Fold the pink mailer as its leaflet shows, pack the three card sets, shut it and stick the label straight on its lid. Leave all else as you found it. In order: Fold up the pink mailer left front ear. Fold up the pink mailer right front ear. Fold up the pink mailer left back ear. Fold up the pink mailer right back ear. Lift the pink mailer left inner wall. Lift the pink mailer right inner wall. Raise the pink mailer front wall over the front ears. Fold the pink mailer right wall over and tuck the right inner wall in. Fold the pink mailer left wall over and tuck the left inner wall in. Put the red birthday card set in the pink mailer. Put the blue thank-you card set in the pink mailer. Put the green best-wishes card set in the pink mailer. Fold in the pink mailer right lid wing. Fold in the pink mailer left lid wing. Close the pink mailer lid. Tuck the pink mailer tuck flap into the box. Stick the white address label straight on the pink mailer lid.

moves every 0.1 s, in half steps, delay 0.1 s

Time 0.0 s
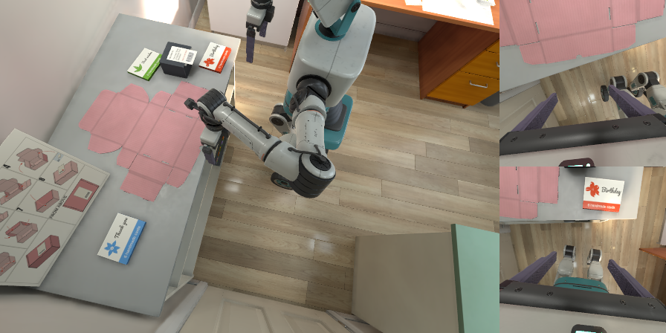C572 R519671427500600500538500593128e544617497 L485693333500600500538500593128e542620284

hold
R500496500 L500496500
R500488500e500486500 L500486500e500486500
R500474500e500472500 L500474500e500472500
R500464500e500464500 L500464500e500462500
R500454500e500460500 L500456500e500460500
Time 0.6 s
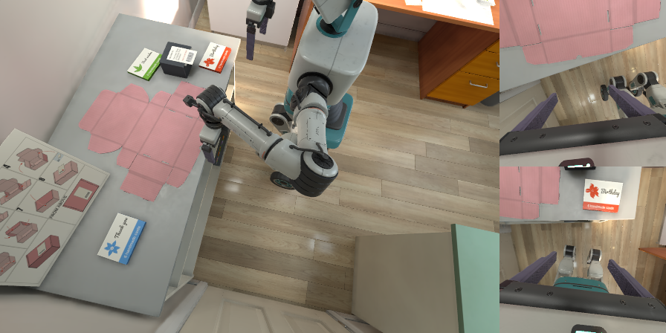C572 R519666427500600500538500593128e544612497 L485688333500600500538500593128e543614285

R500448500e501456497 L500448500e502458499
R500454500e502456499 L500454500e500458500
R500460500e500458500 L500460500e500458500
R500462500e500460500 L500462500e500458500
R500460500e500460500 L500460500e500460500
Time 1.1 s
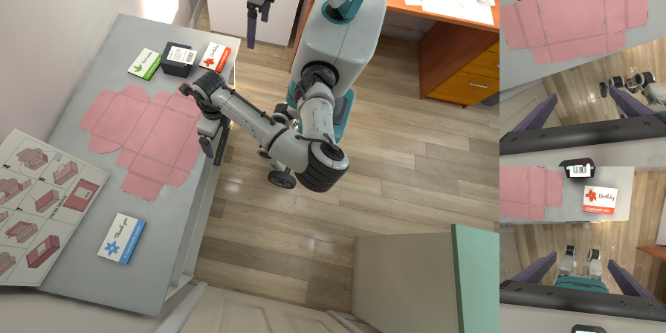C572 R519653427500600500538500593128e544600496 L485675333500600500538500593128e543603285

R500460500e500460500 L500460500e500460500
R500460500e500460500 L500460500e500460500
R500460500e500460500 L500458500e500460500
R500462500e500460500 L500460500e500460500
R500460500e500460500 L500460500e500460500
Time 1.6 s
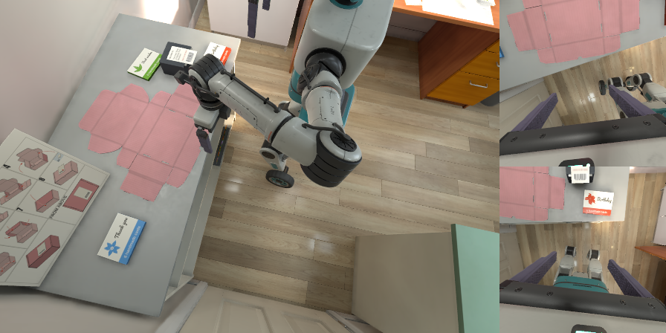C572 R519642427500600500538500593128e544588496 L485663333500600500538500593128e543591285

R500460500e500460500 L500462500e500460500
R500462500e500462500 L500462500e500460500
R500468500e498464501 L500468500e497462499
R500480500e497472503 L500480500e497470499
R500492500
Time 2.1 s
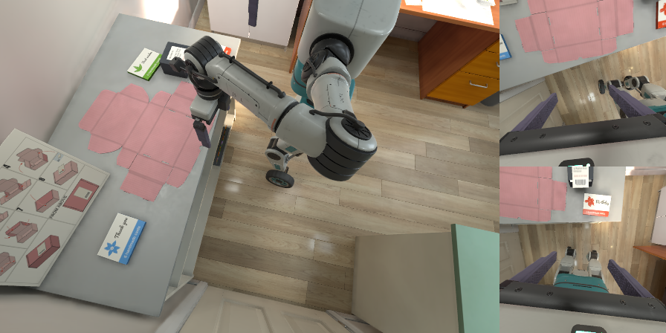C572 R519632427500600500538500593128e544578497 L485654333500600500538500593128e542581284

L500500500
hold
R500498500
hold
hold
B499500505
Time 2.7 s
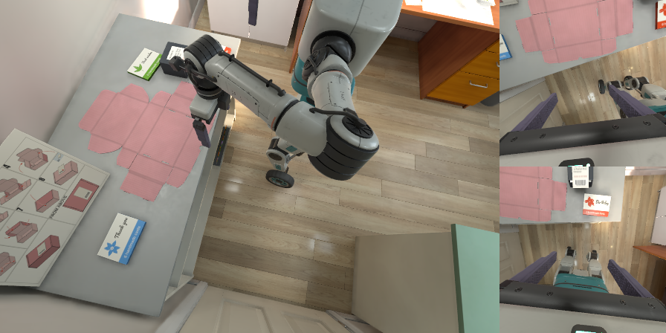C572 R519632427500600500538500593128e544578497 L485654333500600500538500593128e542581284

B496500513
B493500523
L503498497 B491500532
B489499541
B486499549
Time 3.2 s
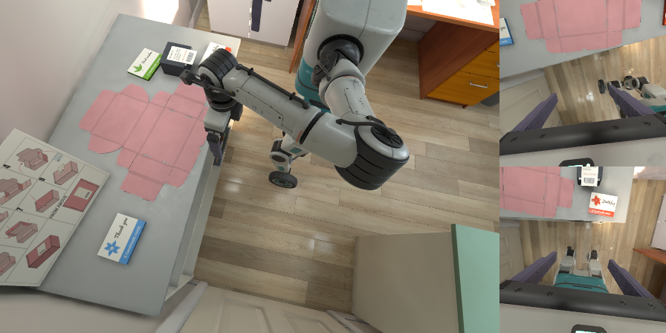C572 R521632418500600500528500596128e538578490 L496654321500600500528500596128e559581279

B484499556
R501498497 B482499562
B481499568
L502500499 B480499572
B479499575
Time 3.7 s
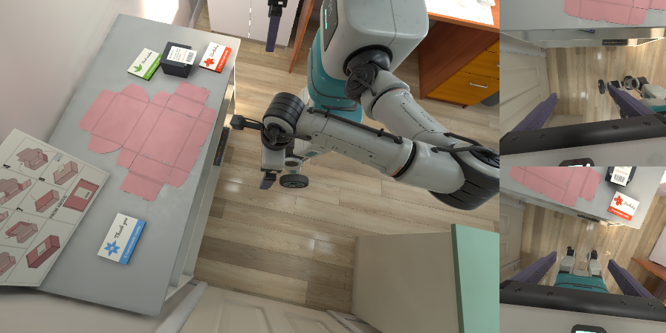C572 R529632397500600500504500600128e528578471 L530654297500600500504500600128e600581272

B478498578
B478498579
B478498579
R500500500 B479499577
B479499575
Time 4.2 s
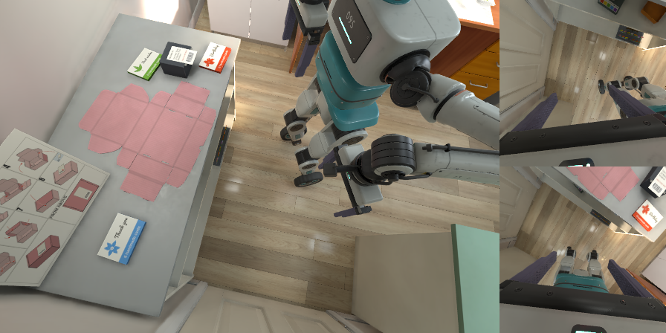C572 R546632376500600500474500596128e522578446 L576654281500600500474500596128e652581278

B480499571
B481498567
B483499561
B485499554
B487499547
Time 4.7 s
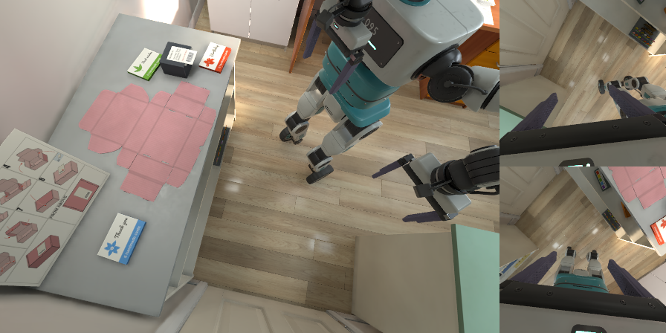C572 R564632363500600500451500587128e524578425 L617654278500600500450500587128e691581294

R498500501 B489500540
L498500501 B491500531
L497500499 B494500521
B497500512
R496502502 L496500500 B501500505
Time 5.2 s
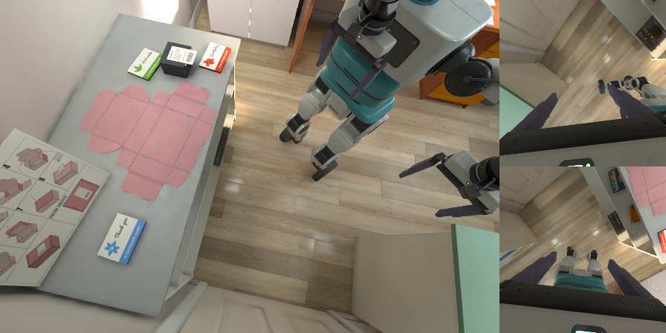C572 R572632359500600500441500581128e526578416 L634654280500600500441500581128e706581304

B510500507
B523500517
B537501527
R498502494 L498502496 B548502535
B555502541
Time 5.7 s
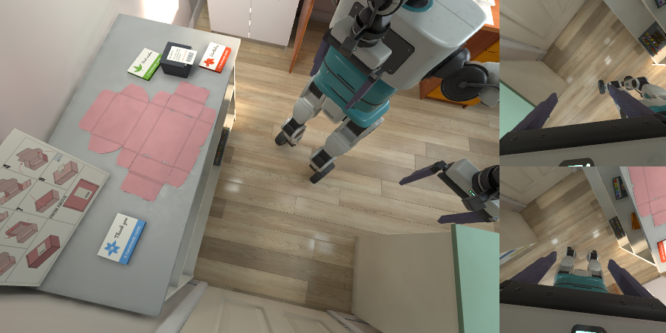C572 R564632345500600500435500576128e513578399 L632654272500600500435500576128e701581300

L502500499 B559502544
B559502545
B557503543
B551502538
B542501532
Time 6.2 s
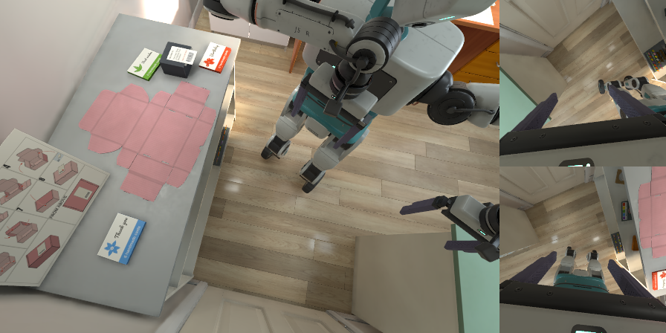C572 R551633314500600500424500565128e492578359 L630654253500600500424500564128e694581293

B531501524
B519501514
R502498504 L501500502
B502500494
B504500485
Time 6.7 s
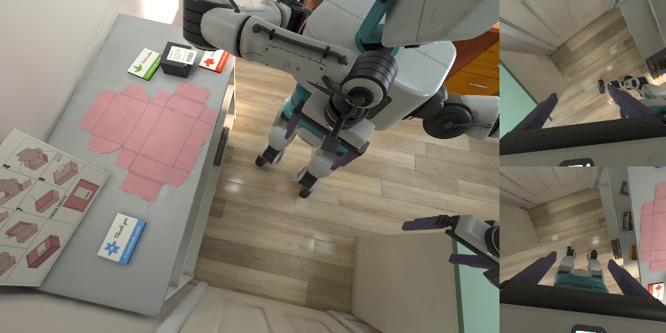C572 R548632305500600500421500561128e487578347 L630654247500600500421500561128e691581289

B509499476
L496502495 B513499467
B516499459
R498500501 B519500452
L498500501 B521499445
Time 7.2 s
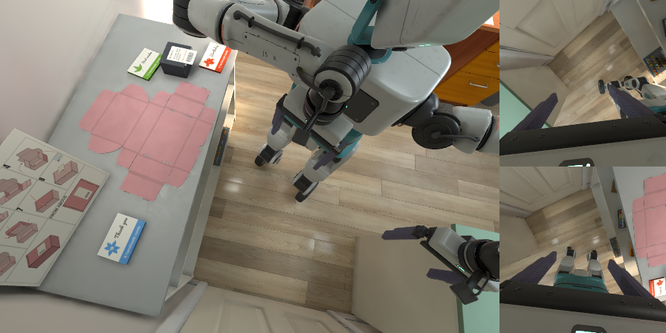C572 R535632306500600500430500572128e480578356 L608654237500600500430500571128e675581270

B523499439
B525499434
B527498429
B529498425
B530498423
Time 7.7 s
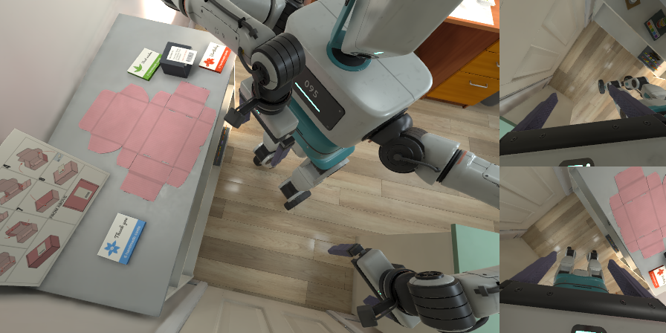C572 R510632312500600500451500587128e470578375 L562654227500600500451500587128e636581241

B530498421
B530497421
B529497422
B529498423
B528498425
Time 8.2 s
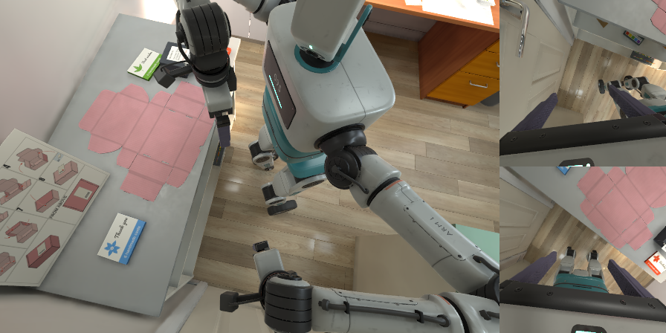C572 R485632328500600500480500598128e466578400 L508654231500600500480500598128e583581222

B527498429
B525499434
B523499439
B520499446
B518499453
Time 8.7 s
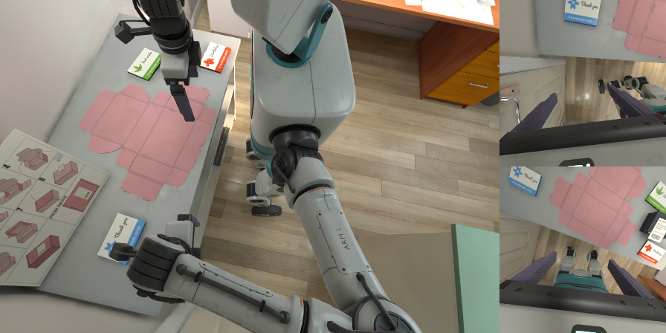C572 R468632346500600500505500600128e468578420 L467654246500600500505500600128e537581219

B515499460
B512500468
L502500499 B509500477
B505500486
L503500497
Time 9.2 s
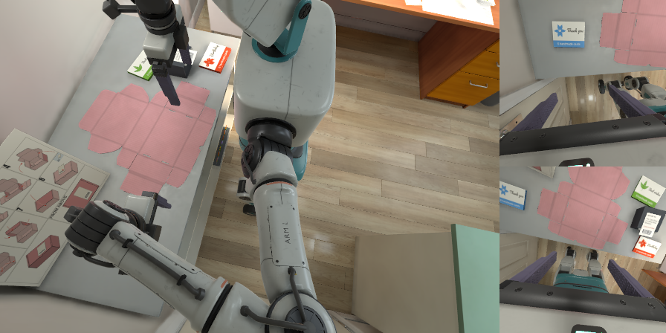C572 R462632355500600500516500599128e470578429 L450654256500600500516500599128e517581221

hold
hold
R499500498
hold
hold
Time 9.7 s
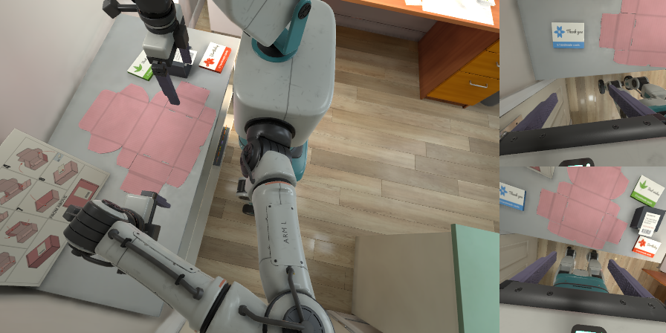C572 R463632355500600500516500599128e470578428 L451654255500600500516500599128e518581221

hold
R510502528493494494460 L502526510520504502460
R519504559487488490460 L502554519542506506460e539536485
R525516583481484491460 L486570523553504516460e547514497
R527528597478484490500 L468574522558500527500e538504501
R518550608479488492460 L439578526557498532500e500540485
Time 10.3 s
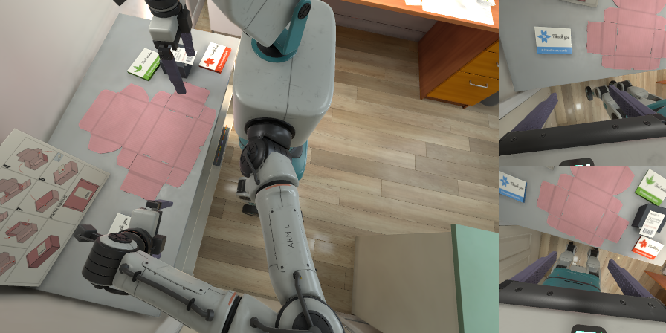C572 R467635369506599488507511599110e476590452 L449667259492594533521470593117e526586219

R496598615480496500460 L389588542548504529460
R479634612486502504460 L366590573536512522460
R473638588497508503460 L387568617521518504460
R473630564506512504460e551552537 L418546642510522489460
R482638549514516503479 L459542657495522474500
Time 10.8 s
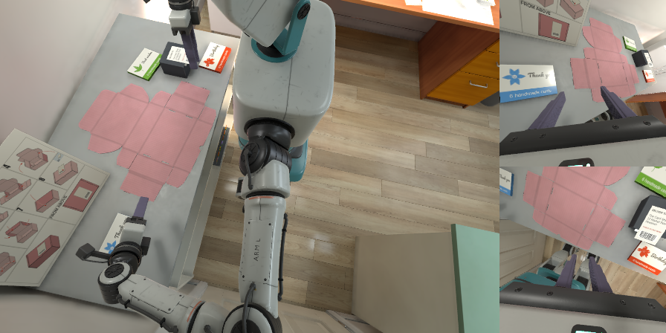C572 R464665396505597476507524597010e498614477 L421687280484574565535442574080e497621216

R494652542522520501500 L496546667476520465460e355606578
R513644520526526500500 L535554625450512470460e378564581
R534618487526532500500 L567564545423504483471e419530564
R541582458520534502500 L578560473418496503500
R538550446515534504500 L565542433427490518500
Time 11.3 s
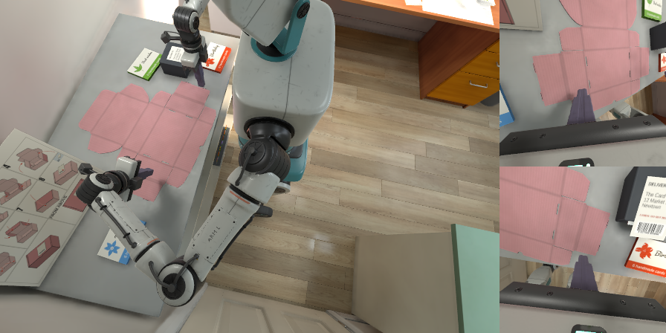C572 R467702400503600495530504595000e490627472 L428703309511595528532470590000e469637233

R524542459508526503500 L539538439453490518500
R508548483 L512546468482494508500
R499540498 L499540487496496502500
L498520496
R500502500
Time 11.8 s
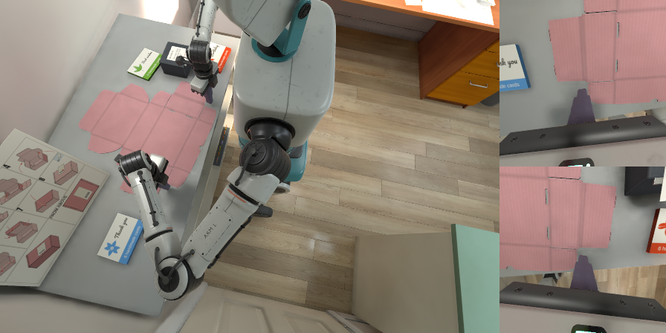C572 R471713394501600500544499590000e486634466 L435713298500600500528500596000e470639233

hold
hold
R500514500 L500512500
R500536500 L501536502
R498536494 L503536507
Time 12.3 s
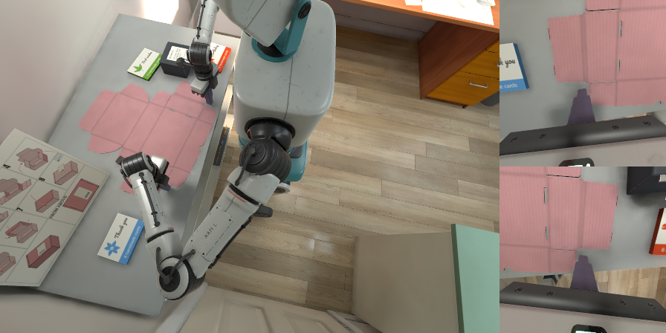C572 R471717393501600500543500590000e486636466 L435717298500600500528500596000e471640233

R494516487 L506516513
R494498485497500497500 L505496511498500496500
R495488489493500490500 L504488509497500488500
R494474487489498481500 L504474514495502478500
R493462483484496474500 L506464519494506470500
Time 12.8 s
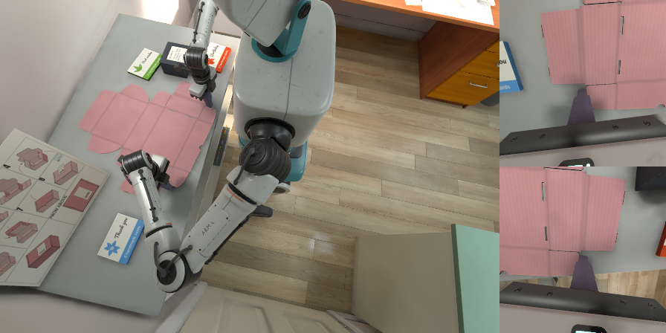C572 R471716392510600498543498590000e485636465 L435716300508600496528502596000e466642237

R487456475483492477500e483476490 L510458528494510472500
R482452464487488486500e472476480 L515454539498514481500
R477454451491490495500e467488469 L518458551502510490500
R475462443e464492461 L521464558504504494500
R471476434493502503500 L526478569509500496500
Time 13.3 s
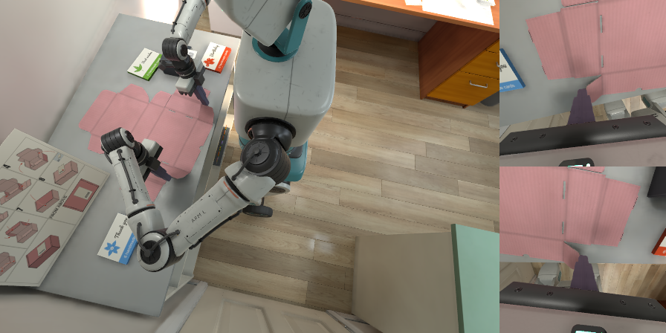C572 R467704383523597492535499594000e477631458 L439704309522597490536501593000e457641248

R472490431487502506500 L526490569513498494500
R474506431480500513500 L528506569523498497500e500512509
R473526433477502523500 L527526567531498502500
R476546441478504529500 L523546558537498506500
R483562455477504532500 L517560545538496507500
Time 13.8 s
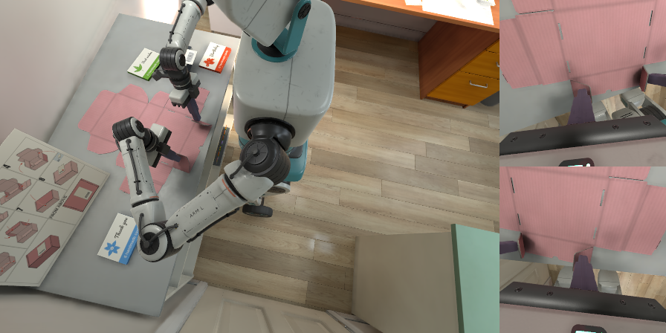C572 R460709365508597476535520591000e475637453 L446709327522597513535480591000e459646249

R494526487494504527500 L506526513522494515500
R511462526518506516500 L489462474498494525500
R523438558531504506500e480446500 L477440442483496525500
R531458580533500495500e491450510 L469458420473500518500
R519484594525498491500e517466534 L450484419476502510500
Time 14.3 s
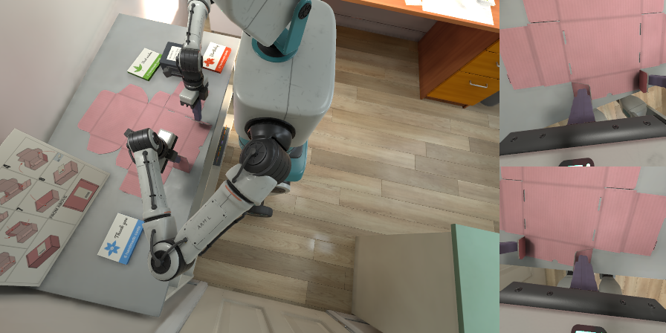C572 R463704373495599489535512593000e475632455 L442704319504599511536488593000e464642240

R496504600513496494500e542476556 L429504433486504504500
R464514592507496495500e545486553 L413516459494504501500
R431520576505496496500e527494527 L399520494496504502500
R410522563506496498500e508496509 L391522515496506502500
R404522561506496499500e497496499 L388522523494506502500
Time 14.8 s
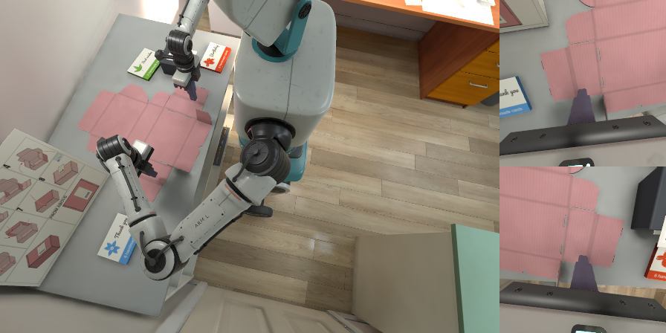C572 R450707396499600496532504595000e483629465 L417707310502600504540496592000e458641246

R406520560504494500500e489498490 L390522524495506504500
R407520558504494500500e485500485 L390520524
R419518550504496500500 L404518520497504503500
R438512538 L427514517497504503500
R462508523501498502500 L456508510
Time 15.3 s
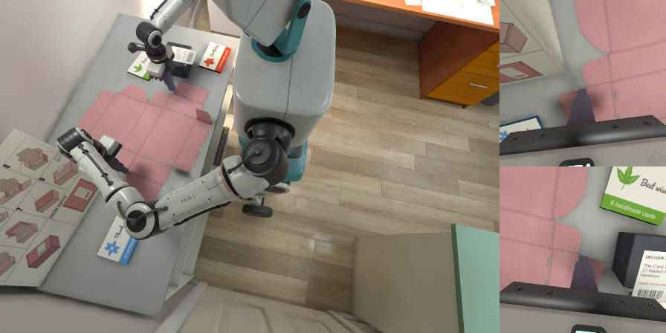C572 R427713410501600499528500596000e480629462 L391713315502600500543499590000e447641266

L483502505
hold
hold
R498504501 L501506502
R497522497 L498526501
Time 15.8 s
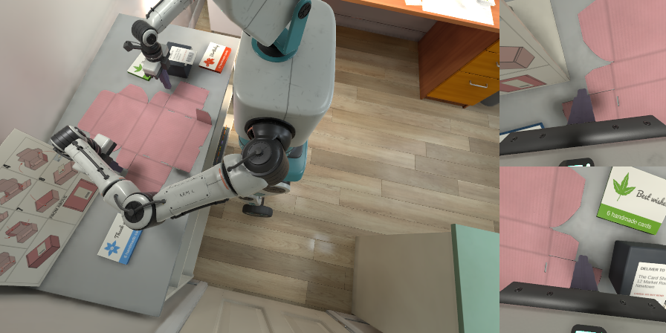C572 R425713411500600500528500596000e479630461 L389713316500600500544500590000e447641268

R495540493 L496542500
R493532488 L499532507
R494508485 L504508514501500502500
R494492487503500507500 L505494515503502507500
R496482491505500515500 L503482512508500514500
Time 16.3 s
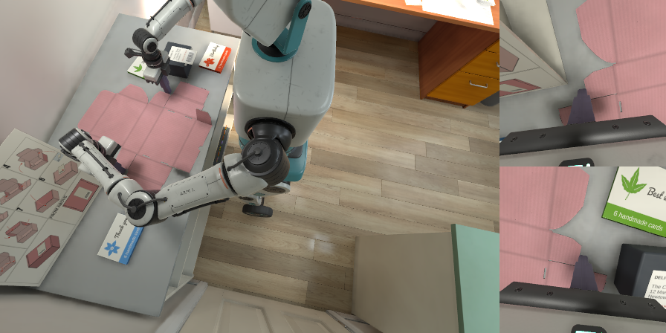C572 R424718409498600502528499596000e478632459 L389719317498600500544501590000e447643269

R495468485505502526500 L505468515514496522500
R494458476507506532500e506478513 L510460522516494528500
R490454467504510524500e493478499 L514456531514492522500e515492459
R487454460500510515500 L518456542509490511500
R482460449499506507500 L523460553
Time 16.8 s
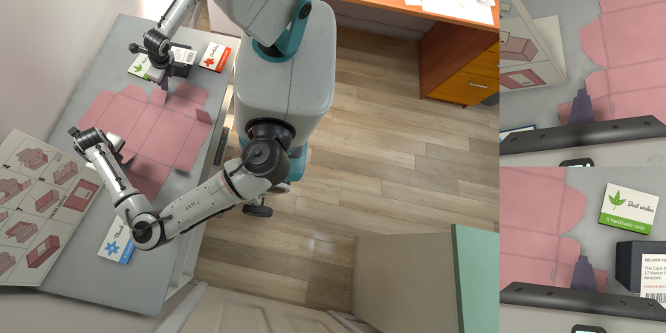C572 R422707405478597510536499593000e478627460 L390707321477597507536502593000e452642257

R477468438496500502500 L524468561506500498500
R473484429490498502500 L528486569511502495500
R473494433483500505500 L526494569517500493500
R475514432473500503500e494518485 L528514571519500483500
R474534435466498497500 L526534565522502475500
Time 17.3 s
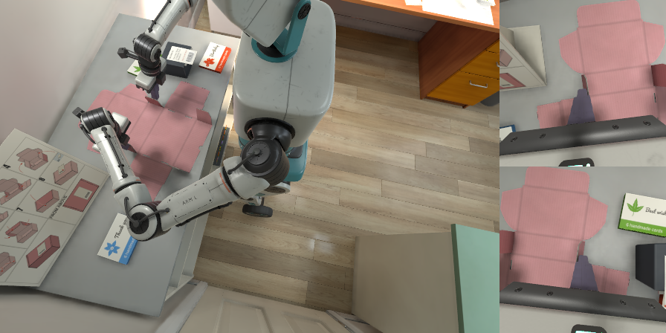C572 R416704387476597498536511593000e472629451 L397704339484597518535489593000e449644265

R477554447463496494500 L520554552524504470500
R487554464466494491500 L515554535518506470500
R502504504488494481500 L499502498498506479500
R515448539511496476500 L485448461476504489500
R527440567524498479500 L472442431468502501500
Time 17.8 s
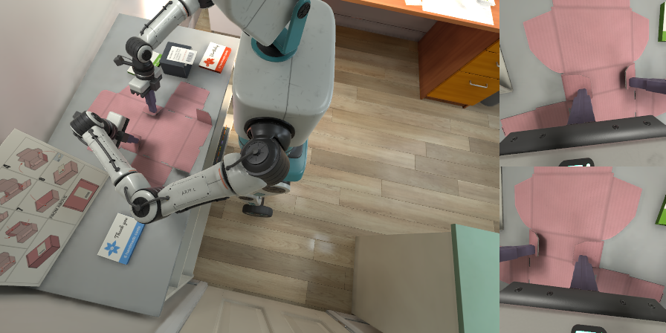C572 R414708383491598481535521591000e472633450 L399708343506598521535478591000e446644274

R537466584526500484500 L469468413468500507500e488458488
R553492592520502491500e529474546 L477494397479498507500e502476455
R571510589511504495500e552486569 L492510386489494505500
R588522577507506497500 L513522383494494502500
R599526566506508498500 L527526386496494502500
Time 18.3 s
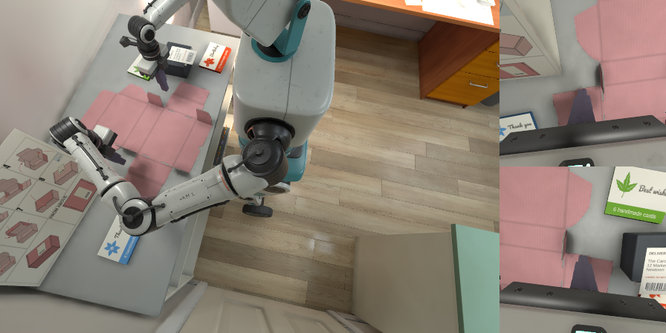C572 R431706406498600496539504592000e482628464 L395706314501600504533496594000e449639260

R601528561506506498500 L534528387496494500500
R599528557505506496500 L534528392494494501500
R581524546503506497500 L527522412496494500500
R556516533503504497500 L519516439498496501500
R530508518 L509508470498498501500
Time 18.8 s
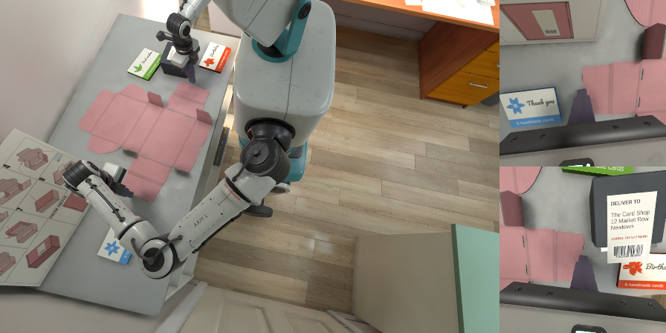C572 R454712420499600500544501590000e501628478 L404712289500600501528499596000e462640241

L502504490
hold
hold
R499524498 L500524500e497500503
R500544496 L501544502
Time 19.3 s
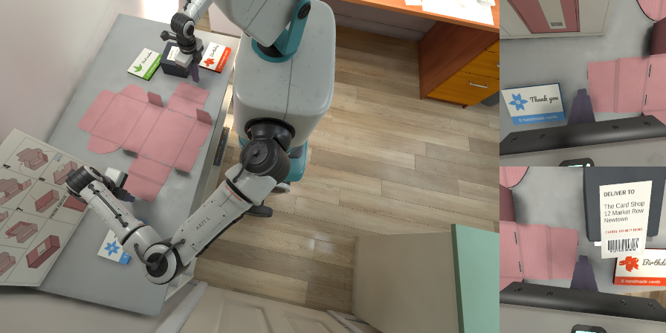C572 R455715421500600500544500590000e501629478 L404715287500600500528500596000e462640240

R498534490 L504532509
R495508485 L506508515
R494490485497500499500e486494493 L506490513498500496500
R494478492495500493500e490486498 L503476507498502490500
R493464490491498484500 L503464512496504482500
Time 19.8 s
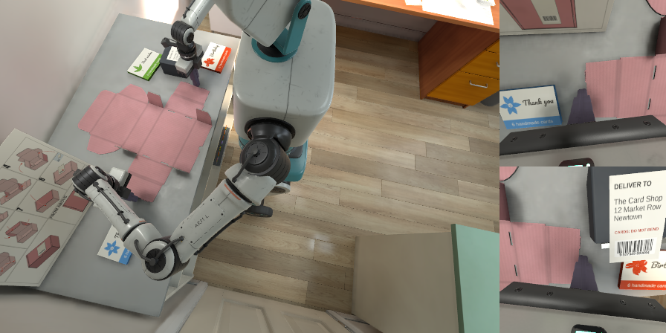C572 R455717419503600500544499590000e498630476 L405716289503600498528501596000e460640243

R494456487485494476500 L505458515495504474500
R491446480485490476500 L508448523494510472500
R487436471487486480500 L511438530494514476500
R479418452493490488500 L518422547496510486500
R473408433 L525410568e476452521
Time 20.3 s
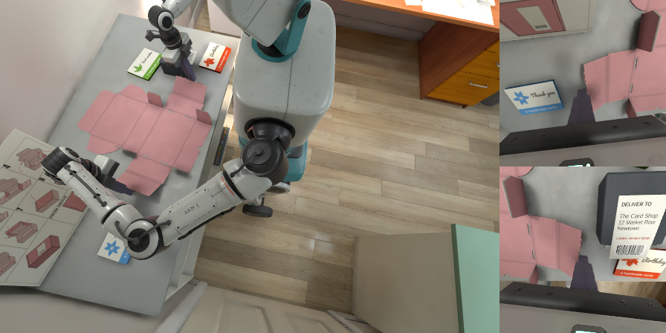C572 R452700413523597492536499593000e489626471 L407701295522597491535501593000e451635254

R466416412498500501500 L533416586e474440525
R460432398496500502500e432472440 L539432601504500498500e475442533
R457458390485500506500e445486443 L543460610515500494500e481468532
R456484388474500511500e468508462 L544484612526500491500
R460510398469502520500e488526481 L542508602536500493500
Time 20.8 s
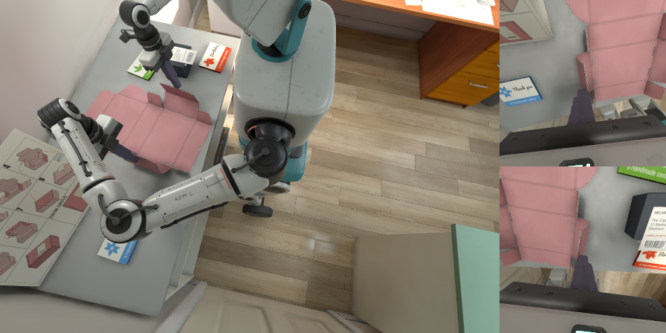C572 R442685386519597483536510593000e475621457 L417685322525597500536491593000e445625262

R463528409469504529500e504536500 L537530591542498497500
R468546422471506534500e516542513 L531548576543494503500
R476546441479508533500 L523546558537492510500
R498498496501508523500 L502498504517492519500
R521446554520506511500 L477448447492494523500
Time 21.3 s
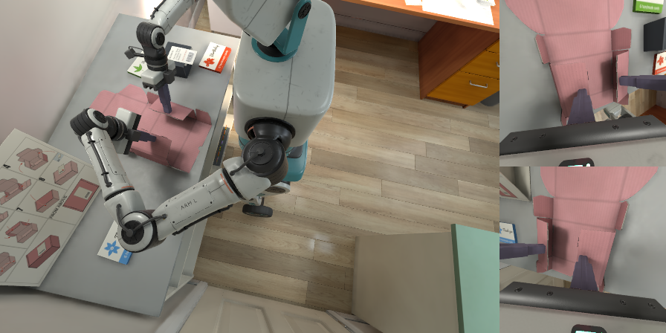C572 R435692370492594466534535587000e477628459 L424692339517594531534465587000e451634253

R534440588529502501500 L463440409478496520500
R537456595529496492500 L465458404475500513500
R517452558520476496500 L499456442482514508500
R491442510511456504500 L542448491492532506500
R477464477508442509500 L569472524496548506500
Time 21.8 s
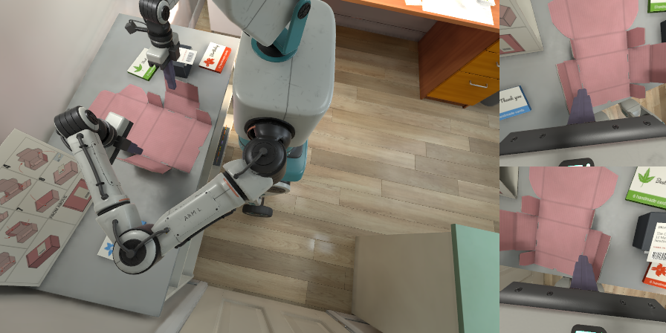C572 R440676385493598483518518597000e479616463 L423677323507599515546483587000e453624247

R470496461507436510540e465488461 L581508541496560506536
R468518462507436510540 L582538538496564506500e486508523
R472530471507438510540 L582552528496564506500e491516519
R476542480505436511540 L583556521496564506500
R477552488506436513540 L584560522496564506500
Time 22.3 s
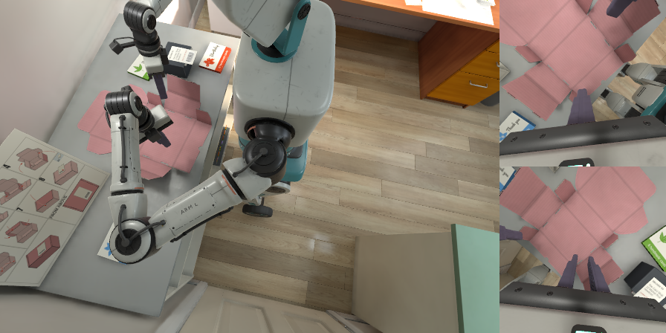C572 R432681377493599485457510590044e472618453 L445686331506600507589491545015e450628253

R479558492506436513532 L585570531496564506500
R477562492505436511500 L586578537498562505500
R473584494505438511500 L587582541498560505500
R471602498503442512500e495540483 L585580539498558505500
R474592500502454510500e498536486 L569564533498546505500
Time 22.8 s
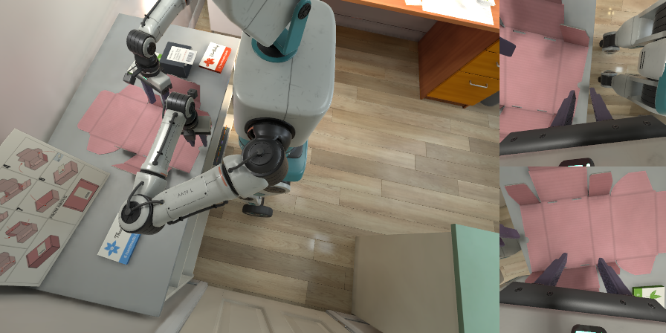C572 R425703375492599485413500550076e470627449 L469708342503600501599497488036e446641269

R481566502503468507500 L547546523499532503500
R489536500502482506500 L524524511501518502500
hold
R500500500
L500500500
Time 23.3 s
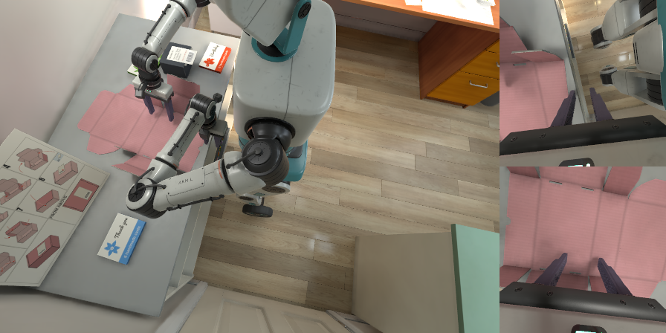C572 R423712375490598485407496536076e469632447 L476714345500600500596500472036e446645276

R500504500 L500504500
R499526503 L498518501
R499546503 L495532504
R498544501 L486524508
R500532500 L478506510
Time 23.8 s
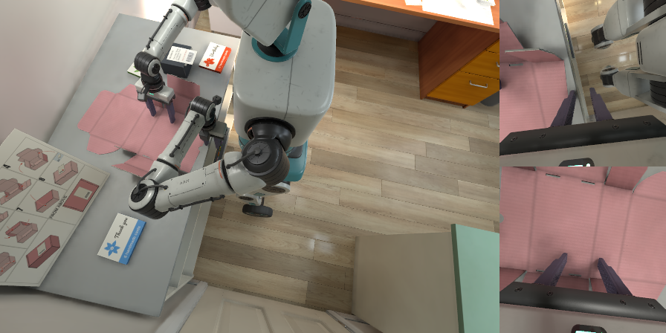C572 R423717375491598485407497536076e470634446 L475719346501600500596499472036e447647276

R500534500 L474494509506500498500
L477486508511500495500
L475476507522502495500
L473466507529506496500
R500532500 L471458508523508499500
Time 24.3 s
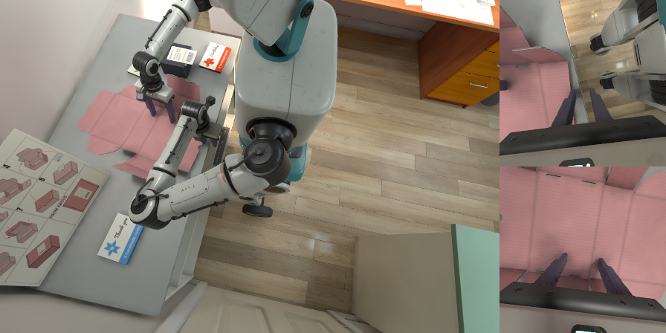C572 R423717375493599485406499535075e470635445 L473714346508599513595496468035e449644265

L471454508515510504500
L483454505502506521500
L494462501494500535500e474478546
L490496502499498533500e486496532
L477536508509500525500
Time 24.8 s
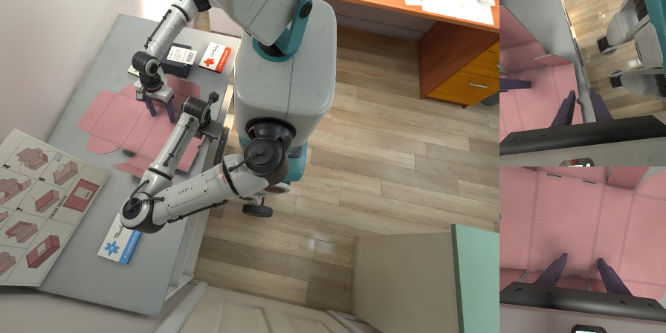C572 R423717375493598484406499535075e469635445 L470706347490598516592515464036e446639267

L470552511513500520500
L468548512514500518500
L464528513513502510500
L461502515512504503500
L461468515513504499500
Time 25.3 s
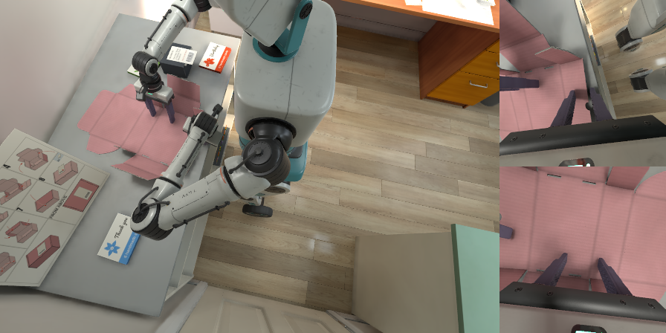C572 R423717375493599484406499535075e469635445 L462715350479594527589530465037e450644261

L457446516514504496493
L449448518505502491500
L451462517499500487463
L458484514499498494500
L475508507
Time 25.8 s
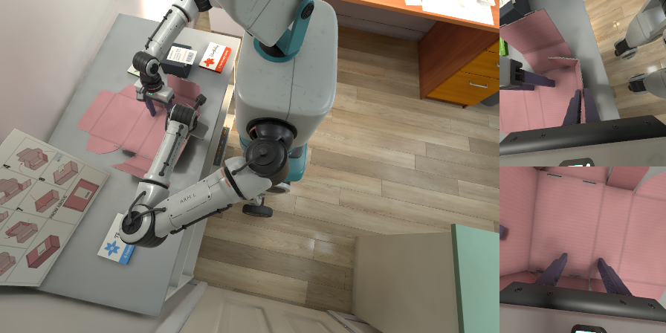C572 R422717375493599485406498535075e469635445 L453703353488594531591523465003e448634258

L494516501
hold
hold
R500506500
R491480504500502504500
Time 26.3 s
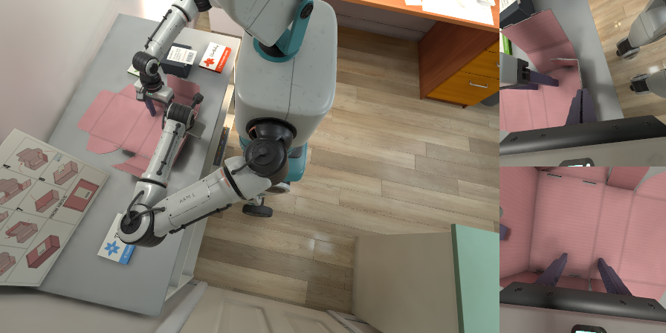C572 R423717375492599485406498535075e469635445 L453703353488594531590524465002e448634258

R457450532491502504500
R432432564482502504500e519470544
R462444582486500502500e532472558
R506466578e542480562 Le499500503
R527484543
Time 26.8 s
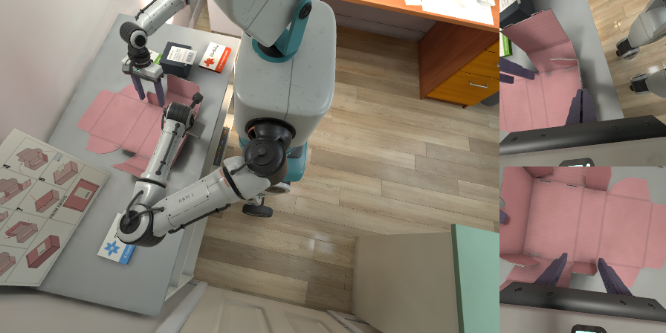C572 R415704391491597476407500536076e476629458 L453703353488594531591524465002e448634258

R529492507
R529492487
R540490481498500494500
R553486477495500485500
R565486474493498475500
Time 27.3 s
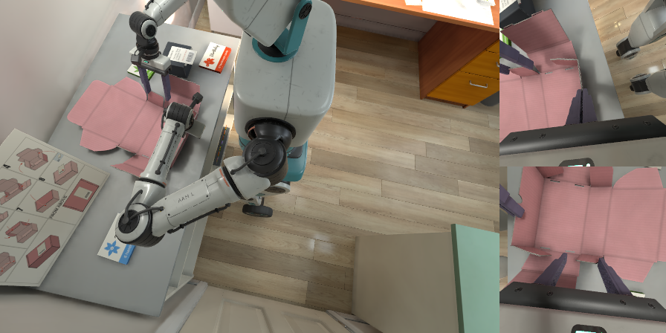C572 R424698390491596475407501537076e480627462 L453703353488594531591524465002e448633259

R572498469492498477500
R572512471
R568526475503500503500e511502510
R554532479508500514500
R533524486506500508500
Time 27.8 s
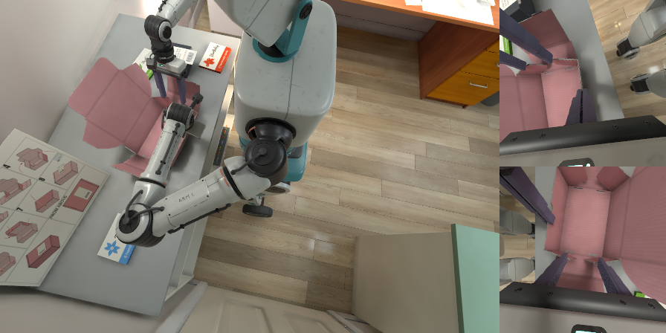C572 R440699383490596475407500537076e483626465 L453703353488594531590524465002e448634259

hold
hold
L496516500498498496540
L496516500498498496540
L496516500497498497540
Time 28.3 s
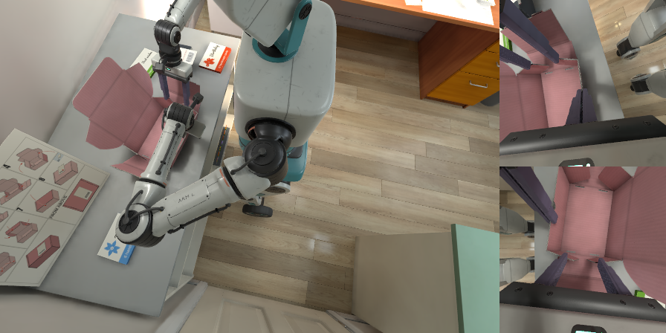C572 R441699383489596476407498537075e483626466 L453703353487594531590524465002e448634258

L496516500497500497540
L501510502499500498529
hold
L498492496499500498540
R504514498502500499500 L486460482499500492540
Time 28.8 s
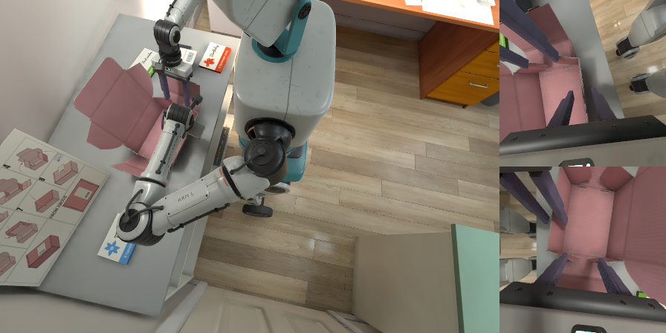C572 R441699383490596475407500536076e483626466 L453704353489595530591522465066e448634259

L470430465497500488540
L441444449496500486534
L414476442495500485500
L399492439495500485500
L399496437494502487500
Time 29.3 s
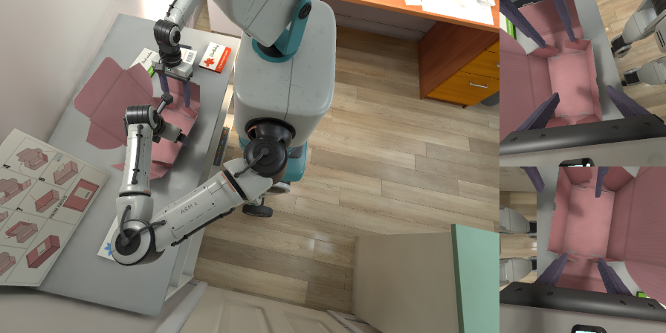C572 R441699383490596475407500536076e483626465 L434693339501596527593509464118e452625248

L407508431494502487500
L418522431495500489500
L450534454498500494500
R504510500504500498500 L485538485e502508499
R507496506511500495500 L499528498
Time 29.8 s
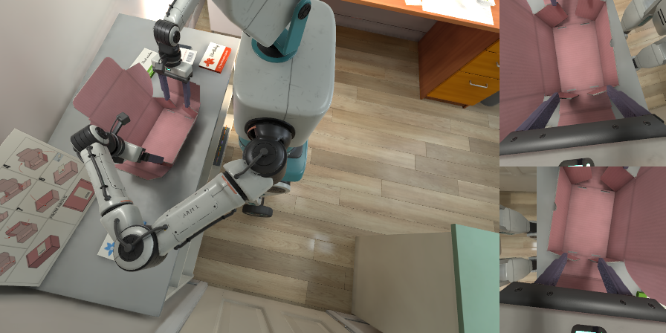C572 R442699383491597476407500536076e482626465 L418698326510596525593500463118e453626247

R506482515520502491500 L500520500
R505490522515502495500
R507510527
R506534519
R498544501 L507520501497500497460
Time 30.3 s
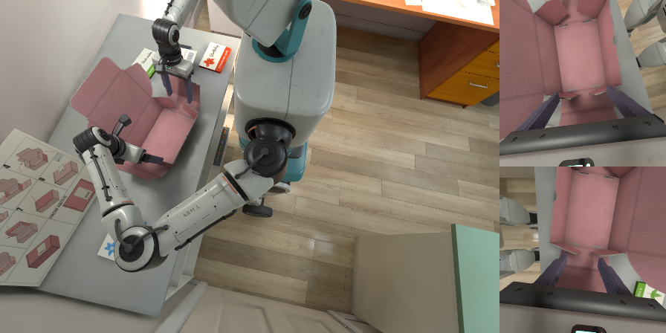C572 R444700388494599485407500537076e482625465 L417698326508597525593502464118e453626247

R491534480 L511524510498500496460
R486516469 L514528518498500496460
R489506479 L514536511
L511542500
R497500499 L508540494495502493469
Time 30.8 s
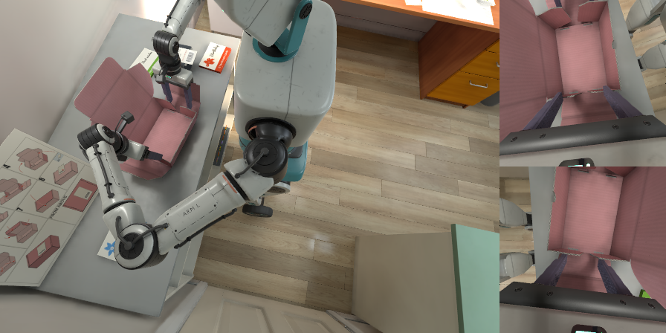C572 R442704383494599486407500537076e478628460 L418700329507596526593503464079e453627248

hold
L503528497
hold
hold
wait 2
R495504498
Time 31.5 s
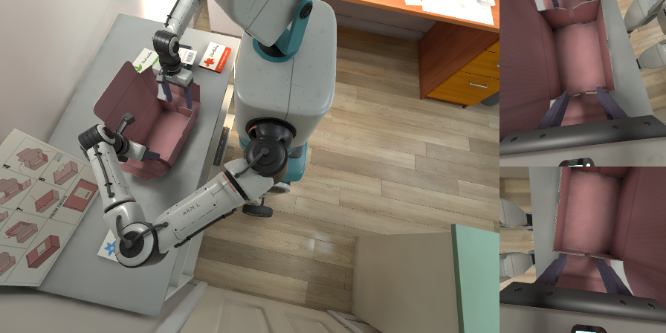C572 R443704383494599485407500537076e478628460 L418701328509596525593501463069e452627249

R493504499
R496502500
hold
hold
R489468500488524507470 L501528497497500499492
R484438503477546517460
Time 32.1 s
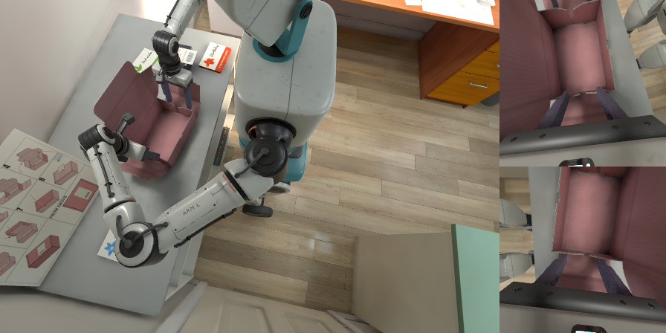C572 R441701383490598482410499543076e480627462 L418701328509596525593501463069e452627248

R490436517474554520500
R501448532472554521500e579488562
R505456541472554521500
R504460544472554521500
R488466549472554521500
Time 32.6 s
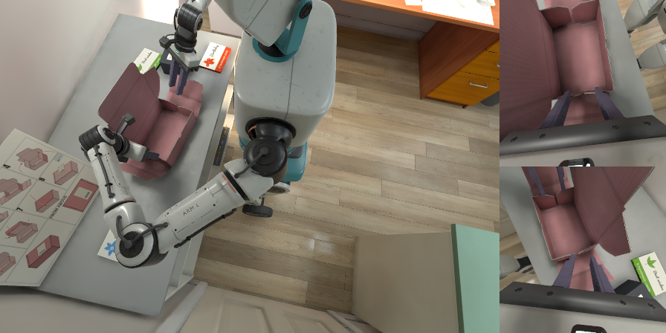C572 R441686392458586471444500583036e502625479 L418701328509596525593501463061e452628248

R467472556473554518500
R455484561473554518500
R450494565472554521500
R456502569472554521500
R464510568474554520500
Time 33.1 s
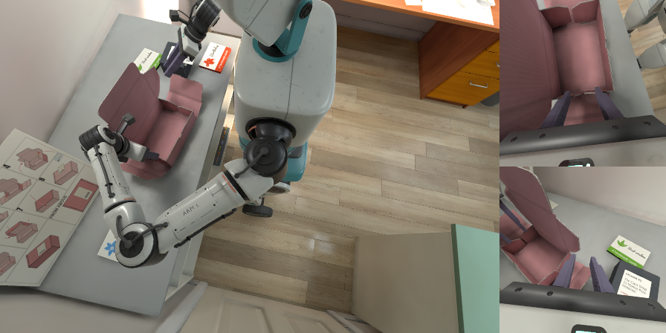C572 R431682409429568480491519598036e520628485 L418701328509596525593501463061e452628249

R480528554475554522500
R499548538475554522500
R530576509476552519500e490578476
R552590484479544518500e487596464
R538556481486526513500
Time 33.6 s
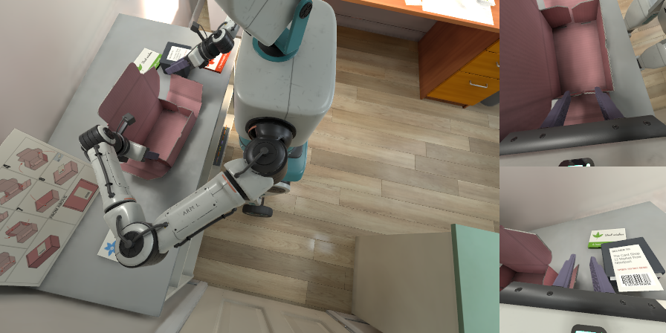C572 R435698416414551505530543585036e522645480 L418701328509596525593501463061e452627249

R512518493
hold
R496502500
R493498494502500499510
R485484471
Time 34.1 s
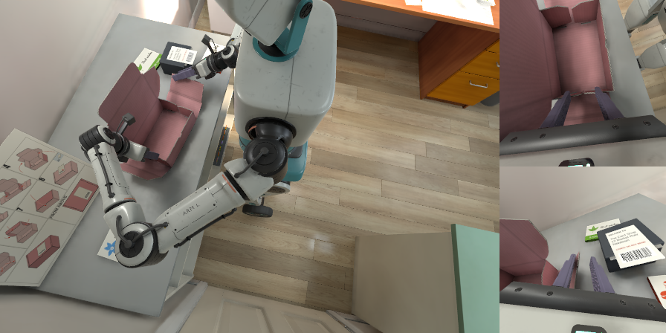C572 R437700415413550507533545583036e521649478 L418701328509596525593501463061e452627249

R476472445500500500530
R470476430
R467488425e430548445
R463500420e427546433
R464512417e435544426
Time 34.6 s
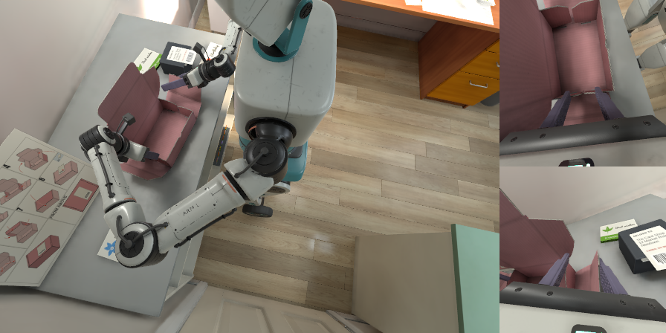C572 R430695397413549508533545583066e504661464 L418701328508596525593502463062e452627248

R469532424e455540432
R475552437503498497491e471534443
R482550460523498488500e462524438
R496564465541496474481e451518428
R498574466539494470500e458514433 L502524499498500496500
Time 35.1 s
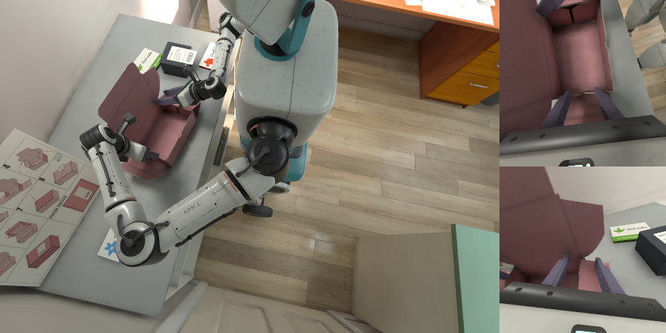C572 R424699386416549522537524590048e491668445 L419701328508597525593502463062e452627249

R501582473533494470492e475512448 L501524497
R505590481524492470500
R493506499496500500500 L493506499499500498500
hold
hold
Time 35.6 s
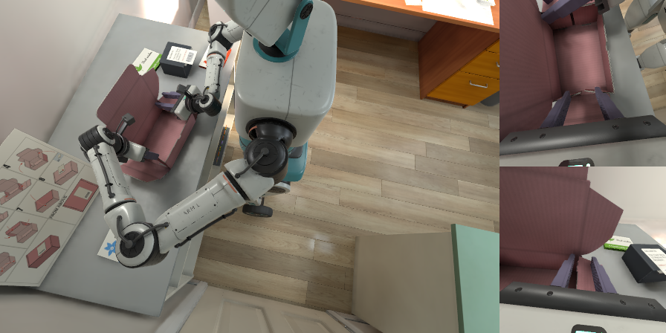C572 R423699386419546536542503591040e485669436 L417701328509596525593501463061e452628248

R501510502 L503508503
hold
L502508504
R503508503494498496500
R510492513477492492500 L501516502499500498500
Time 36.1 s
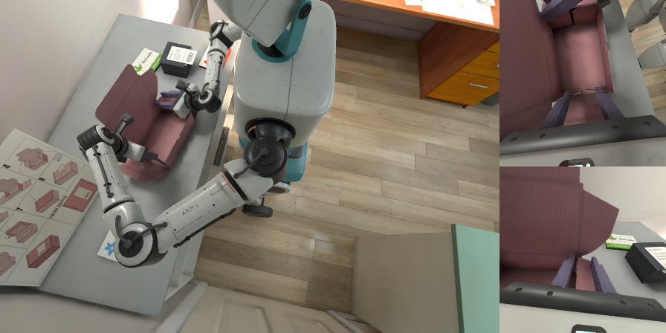C572 R423699386419548533541507591040e486669439 L417701328508597525593501463061e452628249

R520472526457486492500e544468601 L501524497499500498503
R519456540450490504500 L501528493
R514452542451496513500 L502530490497500497500
R509448531466500513500 L502530488
R507450525482500508514 L502530488
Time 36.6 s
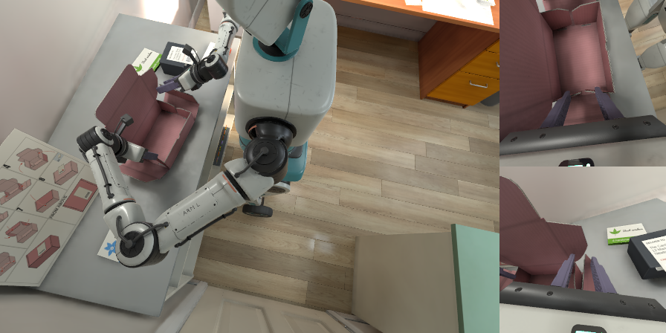C572 R428687395415552506533544584040e502660464 L417701328509596526593501463061e453628248

R510478537493500503500e535468546
R515508555498500501528e553462551
R518522562e565462550
R521530558e565464539
R514562537e548488521
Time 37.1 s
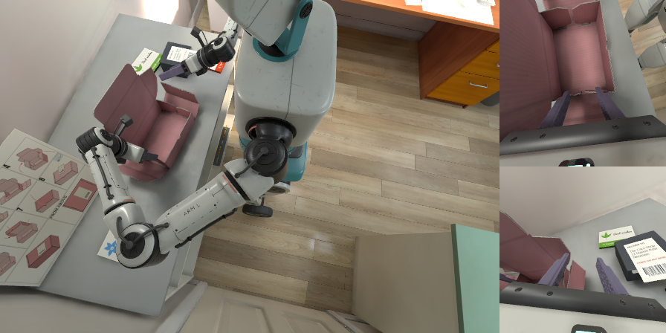C572 R433688409414551504532547582068e516650477 L417701328509596526593502463064e453628248

R505586515e528514499
R500562504e510516493
R498522501
hold
hold
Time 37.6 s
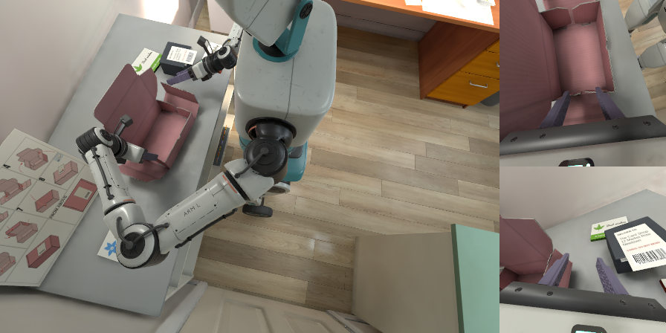C572 R434700411414551504532547582068e520652477 L417701327509596526593502463064e453628248

hold
R497502499
R492512482490502502492 L503532492
R480528454474502509500 L505532491
R474528435468502512500
R474508431477500508500
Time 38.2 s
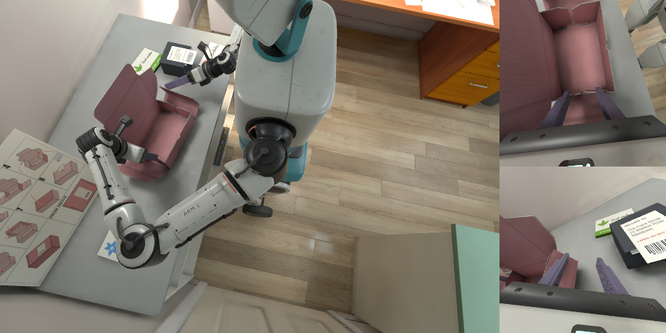C572 R431703403411546498530561573063e519659472 L417701327509596526593502463064e453628248

R474492431488498503500e463538459
R472490431497498499500e451534453
R472498436513500494500e440536441
R473506442530500489500e427532427
R478514450543498484496e421526419
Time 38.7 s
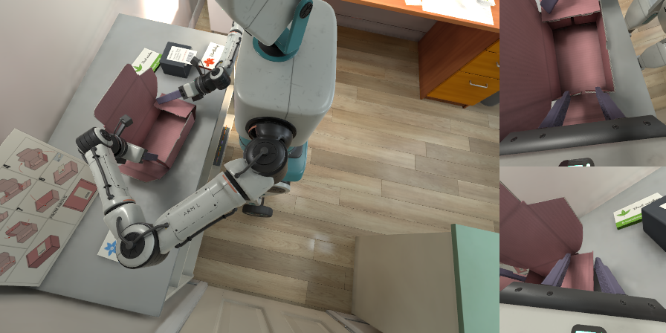C572 R424701386412547501531556577061e505669457 L417701327509596526593501463064e453628248

R486528458553496477500e423518413 L506532493
R491530465545496478500 L505532491
R498530479521496484500
hold
L507530497
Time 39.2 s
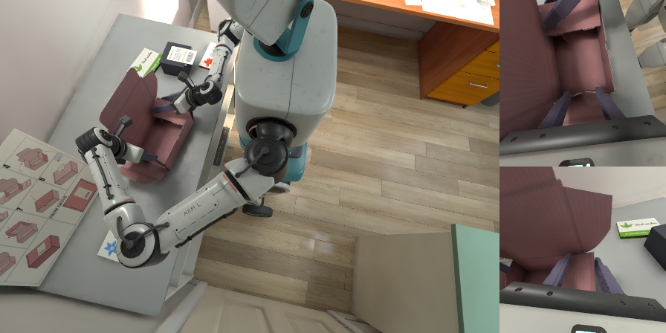C572 R422701381416552515535532588058e494671444 L417701327509596525593501464064e453628248

hold
hold
hold
R502518495488494497500 L507530495497500497504
R502504499467492504500
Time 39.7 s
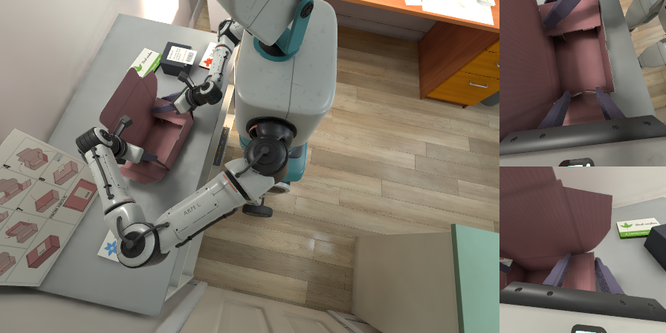C572 R422701381415551512534536587057e495671446 L417701327509596525593501464064e453628248

R498498496457492508500e544490555
R497492497461498510500
R497496497475500509500
hold
hold
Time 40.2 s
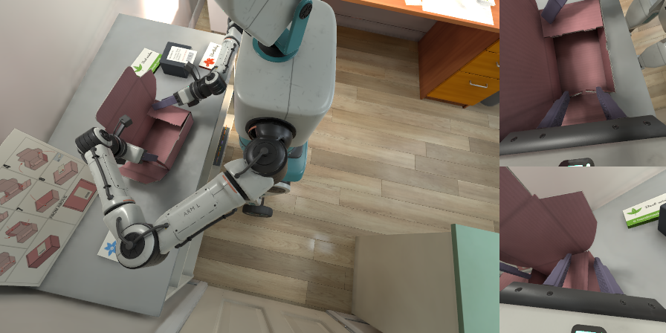C572 R422700380411546496529560575056e504671455 L417701327509596525593501464067e453628248

hold
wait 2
R494510492522498490500
R491520489543498484500e444500452
R493526488548498481500e440500443
R494530492545498483500e455502446
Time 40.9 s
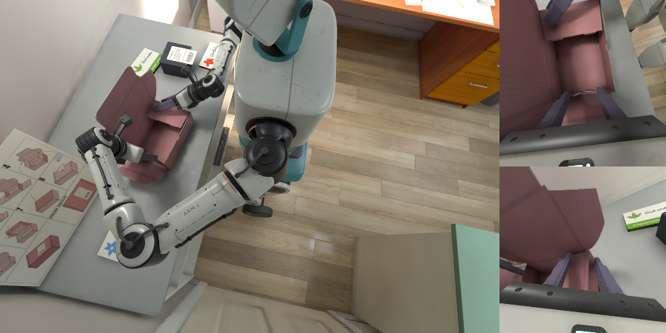C572 R422702379415552506532541585056e495671446 L417701327509596525593501464067e453628248

R496522495528498488500
hold
hold
hold
R499524503517500493489
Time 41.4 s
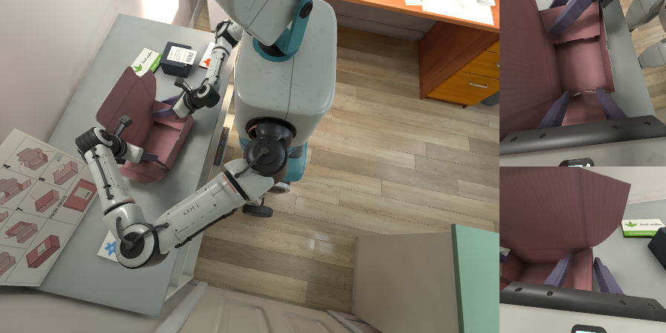C572 R421705378418556515533524591056e491671442 L417701327509596525593501464067e453628248

R501540508536500487490
R502540510537500486484
R504534514531500486489e483498475
R503524512521498489500
R501514508511500495460
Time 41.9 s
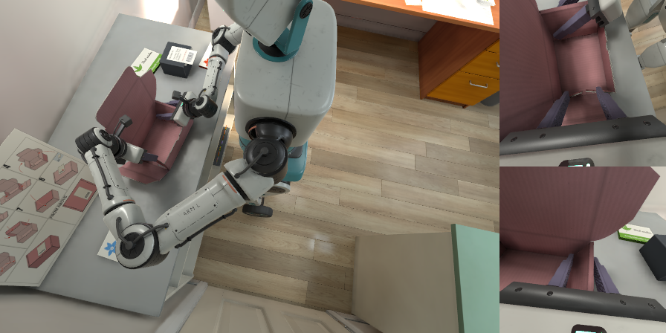C572 R422712380424557530533495594042e487671434 L417701327509596525593501464067e453628248

R501506513504500498464
R503510516503502497500
R502510514
R502506510
hold
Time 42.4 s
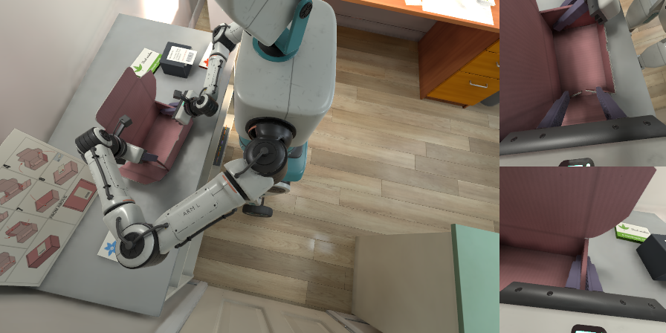C572 R423713382423558529533497594008e489671437 L417701327509596525593501464067e453628248

hold
R501514506499500498509
R501524506492500501500
R501530506492500501500
R500536504496498500509
R500540504
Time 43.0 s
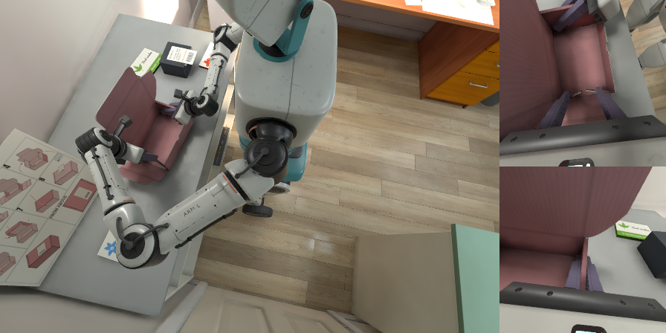C572 R423713382423557528535501594010e490672437 L417701327508596525593501464067e453628248

R502542504
R501540506
R500538504 L508530492
hold
hold
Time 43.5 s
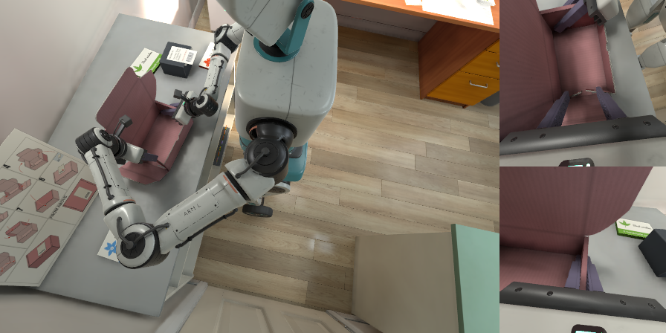C572 R423714382424559527535501594009e490672437 L417701327508596525593501464067e453628248

R499522503500498504490 L501496482497500497479
R500510500e500498504 L494458472498496496469
R500508500 L486414478514476498500
R497506503 L480394480527454497500
R480502513500494504500 L475432474531444495500
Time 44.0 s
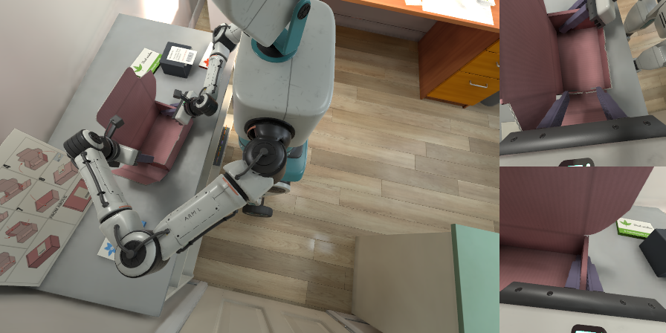C572 R423715382424559527534501594009e489672438 L415688322506594533597501477053e459623239

R456500524500488504500 L470478472531444495500e558494442
R445504528500486504500 L469500470531446495500
R448508527500486504500 L470500467529446496500
R469510518 L471500464529444496500
R487510510 L470502465530444498500
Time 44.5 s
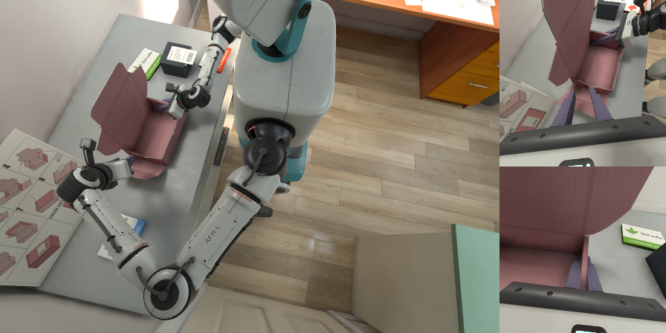C572 R413715387422559518524502597008e489666446 L407682313485581557595497530036e476623225

L470502465530446498500
L470502465529446496500
L468500466529446496500
L469500468530446498500
L471502469527450497500
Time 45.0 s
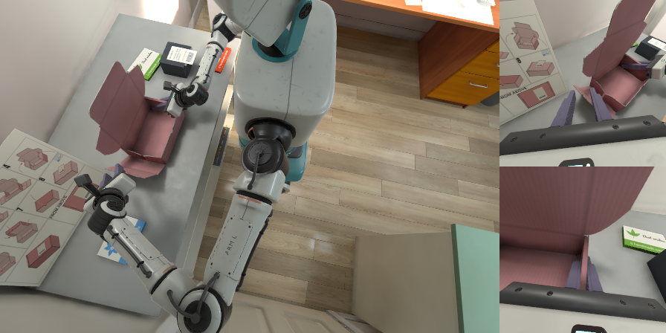C572 R413715387422559518524502597008e489666446 L399682303454565561567480571036e490622218

L475502472523456497500
L478512479519462498524
L482532495514472498500
L485548506513480499500
L486554508511482500500
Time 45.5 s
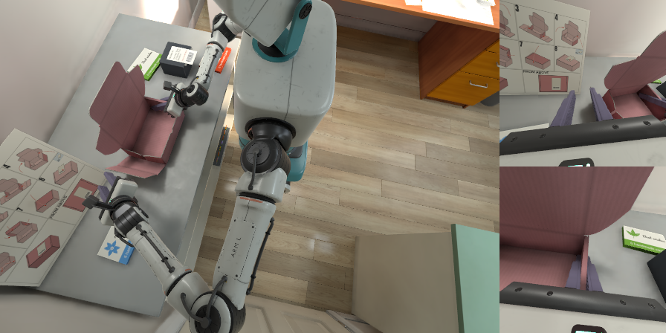C572 R413715387422559518524502597008e489666446 L393686298435555553539464585057e491624218

L486560508510480498500
L484564509510478498500
L482564508510478498500
L487542506506486499500
L492516501
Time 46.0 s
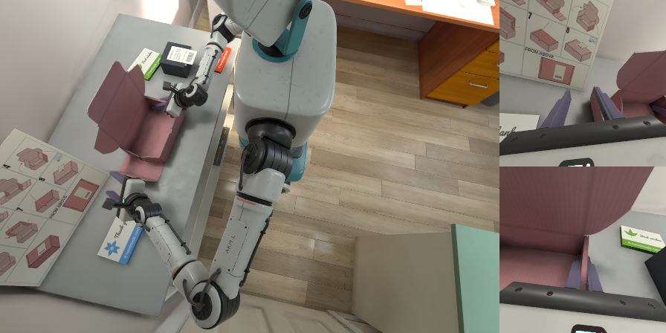C572 R412715388423560521527501596008e489667445 L390701300427550547523454586060e490639221

hold
L496512502497498499500
hold
hold
R498510494498492505500 L479502481481502502500
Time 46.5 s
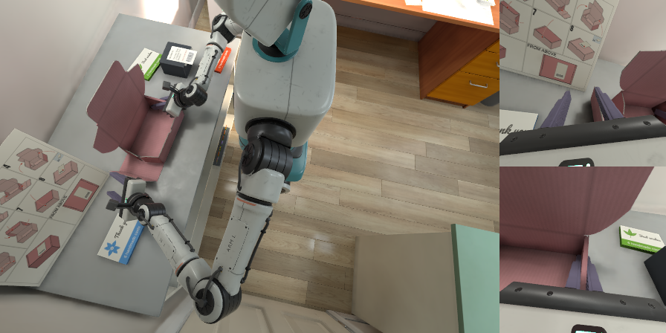C572 R412715389422559521527501596008e489667445 L390701300426549546523454586060e490640221

L464496457467506505500
L463500446466504508500
L476506449473500507500
L488506468483500505500
hold
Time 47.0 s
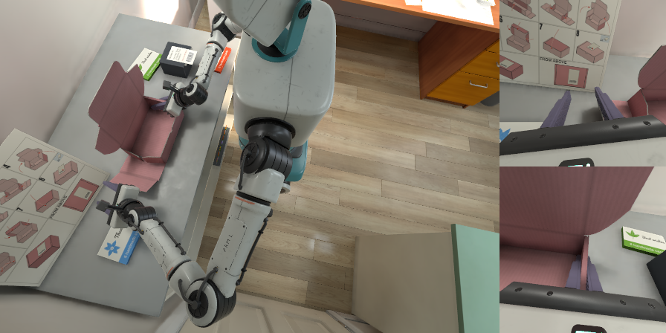C572 R412715388421559518523501597008e489666446 L384702289424554536527476593060e488635221

hold
hold
hold
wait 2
L498502501
hold
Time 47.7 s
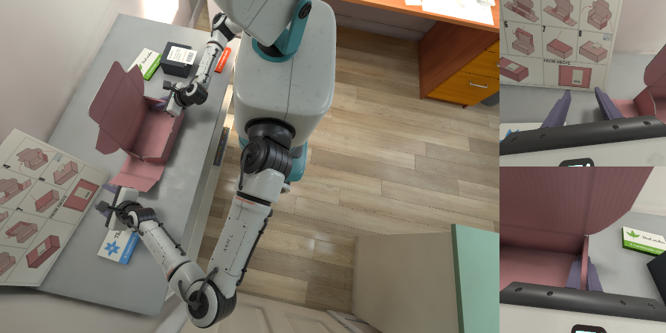C572 R412715388421559518523501597008e489666446 L383702288424554535527478594060e488635221

hold
L523468523497496499460
L549440547496492500460
L555462572494494501460
L549504592492498501460
L544540596494500502473
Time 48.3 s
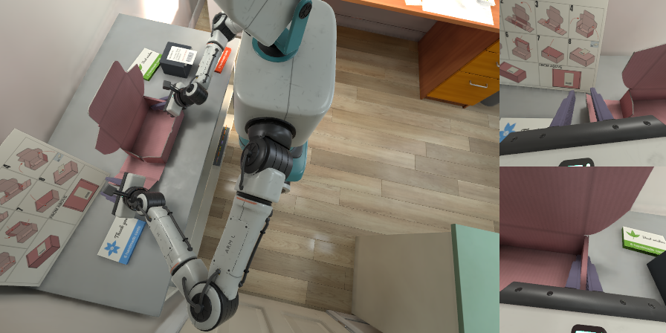C572 R412715388421559518523501597008e489666446 L393694301423556530524481595020e486638223

L541562589496500502500
L535566576496500502500
L527560567496500502500
L523544562
L517526554e485540541
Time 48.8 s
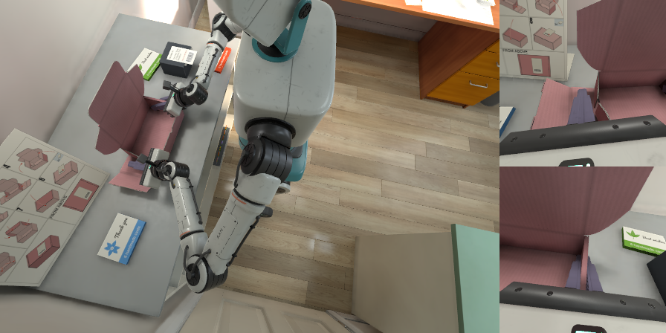C572 R412715388421559518523501597008e489666446 L403710323421555528524486596000e482659237

L510512533
hold
L501502502
hold
L499496498498500501540
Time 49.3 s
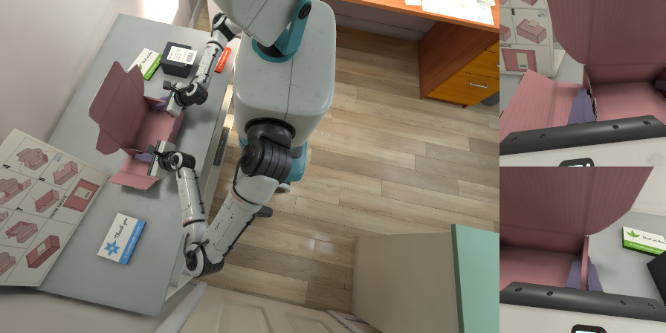C572 R412715388421559518523501597008e489666446 L405712329421555528524486596000e480662239

L498472486493500505540
L495444469491500510540
L491426454490498513540
L489422444489498516540
L486446438491500515540
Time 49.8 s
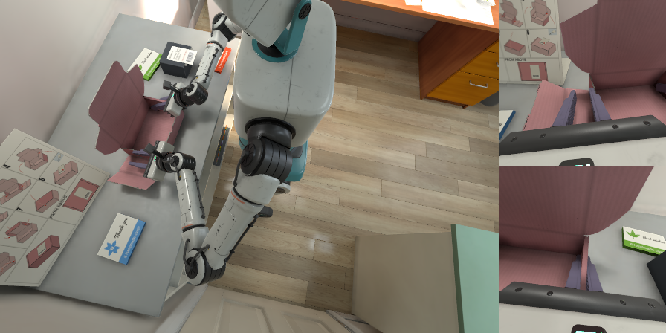C572 R412715388421559518523501597008e489666446 L404698321417550524524494597051e482654232

L486476437494500511540
L487496449496500506540e520460470
L489504464499500503528
L494506481
hold
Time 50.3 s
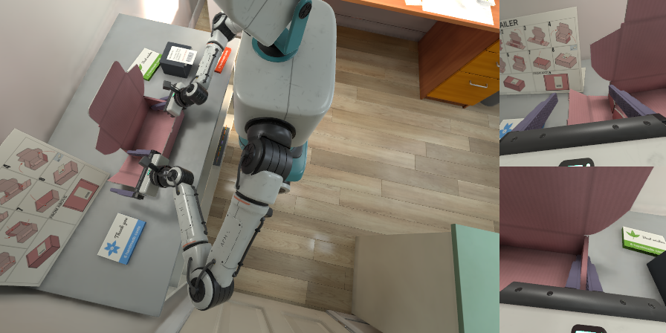C572 R412715388421559518523501597008e489666446 L401694307414545522525500597128e487645225

hold
hold
L500536500
L499566498
L500566500
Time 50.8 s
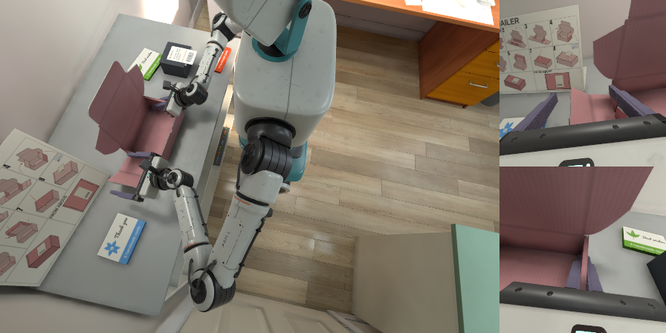C572 R412715388421559518523501597008e489666446 L401699307414546522525500597128e488648226

L502552504500498500460
L507530525500498500460
L509510546499500498460
L511502550499500498460e481528528
L513502545500500500460e483524525
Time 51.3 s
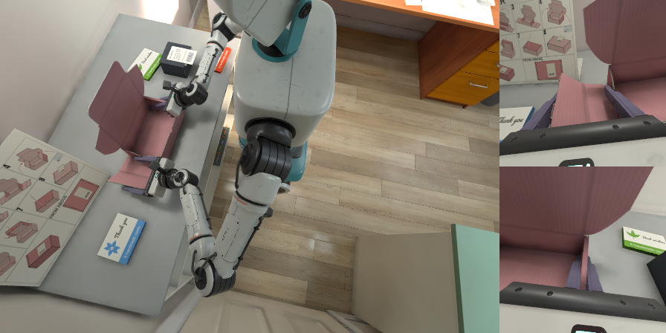C572 R412715388422559519524501597008e489666446 L402708313413545521524500597089e486657232

L512502543500500500460
L512502543501500497460
L511500545502502499490
L511500545502502499490
L516502552503504497490
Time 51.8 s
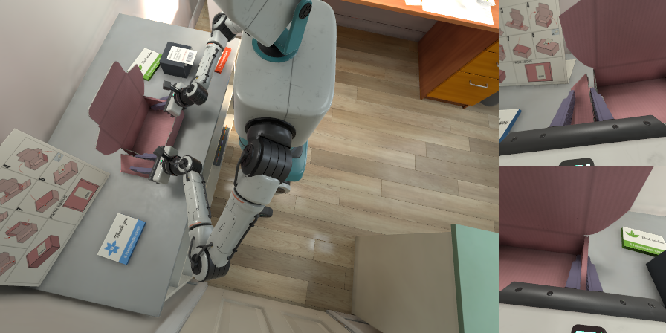C572 R412715389422559519524501597008e489666447 L404707322413545519522502597039e483664239

L518504557505504496490
L511506535503504497470
hold
R498510494 L499506498
L499504498500500500500
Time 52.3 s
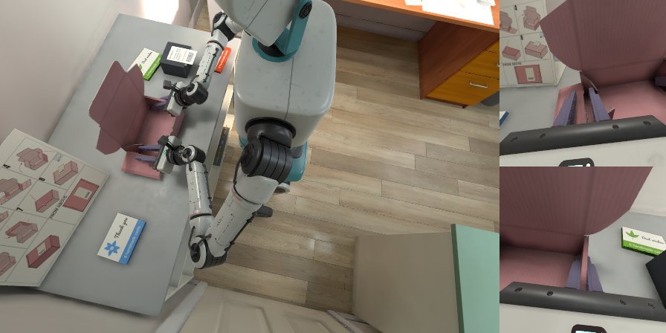C572 R412715388421559518523501597008e489666447 L407707331414546522524500597031e482667243

hold
R498510496 L499506498
R498502501500500500500 L498502501
hold
hold
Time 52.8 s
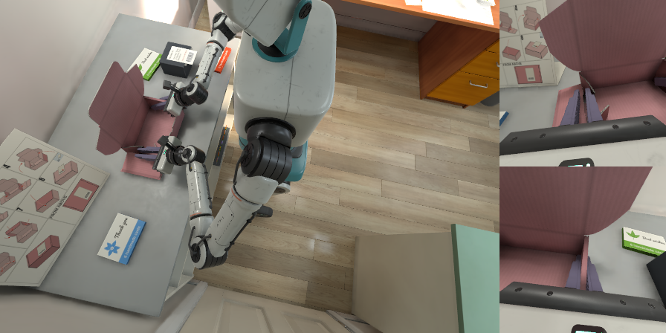C572 R412715388421559517522501598008e489666447 L407707331414546521524500597014e482667244

hold
hold
L498500496
L497500493
L498498494
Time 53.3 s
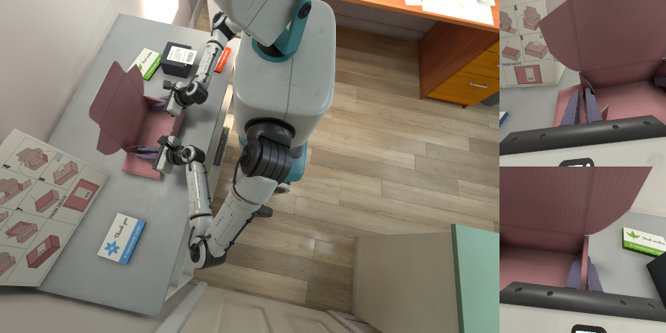C572 R412715388421559517522501598008e489666447 L407707330414546521524500597014e482667243

hold
hold
L499502498
hold
L500502500500498500536
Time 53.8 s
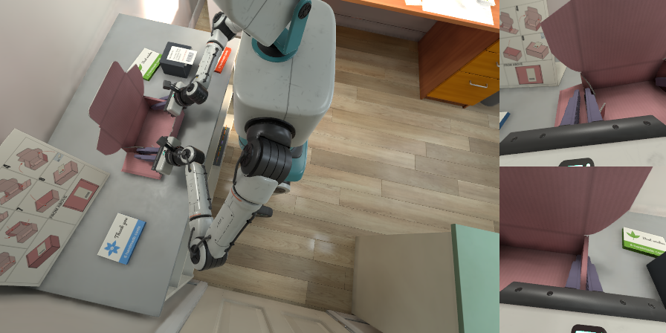C572 R412715388421559517522501598008e489666447 L406706330414546521524500597014e482666243

hold
hold
hold
hold
hold
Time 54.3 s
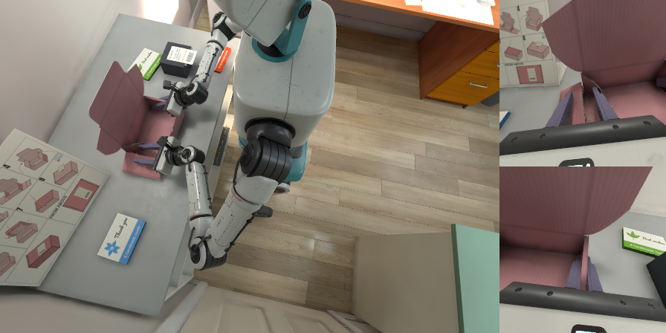C572 R412715388421559517522501598008e489666447 L407706330413545521523500597050e482667243

L498504496499500498540
L498504486499500494500
L497502477499498492500
L493502475498498490500
L490506472497500488500
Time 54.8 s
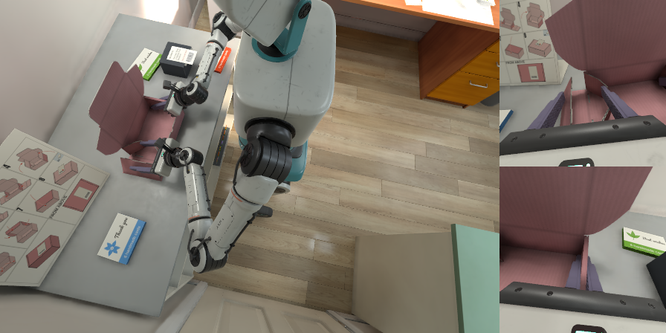C572 R412715388421559517522501598008e489666447 L406706326415550520522500597091e482664240

L490508472499500487500
L494508476500500491500
L499506487
hold
hold
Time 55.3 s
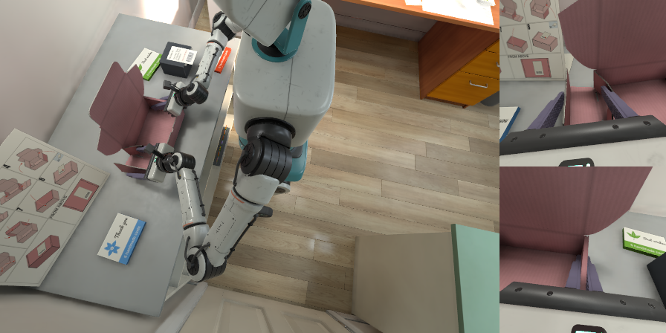C572 R412715388421559517521501598008e489666447 L404707321419556519522498598091e482660237

hold
L504522500514500496500
L505538502525500493500
L508536503517500495500
L509526505
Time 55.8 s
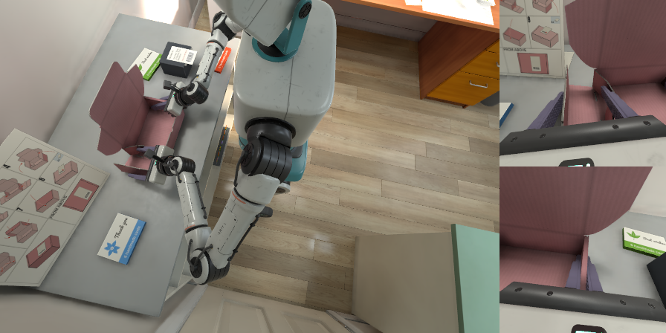C572 R412715388421559517521501598008e489666447 L404710322420554526521484596091e485660235

L509516505487500499500
L508510508475502502497e479512522
L507504512473502503496
L509498516477500501490
L510490522491500500500
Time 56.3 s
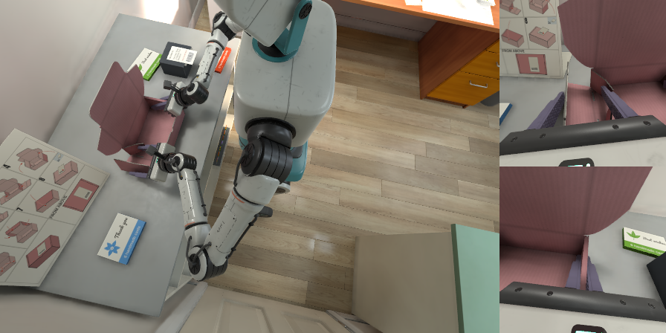C572 R412715388421559517521501598008e489666447 L405708324419555520521496598089e480662240

L513482536512504497509
L513468540534504492500
L513464540554504488500
L514468537563504486500
L507470527565502485486e531474460
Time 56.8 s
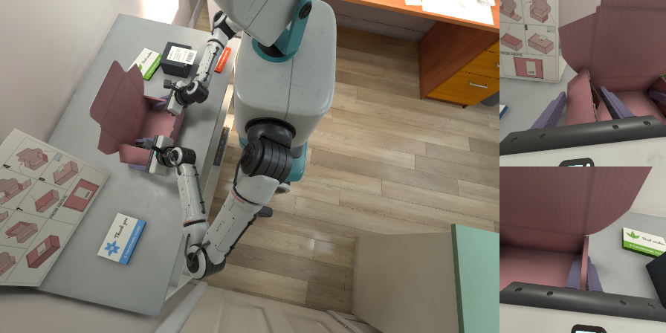C572 R412715389421559517521501598008e490665448 L407700330422553533520472594090e483660236

L504476518562502486500
L503486512554502488500
L503496507532500493500
hold
hold
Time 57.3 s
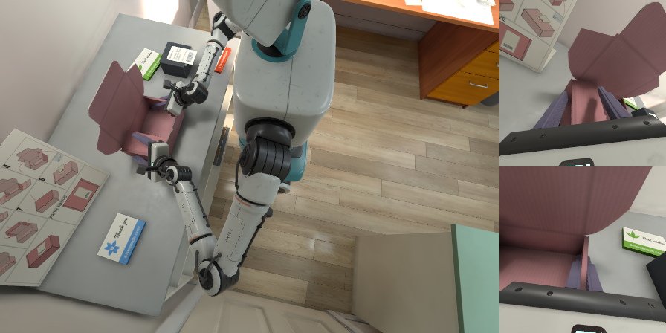C572 R412715388421559517522501598008e489666447 L408696334427542554515433573077e490658231

hold
hold
hold
L483508505494502501500
L468518507488502503481
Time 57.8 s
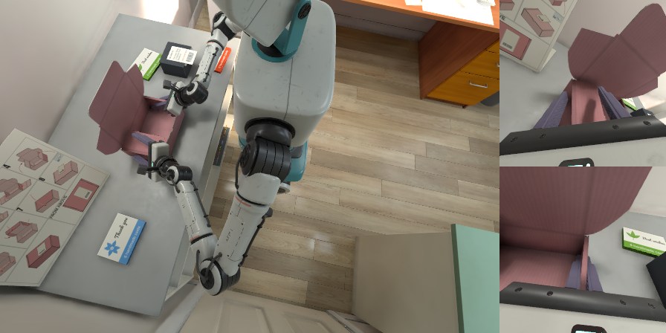C572 R412715388421559518522501598008e489666447 L408696334427542554516434573077e489658232

L474514505490500502500
hold
hold
L499500503498502501500
L485504506491502504500
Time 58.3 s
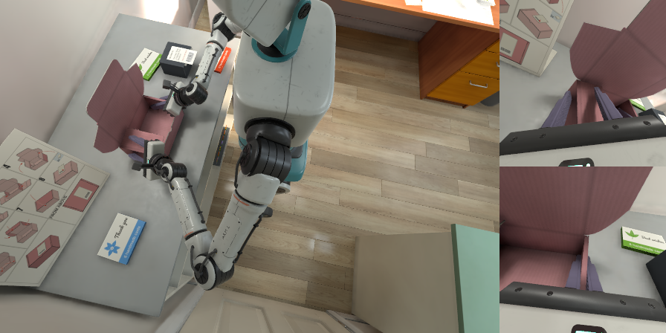C572 R412715389421559518524502597008e489666447 L403699335427545551517439577058e486659233

L474508509483500505500
L479514511470500506500
L491518510460500509500e463512536
L501522508456500510500e466514541
L502524506458500509500e472518541
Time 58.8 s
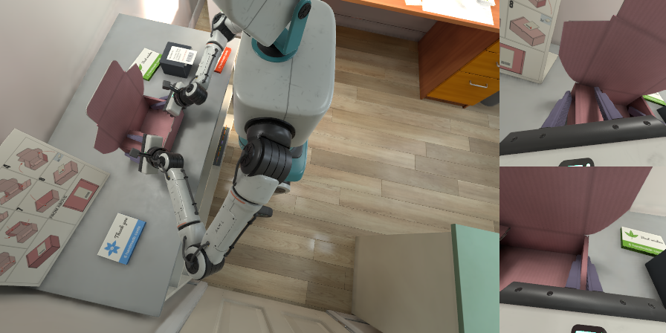C572 R412715389422559519524500597008e489666446 L400702337424552539520462590058e477662242

L501518502476500506500e485512526
L500508500492500501500
hold
hold
hold
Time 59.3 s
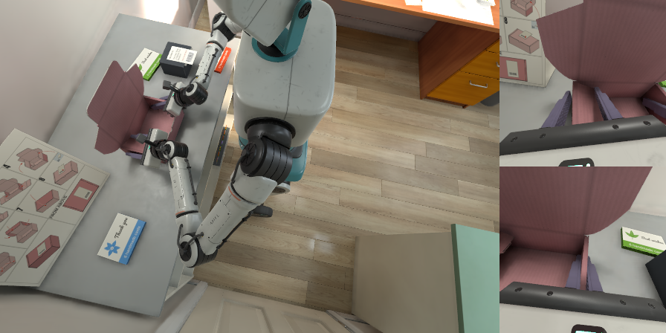C572 R412715388422559519524500597008e489666446 L400704337422554530521478595058e475663245

L498520496482500504488
L497536493464500507482
L496540491462500508500
L496534486466500506479
L496522486476500504500
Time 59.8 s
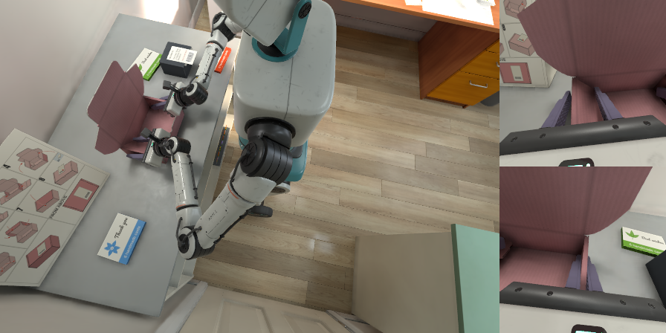C572 R412715388422559518523500597008e489666447 L399711336419556518522501598041e473667252

L499514492487500501463
L497508488
L498512486496496500500
L496514486
L498510490
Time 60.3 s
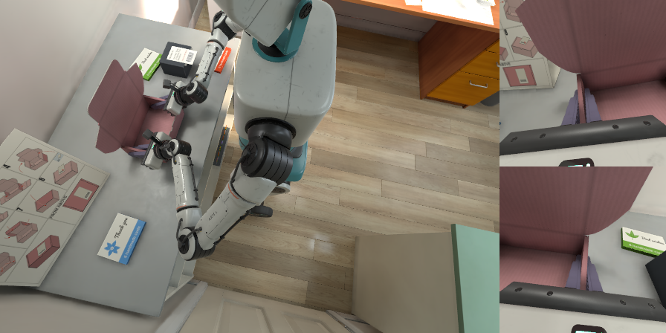C572 R412715389421559518522500597008e489665447 L399711333418555518523503597009e474666249

hold
hold
R499506494498498501509 L498518494497496499509
R498510494498496501500 L498526496505496496500
R498514494 L498534496505498496500e503504501
R498518494500494500500 L498542496503498497500e503506501
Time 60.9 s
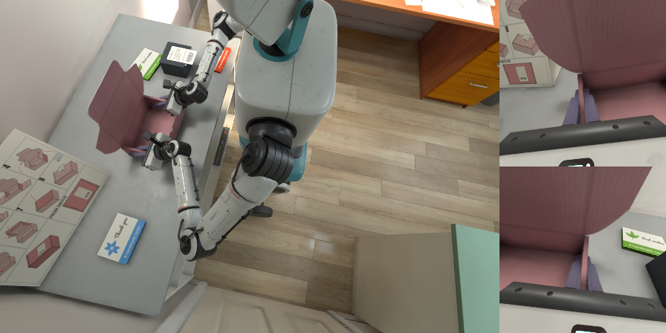C572 R412715389421559518522501597008e489665447 L399711333419555518522501597010e474665249

R498524494 L498546496501498497509
R498526494 L498544496
hold
R498528494498496501509
hold
hold
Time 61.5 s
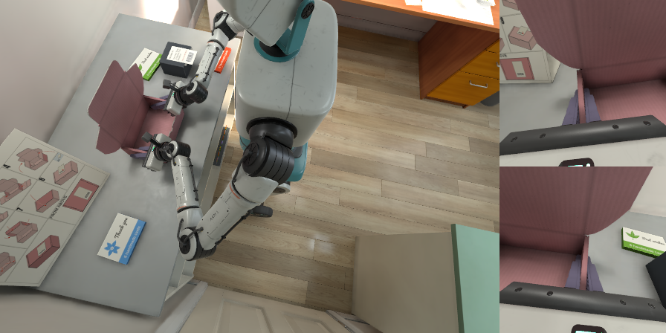C572 R412715389421559517522501598009e489666447 L399714333420558518522500598010e474666249

R496506500500500500500 L496506500500500500500
hold
R494504501500500500500
hold
R498502501500500500500 L498502501500500500500
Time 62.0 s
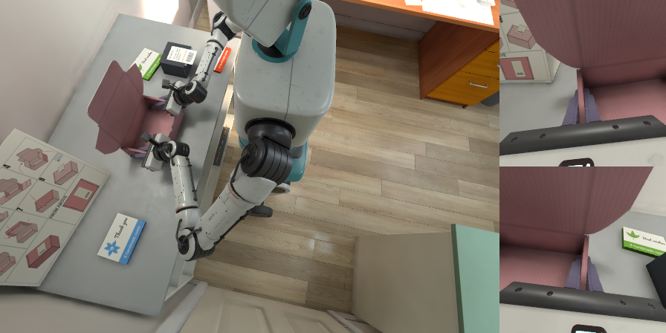C572 R412715389422560517522500598009e489666447 L399714332421559518522500598010e473666249

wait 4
R500500500 L500500500
hold
hold
hold
R500500500500500500510 L500500500500500500510
R500500500500500500508 L500500500500500500508
hold
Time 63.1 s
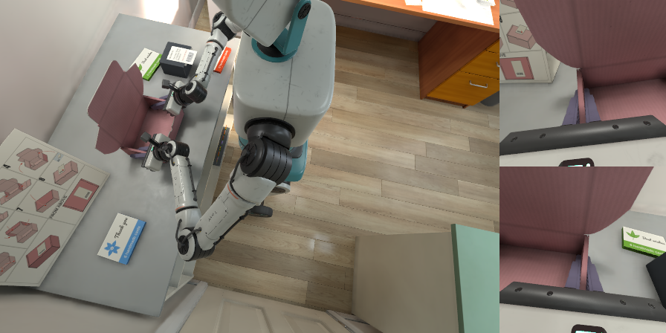C572 R412715389422560518522500597009e489666447 L399714332421559518522500598010e474665249

hold
hold
hold
R498498501501498502540 L498498501501500502540
R497488499500496504540 L498488505501500508540
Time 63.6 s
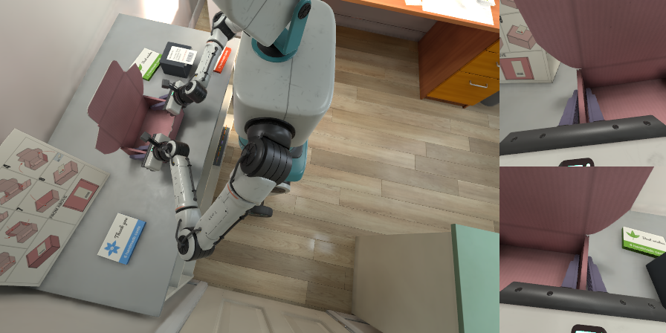C572 R412714389422560517522500598017e489665448 L399714332421559518522500598018e474665249

R504464494499496503540 L507466506501500508540
R519426489500498500538 L527428501501500502540
R537406495501496497540e487474515 L534406487497504497540
R549414518505488491540e498458545 L524416461489518494540
R557438545511476484540e523442577 L511440436478534490540
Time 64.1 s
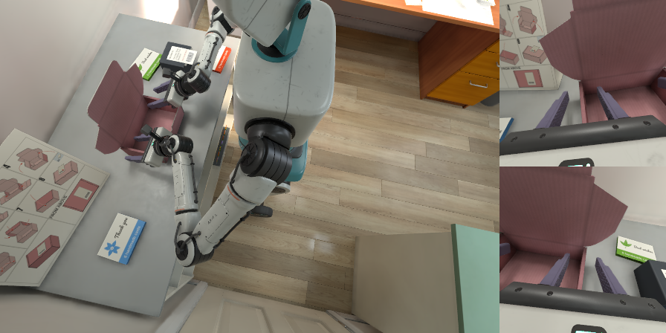C572 R419696389422562513515499599085e488659454 L405696329422559521528503596091e473658242

R567468569514464477537 L502472420471544484531
R575492583517456469500 L499494411468548481500
R578500588516452467500 L492500407468550481500
R580502589516452467500 L491500408470550482500
R579502588517454469500 L492502412470550482500
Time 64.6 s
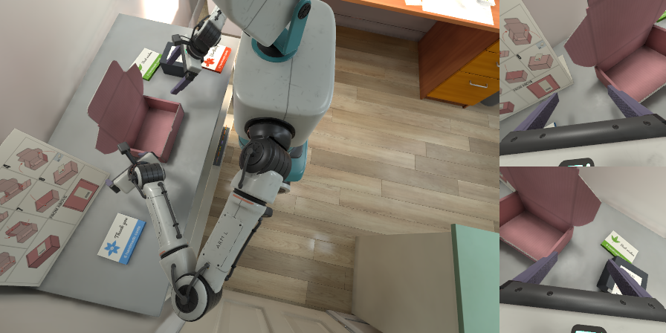C572 R439692411440580494472486595122e514635482 L404692305445577532569520570122e483631222

R579502586517454469500 L495502413469550483500
R578502588516454467500 L495502413468550481500
R578502588516452467500 L494504411468550481500
R579502588518452466500 L493504414468552481500
R579502588519452468500 L495504413468552481500
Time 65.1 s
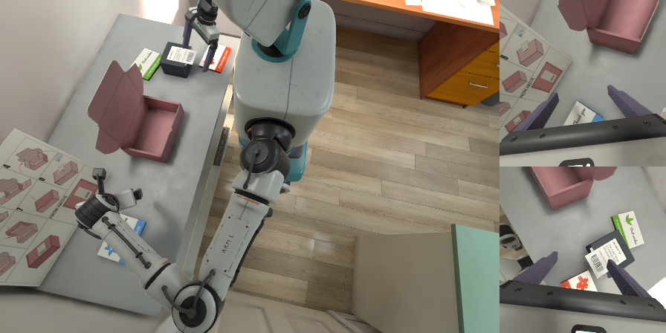C572 R461692435471595488430487570122e541618487 L402693280475593526595519524122e482626222

R580504589518450466500 L494506411467552484500
R572514586516452467500 L492516412467550484500e462500523
R546544576516458471500 L491544414469546483500e463504525
R519570559514468477500 L490566426472540486500
R498570536509480485500 L491568449482528493500
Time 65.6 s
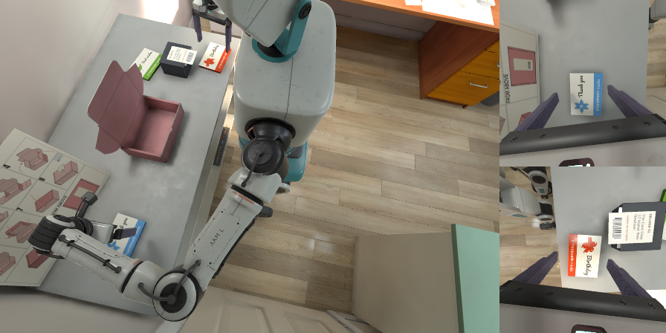C572 R476700457501600496406502535122e543618487 L400701257498600505597503476122e472628228

R489552516504492494500 L496554471489514496500
R492526506502498499500 L499528487496506500500
R496508502
L500500500
hold
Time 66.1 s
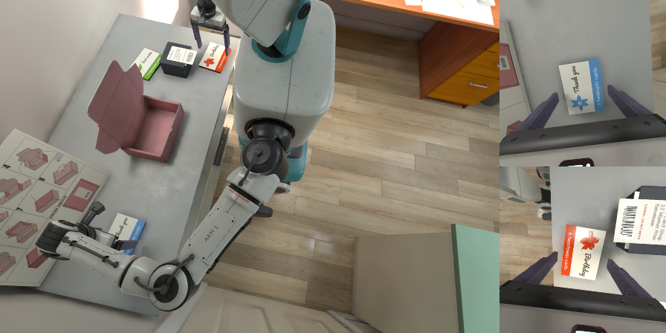C572 R474707459504600498405504531122e539620487 L399708253500600500595500469122e470630230

hold
hold
R503498501
hold
hold
R502526495502502504500 L500526500
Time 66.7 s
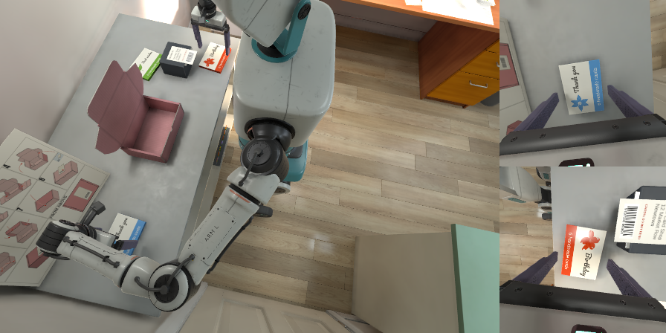C572 R474707459504600498405504531122e539620487 L399708253500600500595500469122e470630230

R505550491503502507500 L500548500
R504548494502502506500 L498546501
R502534499 L498530501
R500518500501500502500 L500516500
R500506500
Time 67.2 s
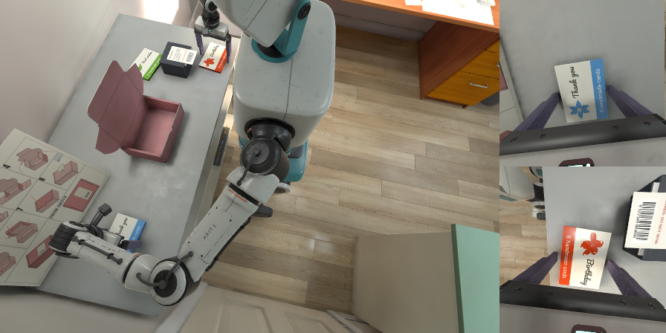C572 R475717458500600500405500533122e538622487 L399718253500600500595500469122e469633231

hold
R501500502500500500479 L500500500500500500479
hold
R500500500
hold
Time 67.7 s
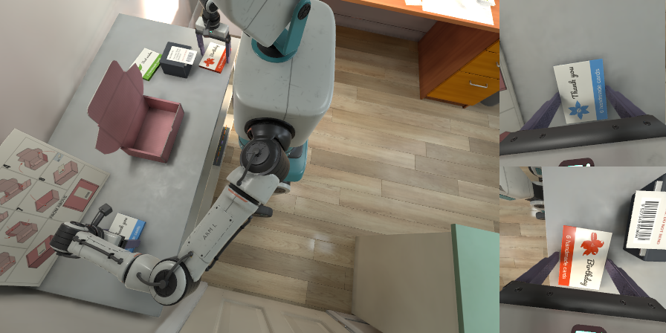C572 R475717458500600500405500532107e539622487 L399718253500600500595500469107e469633231

hold
L500498500500500500491
hold
R500500500500500500490
L500500500
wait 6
L500498500
hold
hold
hold
R505474496 L501486502500498500500
R512444493 L502472506
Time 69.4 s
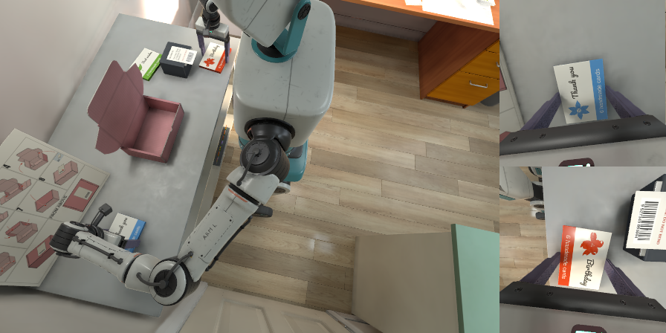C572 R475715458500600500405500532106e540621487 L399717253500600500595500469107e469633231

R518414486500498500500 L502456510500498500500
R517396473 L503444512500498500500
R491412445499496498500 L504440514500496500500
R463440420e422524506 L503442516
R441472405499496498500 L503448523499496498500
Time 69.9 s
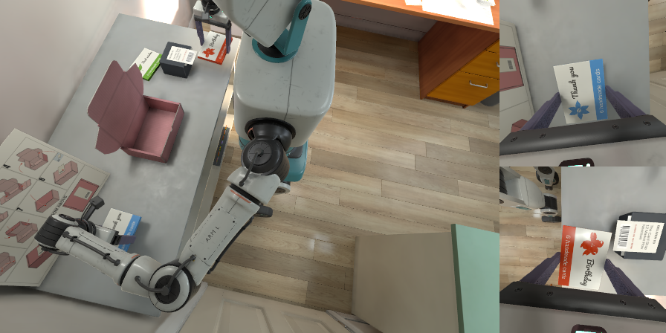C572 R475693446500600500405500530106e537619487 L400702257499600500596501472107e470629230

R431492401500496500500 L505452531
R428500398500496500500 L509460540500498500500
R428500398498496501500 L510468548502498499500
R428502398 L511480554502498499500
R428502398499496503500 L511490556500498500500e482498514
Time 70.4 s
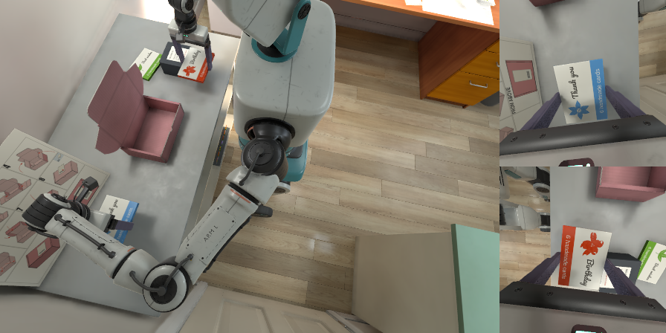C572 R455692418501600500404501527106e500630477 L402692269500600500597500474107e468627231

R430500400 L512496558500498500500e482496514
R430500400499496503500e404506420 L512500558
R428500398 L510500559502498499500
R429500398498496501500 L512500558
R430500400 L512500558
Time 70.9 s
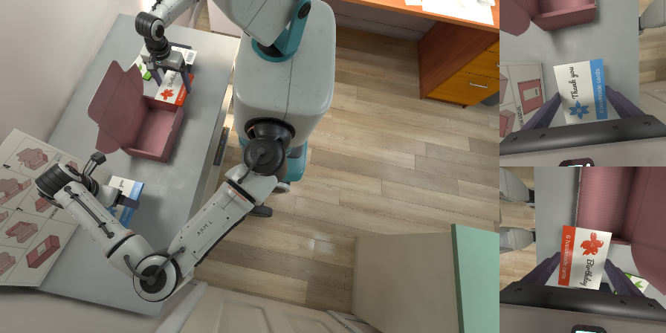C572 R435693389501600500403501524106e474633453 L405692285500600500597500476107e463627236

R432502399499496503500 L512500558500498500500
R439506394 L512500558
R447508392 L511500556
R462508412 L509498546
R473506438 L505498533
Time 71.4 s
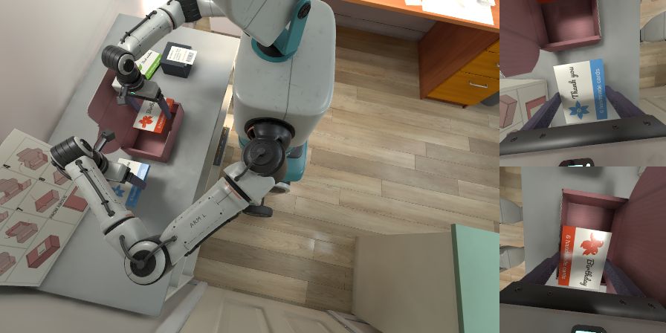C572 R420694362501600501403501522106e461632424 L408692300500600500597500477107e457629243

R486502467 L504498518
L502500506500498500500
R500500500 L500500500
hold
hold
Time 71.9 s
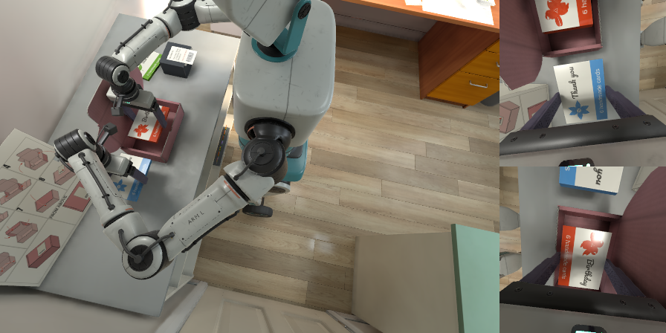C572 R419695357500600500403500522106e461632420 L409692302500600500598500478107e456630244

hold
R499534503e503510503
R498566505e504522500
R499578503
R498574501
R500558500
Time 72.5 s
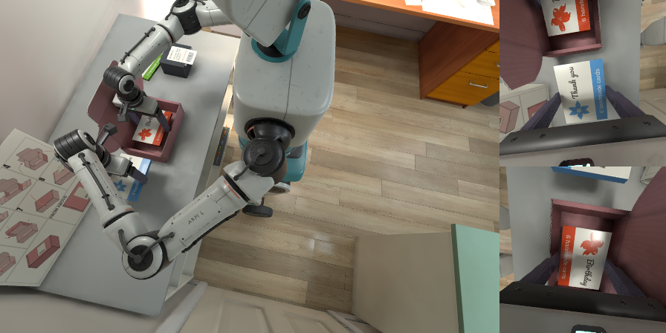C572 R418709358500600500403500522106e462639419 L409692302500600500598500478107e456630244

R500542500500500500510
R499522498500500500506
hold
hold
hold
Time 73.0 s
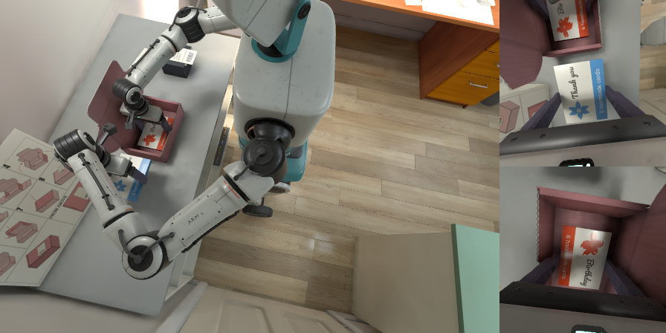C572 R418716358500600500403500522113e463641418 L409692302500600500598500478107e456630244

R501500502
hold
hold
hold
R500446500 L505500526
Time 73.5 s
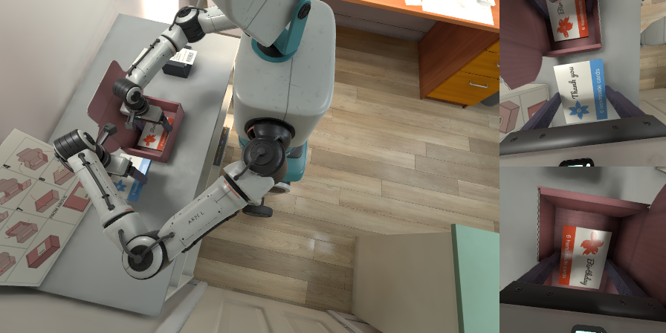C572 R418716358500600500403500522112e463641418 L409692302500600500598500478107e456630244

R502394504 L512500558
R509388525 L520500592
R520412550500500500509 L525502613e458506575
R528448584e516476587 L526504624e459504586
R533482610e533490606 L524502625
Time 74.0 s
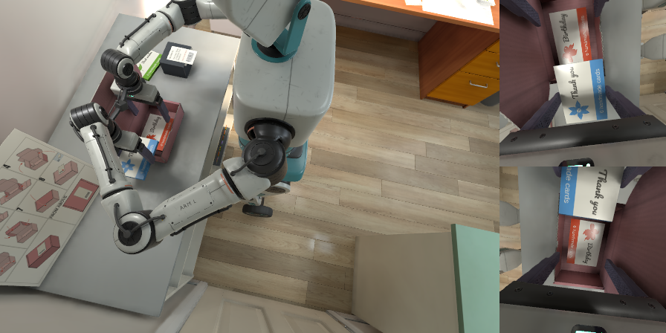C572 R422693369499600500403499522114e463631432 L414693328500600500598500478107e447632261

R531498622499502498500 L521504624
R527502623 L519508618
R526504624501502497500 L515510596
R525502622502504499500 L508506569
R524502620502504499500 L504502535
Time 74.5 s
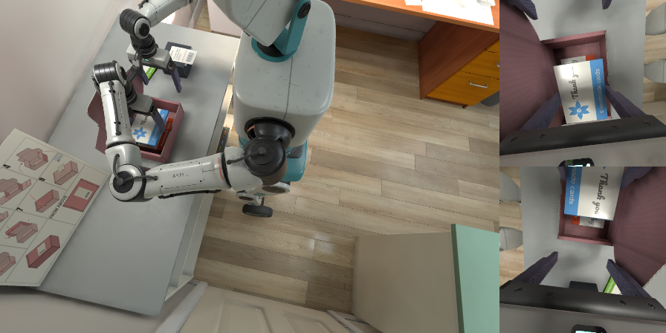C572 R429692403499600499403499525121e479632460 L418695356500600500598500478107e441634285

R520502620501504497500e566486567 L502500510
R494500612501504497500
R461500600502506499500
R423500579500508500500
R399500564500510500500
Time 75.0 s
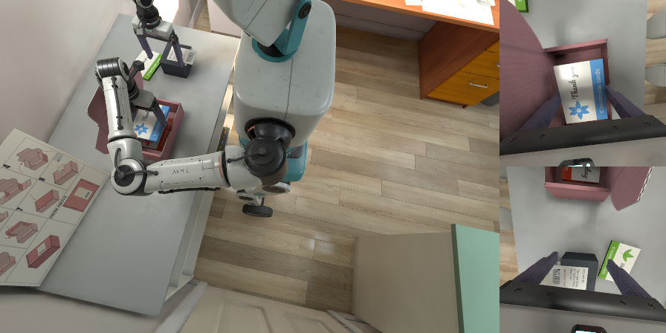C572 R422693432500600499404500530121e488629469 L418695358500600500598500478107e441634286

R394500553503510501500
R399500548503508501500
R415522541503508501500
R433554531502510504500
R460568519502510504500
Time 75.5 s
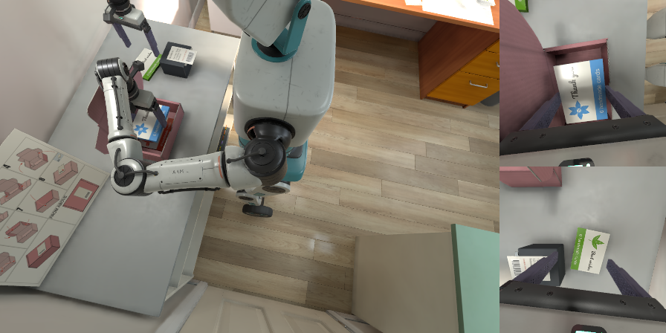C572 R398698444501600499407501538121e472629453 L418695358500600500598500478107e441634286

R487566506
R501546497503504503500
R501518497
L500500500
R500500500500500500500
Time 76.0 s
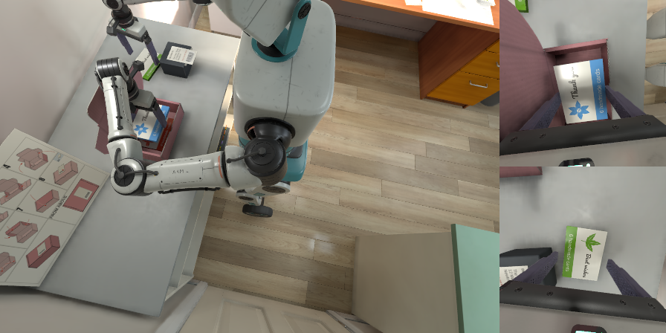C572 R397708445500600500409500541121e472633450 L418695358500600500598500478107e441634286

R500500500
hold
R499510498 L497520499
R498524501 L495548498
R498532501 L495564498500498500500
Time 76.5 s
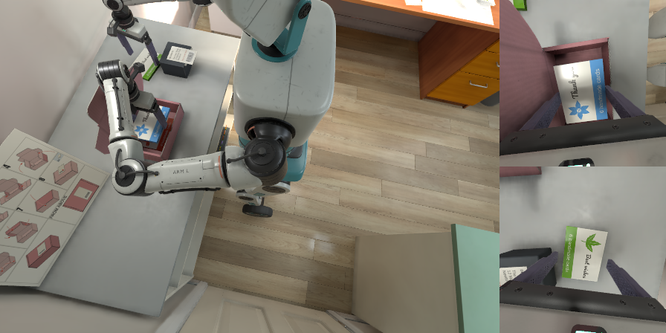C572 R397711445500600500409500541121e471634449 L418700358500600500598500478107e442636286

R500534500 L497566499
R500528500 L500554500
R500520500 L500540500
R500512500 L500524500
hold
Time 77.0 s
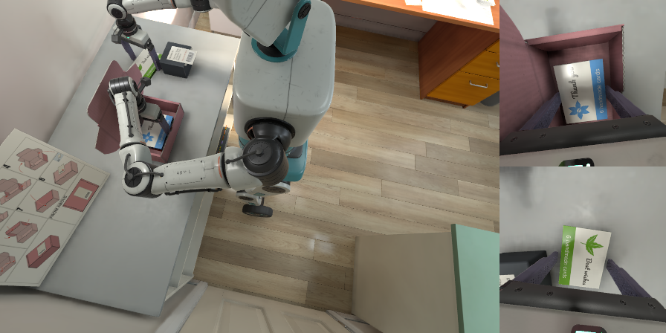C572 R397717445500600500409500541121e471637447 L417713357500600500598500479107e444642287

hold
R500500500500500500481 L500498500500500500510
L500498500500500500506
hold
L498500501
hold
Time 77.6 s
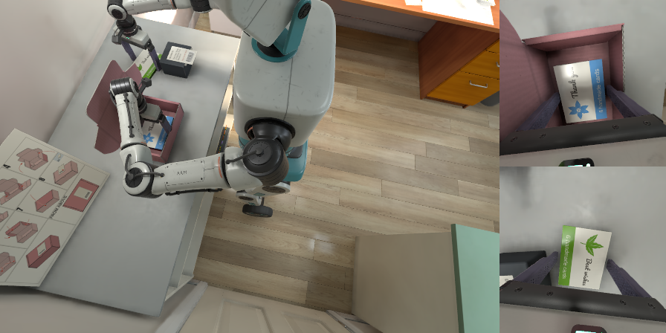C572 R397717445500600500409500541111e471637446 L418713357500600500598500479113e444642287

hold
hold
R500500500500500500493
R500500500500500500504
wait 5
R498472501500498500500e498478510 L500450500
R497440499e499466518 L500404496
R501404497500496500500 L497402469
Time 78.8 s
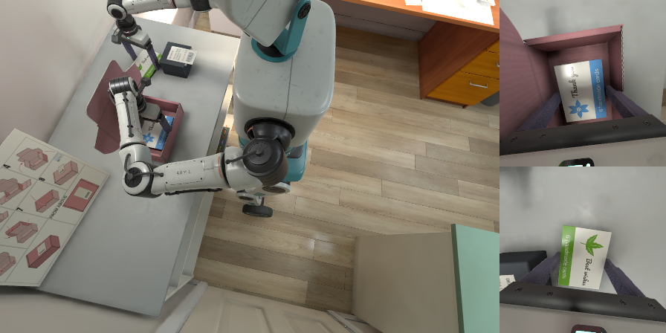C572 R396713445500600500409500540107e471633448 L417706358500600501598500479113e442638286

R512390493500494500500 L494426441499500498460e495460448
R538414477500492500500 L489454424497500499460
R567452462499492498500 L483478416497500499460
R587476455499490498500 L476486410496500500460
R603490446499490498500 L466482401494500501460
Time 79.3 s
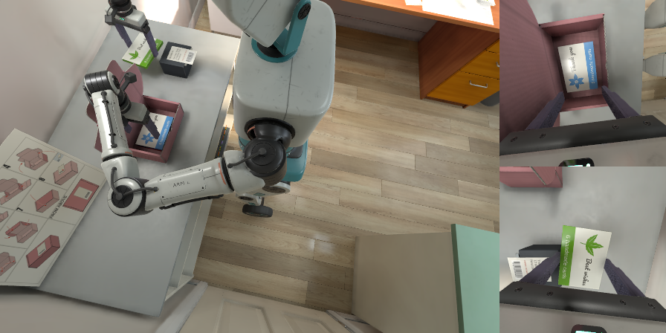C572 R407692439499600501406499534107e481628463 L414691339500600499598500479074e444631269

R607500434498490496500e550504544 L456472399494500501460
R595502417497490497500 L449460407492500501460
R566502397497490497500 L440450422490500502474
R524504380 L429438446488500503500
R494506372499496498500 L427440473488500503500
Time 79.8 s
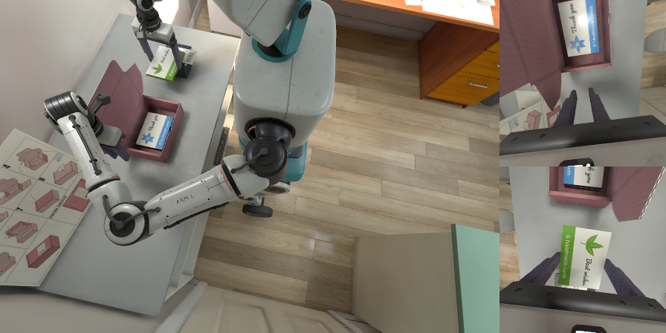C572 R430691417499600500403499526107e484630465 L400680314499600492598500479030e445623261

R481504371499496498500 L436460499490500502500
R475502371500496500500e430500408 L455480511
R475502371 L480494509
R473504372499498503500 L496500502499500503500
R467508375
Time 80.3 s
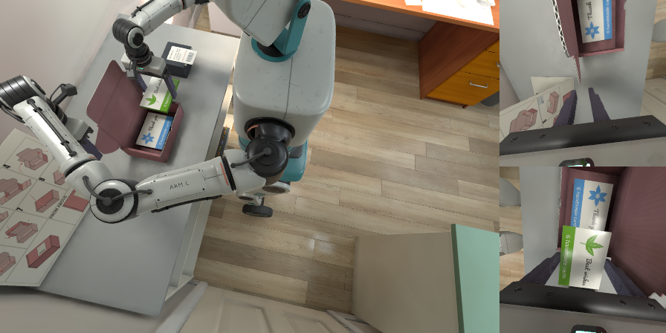C572 R424693381500600501403500523107e466632439 L388673314498599487598499479030e442619270

R467508388498498501500
R471508414
R481506447
R490502478
hold
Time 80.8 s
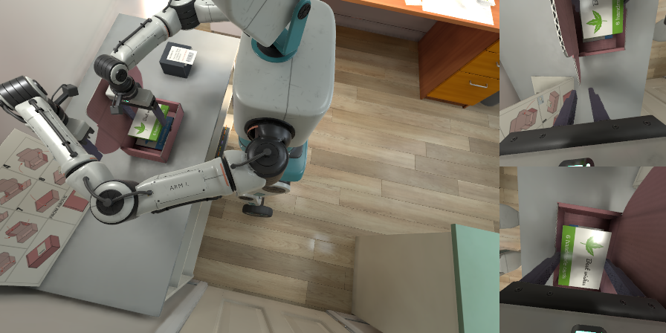C572 R418695358500600500402500522107e460632419 L388673314497599486598500479030e442619270

hold
hold
R503522501
R506546504
R503554503e506520504
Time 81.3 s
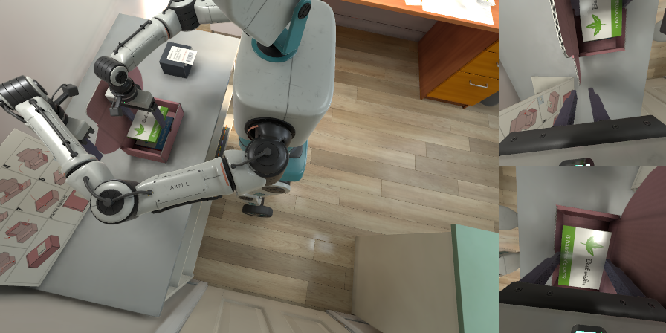C572 R418698358500600500402500522107e461634419 L388673314497599487598500479030e442619270

R501550502
R498540501
R500530500500500500510
R500514500500500500505
hold
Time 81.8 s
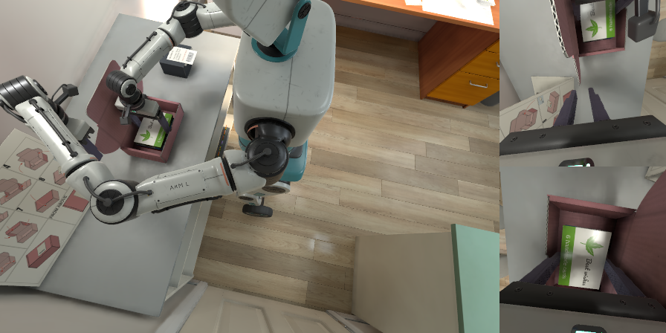C572 R418710358500600500402500522107e462638419 L388673314497599487598500479030e442619270

hold
R500500500
hold
hold
hold
R500452500
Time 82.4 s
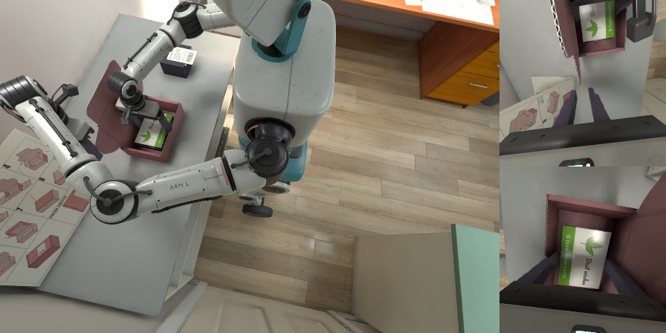C572 R418710358500600500402500522112e462638419 L388673314497599487598500479030e442619270

R502410506
R514416537
R526448574500502500460
R524468596502500499460e522484591
R522478606504500498460e527484588
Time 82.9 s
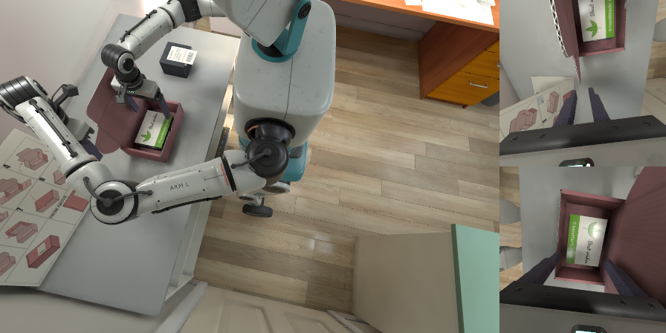C572 R422692372499600500402499522107e464631434 L388673314497599487598500479030e442619270

R517482608506500498460e531484580
R508476610507500497460e533486571
R495464605509500496460e528478555
R485454596509500496460e519468538
R467442580509500496464e500456511
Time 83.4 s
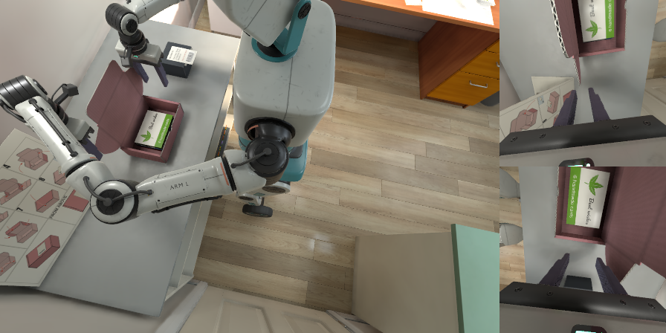C572 R422683401501600506402499522044e471625452 L388673314497599487598500479030e442619270

R453438562512500497500e486440489
R446454537510500498500e480448474
R450474515506500499500
R469490505504500500500
hold
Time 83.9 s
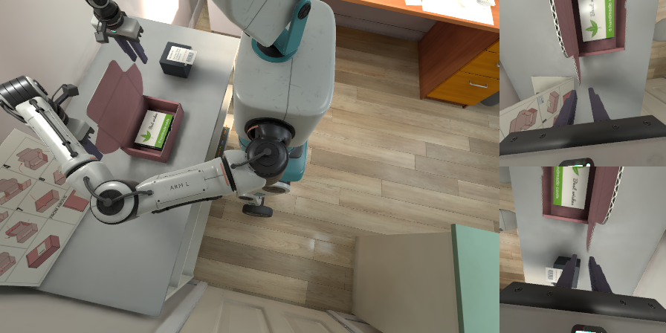C572 R410672410503599513402500522029e467615446 L388673314497599486598500479030e442619270

hold
hold
hold
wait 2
R499502498
hold
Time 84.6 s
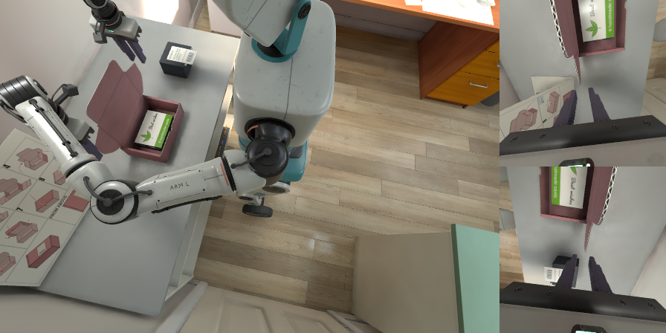C572 R410673410503599513402500522029e467615446 L388673314497599487598500479030e442619270

hold
hold
R495500478 L503500523
R490500456500500500484 L509500546500502500484e494494527
R487500445 L514500557
R488498446500500500470 L513498555500500500470
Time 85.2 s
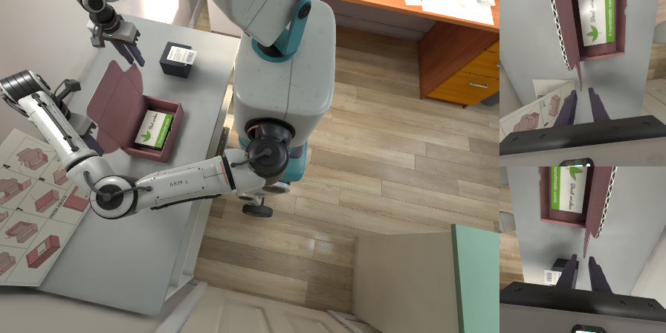C572 R409673404503599514402500522029e464615440 L390673320497599486598500478030e441618275

R492498466 L509500535
R497500488 L503500512
hold
R501500497500502500500 L500500500500498500500
R503500497500512500500 L504500500500488500500
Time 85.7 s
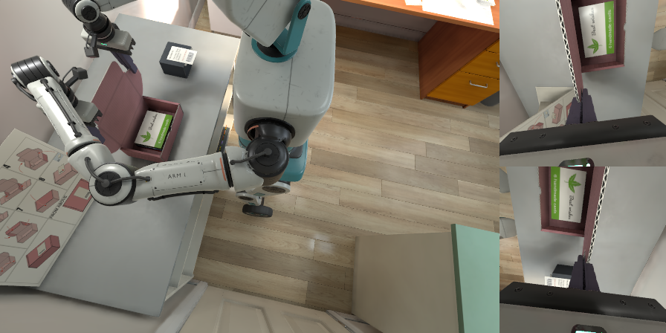C572 R407673398503599514403500522001e463615436 L391673327497599486598500478002e440618278

R507500495500524500500 L508500499500476500500
R512500493500540500500 L513500501500462500500e499484498
R516500491500552500500e500496500 L518500501500448500500e500484496
R517500488500558500500e500482500 L521500504500442500500e499488498
R516500487500560500500e503488501 L520500506499440498500e500486500
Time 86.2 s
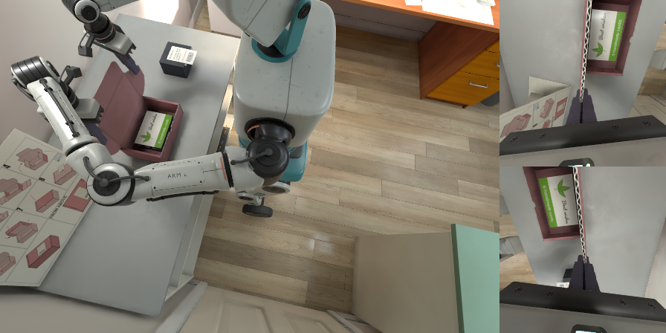C572 R410673396507599512416500554001e463614436 L394673326501599486599501513002e440616277

R513500485500560500500e500500500 L519500509501440497500e500488504
R511500484500560500500e503502501 L520500511500440500500
R513502484499560503500 L521500513501442502500
R512502482500560504500 L521502513503442503500
R511502480501560506500 L520502515504440505500
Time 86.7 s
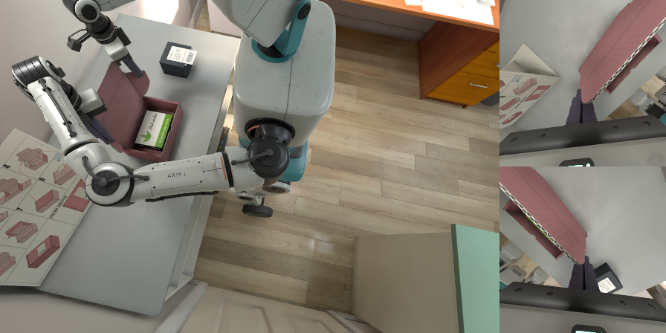C572 R414673392511599506458499591001e463615437 L400673328507599489577501564002e440616276

R511504480500560509500 L520502515505440507500
R513506479499558513500 L524504516507444510500
R517508479499554518500e513504529 L526508515511446515500e510510458
R522512480498550525500e520506537 L530512513514450522500e517512445
R526516480499546533500e519508540 L534518509516456528500e522514436
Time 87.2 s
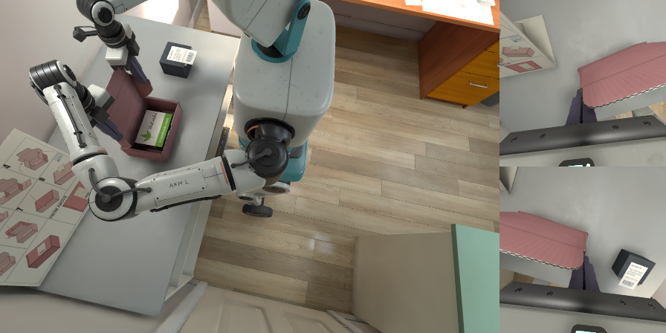C572 R418674386499600502511499599001e466617444 L406674332498600498532502595002e443619266

R529524481500538541500 L537526504520464537500e529522431
R531530482501530548500 L539532500523472542500e535538430
R533536486502522549500 L538538497524478544500e539552439
R532540488503518551500 L534544498522482545500e537552449
R526542491502516549500 L530546498523486542500
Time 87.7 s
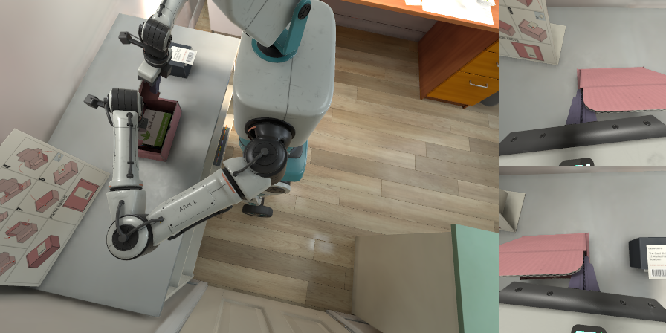C572 R427682381456590507537511592001e470622451 L415682333457590512506490599002e452629249

R520540491500514546500 L525544498522488541500
R512526493498510529500 L517530499515492524500
R504510498498504510500 L506512499507498506500
L502504499
hold
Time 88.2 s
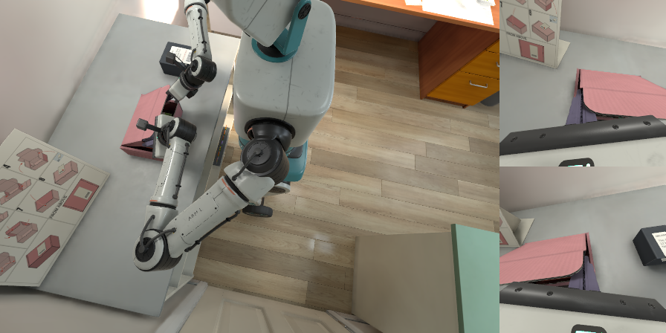C572 R431690380433574510539523589001e469630447 L420689333435573519503478597002e457638245

R497500499501502502500 L502506499502500499500
R501516497501504517500 L504522498508498514500
R505534496501506537500 L508540499515496530500
R507542497503506542500e495560454 L510546498517496539500
R506538498506504539500e496552451 L507544497513498536500
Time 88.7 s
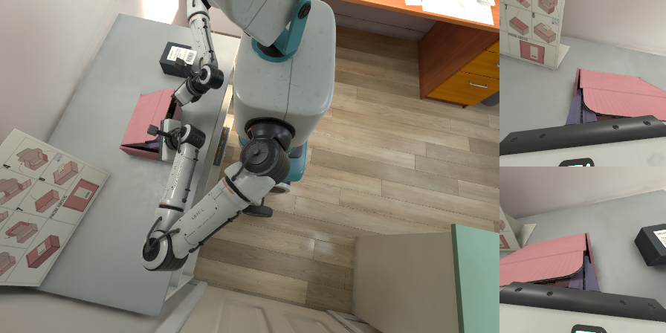C572 R432695379421560513536529588001e468639440 L421694333423559522505471596002e463648244

R501512502508498509500e497510484 L503518497496504511500e517520495
R497476508510494472500e496454526 L495482493477508477500e492484497
R491456510510490452500e498424546 L491464493469510459500e477468501
R488454512510488452500e504424544 L486464493471514458500e467456510
R483458512508486453500e507430536 L483466492472516460500
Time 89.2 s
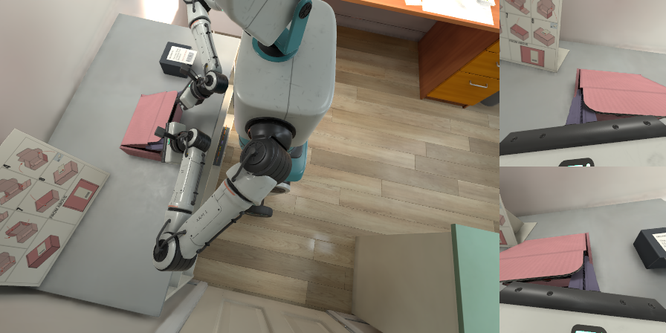C572 R432692380429569513533517593001e468629446 L420691332430569519509483598002e461644245

R481460511506486454500 L480468494475516458500
R484466509503490462523 L481474497481512462523
R491482504502494480500 L490488498490508478500
hold
hold
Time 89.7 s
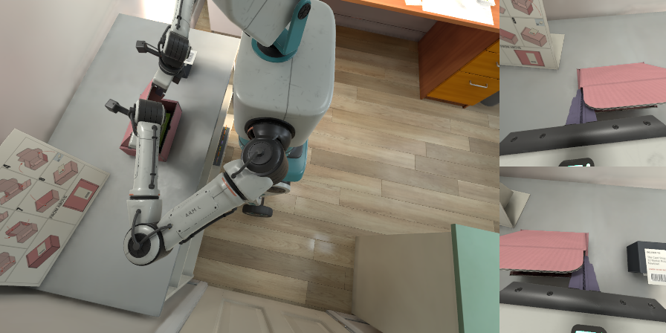C572 R428683382454589509527504596005e470619450 L416683332454588511517496599002e453635250

hold
hold
R508490499500500500500 L506488498
R530454494501498497500 L529454492497502499500
R542434501504488494500 L536434473493510499500
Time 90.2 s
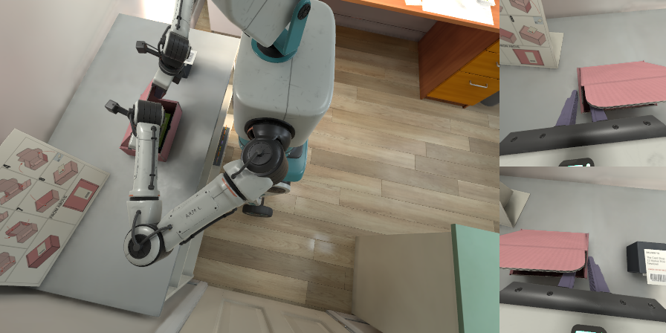C572 R430681382454588509527504596024e469617450 L418681331455589512517496598025e453633249

R535458531506464493500 L507454431488526497500
R519492555506444493540e572486591 L470478411486540493500
R506510554506436493540 L444472437483552492500
R497518543506436493540 L430456480482558493500
R488528532505436491540 L420444526480560494500
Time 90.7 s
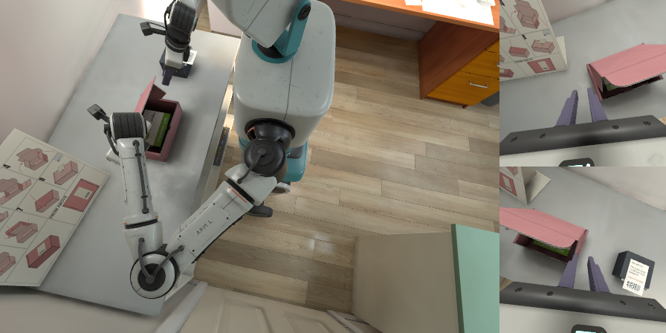C572 R436675392458591495484498599024e486614469 L413669315464592515550506587025e460625238

R481534521505436491540 L423442558480560494540e429460588
R477538512506436493540 L438450577479560496540
R475538502507436495526 L458466590479560496540
R476542495507436495500 L481486606481560495540
R477544486506436493500 L499498618481560495540
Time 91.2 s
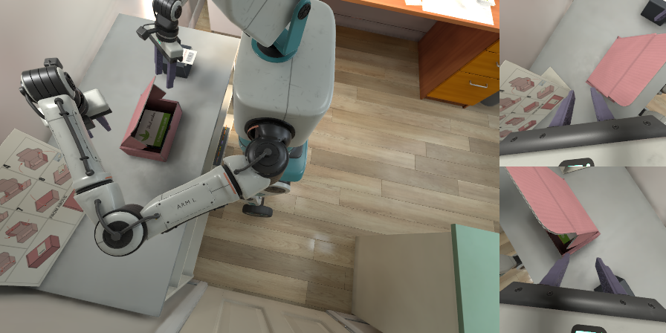C572 R430685395474594478430497571064e489619472 L397656334479597514589513543061e443615266

R479546476504436494500 L511504620481560495540
R481546471505440496500e457512462 L519506618481558495540
R486536473505454496500e463510464 L529510618481558495540
R489522481504468498500e472510471 L533510601483552496538
R496512491 L521506554491530500500
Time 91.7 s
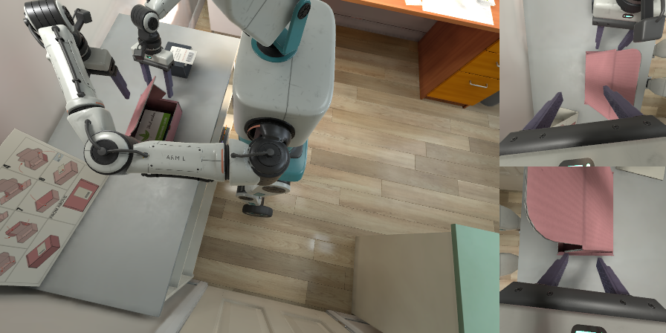C572 R425696389493596473404500526070e479623462 L402658367491600503599509486120e440610303

R499502498501496502500 L506502515
L499500498503500501500
R500500500
hold
R500500500
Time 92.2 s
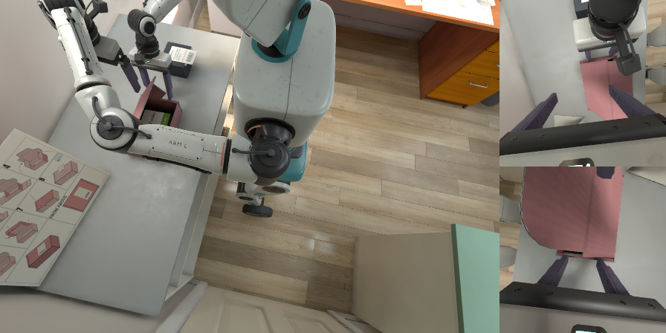C572 R425697388494596473402500522070e479623462 L403658371492600502597509478128e440610304

R500500500
R501500502
hold
hold
hold
R493514503500498500500 L535520491501498506500
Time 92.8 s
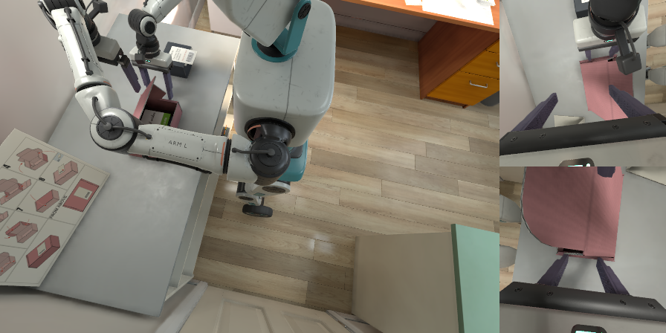C572 R425697389493596473402499522070e479623462 L403658371491600502597509478128e440610304

R487526506500494500500 L573542483503494512500
R490530502 L585566480504496514500e492540436
R498528501 L584584483503498516500
R501530502 L572604486503500516500
R503532501 L556618489504502518500
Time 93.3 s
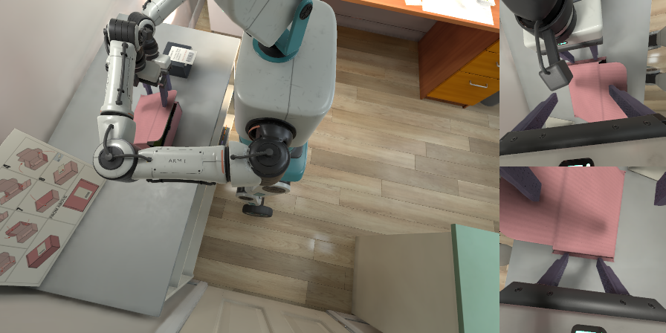C572 R423700389494596472402500520070e479625461 L425678367475597505595525481128e439622289

R505532502 L536622493504500518500
R507532501 L523618497504500520500
L520598496504500524500
L534578492504502518500
L537542490496502486500
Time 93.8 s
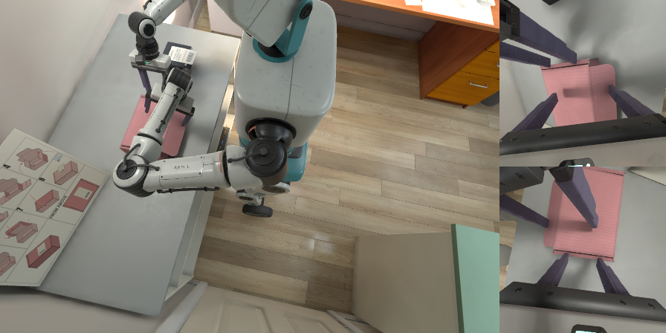C572 R423700389494596471402499520070e479626462 L433704366456589509587545482128e442637287

L531494491491500458500
L520480496494500466500
hold
L498500501499500498500
L496500502
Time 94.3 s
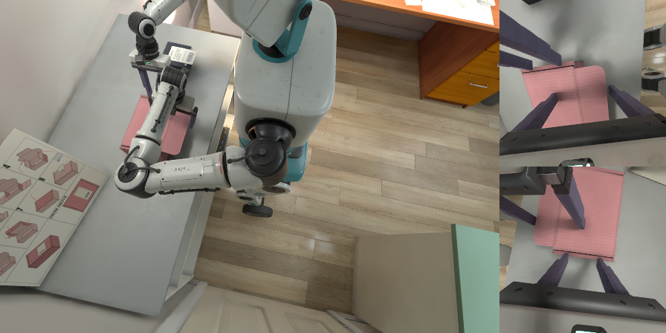C572 R423700389494596471402500520070e479626462 L438703364475597505595525481128e442636287

hold
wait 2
L494502501
L494502501
hold
hold
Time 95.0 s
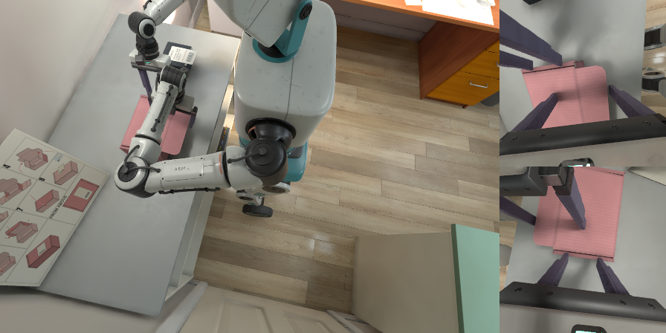C572 R423700389494596471402500520070e479626462 L438703364475597505595525481128e442636287

hold
L484496503498500496500
L472492506499500492500
L475488507
L476486506501500502500
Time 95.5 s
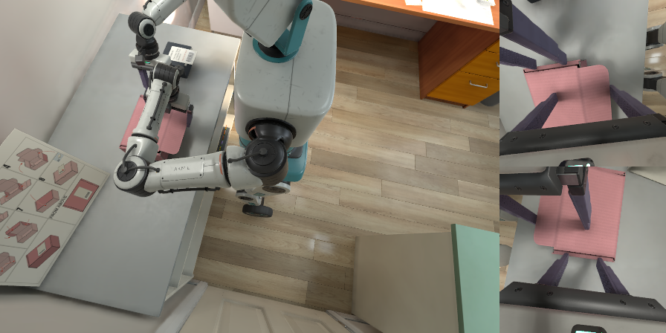C572 R423700389494596471402500520070e479626462 L435701365479598504596522481128e441635287

L468482507
L456480510499500498500
L442478512497500484500
L432480514496498476472
L451492513496498482500e498484525
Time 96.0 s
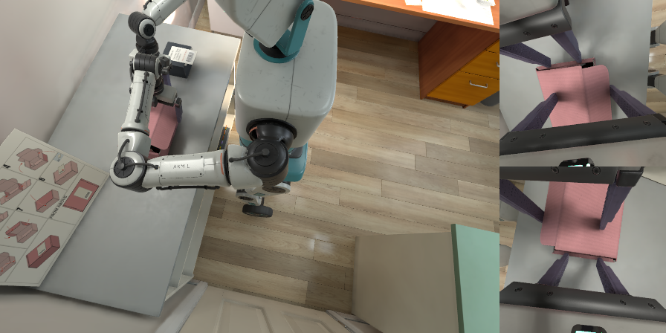C572 R423700389494596471402499520069e479626462 L424695367489599502597511480128e440631291

Le498490512
hold
hold
hold
hold
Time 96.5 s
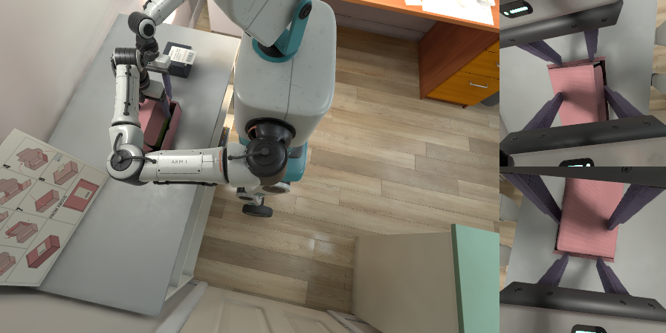C572 R423700389494596471402499520069e479626462 L421694368489599502597511480101e440629292

L507506501
hold
hold
L505512502498500486504
L503520501496502476500
L505530502497502477500
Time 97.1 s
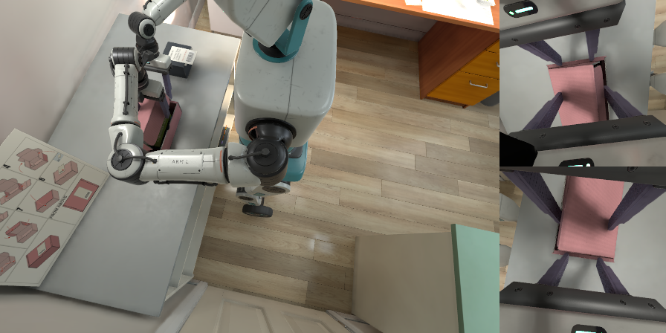C572 R423700389493596471402499520069e479626462 L420693368494600501598506480101e440629294

L513538499496502480500
L521542498
L530538494496502482497
L560532487497502484500
L579516481499502492500
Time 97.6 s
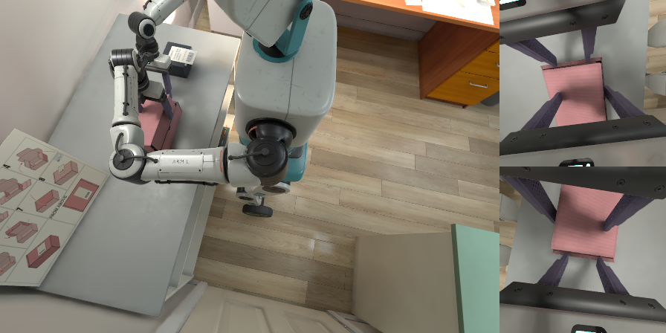C572 R423700389494595471402499520069e479626462 L426697367498600501598503479106e440631292

L574518481
R508526503507500501500 L551530487
R507494512515504520500 L528528494
R505460522525506542460 L512510497
R504452529525506557460 L504466498
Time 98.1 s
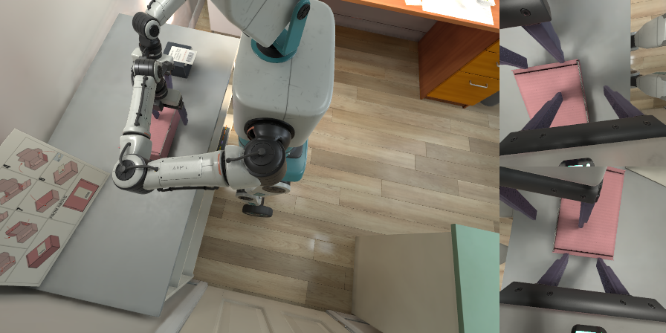C572 R424697391479596480404483521070e482622465 L437701364498600500598502479103e441635289

R504466535524506559460 L495428498500500496460e492460501
R508484538524506559461 L467430490506500498460
R506490539522506560500 L440456478509498496460
R504490540519504559500 L424486470513500494460
R504490544518502557500e535546515 L417504469514500498460
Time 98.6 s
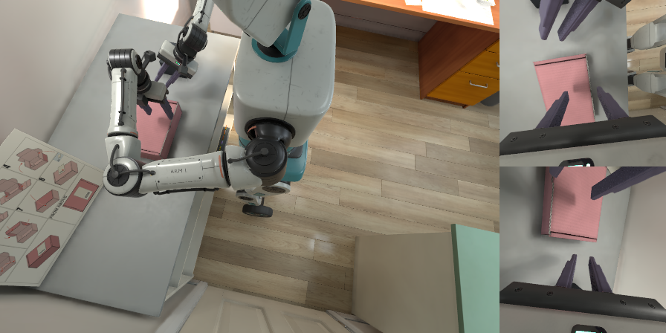C572 R426691402429571500430430517030e492627473 L426687360502600507598499479063e440628282

R510492552516498556500e554542524 L418512468514500498460
R516494563512494554500e581534535 L423512468514500498460
R536496567507488545500e609512544 L434510474513500499460
R565498570502482534500 L450508480508500499463
R584498568498478525500 L463506485506500499500
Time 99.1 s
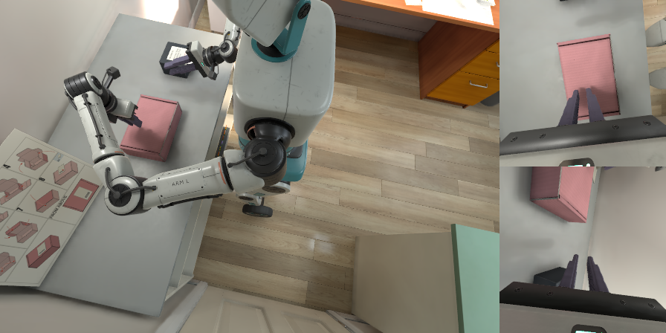C572 R435690419406534498466406507022e518631484 L407690352505598519598499479000e442630275

R591500565498476520500 L480504494
R592502562498476520500 L494502496
R586504557496478517500
R567502549497480514500
R543500534498484512500
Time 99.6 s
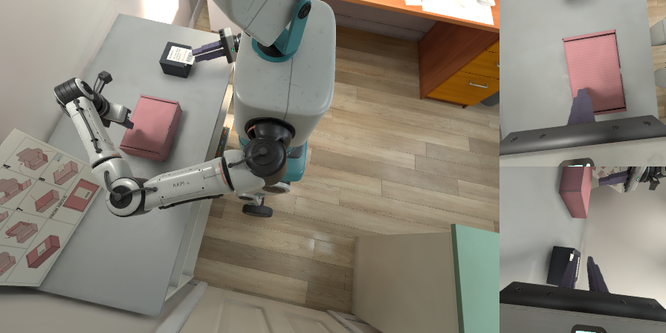C572 R459691436404518478481402504022e551618486 L404690351504598520598500479000e442631274

R517500514
hold
R497498499
hold
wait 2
R499498498 L503502501
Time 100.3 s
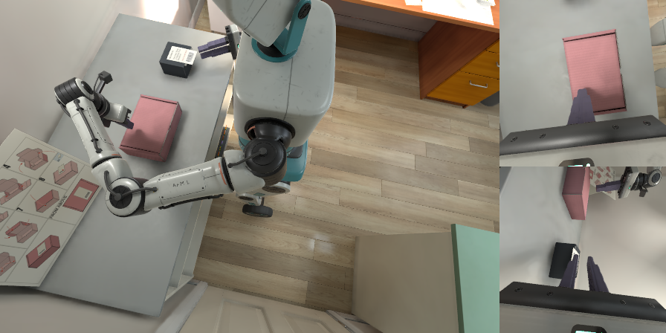C572 R461691438405515474483401504022e552617486 L404690351504598520598500479000e442631274

hold
L502500499
hold
hold
R494524501
R486546504
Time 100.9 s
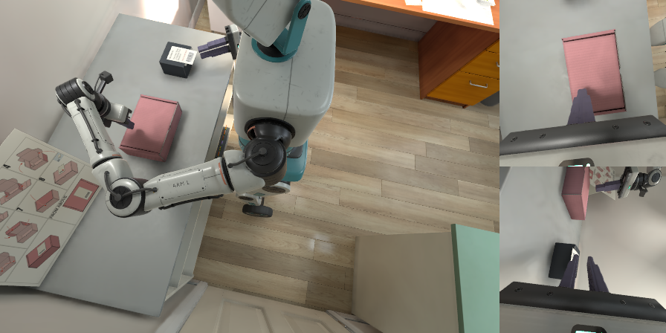C572 R461691438404515474484401504022e550619486 L404690351504598520598500479000e442631274

R473544507
R463528510
R463514510e486516497
R471506508
R486504504
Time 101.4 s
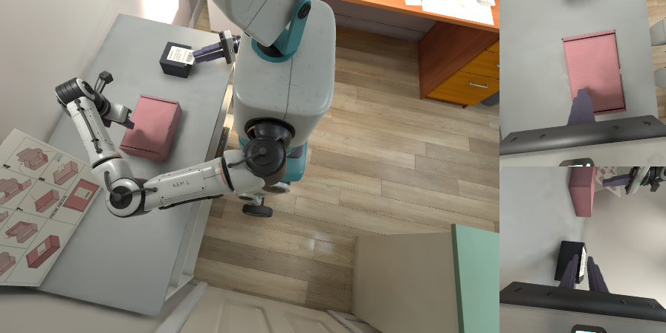C572 R453700440405515474484401504022e542625487 L404690351504598520598500479000e442631274

R494498501
hold
R500500500500500500478
hold
hold
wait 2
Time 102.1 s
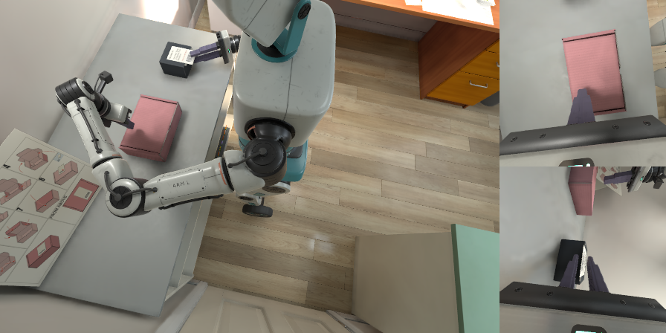C572 R451700440405515474484401504013e541625487 L404690351504598520598500479000e442631274

hold
hold
hold
hold
R504480500
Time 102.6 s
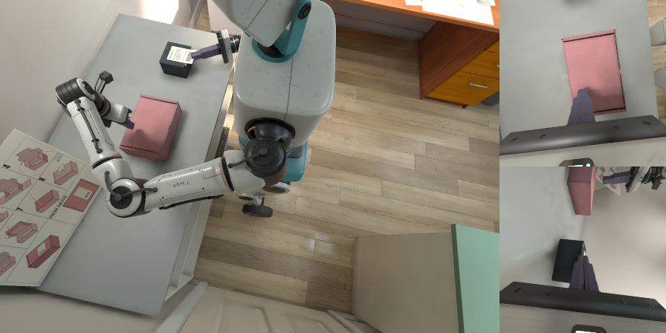C572 R451699440404514474485401504000e541625487 L405690351504598520598500479000e442631274

R505454491
R497444458
R481448421
R468470396
R461490386500498500500
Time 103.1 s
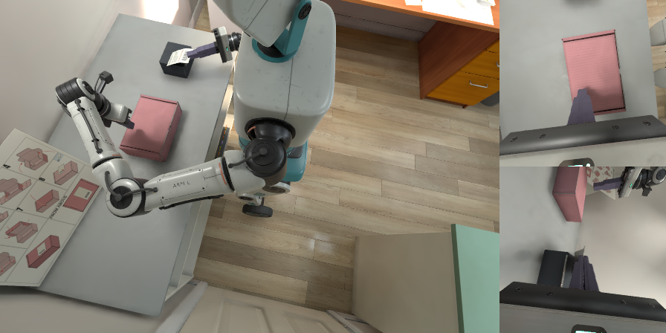C572 R448687425404515474483401504000e542624487 L404690351504598520598500479000e442631274

R462500381e404574489
R462500381e391578475
R460500382e391582460
R461500384500498500500e395580445
R462500383e399574433
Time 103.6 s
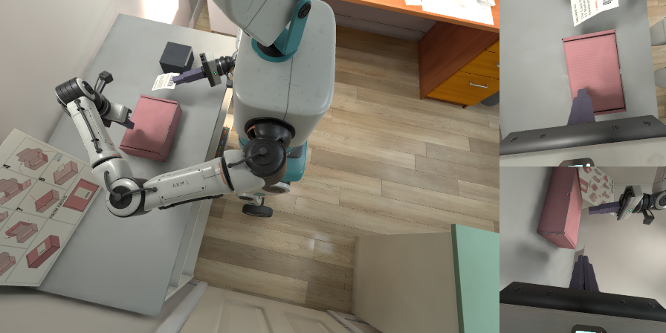C572 R437687392405515473484401504000e513646477 L404690351504598520598500479000e442631274

R462500381e406570419
R463514385e417566410
R467528394e434560409
R479540422
R491544454
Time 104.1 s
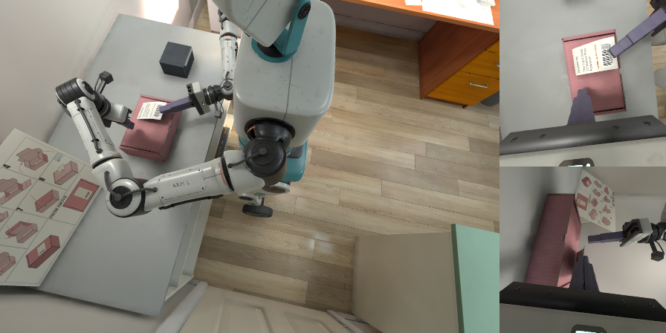C572 R428693363405515473484401504000e493664454 L404690351504598520598500479000e442631274

R498530479
hold
hold
hold
hold
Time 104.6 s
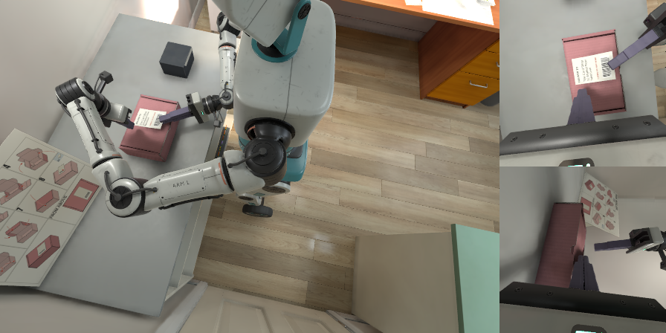C572 R428696360405515473484401504000e493666451 L404690351504598520598500479000e442631274

hold
R501500502
hold
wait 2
L506510539
L511522576500498500500
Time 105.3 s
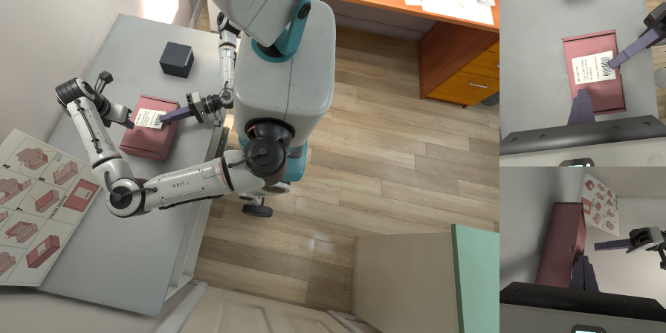C572 R428696360405515473484401504000e493666451 L405691354504598520598500479000e442631277

L512538582
L508546564
L505538533
L502522510e501504506
L498514501
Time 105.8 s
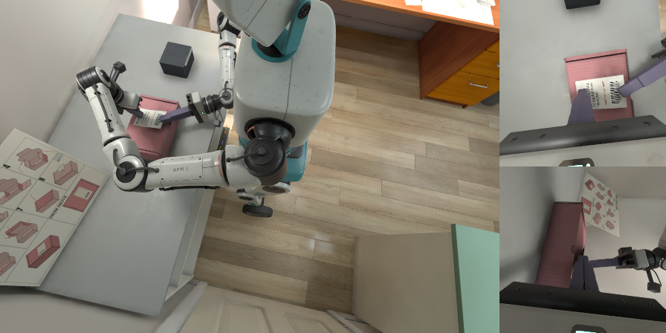C572 R428696361405515473484401504000e493666451 L407699367504598520598500480000e441635289

R502500499500498500510 L498518501
R501502497499498498508
R501502497
hold
hold
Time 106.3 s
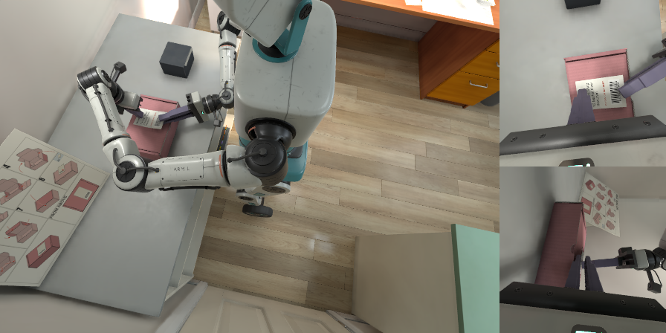C572 R428696361405515473483402504006e493666452 L407699367504598520598500480000e441634289

R502496499500500500506
R504494500
R510494498499500492500
R516498497496500482500
R524498496494500470500e493486509
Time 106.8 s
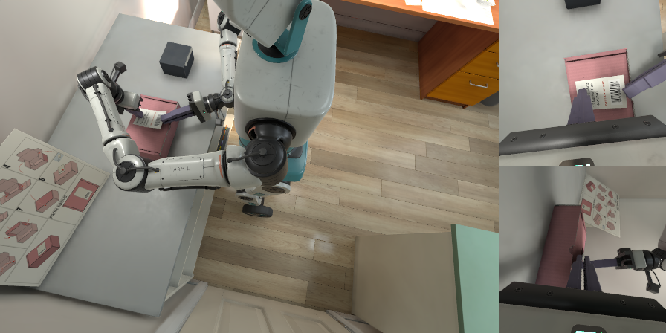C572 R431695360406521473477403505012e494666452 L407699367504598520598500480000e441634289

R528494494491500460488e484478509
R505474502502502464500
R474460509513504475500
R443476514520506476500
R422502516526506474500 L500520500
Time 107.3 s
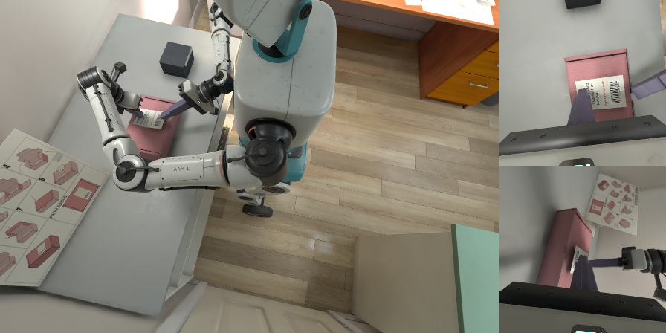C572 R428689361416549478450414501000e484657451 L407699367504598520598500480000e441634289

R419530515524506474500 L500524500
R431548512518506477500e463474470 L500530500
R459548507511502486500 L500532500
R488538503
R519526498
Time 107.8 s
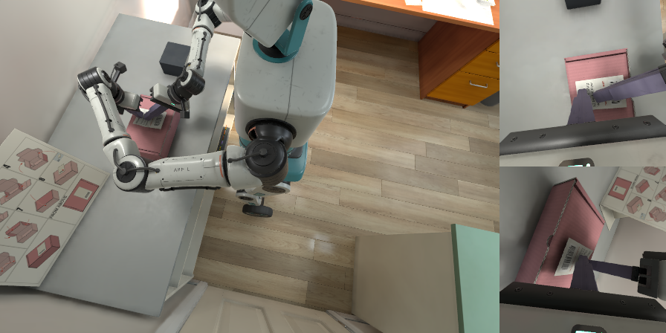C572 R414698363424564489437423490000e476652445 L407699367503598520598501480000e441634289

R541514493
R560518487
R565518485
R564518487
R556512489
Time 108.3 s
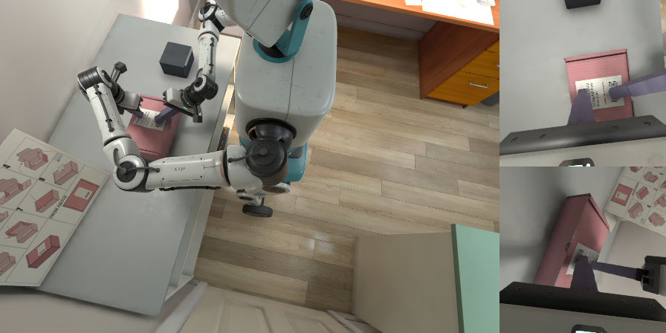C572 R426698361422562489439422490000e479656444 L407699367504598520598501480000e441635289

R538502492
R516492497
R500488500
hold
hold
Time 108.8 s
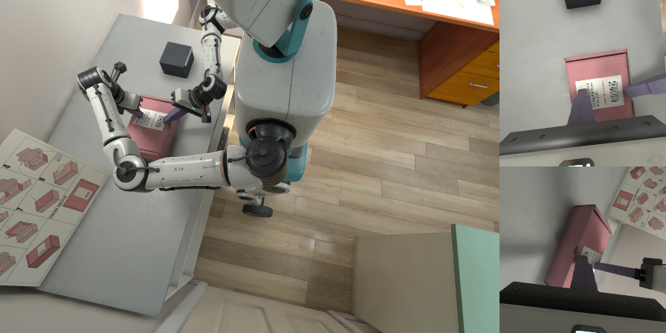C572 R432697360424564489437423490000e478657442 L407699367503598520598501480000e441634289

hold
hold
hold
R494504501
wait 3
R496484502e491488500 L500510500
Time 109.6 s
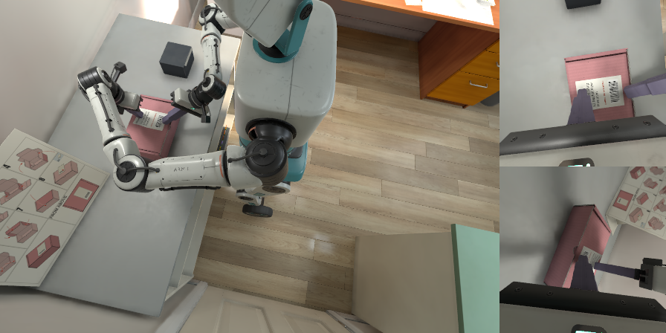C572 R431697360424564489437423490000e478657442 L407699367503598520598501480000e441634289

R495464504499500498540e486476502 L500488496501500497540
R493446514498502490540 L503458472502500499540
R490436528496502480540 L505436446503500501540
R484444544493500468540 L508446422500500500540
R480458554492500462540 L508464409499500498540
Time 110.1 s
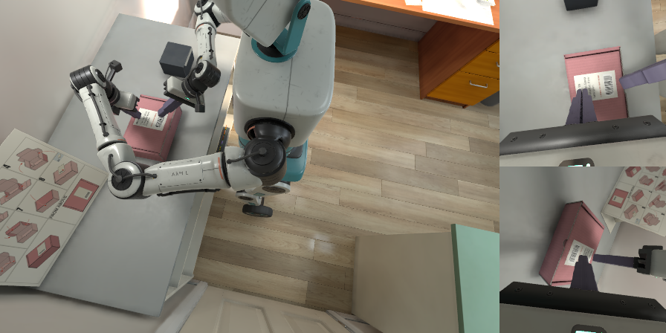C572 R429684364431572488429430493012e476647449 L407690359504598521598501480024e441631277

R484470548494500466540 L507472405499500498540
R490478533493500475538 L510474406499500498527e522486421
R494490516496500486500 L509480424e520484437
L506486447
L501494473
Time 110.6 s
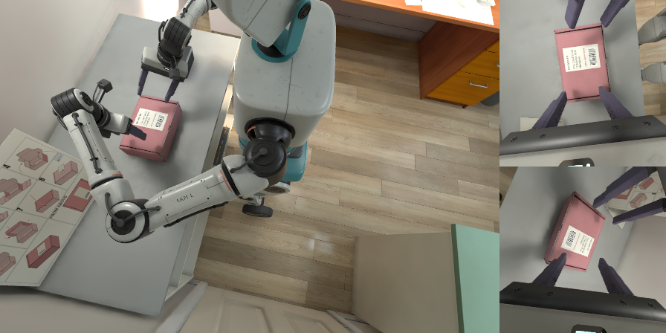C572 R426678374450585484414449496079e478640455 L410683336504598521598500480080e447627258

L500498491
hold
hold
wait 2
R503500501
R504500500
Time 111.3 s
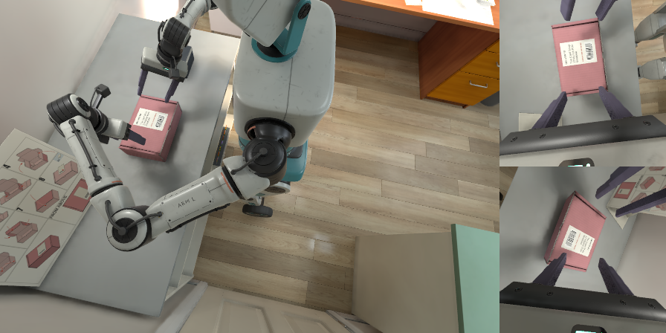C572 R426678374450585484414448496079e478640455 L410682334504598520598500480080e447627257

hold
R502500499
hold
hold
hold
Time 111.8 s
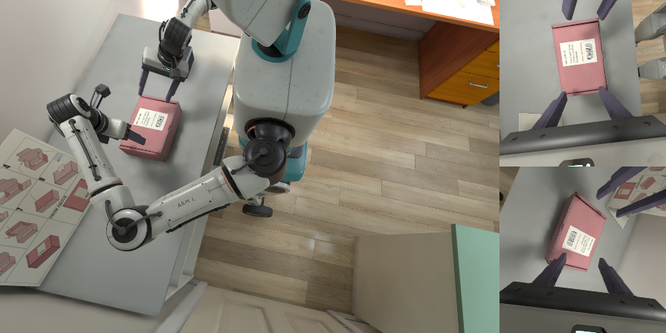C572 R426678374450585484414448496079e478640455 L410682334504598520598500480080e447627257

hold
hold
hold
hold
hold
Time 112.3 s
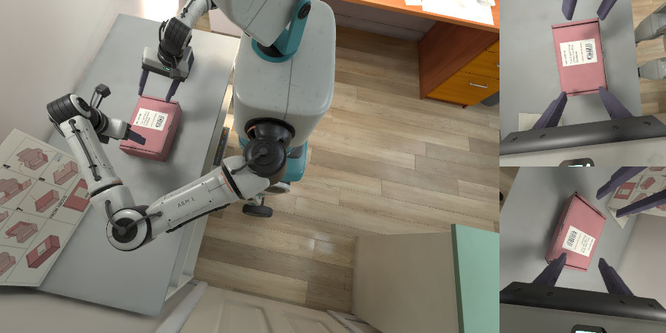C572 R426678374450585484414448496079e478640455 L410682334504598520598500480080e447627258

done
